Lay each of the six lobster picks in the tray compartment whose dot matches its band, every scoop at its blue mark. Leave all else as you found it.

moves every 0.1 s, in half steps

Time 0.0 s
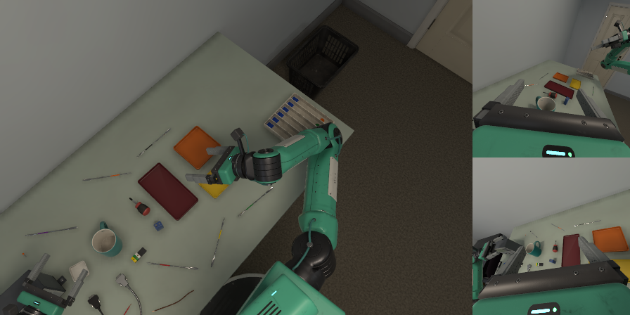C566 R481745356417550523544536582110e583773390 L392770292536511593593495464110e404807165

R501498498 L501498498
R501494498 L501494498
R503480499e498484499 L503480499e498482504
R503462499e500466500 L503462499e499466502
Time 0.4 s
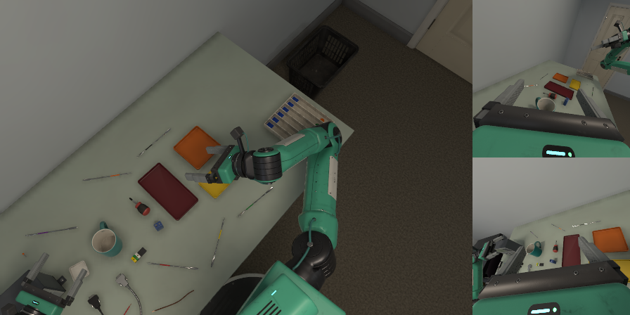C566 R481742356417550523544536582110e583772391 L392767292536511593593495464110e404806165

R504448497e495454502 L504448497e498454504
R502448496e492456502 L502448496e497456505
R501452498e493458501 L501452498e497456505
R500456500e498460499 L500456500e500458504
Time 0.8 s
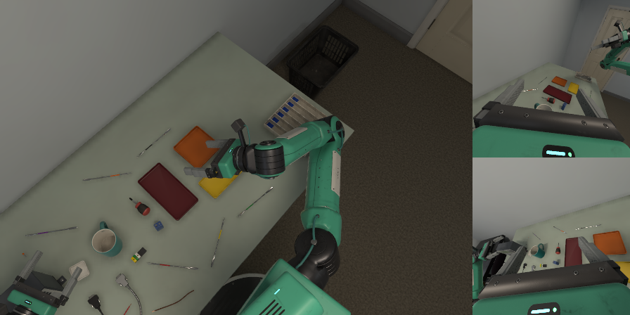C566 R481732356417551523544536582110e582762391 L392757292536512593593495464110e403796165

R501460498e504460497 L503460499e502460501
R501472498e511466497 L503470499e504466500
R504488497e506484497
R503496499 L501498498
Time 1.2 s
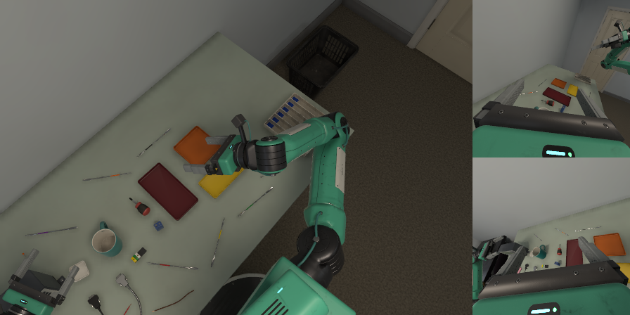C566 R481728356417550523544536582110e583756390 L392752292536512593593495464110e404789165

hold
hold
hold
R485504499501496498495
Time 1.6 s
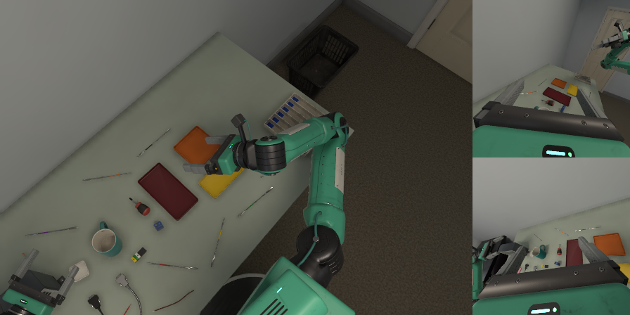C566 R480728356417550523544535582110e583756390 L392752292536511593593495464110e404790165

R462510499503492495490
R435518503505488491500
R417524502508484490495
R402532499508480490500
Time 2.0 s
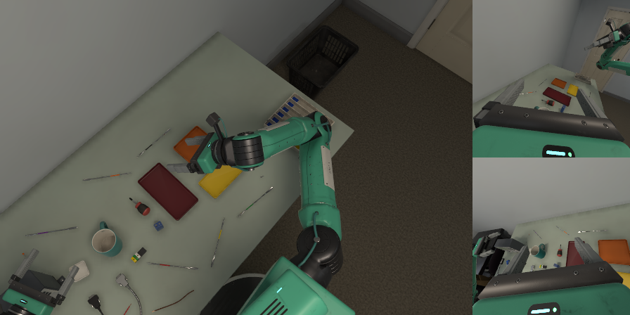C566 R466733357418555516538530588095e570759392 L392752292536512593593495464110e404790165

R397534496508480490495
R394536494508480490500
R394536494508480490495
R393538491508480490500
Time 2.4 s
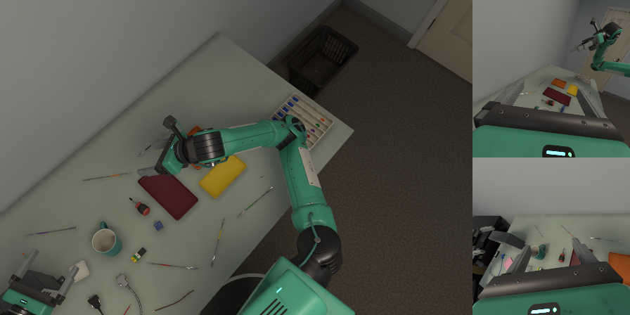C566 R443741356421561507526523594085e551763390 L392752292536512593593495464110e404790165

R394540490509482491495
R395542488508482493500
R398544487508482493495
R399546485508484493500
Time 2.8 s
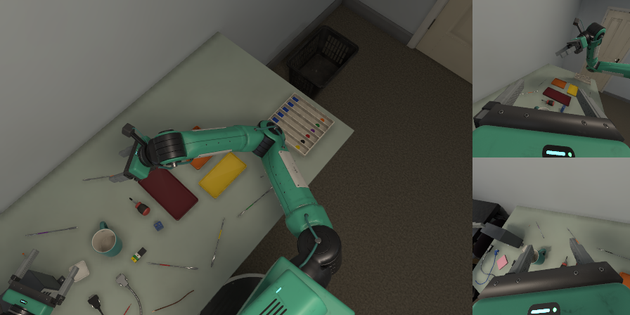C566 R421750354425566501515516598075e534766386 L392752291536511593593495464110e404790165

R400546484509484496495
R400548482507486495500
R401552480507486495495
R403554476506486497500
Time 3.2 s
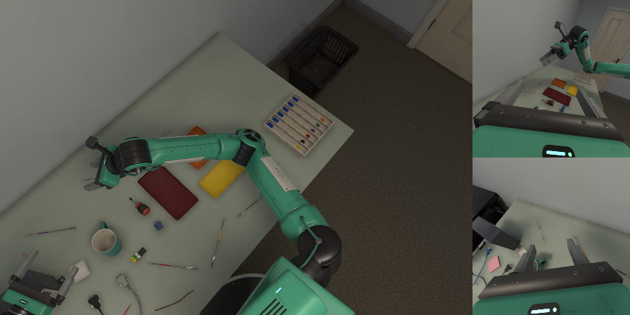C566 R399762350428569496504510599065e518767379 L392752291536511593593495464110e404790165

R406558476506486497495
R411560476506488497500
R412564472508488498495
R416568470505490498500
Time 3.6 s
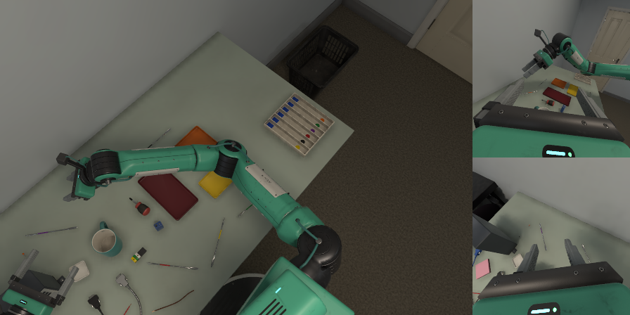C566 R380775344431572493495505600055e504768370 L392752291536511593593495464110e404789165

R422572468505490498495
R427578467505490498500
R436584463504492500495
R449592460504494500500
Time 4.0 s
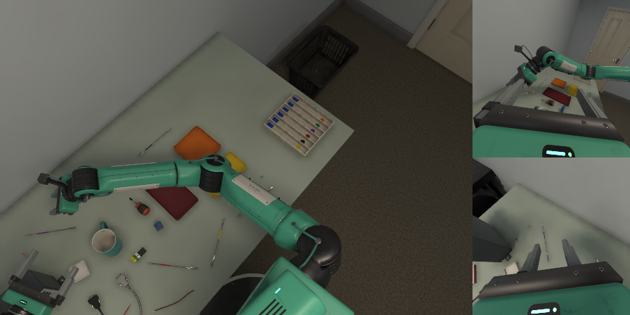C566 R365793336433573491488502599045e493771359 L392752291536511593593495464110e404789165

R462594461503494499495
R477588462503494499500
R491578467503496499500
R502562476
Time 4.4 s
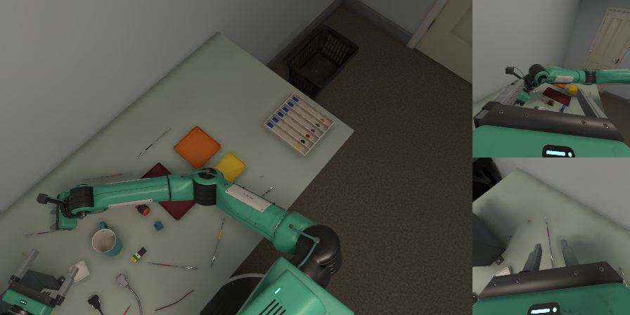C566 R360811329434575490484500599040e488777350 L392752291536511593593495464110e404789165

R507542483502498501500
R508520490
hold
hold
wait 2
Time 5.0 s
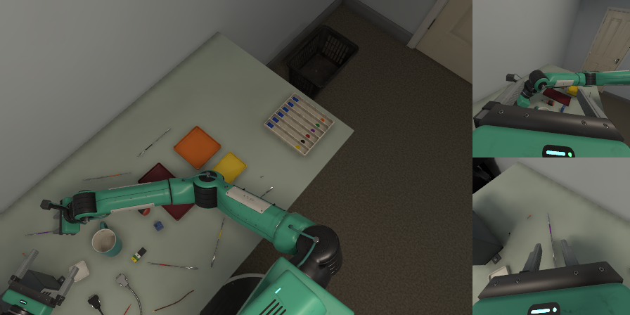C566 R361815327434574490484499599040e489779349 L392752291536511593593495464110e404789165

hold
R504496500
R506496501
hold
hold
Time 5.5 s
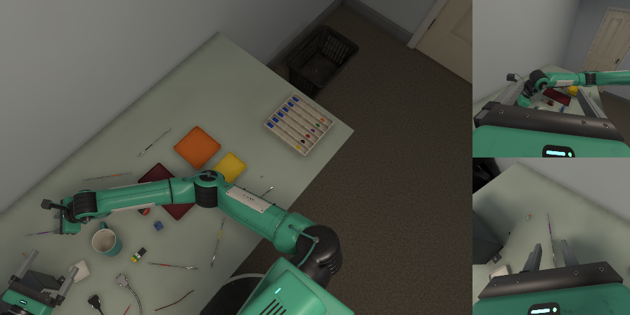C566 R361815327434574490484499599040e489780349 L392752291536511593593495464110e404789165

hold
R487518495500500500490
R470540493500498500480
R460554489
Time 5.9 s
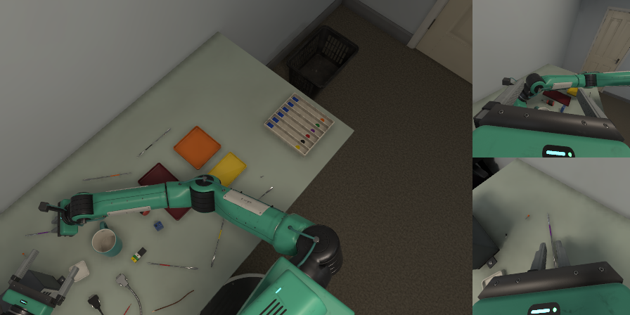C566 R357820326434575489483499598020e486780345 L392752291536511593593495464110e404789165

R461552492
R470540493
R481526497
R493516501
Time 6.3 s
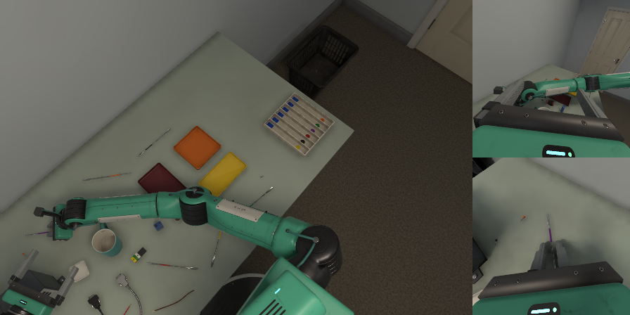C566 R350829325434575489483499598020e480779335 L392752291536511593593495464110e404789165

R500510500
hold
R503500499
hold
R503500499500500500480
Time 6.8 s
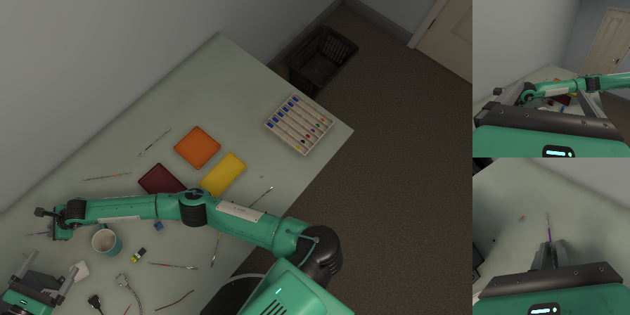C566 R350830325434574489483499598020e479779334 L392752291536511593593495464110e404789165

hold
hold
hold
R504494500
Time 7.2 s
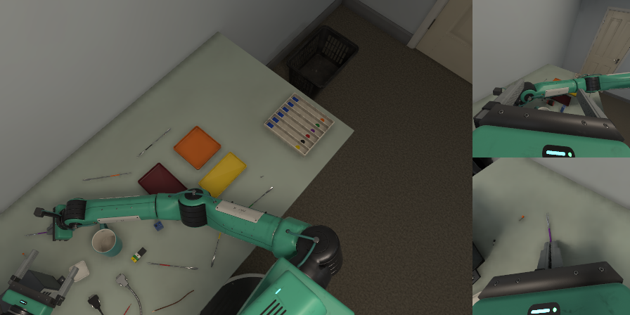C566 R350830325434574489483499598003e479779334 L392752291536511593593495464110e404790165

R504482500
R503462499
R504442500
R504438500
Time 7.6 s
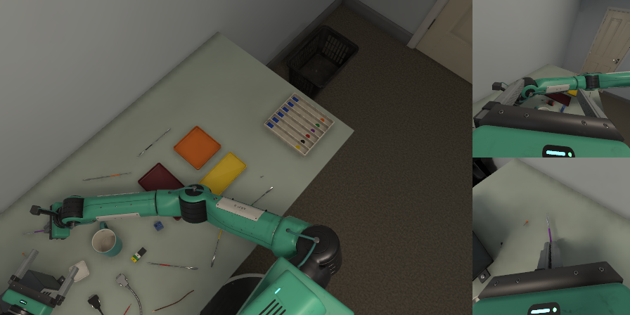C566 R350821325434574489483499599003e480777336 L392752291536511593593495464110e404789165

R504444500
R504452497
R504450497
R504460500
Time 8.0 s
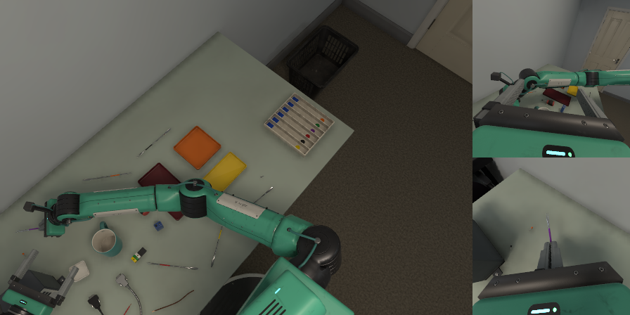C566 R350812325434574489483499598003e480773339 L392752291536511593593495464110e404789165

hold
hold
R503498499
hold
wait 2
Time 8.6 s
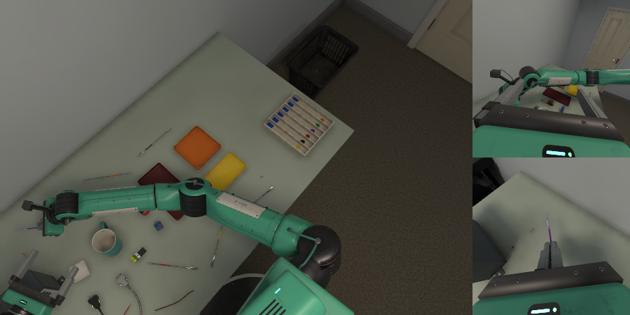C566 R350810325434574489483499598003e480772340 L392752291536511593593495464110e404789165

B500496500
B500490499
B499482499
B499475499
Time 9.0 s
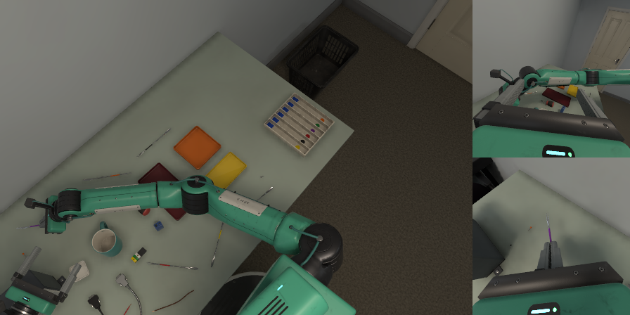C566 R353810328434575489483499599003e482772343 L394752294536511593593495464110e406789168

B499467499
B499460498
B498454497
B498448497
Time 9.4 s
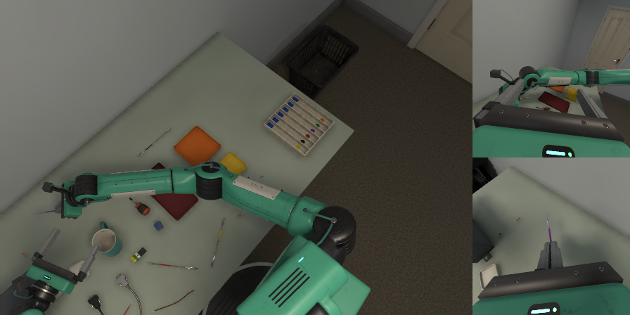C566 R364811341434574489483499599003e493772356 L405752307537511592593495464110e416789181

B497443497
B497438497
B497434497
B498430497
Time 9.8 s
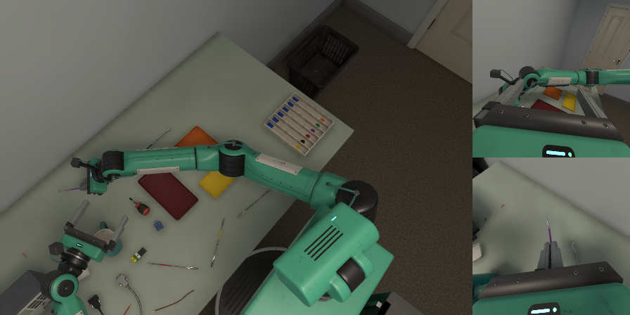C566 R381810362434574490484499599003e511772375 L422752328538511592593495463110e432789201

B497428496
B497426496
B497425496
B497424496
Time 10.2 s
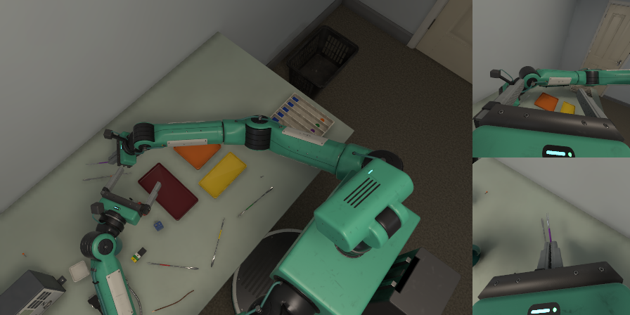C566 R402810387434574491485499599003e532772399 L443752352539511592592495462110e452789226

B497425496
B497427496
B497429496
B497431496
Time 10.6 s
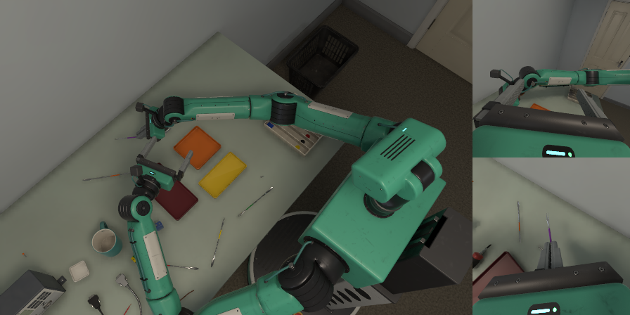C566 R424810412434574491487499599003e554772422 L464752377540511591592495461110e472789250

B498435497
B498440497
B498445497
B498450497
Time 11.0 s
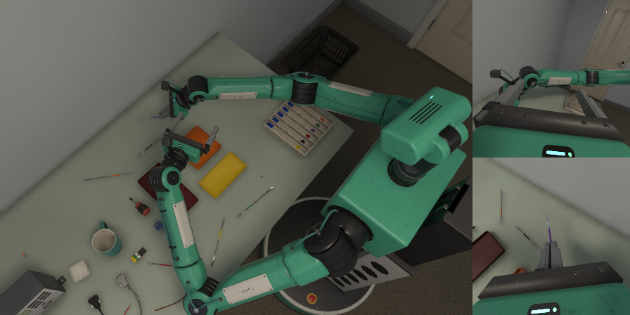C566 R443810433434574492487499599003e572772441 L482752397540511591591495460110e489790270

B498457498
B498463498
B499470498
B500477499
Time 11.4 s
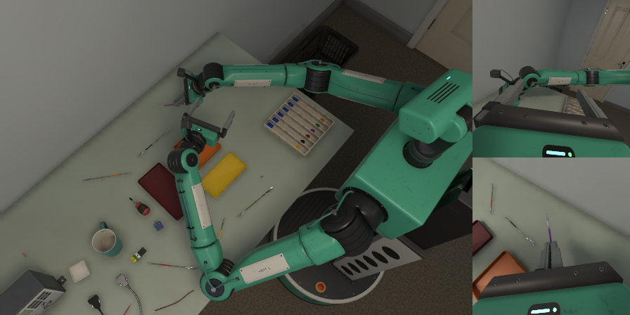C566 R454810445433574492488499599003e584772453 L494752410541511590591495459110e499790283

B500485500
B500492500
hold
hold
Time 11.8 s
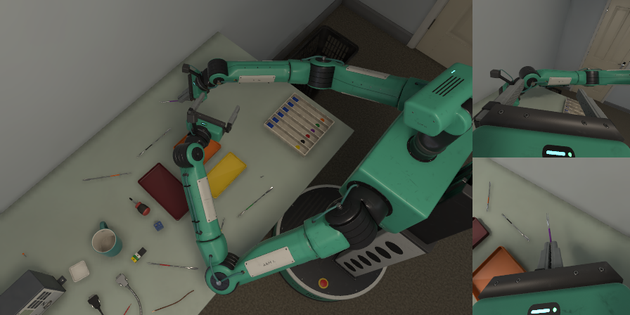C566 R457810449434574493488499599003e587772456 L497752413541511590591495459110e502790286

hold
hold
hold
R514492499500494500500
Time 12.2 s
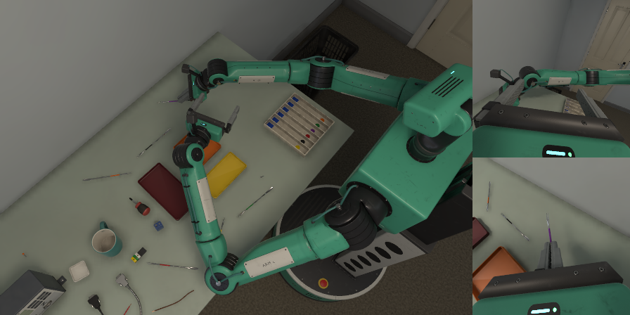C566 R457810449434574493488499599003e587772457 L497752413541511590591495459110e502789286

R527488497500486500500 L503498499
R543484496500476500500
R555480496500470500500
R565480494500466500500
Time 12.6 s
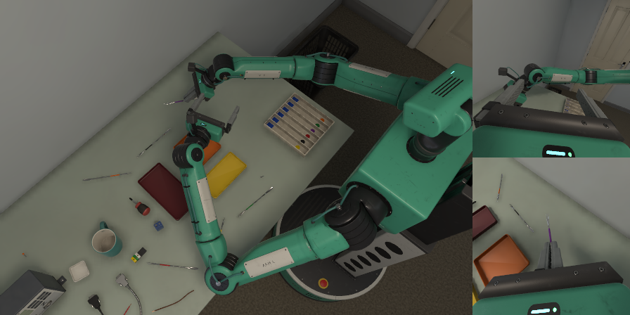C566 R464808448435574483474499596003e593774464 L496752413541511590591495459110e502789286

R570482493500462500500
R573486492498460499500
R573486492498460499500
R575488493498460499500
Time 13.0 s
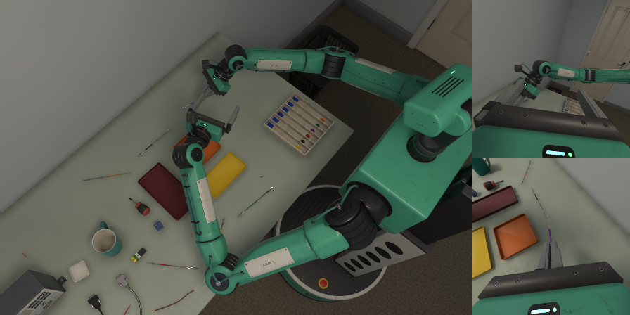C566 R479805446442574467449499586003e602777473 L496752413541511590591495459110e502790286

R575490493500460500500
R574492495500460500500
R574492495498460499500
R575494493498460499500
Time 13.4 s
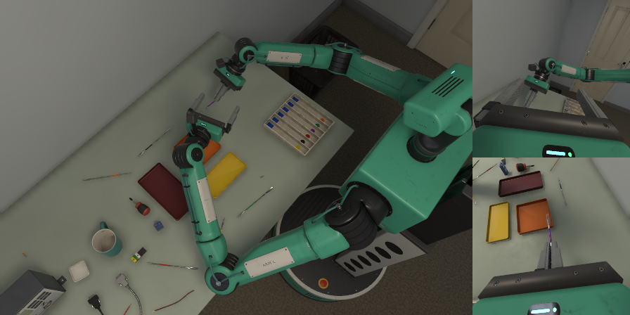C566 R493803445454574452427499568003e610779478 L496752413541511590591495459110e502790286

R576498494500460500500
R576498494500458500500
R575498496498458499500
R574498495499460497500
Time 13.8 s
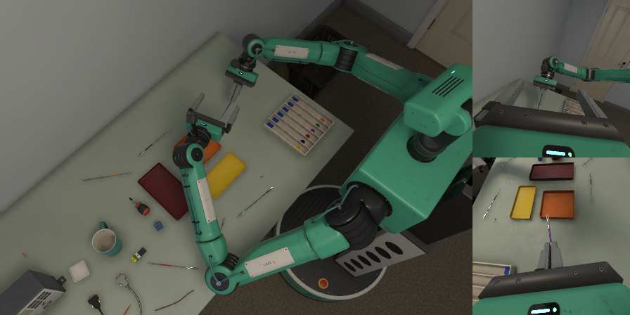C566 R509803444469574440411499545003e617780482 L496752413541511590591495459110e502790286

R575502493501460498500
R576502494500460500500
R575502496500460500500
R575504496500460500500
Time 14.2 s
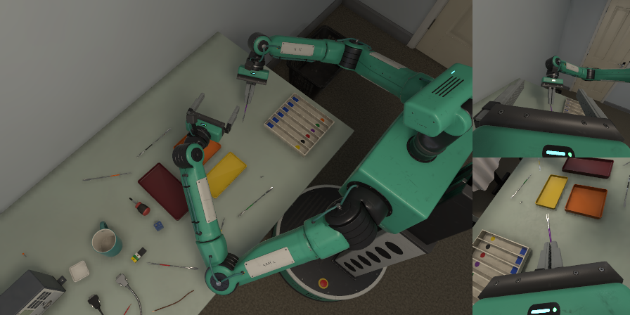C566 R524804443487574435402499518003e622781485 L496752413541511590591495459110e502790286

R575506496501460498500
R575508496499460497500
R575506496498460499500
R575508496500460500500
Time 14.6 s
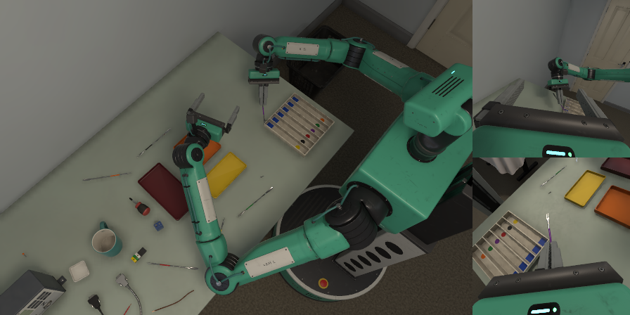C566 R539805442506574433400499490003e627782487 L496752413541511590591495459110e502790286

R574510498501460498500
R573512497501460498500e517478519
R573512497500460500500e520458529
R573514499500462500500e519450531
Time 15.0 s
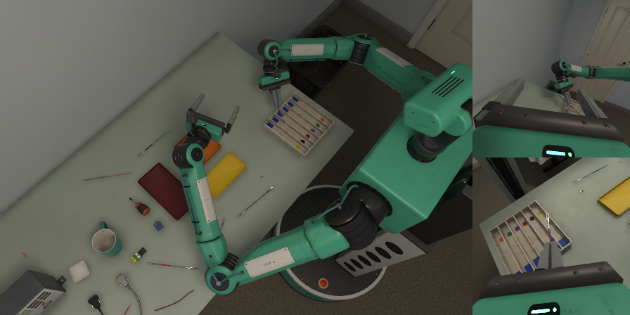C566 R554808441525575438407499462003e631778491 L496752413541511590591495459110e502790286

R573516499501462498500e516454525
R572518498501460498500e513462518
R567520498500462500500e510466515
R560522499500466500500e509474512
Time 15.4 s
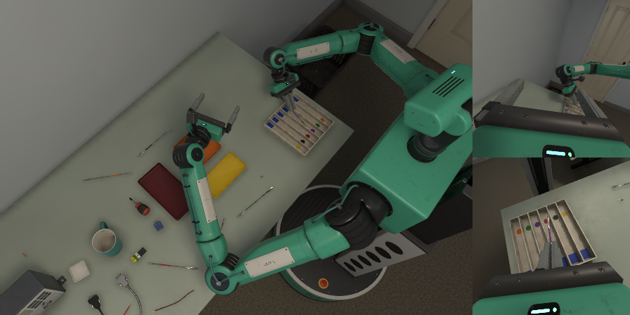C566 R568812441541575447421500438003e635769496 L497752413541511590591495459110e502789286

R553520499500470500500e505482507
R539518499501476498500e498488504
R527512501500484500500e496488503
R514506499500492500500
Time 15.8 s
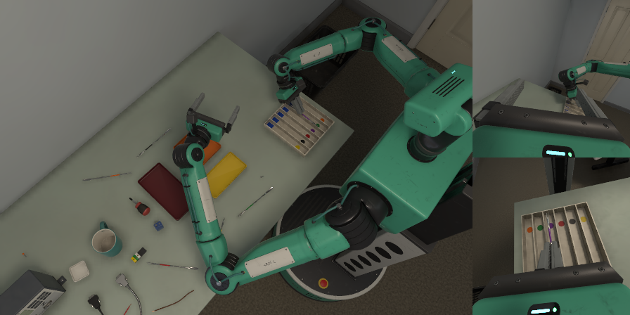C566 R577816441550574455433500425003e636766498 L497752413541511590591495459110e502790286

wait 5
R503500499
hold
hold
hold
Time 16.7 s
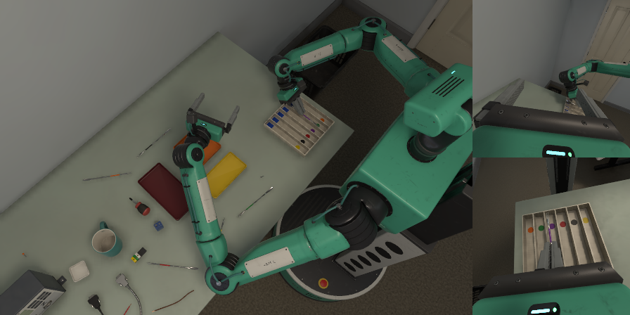C566 R577816441550574456434500425003e636766498 L497752413541511590591495459110e502790286

R506512489
R511526481
R512536482
R508534490
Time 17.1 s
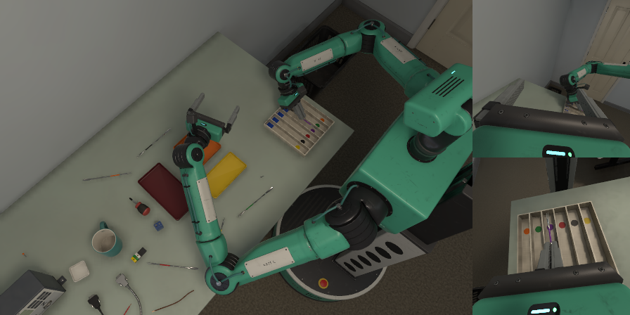C566 R579822438550574456434500425003e637769497 L497752413541511590591495459110e502790286

R504532497
R503528499
R503520499
R502514501
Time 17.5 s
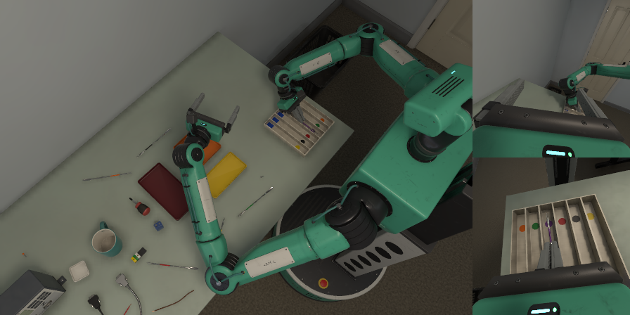C566 R579827437550574456434500425003e637772496 L496752413541511590591495459110e502790286

hold
hold
hold
R503500499500500500510
R503500499500500500506
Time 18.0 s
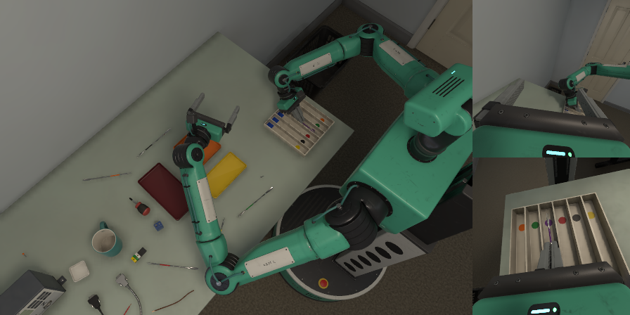C566 R579828437550574456434500425003e637772496 L497752413541511590591495459110e502790286

hold
hold
hold
hold
R503494499
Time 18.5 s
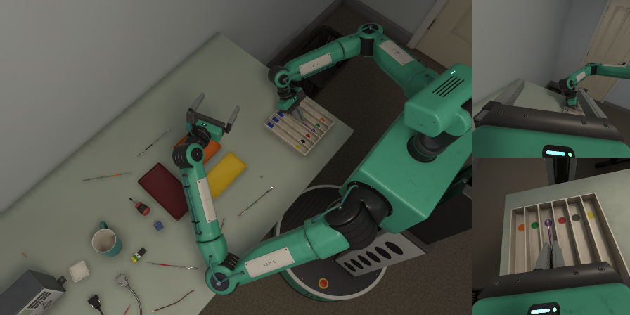C566 R579828437550574456434500425007e637772496 L496752413541511590591495459110e502790286

R503482499
R503464499
R503448499
R497444489500506500500
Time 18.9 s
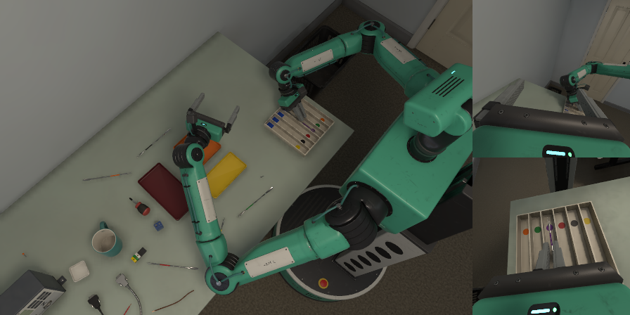C566 R579820437550574456434500425007e637769497 L497752413541511590591495459110e502790286

R489450474500520500500
R480458457500530500532e500486504
R476460448501536503500
R472462439501540503500
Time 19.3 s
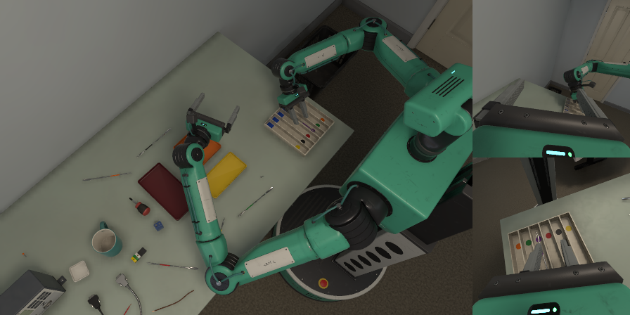C566 R574811428539575447419500441039e637766498 L496752413541511590591495459110e502790286

R471468436500540500500
R469472435500540500500
R469476433499540502500
R469480433499540502500
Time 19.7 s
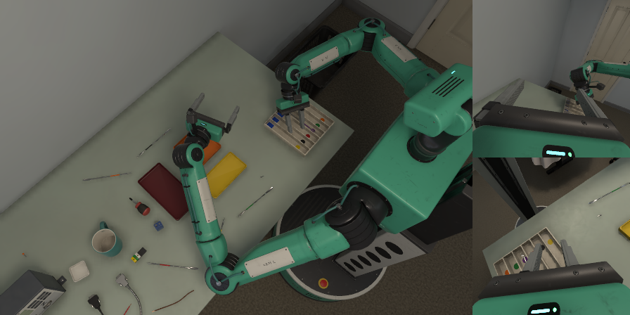C566 R567806414522575438406500467039e635766497 L496752413541511590591495459110e502790286

R470484433499540502500
R469486433500540500500
R468490434500540500500e475496491
R466494433501540503500
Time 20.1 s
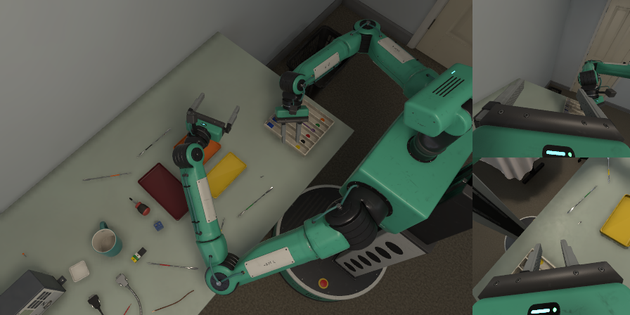C566 R560804401504576435400501495039e631767495 L496752413541511590591495459110e502790286

R467496432501540503500
R469498433500540500500
R468502434500540500500
R468506434502540501500
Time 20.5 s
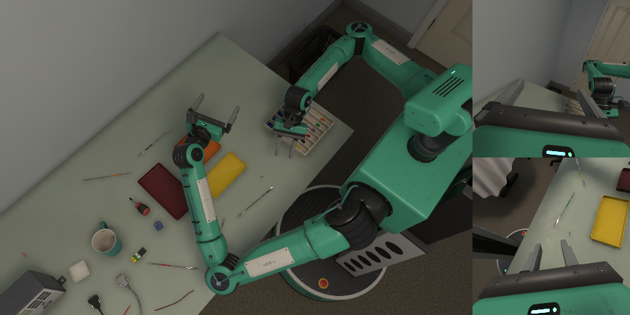C566 R552804386485576437403501524039e623766492 L496752413541511590591495459110e502789286

R468508434502540501500
R469512435502540501500
R468516437500540500500
R470520438500540500500
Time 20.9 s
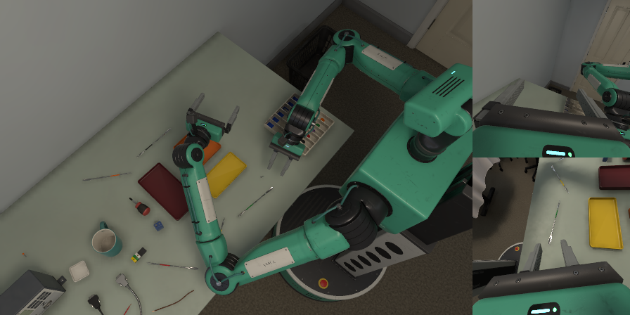C566 R545807373468577444414501550039e612768484 L496752413541511590591495459110e502789286

R469524440502540501500
R474528444502538501500
R478528453502534501500
R483524465500528500500
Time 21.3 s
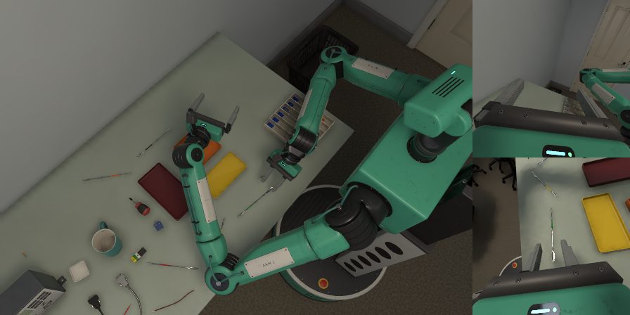C566 R539813362455577455429500571039e602777472 L496752413541511590591495459110e502789286

R488520475500520500500
R494514485499512502500
hold
R503500499
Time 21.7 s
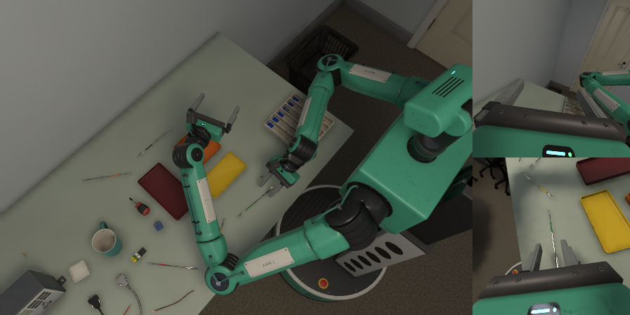C566 R538815359452577458435500576039e600782467 L496752413541511590591495459110e502789286

hold
hold
R488520489500500500490
R473542478500500500480
R466552474e484518466
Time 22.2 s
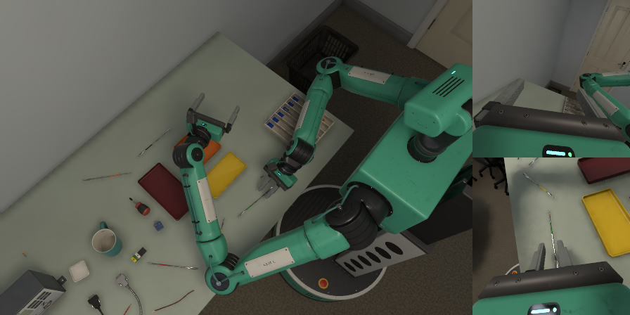C566 R535820357452577458435500576019e599784464 L497752413541511590591495459110e502789286

R468550475
R477540480
R486530488
R494516494
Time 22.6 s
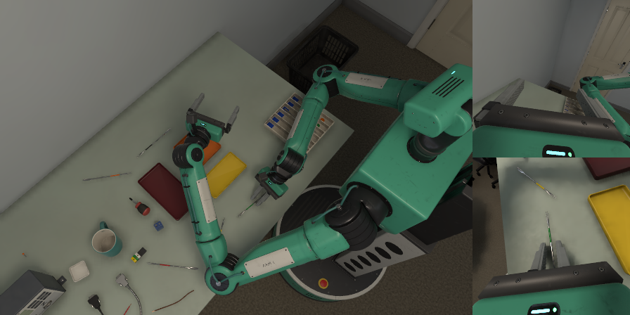C566 R529829353452577458435500576019e597788459 L496752413541511590591495459110e502789286

R501510498
R501510498500500500481
hold
R500510500503500499500
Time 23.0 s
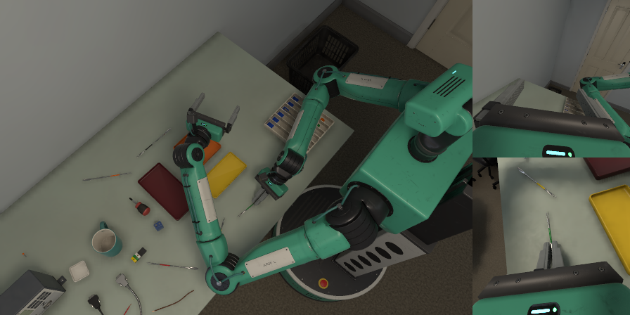C566 R529829352452577458434500576003e598788459 L497752413541511590591495459110e502789286

hold
R500504500
R500492500
R501472503
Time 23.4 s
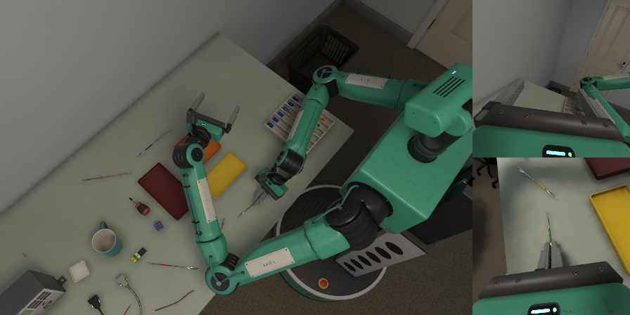C566 R529828352452577458434500575003e597788458 L496753413541511590591495459110e502790286

R503448504
R508440507
R510444510
R510462510
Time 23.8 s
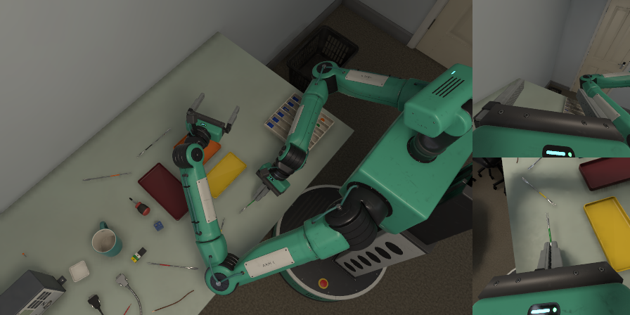C566 R530818354452577459434500576003e595783460 L496752413541511590591495459110e502789286

R505480507
R504494502
hold
hold
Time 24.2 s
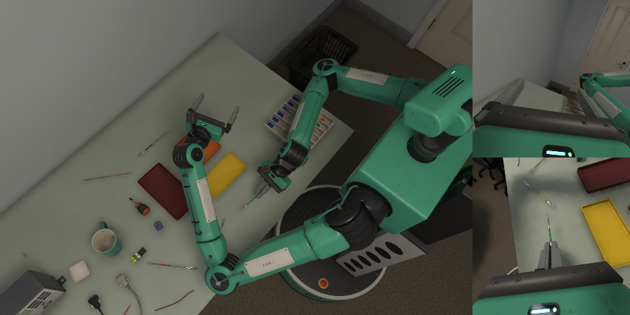C566 R530816355452577459434500576003e595782461 L496752413541511590591495459110e502789286

R509490509500494500500e503486515
R515482522500486500500e509472533
R523474538500478500500
R530470549500472500500
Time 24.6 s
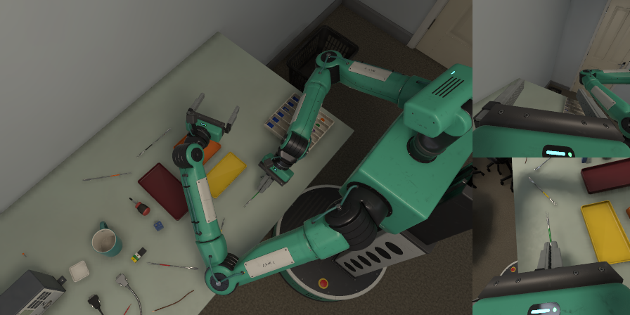C566 R533812360457577453426500568003e597777467 L496752413541511590591495459110e502789286

R536468559500466500500
R540470565500462500500
R541474571500462500500
R543478572498462499500
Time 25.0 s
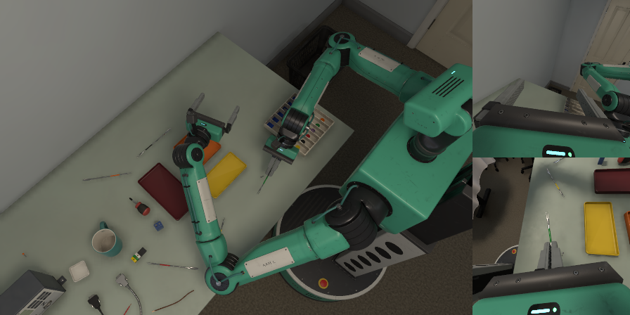C566 R541807374470577444411499546003e607768481 L496752413541511590591495459110e502789286

R543482572498460499500
R543486572500460500500
R543490572501462498500
R545492572501462498500
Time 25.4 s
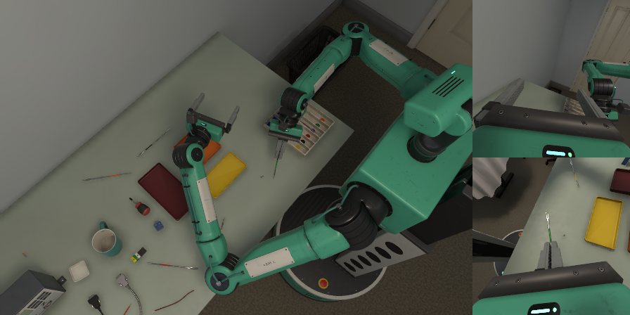C566 R550804389487577438402500520003e619765490 L496752413541511590591495459110e502790286

R544494574501460498500
R544498574500460500500
R544500574500462500500
R544502574501462498500
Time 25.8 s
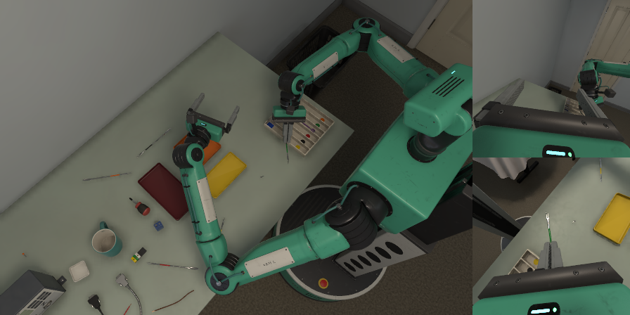C566 R558804404504577436400499493003e629764495 L496752413541511590591495459110e502790286

R545504575501460498500
R544506574501460498500e527492513
R544510574503462499500e524492511
R543512576503462499500e522492510
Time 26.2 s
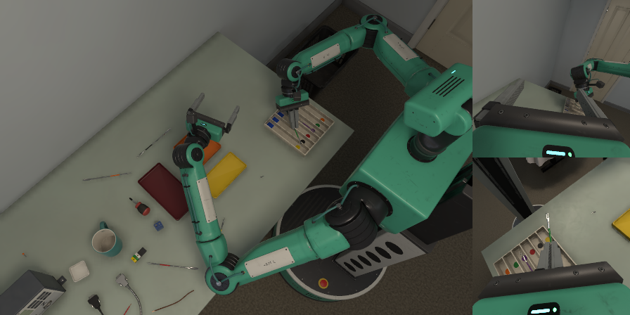C566 R567805420521577440406499465003e636763498 L496752413541511590591495459110e502789286

R543516576501462498500e520494509
R542518573501460498500
R540524572502460501500
R541526571502462501500
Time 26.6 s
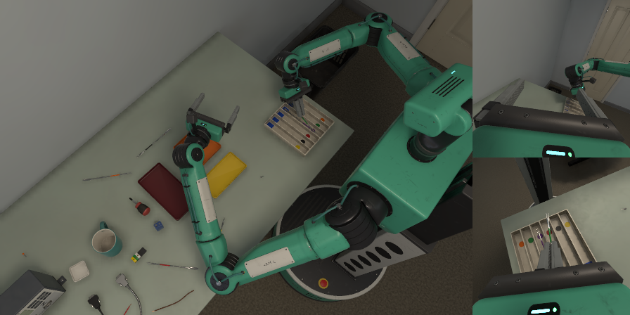C566 R575809435537577449419499441003e640762500 L496752413541511590591495459110e502790286

R537528561501466498500
R531528551501470498500
R522524539503478499500
R515516527502484501500
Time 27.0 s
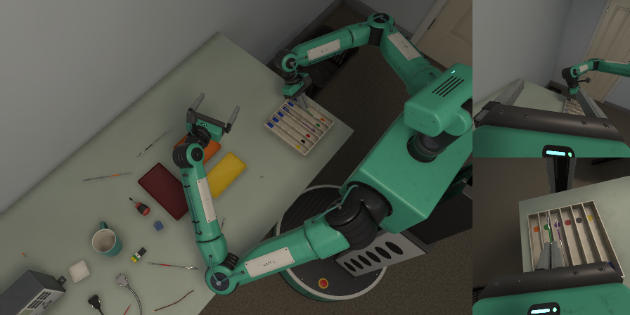C566 R581815445547577457432500427003e643763500 L496752413541511590591495459110e502790286

R508508514
hold
hold
hold
R512516491
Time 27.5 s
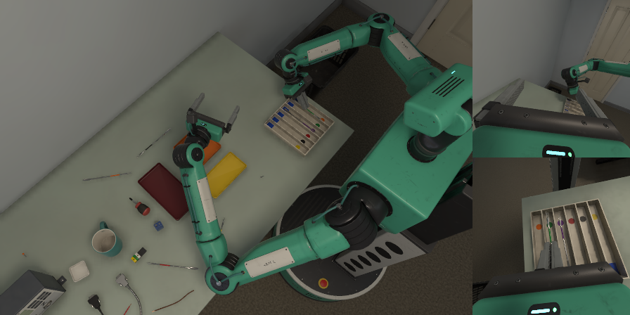C566 R581815446547577458434500425003e643763500 L497752413541511590591495459110e502790286

R523532483
R519540486
R511536492
R504534497e496510495
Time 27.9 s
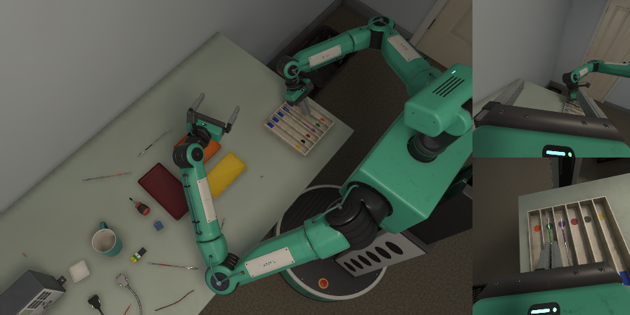C566 R584823444547577458434500425003e645767500 L497752413541511590591495459110e502790286

R503528499
R503520499
R503514499
hold
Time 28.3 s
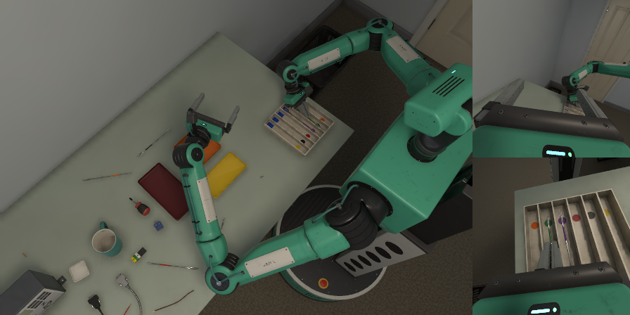C566 R585828443547577458434500425003e645768499 L497752413541511590591495459110e502789286

hold
R500500500500498500510
R500500500500498500506
hold
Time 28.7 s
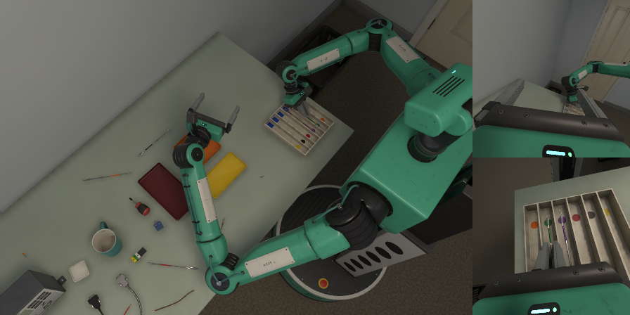C566 R584828444548577458434500425009e644769499 L497752413541511590591495459110e502789286

R503500499502500501497
R503498499 L503498499500500500497
R503488499500500500505 L503502495497506501500
R503474499 L503508486494512503496
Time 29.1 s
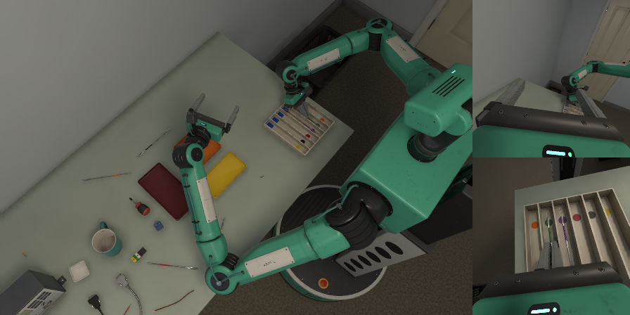C566 R585827444548577458434500425006e644768499 L497753412542512590591495458107e502789286

R503456499 L504512477490520506500
R503446499500502500500 L505516471488528509497
R504452505500514500500 L505518466487532511500
R507466513500526500533 L506522464485534510497
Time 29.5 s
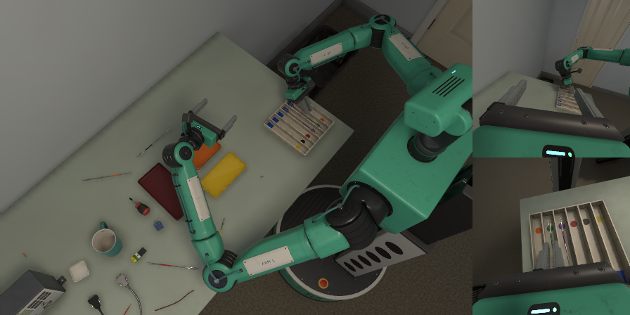C566 R585818444546577457432500427007e646764501 L497756407557522579582496443101e500787288

R510472519500534500500 L507522463486536513500
R513472523500538500500 L507520463487538516497
R512472525497540501500 L506520460487536516500
R512474525497540501500 L506520460488536514496
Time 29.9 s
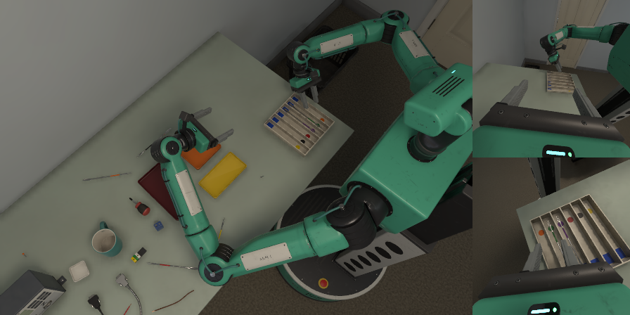C566 R586812449533577446415500448040e658762503 L497761399572535560565497424095e497783292

R512474525500540500500e560484508 L506522460490536515500
R511476526500540500500e561482506 L506522460491536516497
R512476527500540500500e560482503 L505522457491536516500
R514478528497540501500e562484500 L505520457493538517497e487476516
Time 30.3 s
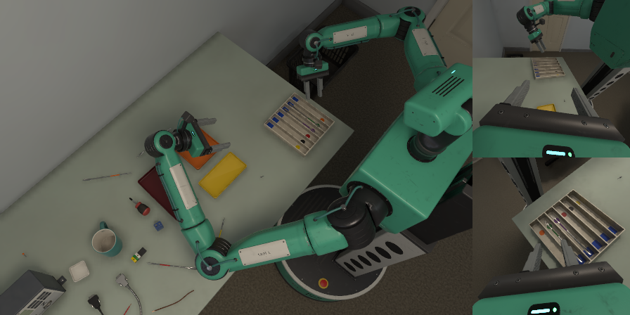C566 R588808454516577439403500474040e671758504 L498766390581546537543497410088e494780296

R511478529499540502500 L505522457495538518500e482458504
R511480529500540500500 L505522457495538518497e481448494
R511480529500540500500 L504522456496536516500e483450493
R513480530499540502500 L504522456499538515497e487454495
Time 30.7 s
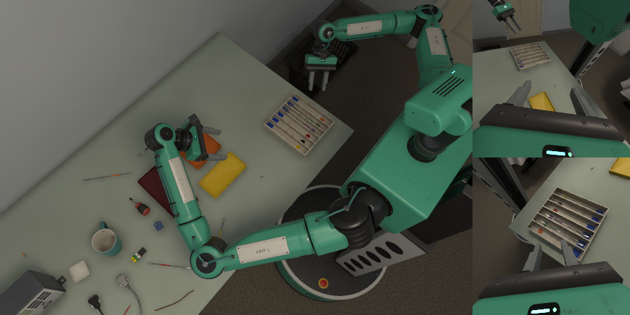C566 R591803460498577437400500503040e685755503 L499771382582556513517497402082e491770294

R512482532499538502500 L504522456499538515500e487448491
R514482533498538499500 L505524457500538516497e486432483
R513484530498540499500 L504524456501538514500e487424482
R512482532500540500500 L503522454502538513496e491426484
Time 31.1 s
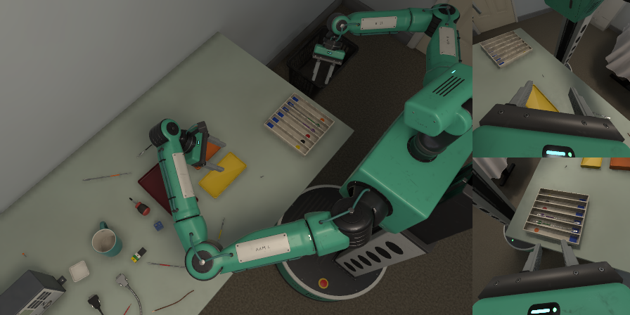C566 R593800467480577439405500531040e697751501 L499776373576565491490498401076e488757291

R514484533500540500500 L503524454502538513500e493438492
R514484533500540500500 L503524454503538511497e497442489
R514486533499540502500 L502526455503538511500e499448490
R514484533499538502500 L502526455504538509497e499458493
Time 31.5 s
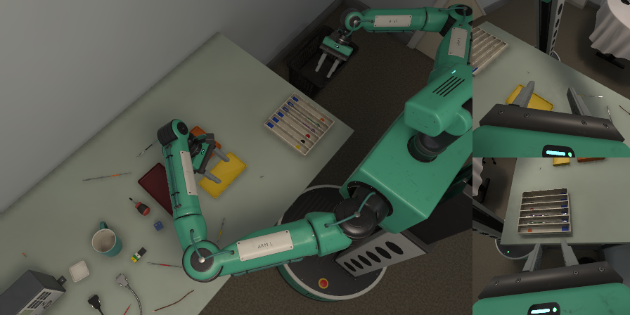C566 R596797474463577447418500557040e709748497 L499781363566570473463498407069e488744288

R513484535500538500500 L502526455504540509500e500472496
R513486535500540500500 L502526455505540507497e499476493
R514486533500540500500 L502526455505540507500e504478493
R514488533500540500500 L500528454506540506497e503486490
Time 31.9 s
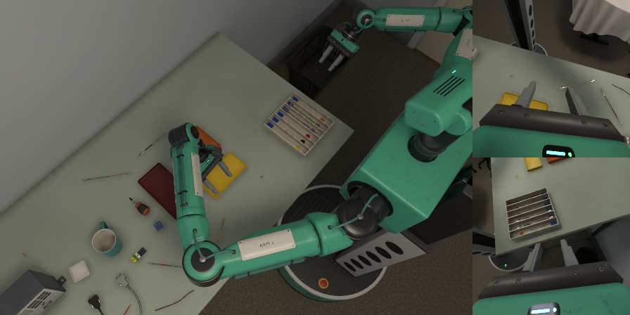C566 R598794482450577460438501578040e718744492 L500787354552575458438499421063e488739285

R513488530502534501500 L499528456504540505500e503492490
R511490526501530503500 L499528456504540505496e504492489
R507492520499524502500 L501530457504540505500e505484487
R507494513500516500500 L501530457505540503497e506478485
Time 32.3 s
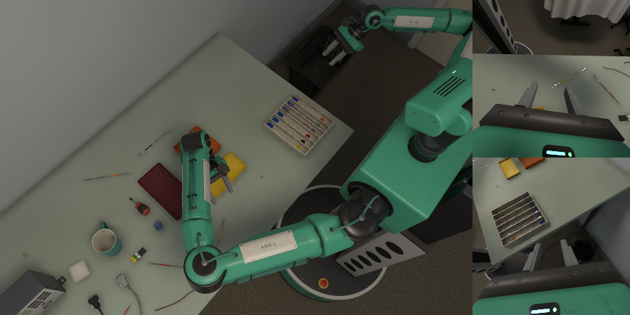C566 R600793488442576472456500590040e724742488 L499793345536578448418499443056e489736282

R503494506500508500500 L500530459504540502500e505470491
L500530459504540502497e506470489
L499532461502540501500e505486487
L499534461502540501497e505504482
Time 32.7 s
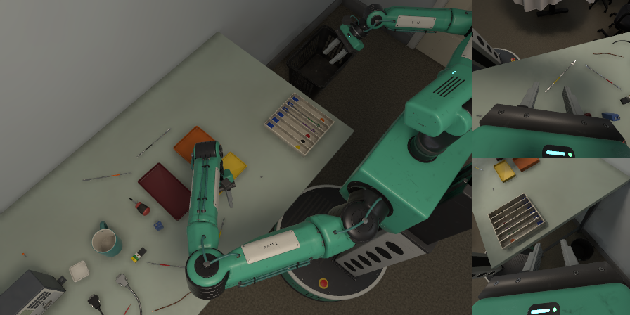C566 R601792489441576474460500592040e725742488 L499800337519579442405499469050e491732279

L499534461502540501500e506512481
L501534462502540501497e507510479
L500536463502540501500
R503498499 L499536468502540501497
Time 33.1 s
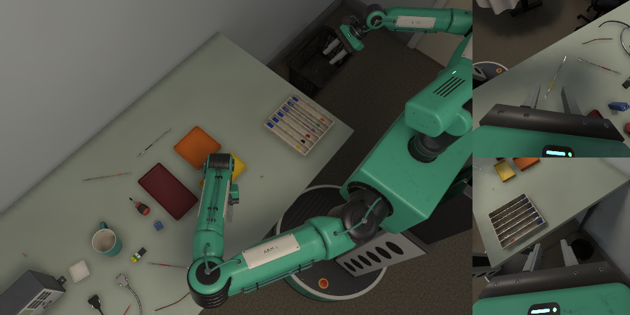C566 R601792489441576474460500592040e725742488 L499808329501580439400499497044e492734274

L499534472500536500500
L499530477500530500500
L499522481500522500500
L501516487500516500500
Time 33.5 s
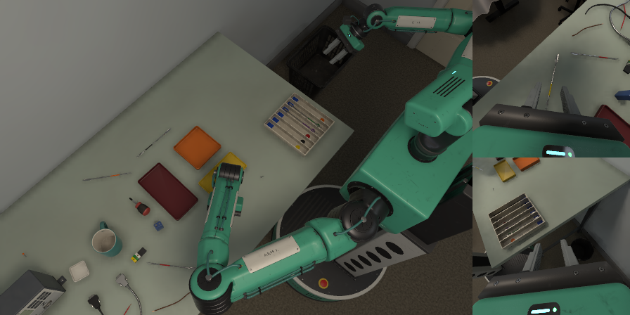C566 R601792489441576474460500592040e725742488 L498814324488580441402500520041e494736270

L502508492500510500500
hold
hold
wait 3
R499498497 L501498498
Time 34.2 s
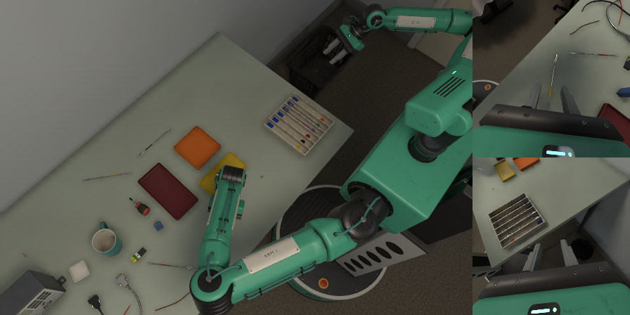C566 R601792489441576474460500592040e725742488 L498815323485580441403500524041e494737270

hold
hold
hold
L494516483502500501490
L486536467502502501480
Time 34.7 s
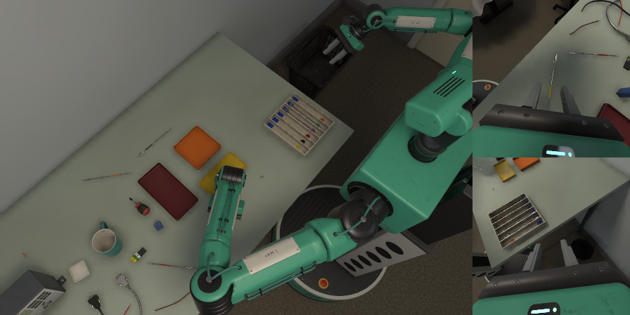C566 R601792489441576474460500591040e725742488 L498816322485580442403500524041e495737269

L485548457500502500500
L487548461
L491540470
L494528481
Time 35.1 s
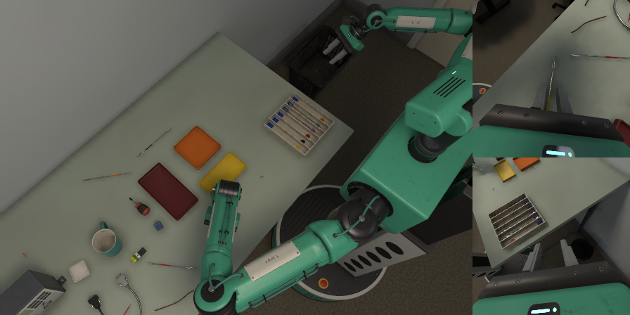C566 R600792488441576474460500592040e725742488 L495826315485580442403500525021e497740264

L499518490e497498501
L500510496
L501504498
hold
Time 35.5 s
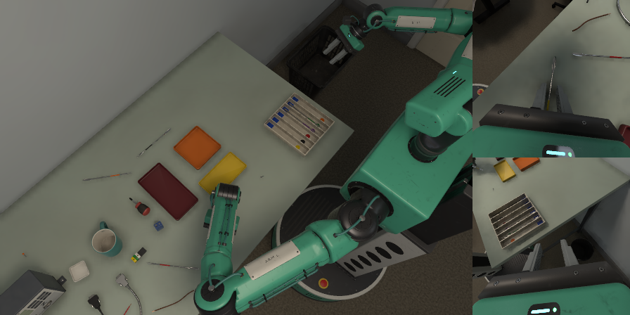C566 R601792489441576474460500592040e725742488 L494828314485580441403500525020e497740264

L501504498501500498480
hold
hold
hold
L502502496
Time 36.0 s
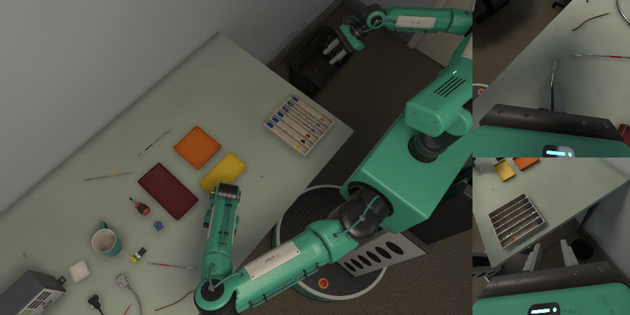C566 R601792489441576474460500592040e725742488 L494828314485580442403500525003e497740264

L502490496
L504476497
L504456502
L504442505
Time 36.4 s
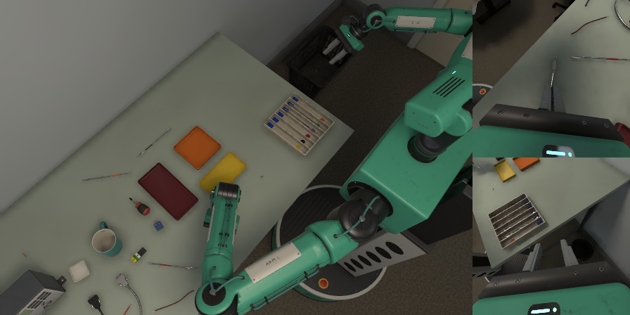C566 R600792488441576474460500591040e725742488 L495824314485580442403500525003e498739262

L507442508
L509454509499500502500
L506474506
L504490502
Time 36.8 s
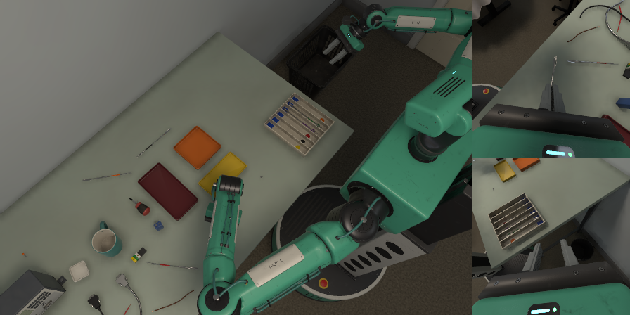C566 R601792488441576474460500592040e725742488 L496815316485580442403500525003e499738260

hold
hold
L498494512503508499500
L495488529505514498500
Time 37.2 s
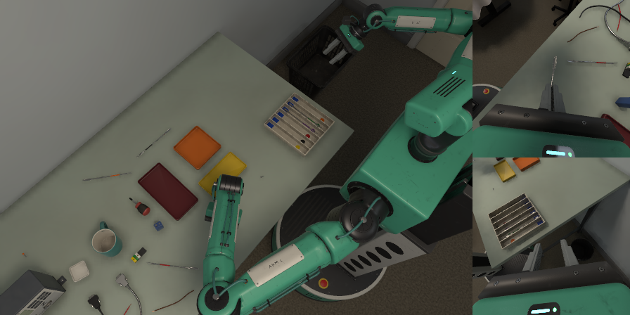C566 R600792488441576474460500592040e725742488 L496814316484580442404500527003e499738261

L494482549508522498500
L492480564511528497500e480480537
L495478575512534495500
L499476581512538495500
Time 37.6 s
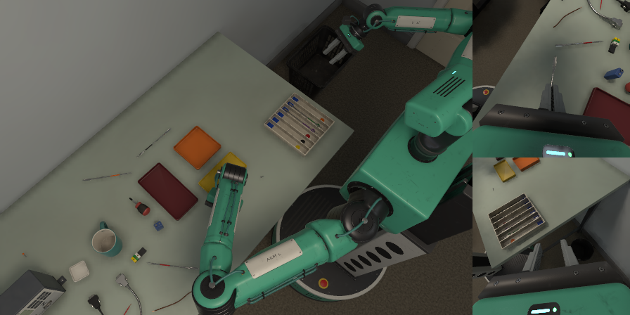C566 R600792488441576474460500592040e725742488 L494810329476584452411500545003e495734268

L506478585513538493500
L508480589511538492500
L515482588508540493500
L520484589508540493500e479482566
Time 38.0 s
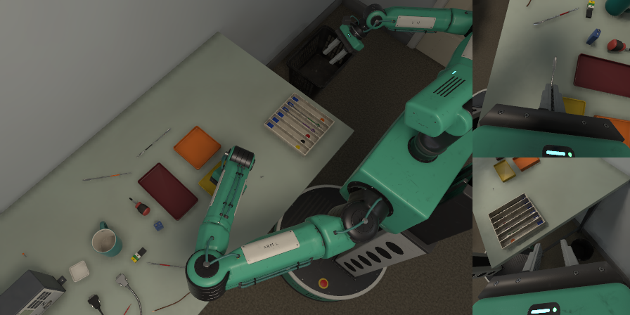C566 R601792488441576474460500592040e725742488 L496806348469589466427500568003e490731280

L524486589508540493500e482480570
L527488588507540495500e484482571
L532490586505540496500
L538492585503538495500
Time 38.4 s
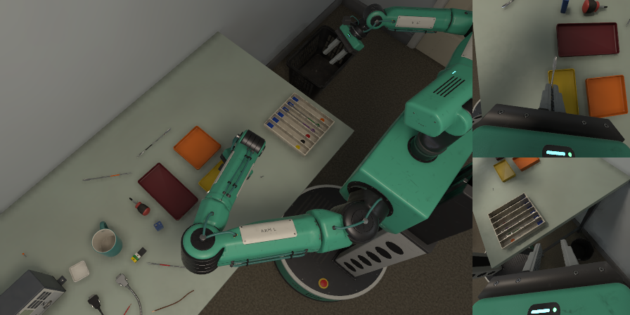C566 R601792489441576474460500592040e725742488 L501804367464591479449500586003e487728295

L542494585502540496500
L546496582501540498500
L550498583502540501500e496490589
L554500580502540501500e503490593
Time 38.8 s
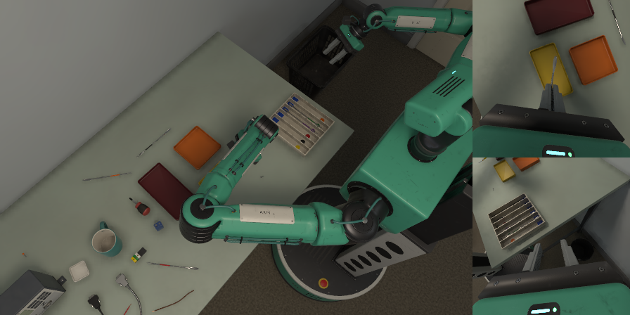C566 R601792489441576474460500592040e725742488 L511803385462592490476500597003e486726314

L557502575501540503500
L559504571500540504500
L564506567502540505500
L567508564502540508500
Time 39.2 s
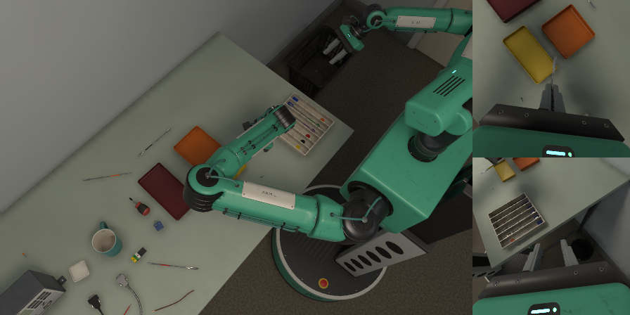C566 R601792489441576474460500592040e725742488 L523805400458591502504500600003e488726333

L572510560502540508500
L575514555501540510500e530502592
L577518547503538511500e533504589
L578518541505538512500e534510583
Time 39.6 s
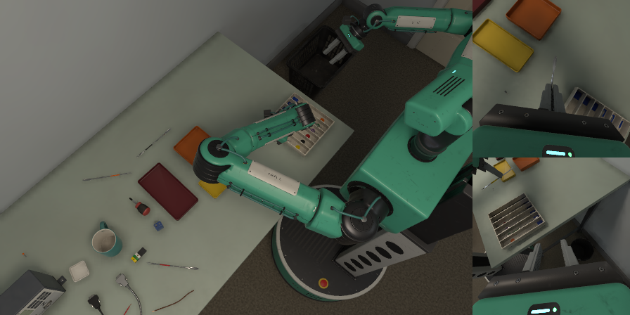C566 R601792489441576474460500592040e725742488 L539808413453587515532501595003e494726353

L581522531506538510500e537514578
L581524524508538511500
L574524515508534511500
L564522508507528508500
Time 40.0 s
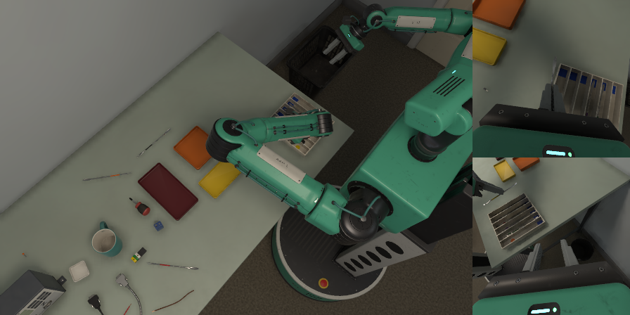C566 R601792489441576474460500592040e725742488 L555813418453582532556500583003e503730368

L550518500504522505500
L534512496504516505500
L518506496
L506502497500504500500
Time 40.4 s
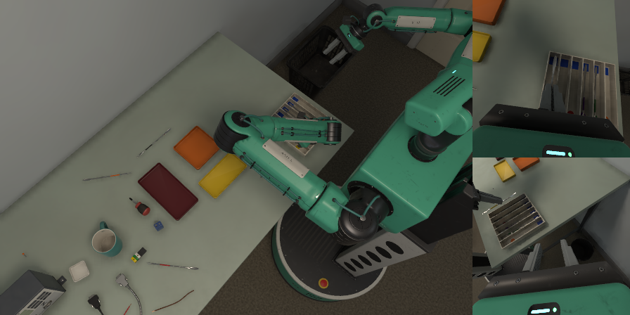C566 R601792489441576474460500592040e725742488 L563816419454580540566500575003e507732375

hold
hold
L485512510
L472524519
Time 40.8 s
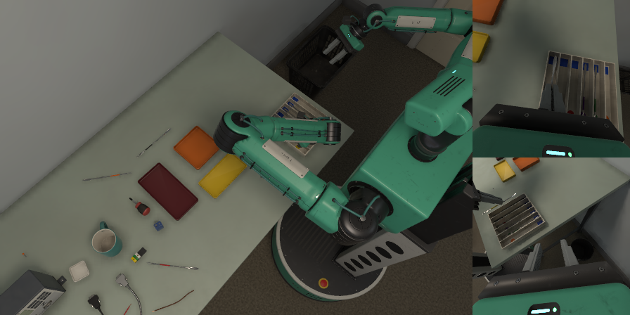C566 R601792489441576474460500592040e725742488 L562817420455580540566500575003e506732374

L475534516
L488534505
L498532499
L501528498
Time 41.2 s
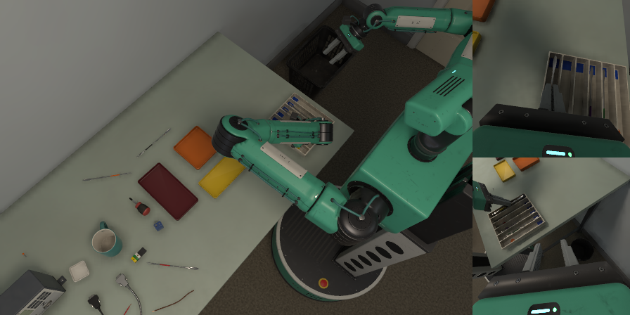C566 R601792489441576474460500592040e725742488 L559824422455580540566500575003e506737373

L501520498
L499512497
hold
hold
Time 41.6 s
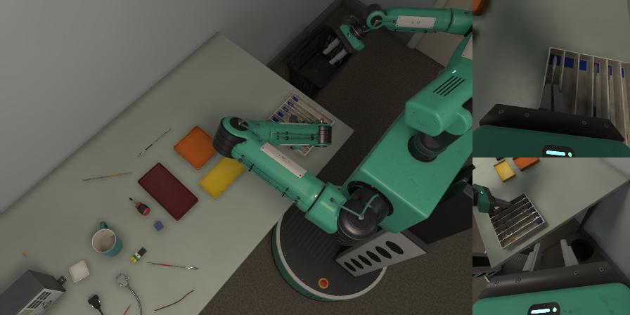C566 R601792489441576474460500592040e725742488 L559827422455580540566500575003e506739374

L501498498
hold
L501498498500500500510
L499500497502500501506
L499498497
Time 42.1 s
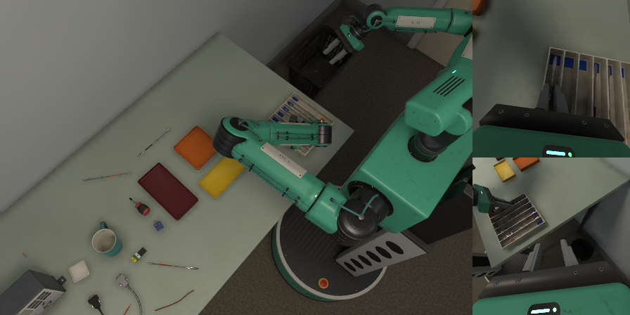C566 R601792489441576474460500592040e725742488 L559827422455580540566500575010e506739374

L499488497500500500500
L501472498
L502456496
L499442497
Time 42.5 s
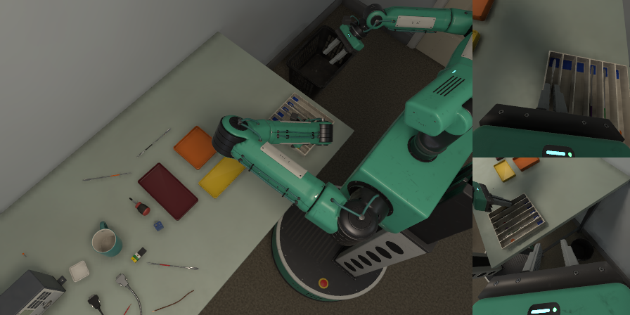C566 R601792489441576474460500592040e725742488 L559822422455580540566500575008e505736373

L491426495502496501500
L480414491502490501532
L460410485502486501500
L438412480500484500500
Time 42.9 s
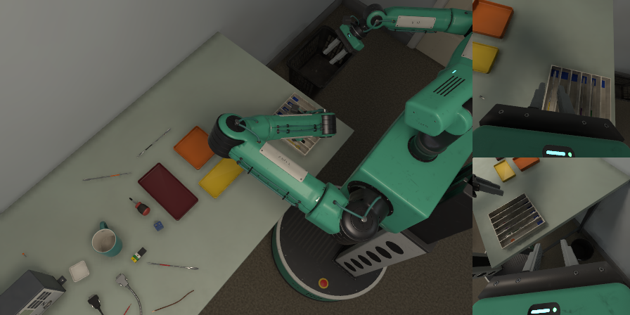C566 R601792489441576474460500591040e725742488 L554806421452579538562500579037e502724367

L420420474501484503500
L411432471501484503500e466446408
L403444469502484501500e468456400
L398452469502484501500
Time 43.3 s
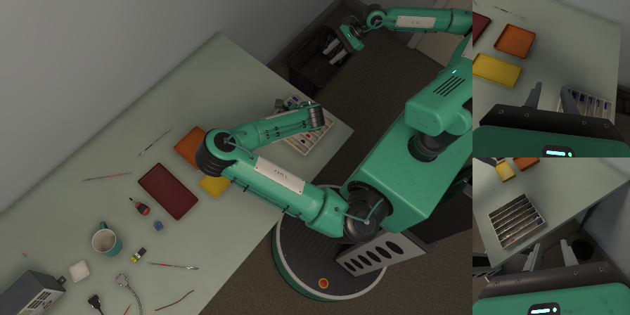C566 R601792489441576474460500591040e725742488 L536791416448579532552500585040e495713347

L394460469501484503500
L394466469499484502500
L392470468501484503500
L391474465502484501500
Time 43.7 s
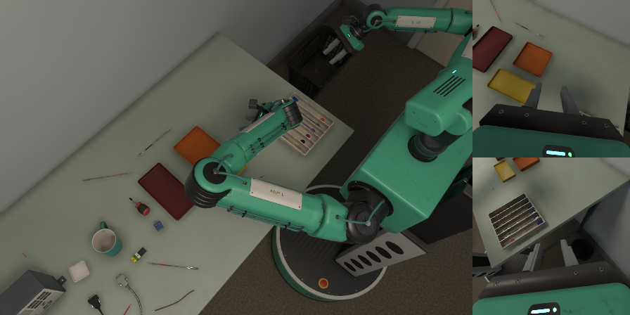C566 R601792489441576474460500592040e725742488 L514784410443578526542500591040e490710326

L390480464502484501500
L389484466501484503500e494506424
L389488466501484503500e499506436
L389490469501484503500e500508443
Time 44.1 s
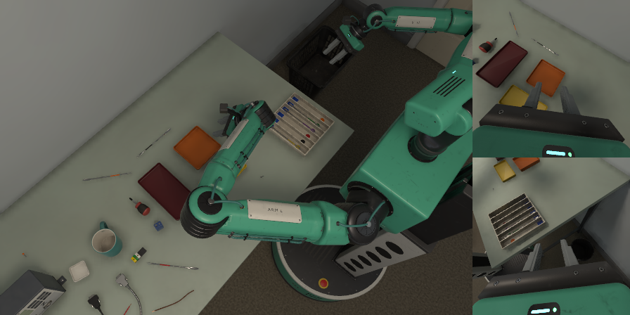C566 R601792489441576474460500592040e725742488 L490781403440578520532500595040e489712309

L390494467501484503500e498514449
L390496467501484503500e499512456
L390502464501484503500e500514463
L389506466501484503500e499516472
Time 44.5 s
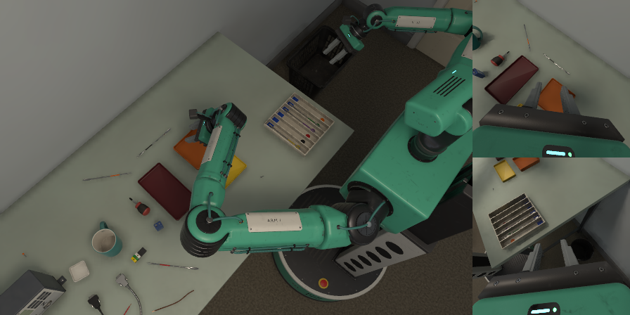C566 R601792489441576474460500592040e725742488 L467781396437577513521500598040e489714300

L390508467501484503500e498518483
L390512467501484503500e498516487
L392516468501486503500e496520495
L392520468501486503500e495518504
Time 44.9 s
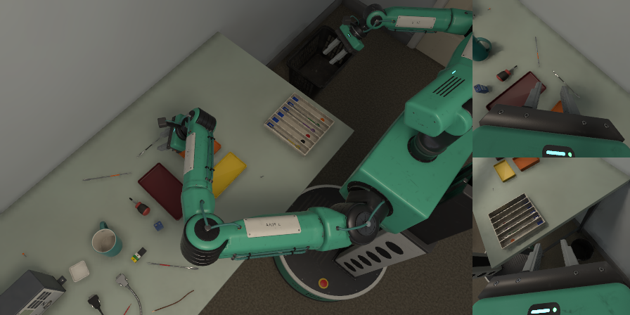C566 R601792489441576474460500592040e725742488 L444784390435576506510500600040e488718296

L394526469501484503500
L397532468501484503500
L400540470501484503500
L404546472501484503500
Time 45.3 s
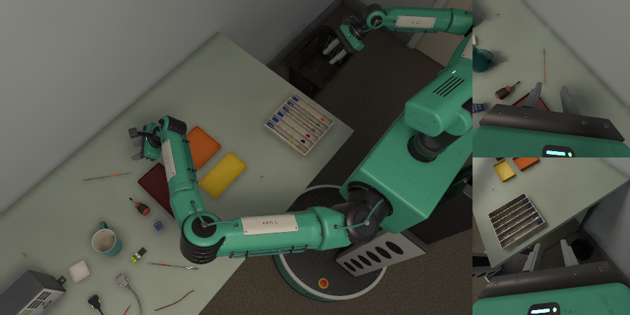C566 R601792489441576474460500592040e725742488 L422791384434575498498500600040e487723299

L409558475501486503500
L419568476501486503500e490540547
L439574482501486503500e493538551
L460570489501488503500
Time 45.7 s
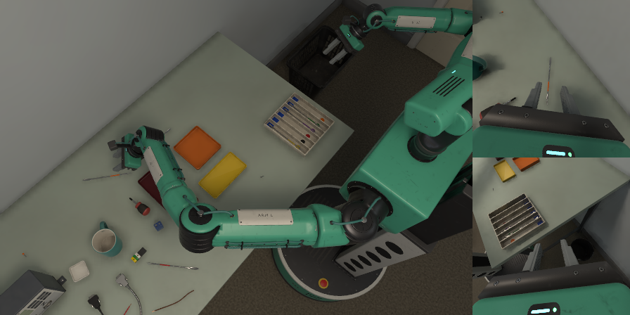C566 R600792488441576474460500592040e725742488 L404804379434575491487500599040e485730307

L482560495501492503500
L494544499502494501500
L500522500
hold
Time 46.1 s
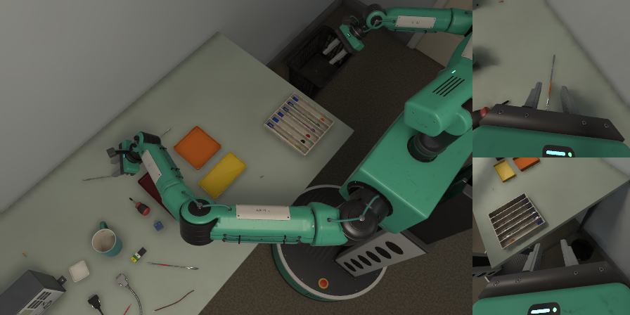C566 R600792488441576474460500592040e725742488 L402814378434574489483500598040e485736312

L503498499
hold
L498502499500500500490
L480518496
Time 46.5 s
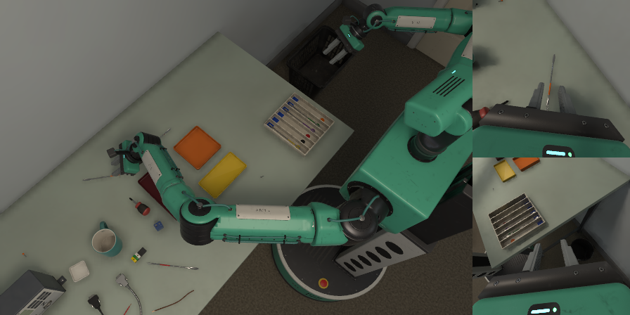C566 R601792488441576474460500592040e725742488 L401815378434574489483500598030e485736312

L460536494500500500490
L450550491
R501498498 L453550490
L464540491
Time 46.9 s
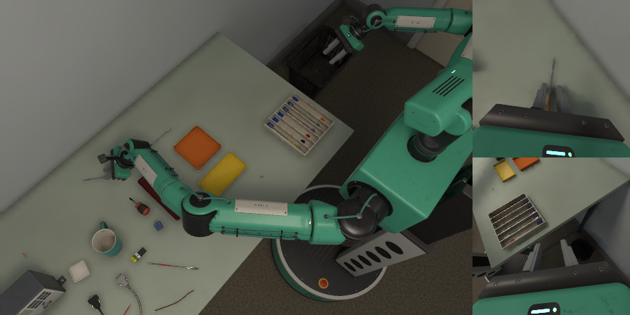C566 R600792489441576474460500592040e725742488 L391825376434575488482500598020e485744319

L478528495
L490516497
L499510497
L501502498
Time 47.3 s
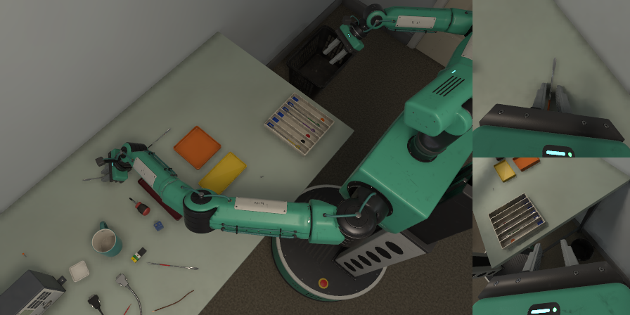C566 R601792488441576474460500592040e725742488 L389829376434574489483500598020e486748322

hold
L501500498500498500480
hold
hold
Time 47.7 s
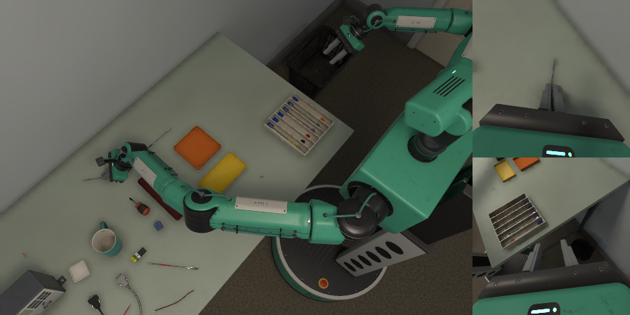C566 R601792488441576474460500592040e725742488 L389829376434574488482500598003e486749323

hold
L501498498
L501488498
L502472496e498482499
L504452497
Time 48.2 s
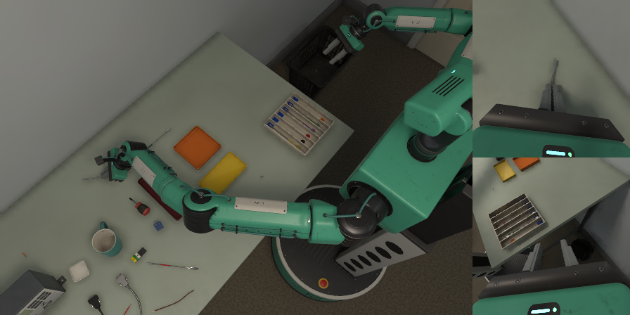C566 R600792489441576474460500592040e725742488 L389825376434574488482500598003e485747322

L509440500
L512442502
L515452501
L511472501
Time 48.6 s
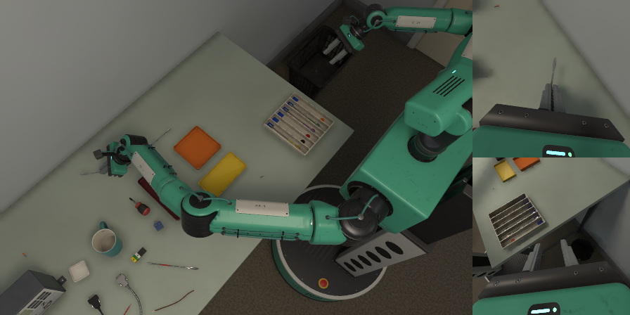C566 R601792488441576474460500592040e725742488 L391815377434574488482500598003e485740318

hold
hold
hold
L519492503499504502500
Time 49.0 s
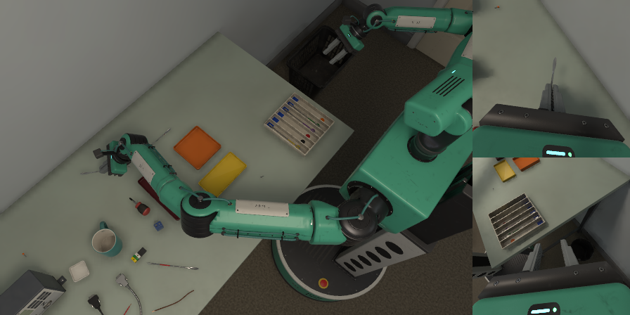C566 R601792489441576474460500592040e725742488 L391814377434574488482500598003e485739317

L539484512500506504500
L564476521498508508500e501470478
L582474529500510509500e501466478
L596476532499512511500
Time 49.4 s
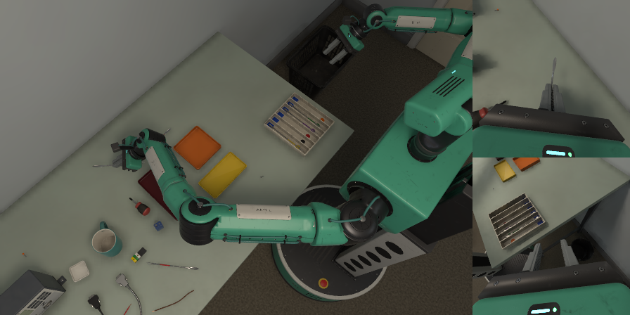C566 R601792488441576474460500591040e725742488 L405810382429570492489499599003e485733312

L603478536499512511500
L608480536499514511500
L609480539500514509500
L610484537500514509500e502484505
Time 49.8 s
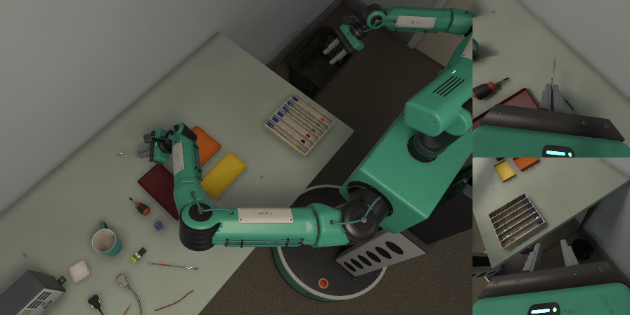C566 R601792488441576474460500591040e725742488 L428806390424565500499499600003e485730307

L609486539500514509500e501484519
L609488539498514508500
L609490539499514506500
L610490540501514507500
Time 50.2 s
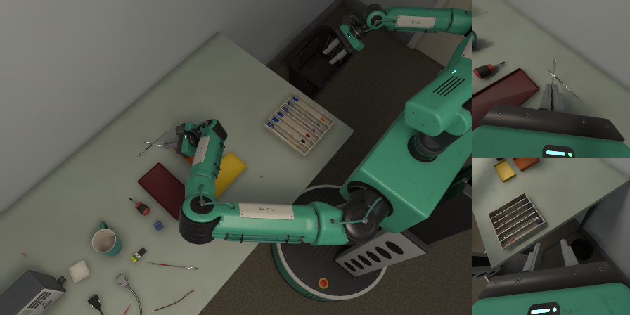C566 R601792489441576474460500591040e725742488 L450803398420560507509500600003e485727311

L610492537501514507500
L611494538502514505500e502498554
L610496537500514504500e504496559
L609496539500514504500e506500565
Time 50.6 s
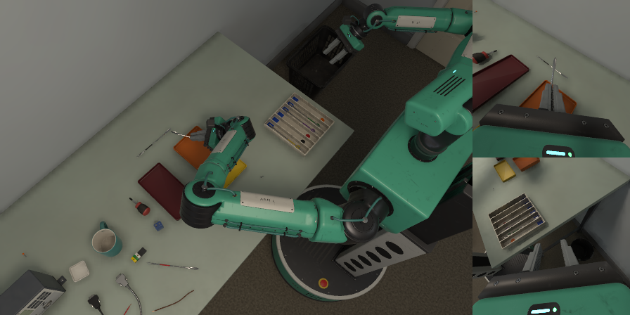C566 R601792489441576474460500592040e725742488 L473802407419556516520500598003e486726321

L610498540499514502500e508506568
L610498540500514500500e513506576
L611500538500514500500
L610500537500514500500
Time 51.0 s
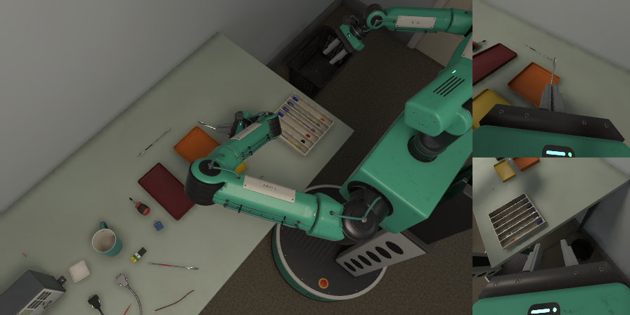C566 R601792489441576474460500592040e725742488 L497802415421556524529500596003e488727336

L610502537499514497500
L611504538499514497500
L610504540499514497500
L611506538498514495500e536516584
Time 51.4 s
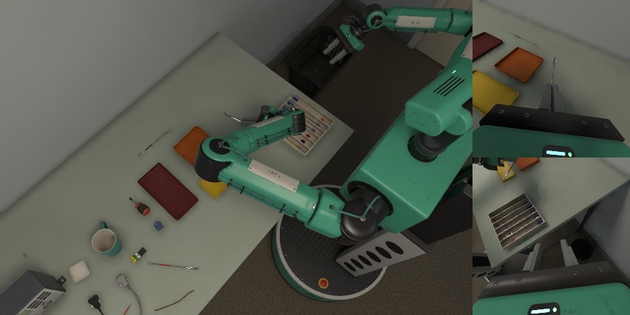C566 R601792489441576474460500592040e725742488 L520803424425558532539500592003e494731353

L611506538498516495500e540516581
L611508538497516494500e546514582
L610508540498514492500e550518580
L610510540496514491500e551526574
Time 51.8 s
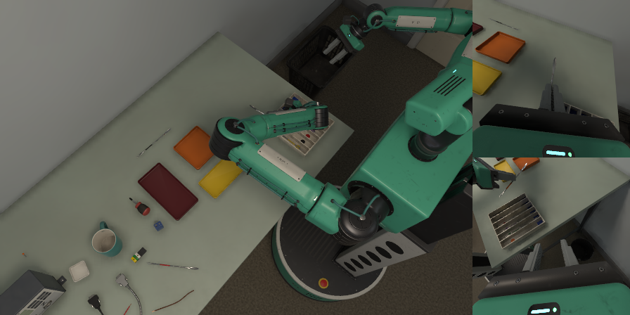C566 R601792489441576474460500592040e725742488 L543805433431562538548500588003e503734370

L611514538496516491500e556526572
Re496500503 L611516538496516491500e560526569
L610516540496514491500
L610522537494514490500
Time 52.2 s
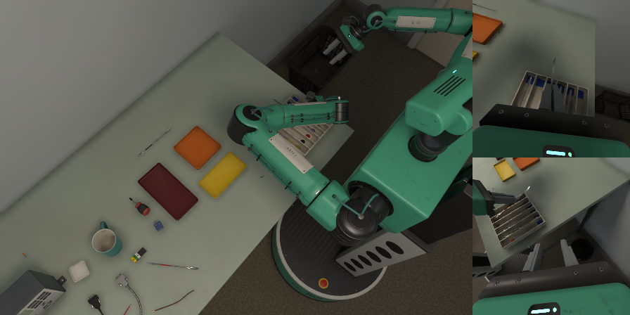C566 R601792489441576474460500591040e725742488 L566809441439568542557500582003e516740385

L607520538494516490500
L596524532493514492500
L583522527495512493500
L564518521497510494500
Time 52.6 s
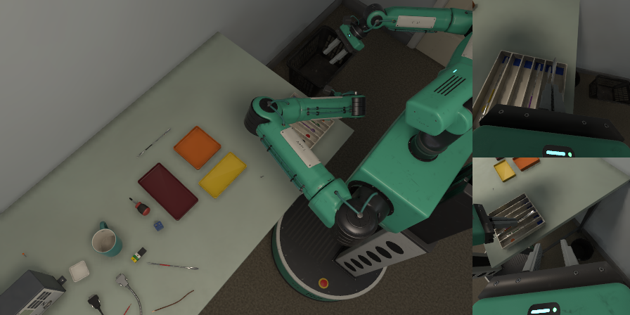C566 R601792489441576474460500592040e725742488 L586814448448573544565500576003e529746395

L542514514498506495500
L522506505499504497500
hold
L501498498
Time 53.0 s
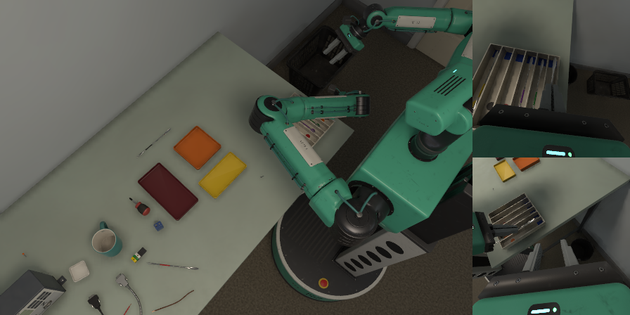C566 R601792489441576474460500591040e725742488 L590815450450574545566500575003e533747397

hold
L498500499
L486512508
L477528517
L479536513
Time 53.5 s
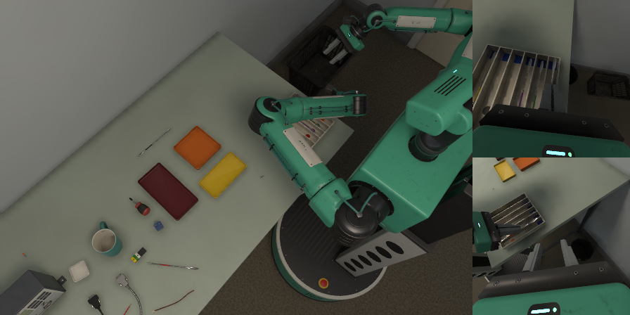C566 R601792489441576474460500592040e725742488 L587818452450574545566500575003e532749397

L490536506
L497532501
L501528498
L501518498
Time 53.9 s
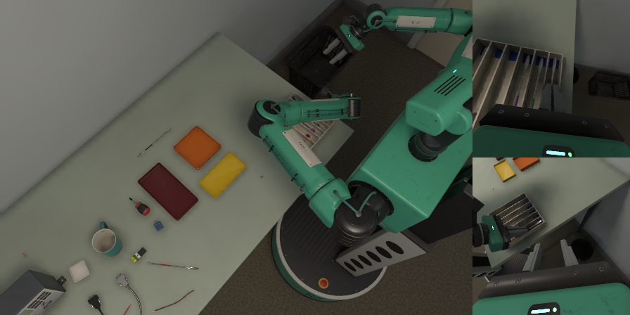C566 R601792489441576474460500592040e725742488 L586826453450574545566500575003e532752396

L499512497
hold
hold
hold
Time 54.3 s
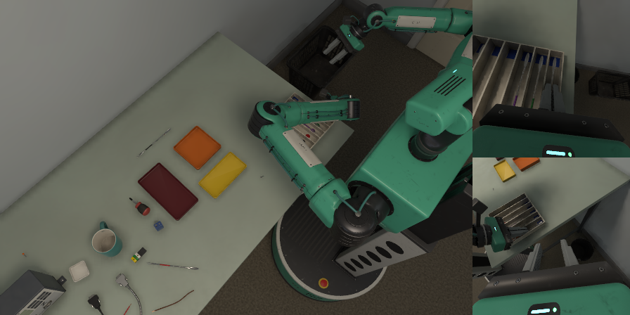C566 R601792489441576474460500592040e725742488 L586827453450574545566500575003e533753396

L501500498498500499510
L501500498500500500506
L501500498500500500500
L501500498500500500497
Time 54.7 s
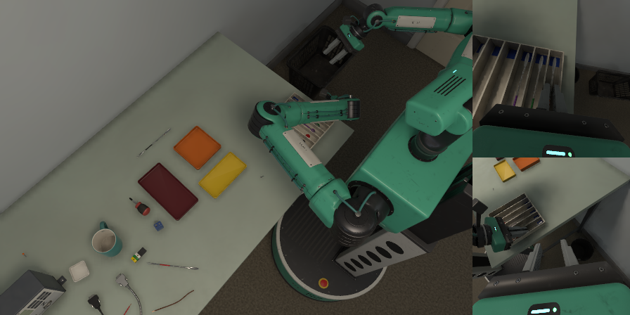C566 R601792489441576474460500592040e725742488 L586827453450574545566500575008e533753396

hold
L501500498500500500505
L501494498
L499482497
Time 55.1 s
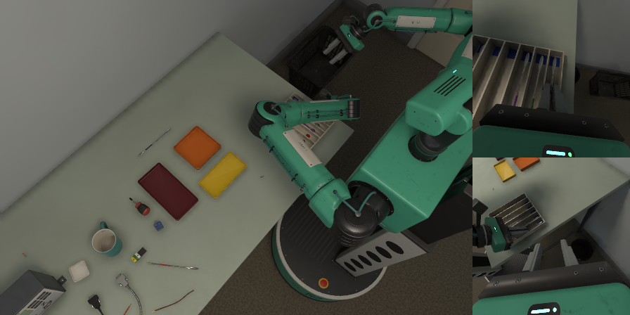C566 R601792489441576474460500592040e725742488 L586827453450574544566501575007e533753397

L499464497
L500448496
L483442493501494498500
L450448486500484500500
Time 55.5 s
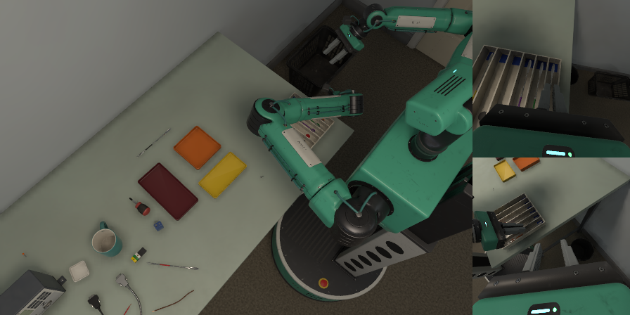C566 R601792489441576474460500591040e725742488 L585818453449574544565500576007e530748396

L418454480500474500533
L402458476500468500500
L394464473500466500500
L391468474500466500500
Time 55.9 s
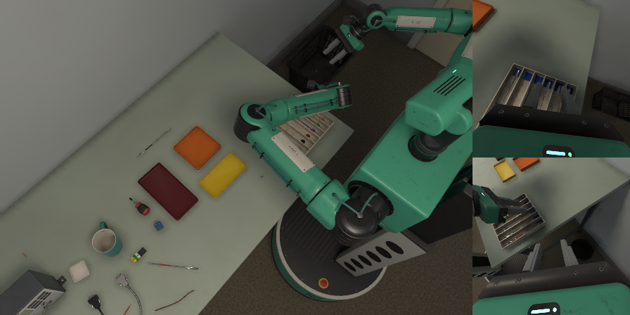C566 R601792489441576474460500591040e725742488 L566810449442575532548500588040e519744388

L389472473500466500500
Re498502499 L390476472500468500500e455462453
L388480471500468500500e461448455
L389482473500466500500e463460455
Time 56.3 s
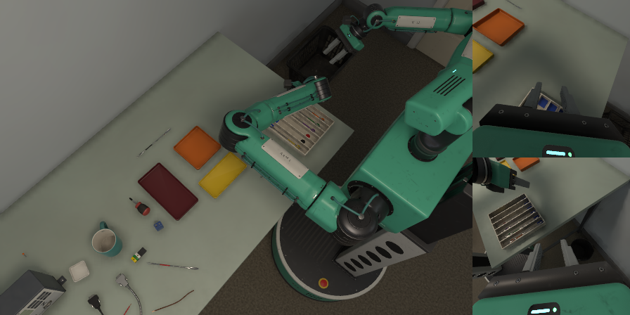C566 R601792489441576474460500592040e725742488 L543805443436575518526500596040e509737377

L390486472500466500500
L390490472500468500500
L390490472500468500500
L390494472500466500500
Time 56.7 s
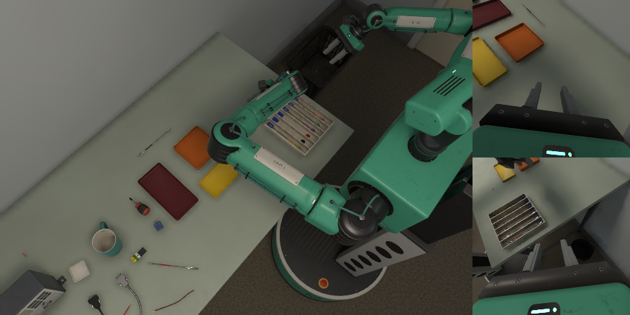C566 R601792489441576474460500592040e725742488 L519803438434575502503500600040e501734366

L390496472500466500500
L389498473500468500500
L389500473502468501500
L392502472502468501500e487502474
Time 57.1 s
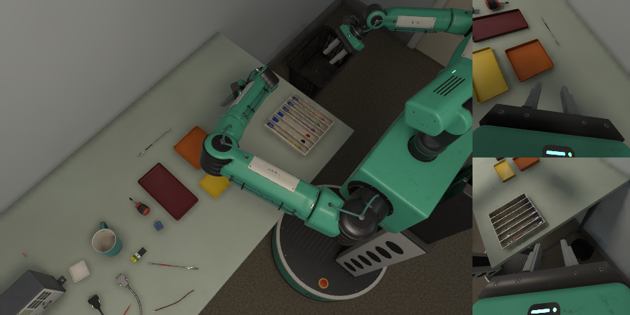C566 R601792489441576474460500592040e725742488 L496803433436575486479500598040e496736358

L392504472500468500500
L392506472500468500500
L394512473500468500500
L394514473502468501500
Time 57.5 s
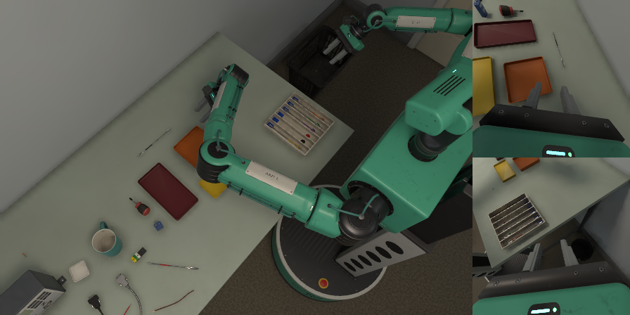C566 R601792489441576474460500592040e725742488 L473805428441575471456500590040e494738354

L395518472502468501500
L396522473500470500500
L403526476500472500500
L416526479502474501500
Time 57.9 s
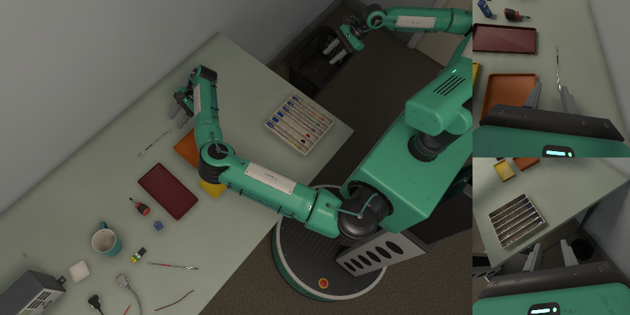C566 R601792489441576474460500592040e725742488 L451809423449576458437501578040e495743356

L436524483501480503500
L454520488501486503500
L472514494500492500500
hold
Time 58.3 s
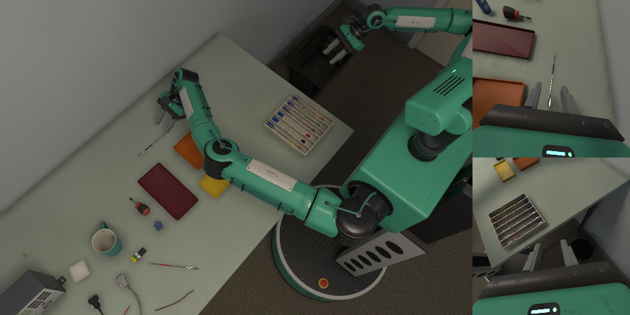C566 R601792489441576474460500592040e725742488 L441814420455575452428500569040e498748362

L499498497502500501500
hold
hold
L487520486500500500490e505510507
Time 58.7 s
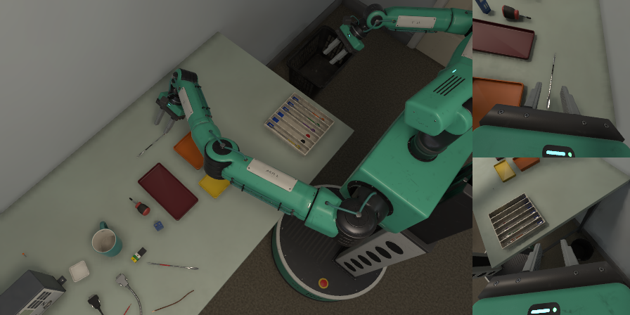C566 R601792489441576474460500592040e725742488 L440814420454575453428500569040e498748361

L472540473500500500480e503520506
L463552464
L467550464
L475540470
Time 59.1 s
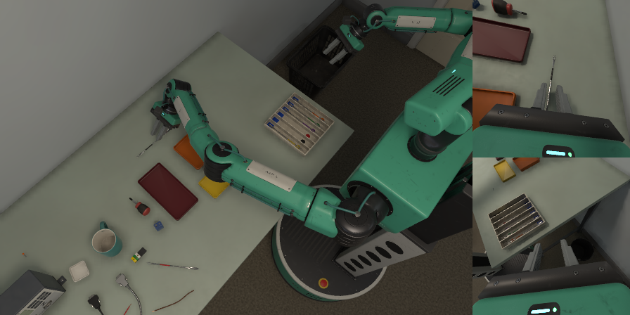C566 R601792489441576474460500592040e725742488 L434824414455575453428500569020e498753360

L486528481
L492516489
L498510495
hold
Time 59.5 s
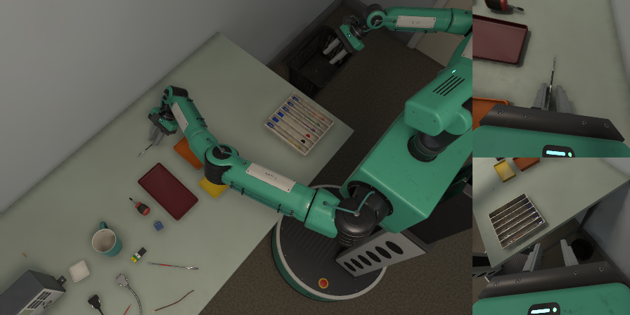C566 R601792489441576474460500592040e725742488 L431828412454575453428500569020e498756360

L502502496500498500500
L502500496500498500480
hold
hold
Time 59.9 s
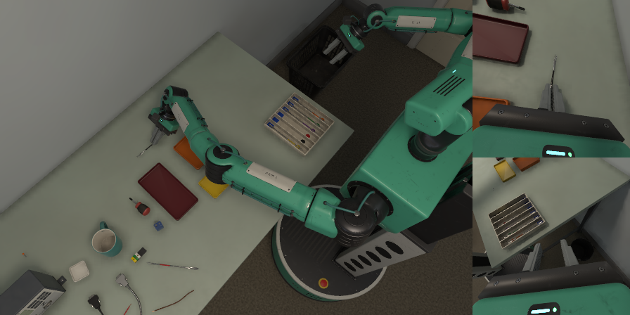C566 R601792489441576474460500592040e725742488 L432828412455575452427500569003e499756360

hold
L499498497
L501488498
L501472498
L504452497
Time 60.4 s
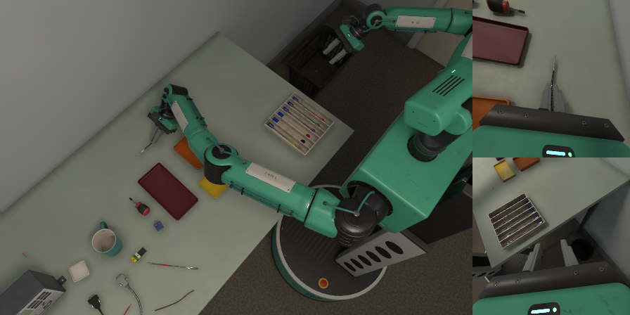C566 R601792489441576474460500591040e725742488 L432825412455575452427500569003e498755360

L507440495
L513442498
L514454499
L510472499
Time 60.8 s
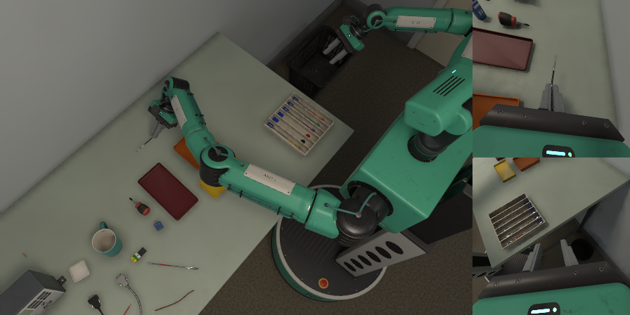C566 R601792489441576474460500592040e725742488 L434815412455575452427500569003e495748356

hold
hold
hold
L516490500503496499500
L534482500505488496500e501488503
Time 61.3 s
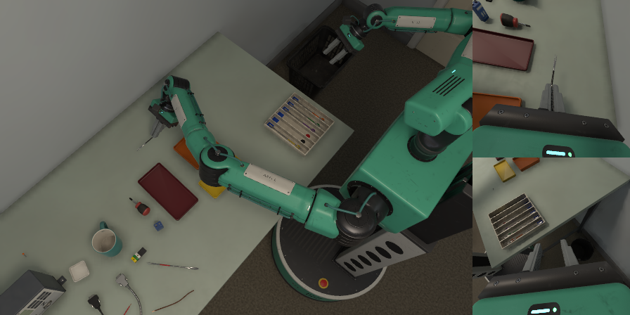C566 R601792489441576474460500592040e725742488 L435814413455576452427500568003e495747355

L554474502508480493500e498484504
L569472504509474491500e499484497
L584470505511470492500
L592472507512466491500
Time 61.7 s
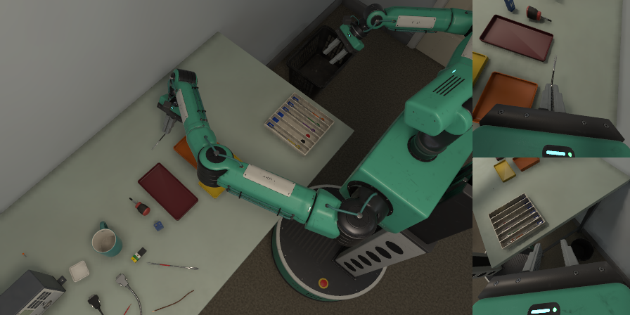C566 R601792489441576474460500592040e725742488 L448808414467581451416499555003e494743353

L598478508512464491500
Re495502504 L603482509511462492500e498482499
Re496502503 L605484508510462494500e501460503
L607484509510462494500e503452506
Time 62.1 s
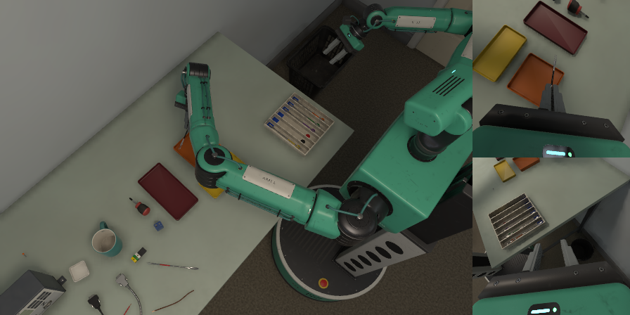C566 R601792489441576474460500591040e725742488 L469804416483586452405499531003e493739352

L609490510509462496500e504464505
L608492511508462498500e507470513
L610494512506462497500e507484513
L611496513504460497500e507496516
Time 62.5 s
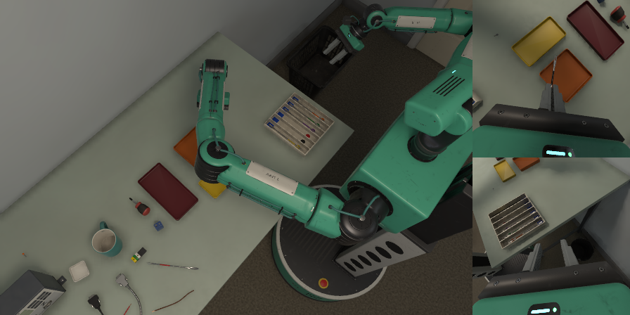C566 R601792489441576474460500592040e725742488 L491803419497589454400499505003e494732353

L612500512499460497500
L612502512496462498500
L610506512496462498500
L609506514495462497500e514514528
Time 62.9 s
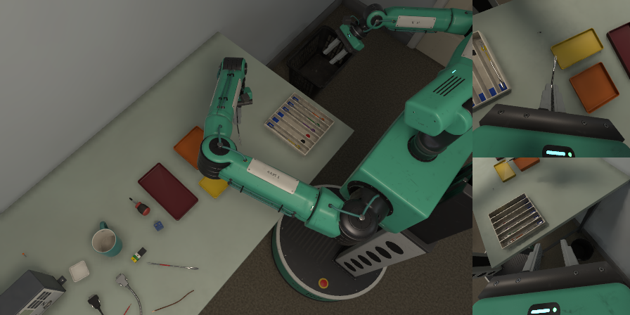C566 R601792489441576474460500591040e725742488 L514803422510588454402499478003e495734356

Re496500503 L607510513491462495500
L605510512489462494500
L603514511490464492500
L601518512490464492500
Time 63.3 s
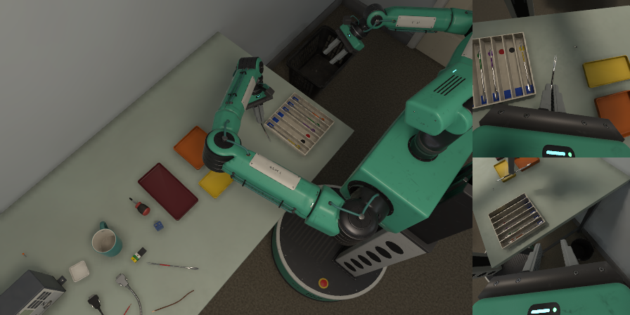C566 R601792489441576474460500591040e725742488 L536806425525585453412500453003e498738363

L598522513489464491500
L593524513489466491500
L582526509490470490500
L569524508491474491500
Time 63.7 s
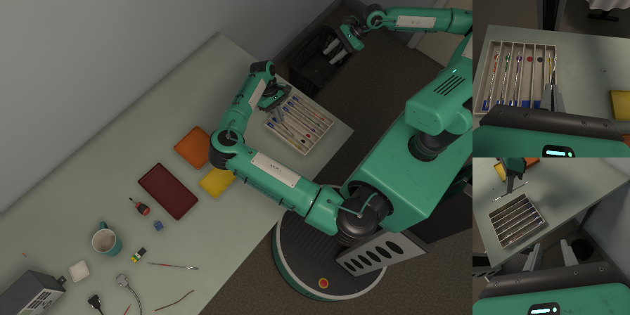C566 R601792489441576474460500592040e725742488 L556811427541579454425499433003e502745367

L552522506495478493500e508538507
L535516503497484494500e505530503
L518508501e503520499
hold
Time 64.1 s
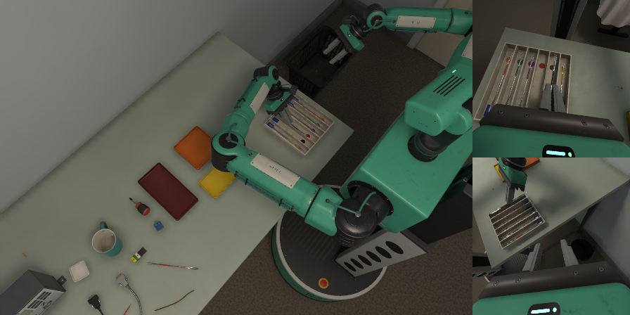C566 R601792489441576474460500592040e725742488 L564815429549575456434500425003e503751368

hold
hold
L510518485
L521536475
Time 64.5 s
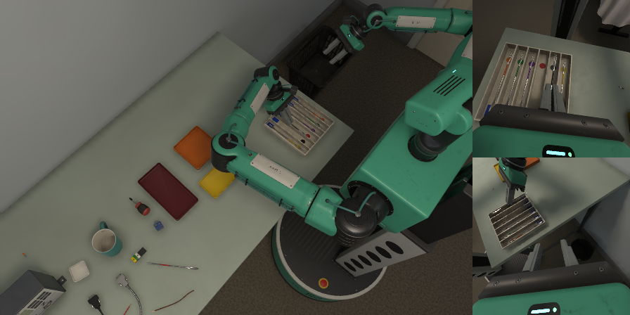C566 R601792489441576474460500592040e725742488 L565816428549575457434500425003e503752368

L520542477
L509536487
L503532495
L500528496
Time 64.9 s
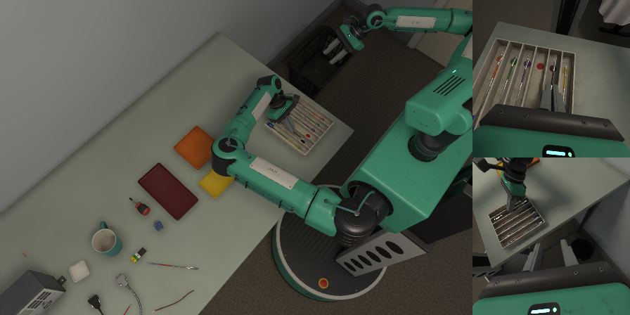C566 R601792489441576474460500592040e725742488 L567825425549575456434500425003e503757367

L499520497
L499514497
hold
L501500498
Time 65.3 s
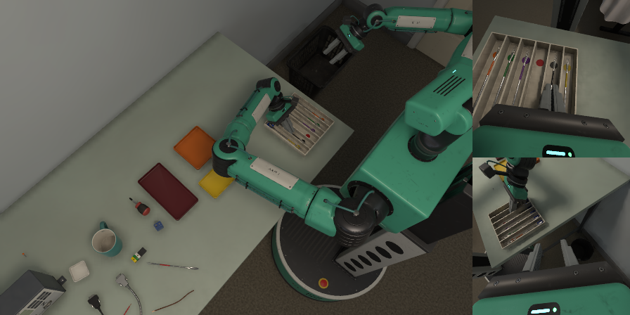C566 R601792489441576474460500592040e725742488 L567828425549575456434500425003e503759367

hold
hold
L501500498500500500510
L501500498500500500506
hold
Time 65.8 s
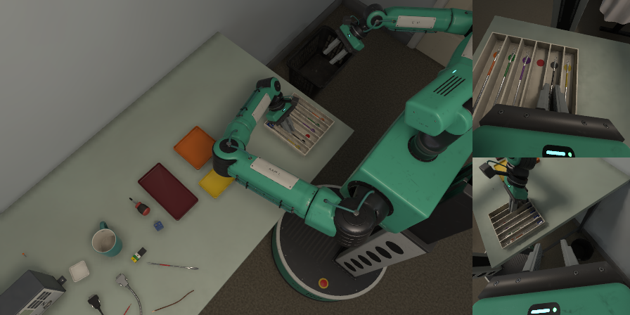C566 R601792489441576474460500592040e725742488 L567828425549575456434500425008e504759367

L501500498502500501497
hold
L502500496500500500505
L502494496
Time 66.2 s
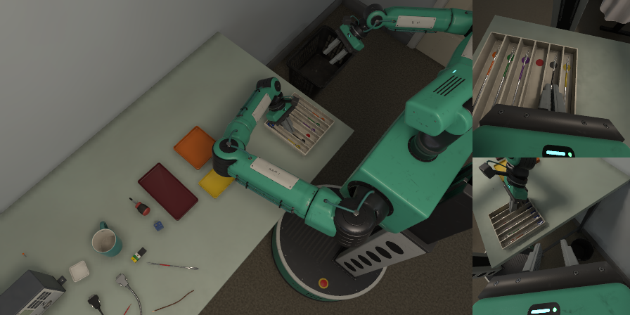C566 R601792489441576474460500592040e725742488 L567828425549575456434500425007e504759367

L500482496
L499464497e496476503
L499448497
L485448494504508502500
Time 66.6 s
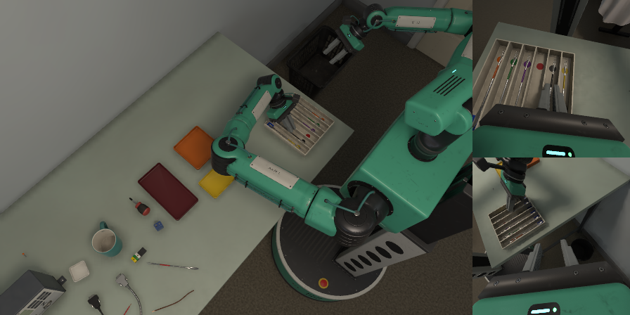C566 R601792489441576474460500592040e725742488 L567821425549575456434500425007e503755367

L459458487504520505500
L435466478506530506533
L423470469508534507500
L417472464510536508500e480462473
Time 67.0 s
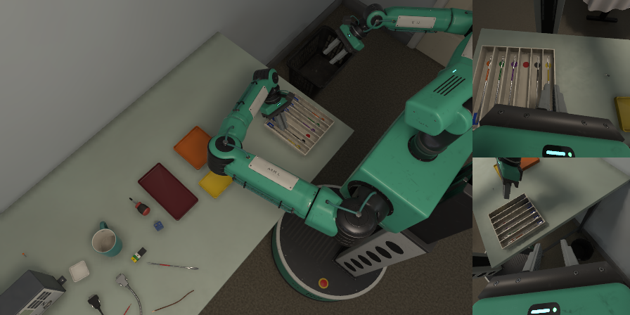C566 R601792489441576474460500592040e725742488 L555814421538579452421500439007e500749364

L418474457510538508500e479458468
L420474454510540508500
L422476448511540506500
L422480443509538505500
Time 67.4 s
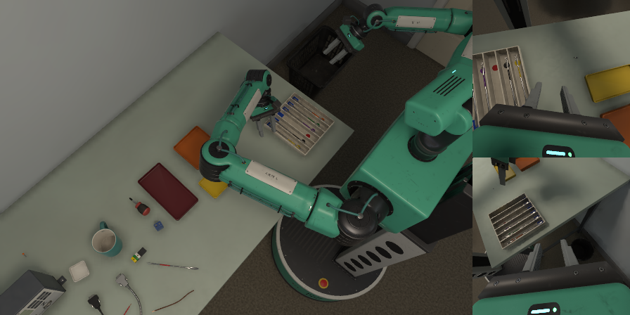C566 R601792489441576474460500592040e725742488 L538809413520584450407500463040e494741355

L423482441510538503500e476472444
L426484439508538502500
L427484437508538502500
L429486434508540502500
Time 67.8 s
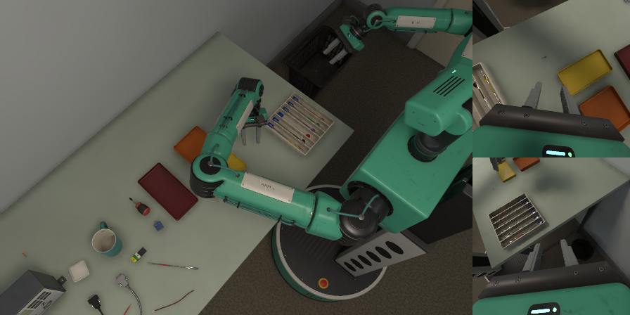C566 R601792489441576474460500592040e725742488 L523806400506587452401500490040e489736341

L428488431506540501500e482480421
L430490427506538501500e485480419
L433490427504538500500e489482416
L436492426504540500500
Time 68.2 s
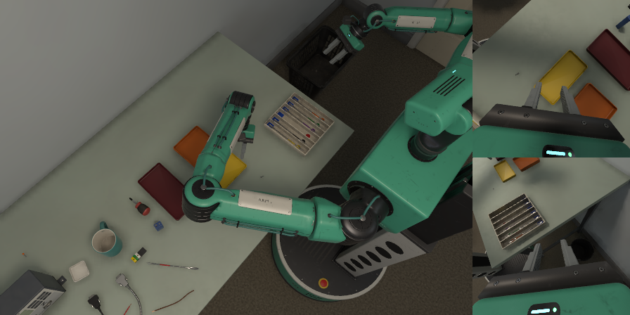C566 R601792489441576474460500592040e725742488 L508804386492590456402500518040e486732323

L437494424502540501500
L438494422502540501500
L440496422500538500500
L444498419499538502500e510494403
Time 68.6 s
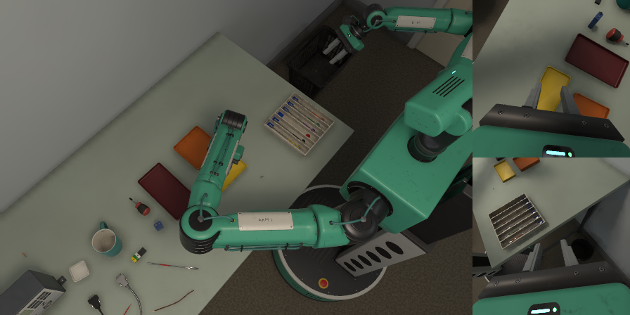C566 R601792489441576474460500592040e725742488 L495803370481590462411500545040e485731303

L446500420499540502500e516494401
L449502419499540502500e521500400
L451502416496540503500e527506401
L453504415495538504500e533510399
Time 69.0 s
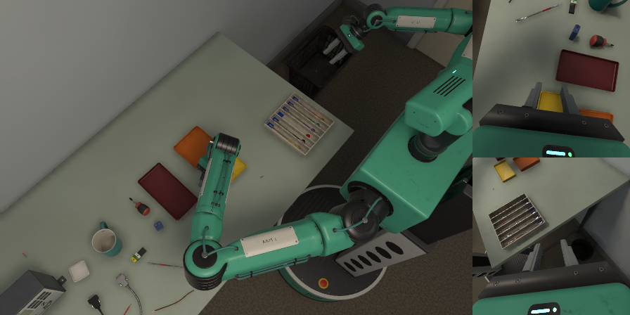C566 R601792488441576474460500592040e725742488 L483803354469590468427500569040e490731281

L455504416497538505500e542516395
L459506416496540507500e549518390
L465508414496540507500
L469508412496538507500
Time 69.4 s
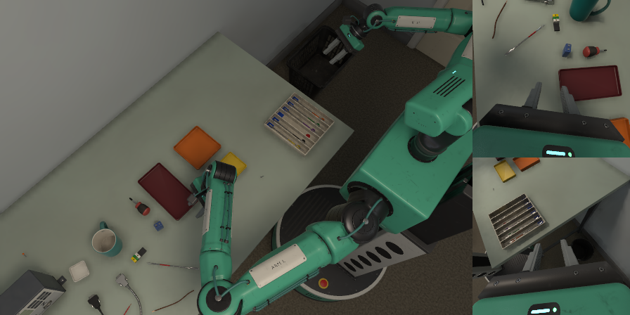C566 R601792488441576474460500592040e725742488 L475805336458587476450500586040e500735259

L471512411497538510500
L473514412497538510500
L477514412497538510500
L485516412496538511500e613538407
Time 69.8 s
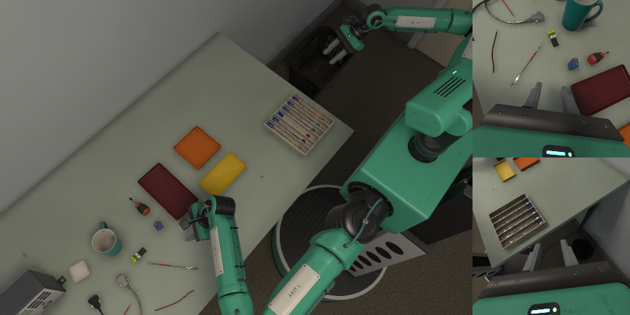C566 R601792488441576474460500592040e725742488 L469808318448584487475500597040e519742237

L491520413498538512500e623536413
L495520417500536512500e625530427
L500518425500532509500e613518444
L504516443500526509500e590510461
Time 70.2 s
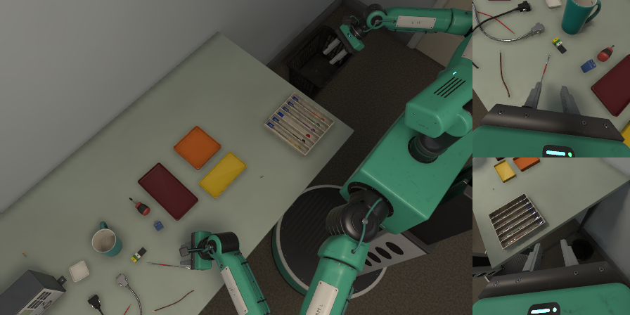C566 R601792488441576474460500592040e725742488 L467812301440580501501500600040e544748221

L505514457501520507500e565502477
L506508473500512504500e543502485
L502502488
L502500496
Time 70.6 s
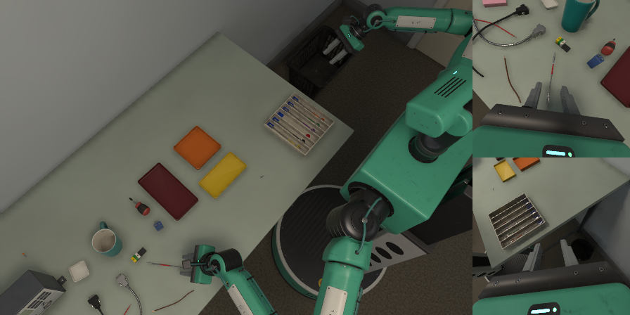C566 R601792488441576474460500592040e725742488 L468814295438578506511500599040e554749217

hold
hold
L483520502500500500490
L465542506500500500480
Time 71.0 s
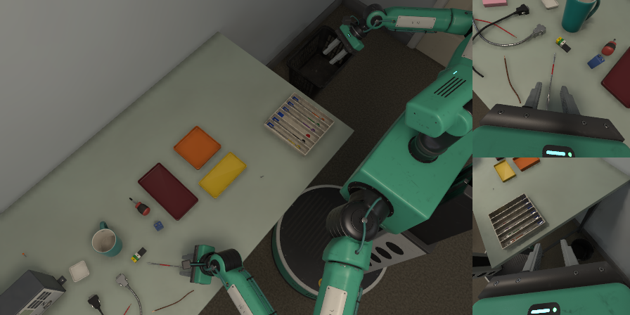C566 R601792488441576474460500591040e725742488 L467815295438578506511500599030e553749218

L455554507
L459550505
L470540501e452486521
L481528501e464486516
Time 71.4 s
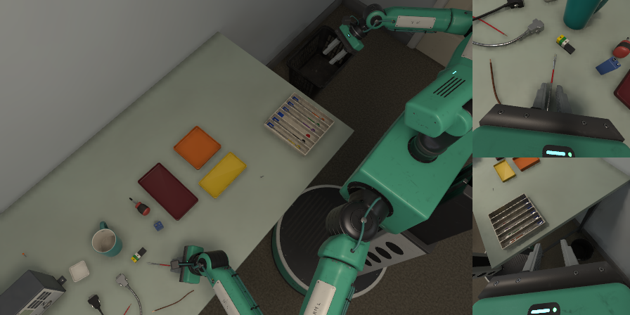C566 R600792488441576474460500591040e725742488 L458826296438578506511500599020e541746222

L493518501e479490509
L498510499e488492505
Le494496503
L501504498501500498480
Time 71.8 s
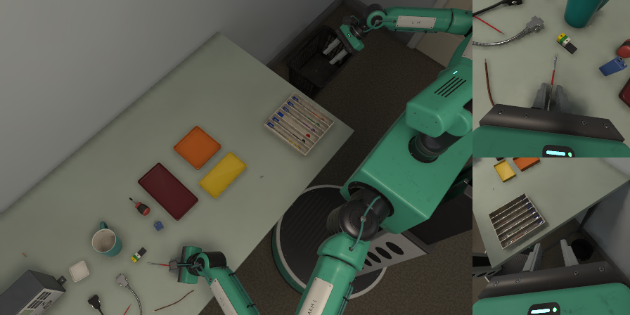C566 R601792488441576474460500592040e725742488 L457829296438578506511500599020e538745224

hold
L502504501
hold
L501496503
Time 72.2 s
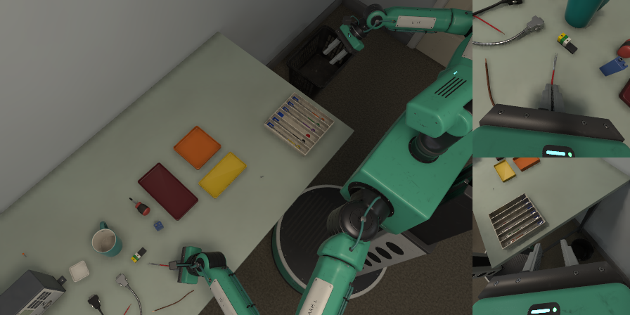C566 R601792488441576474460500592040e725742488 L457829296438578506511500599003e538745224

L502484501
L502464501
L506446501
L507440504
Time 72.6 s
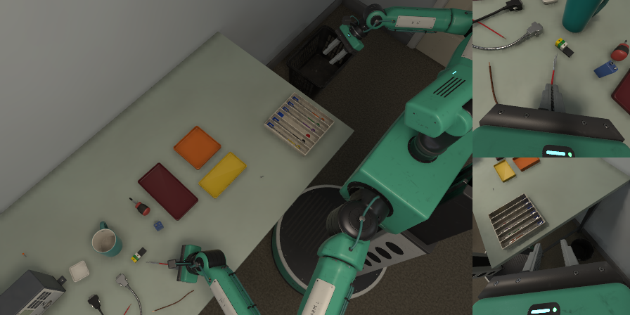C566 R600792488441576474460500592040e725742488 L457822297439579507511500599003e541744222

L510446508
L509464509
L506482506
hold
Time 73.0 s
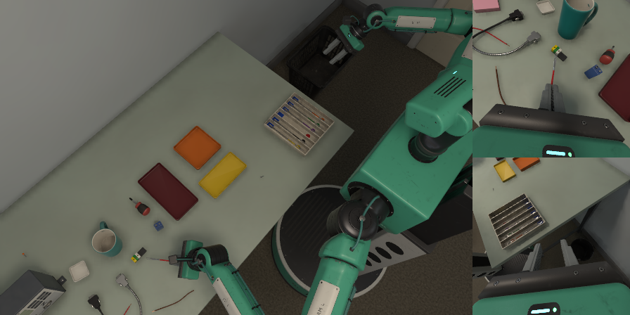C566 R601792488441576474460500592040e725742488 L459815298439579507511500599003e543744221

hold
hold
L497488510500494500500e484506509
L491476525499486497500e463504518
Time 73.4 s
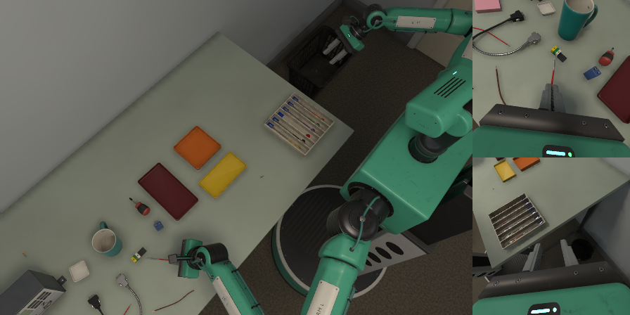C566 R601792488441576474460500592040e725742488 L458813299439579505508500600003e542744222

L488464546499478493500e437502532
L491458561500472491500
L500456575501468489500
L511458584501464489500
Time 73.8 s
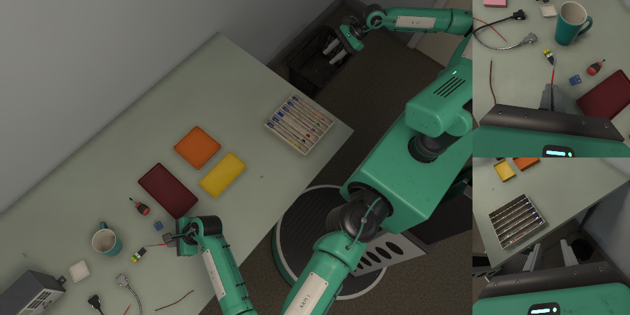C566 R600792488441576474460500592040e725742488 L457805313444583493487499599003e527743231

L521462587501464489500
L527466588501462489500
L533470589501462489500
L538474589503462490500
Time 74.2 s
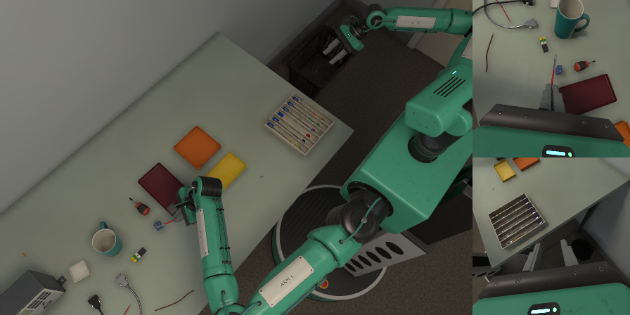C566 R600792488441576474460500592040e725742488 L462799332454586480460500592003e507738249

L543478588505464491500e432472599
L549480586504462493500e438472605
L551482585504462493500e446476607
L554486584504462493500e454484605
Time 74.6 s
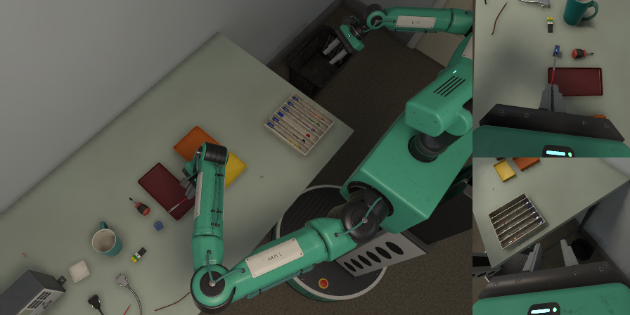C566 R601792488441576474460500592040e725742488 L472795350465589472437500578003e494733271

L554488584505462496500e461488604
L558490582505462496500e468490603
L561492584505462496500e474488605
L564494583502462496500e481480606
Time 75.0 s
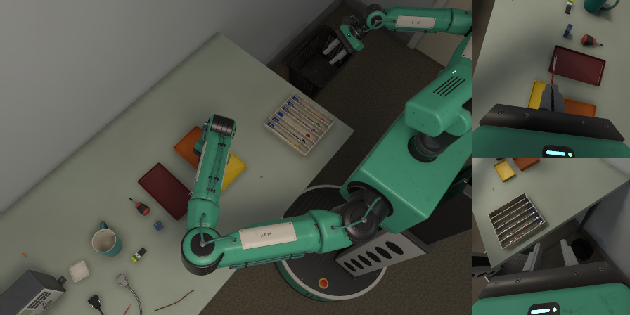C566 R601792488441576474460500592040e725742488 L485793368476591466418500558003e487730292

L565494581501462498500e488474610
L568496581501462498500e496464607
L569500579501460498500e502470608
L569500577500460500500e507482604
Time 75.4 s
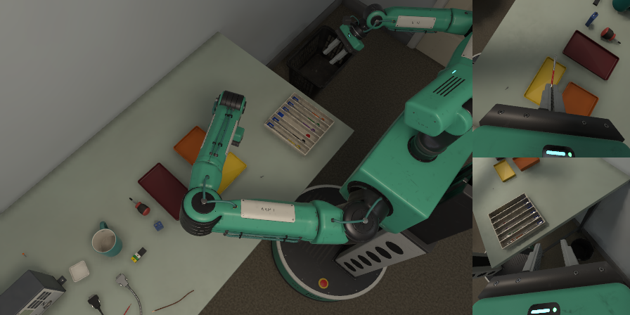C566 R601792489441576474460500592040e725742488 L498793385487591460405500532003e486724315

L569502577500462500500e509500601
L570504575497462501500e512508598
L572506572497462501500e518510596
L575508571496462500500e521514591
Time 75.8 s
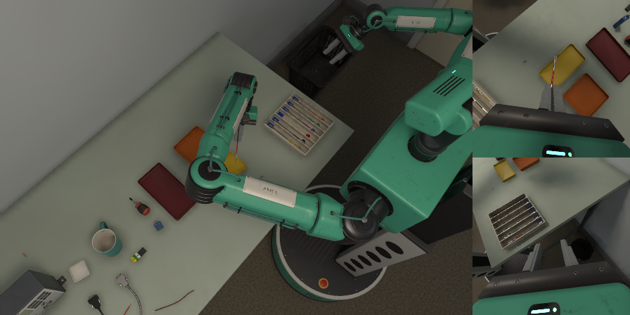C566 R601792489441576474460500592040e725742488 L514794401497590456400499505003e489724336

L578510570496462498500e524518589
L577512567496462498500e528518586
L578516566494462499500
L579516564492462498500
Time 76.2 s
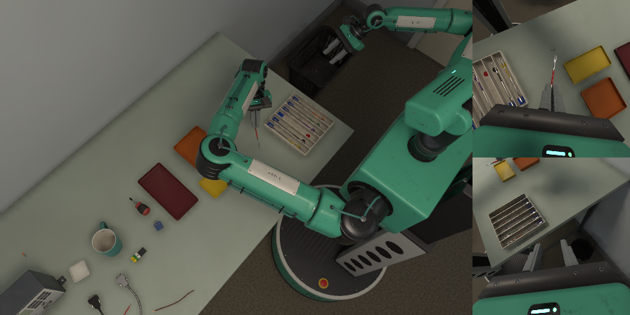C566 R601792489441576474460500592040e725742488 L530797416510587453403499478003e494728353

L581520560493462496500
L581524556493462496500
L582528550493464496500e533532560
L584530546491464495500e535530556
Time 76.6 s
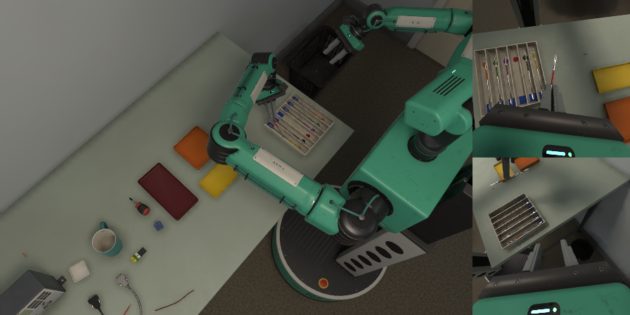C566 R601792489441576474460500592040e725742488 L547803428525584452412499453003e501734367

L586536538492462493500
L584540530492462493500
L576540519495466493500e516556520
L564538508497472494500e511552513
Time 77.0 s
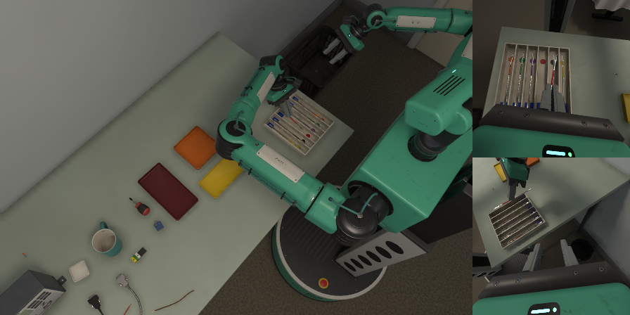C566 R601792489441576474460500592040e725742488 L564811434540580456427500432003e506743374

L548532499497478494500
L532524495497484496500
L516510495
L505502496500498500500
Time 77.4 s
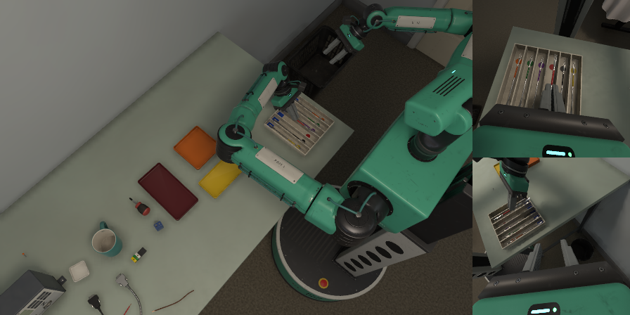C566 R601792489441576474460500592040e725742488 L570816434546579459433500426003e507749374

hold
hold
hold
L510516490
L520532481
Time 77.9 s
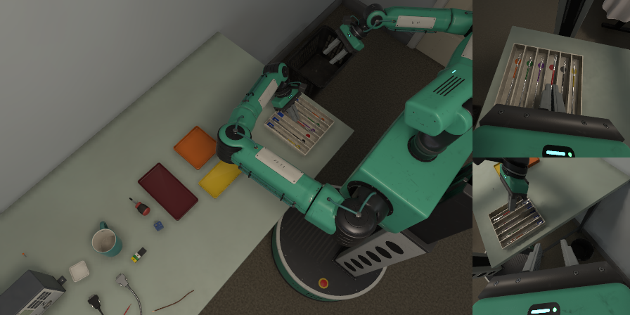C566 R601792489441576474460500592040e725742488 L571818433546578458433500426003e507749374

L519538483
L508536490
L502532496
L501528498
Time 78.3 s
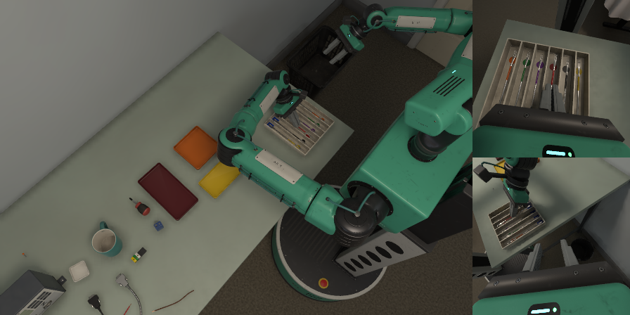C566 R601792489441576474460500592040e725742488 L573825431546578458433500426003e507755374

L499520497
L499514497
hold
hold
hold
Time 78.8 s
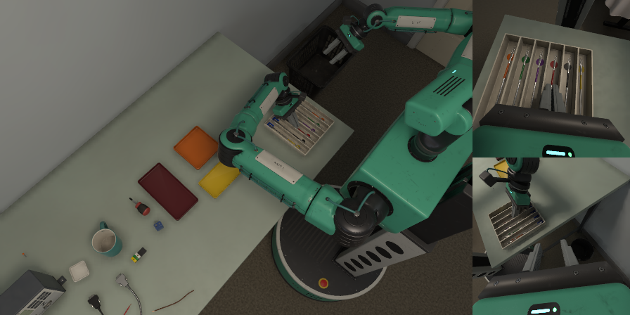C566 R601792489441576474460500592040e725742488 L573828431546578458433500426003e508756374

L502500496500498500510
L502500496500498500506
hold
hold
L501494498
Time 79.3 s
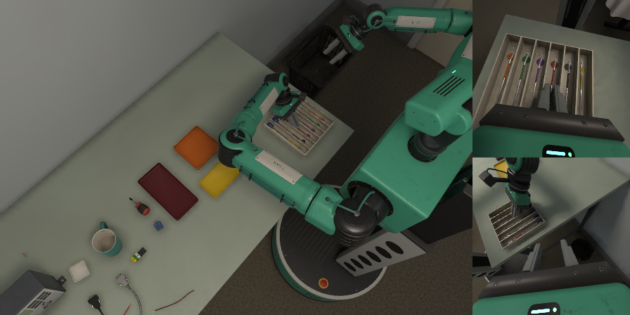C566 R601792489441576474460500592040e725742488 L573828431546578459434500425008e508757374

L501482498e502486505
L499464497
L500448496
L497436494
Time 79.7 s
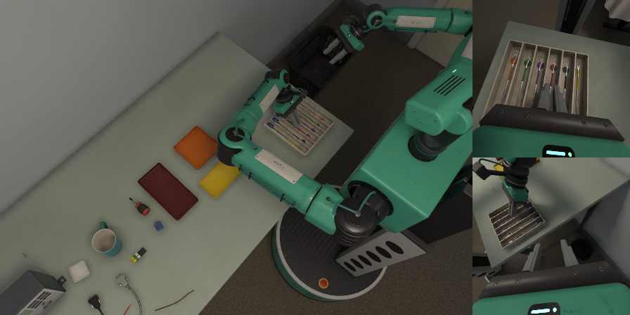C566 R601792489441576474460500592040e725742488 L573822431546578459434500425008e507752374

L492424493
L484416491500500500540e486452488
L476410485500502500540e483446481
L474412481500502500540e482452479
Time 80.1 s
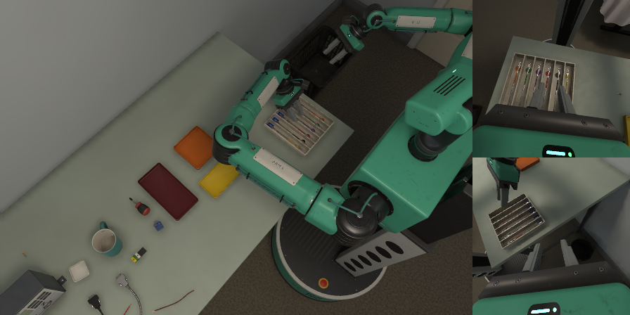C566 R601792489441576474460500591040e725742488 L570805430546579459434500425039e503743370

L472422480500500500540e482462474
L473438483500500500540e487472479
L476456485498500499531e492478486
L485474490
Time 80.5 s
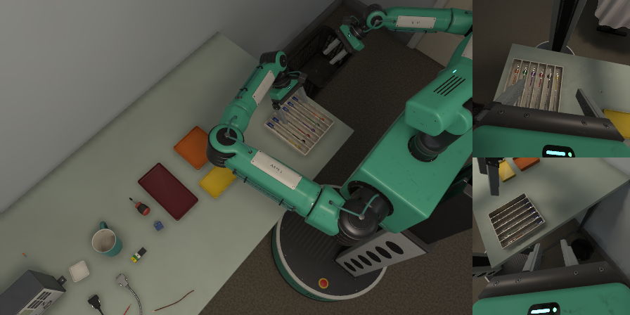C566 R601792488441576474460500591040e725742488 L564792427546579459433500425110e500736365

L494486494
hold
hold
hold
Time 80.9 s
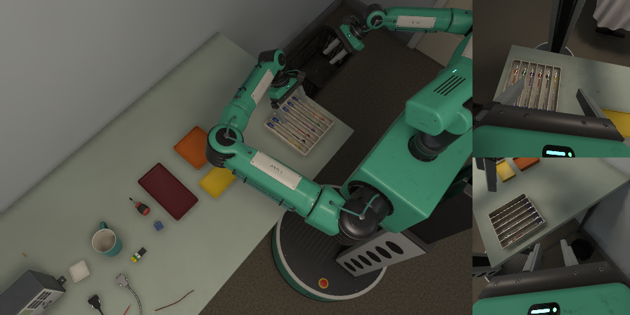C566 R601792489441576474460500592040e725742488 L563790426546578458433500425110e500735365

hold
hold
hold
hold
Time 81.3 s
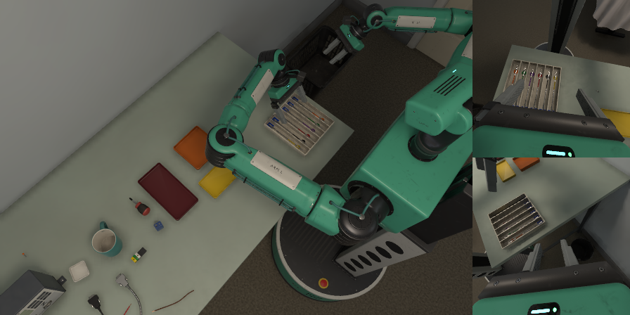C566 R601792489441576474460500592040e725742488 L563790426546578458433500425110e500735365

hold
hold
hold
hold
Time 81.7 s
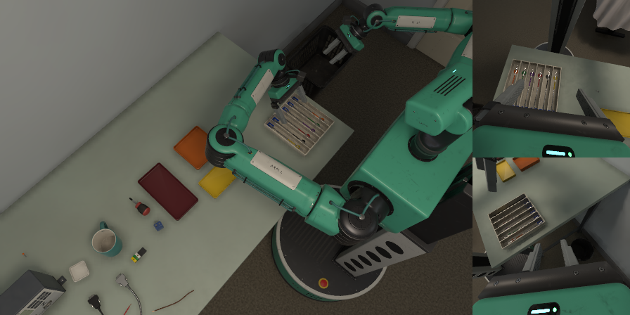C566 R601792489441576474460500592040e725742488 L563790426546578458433500425110e500735365

done
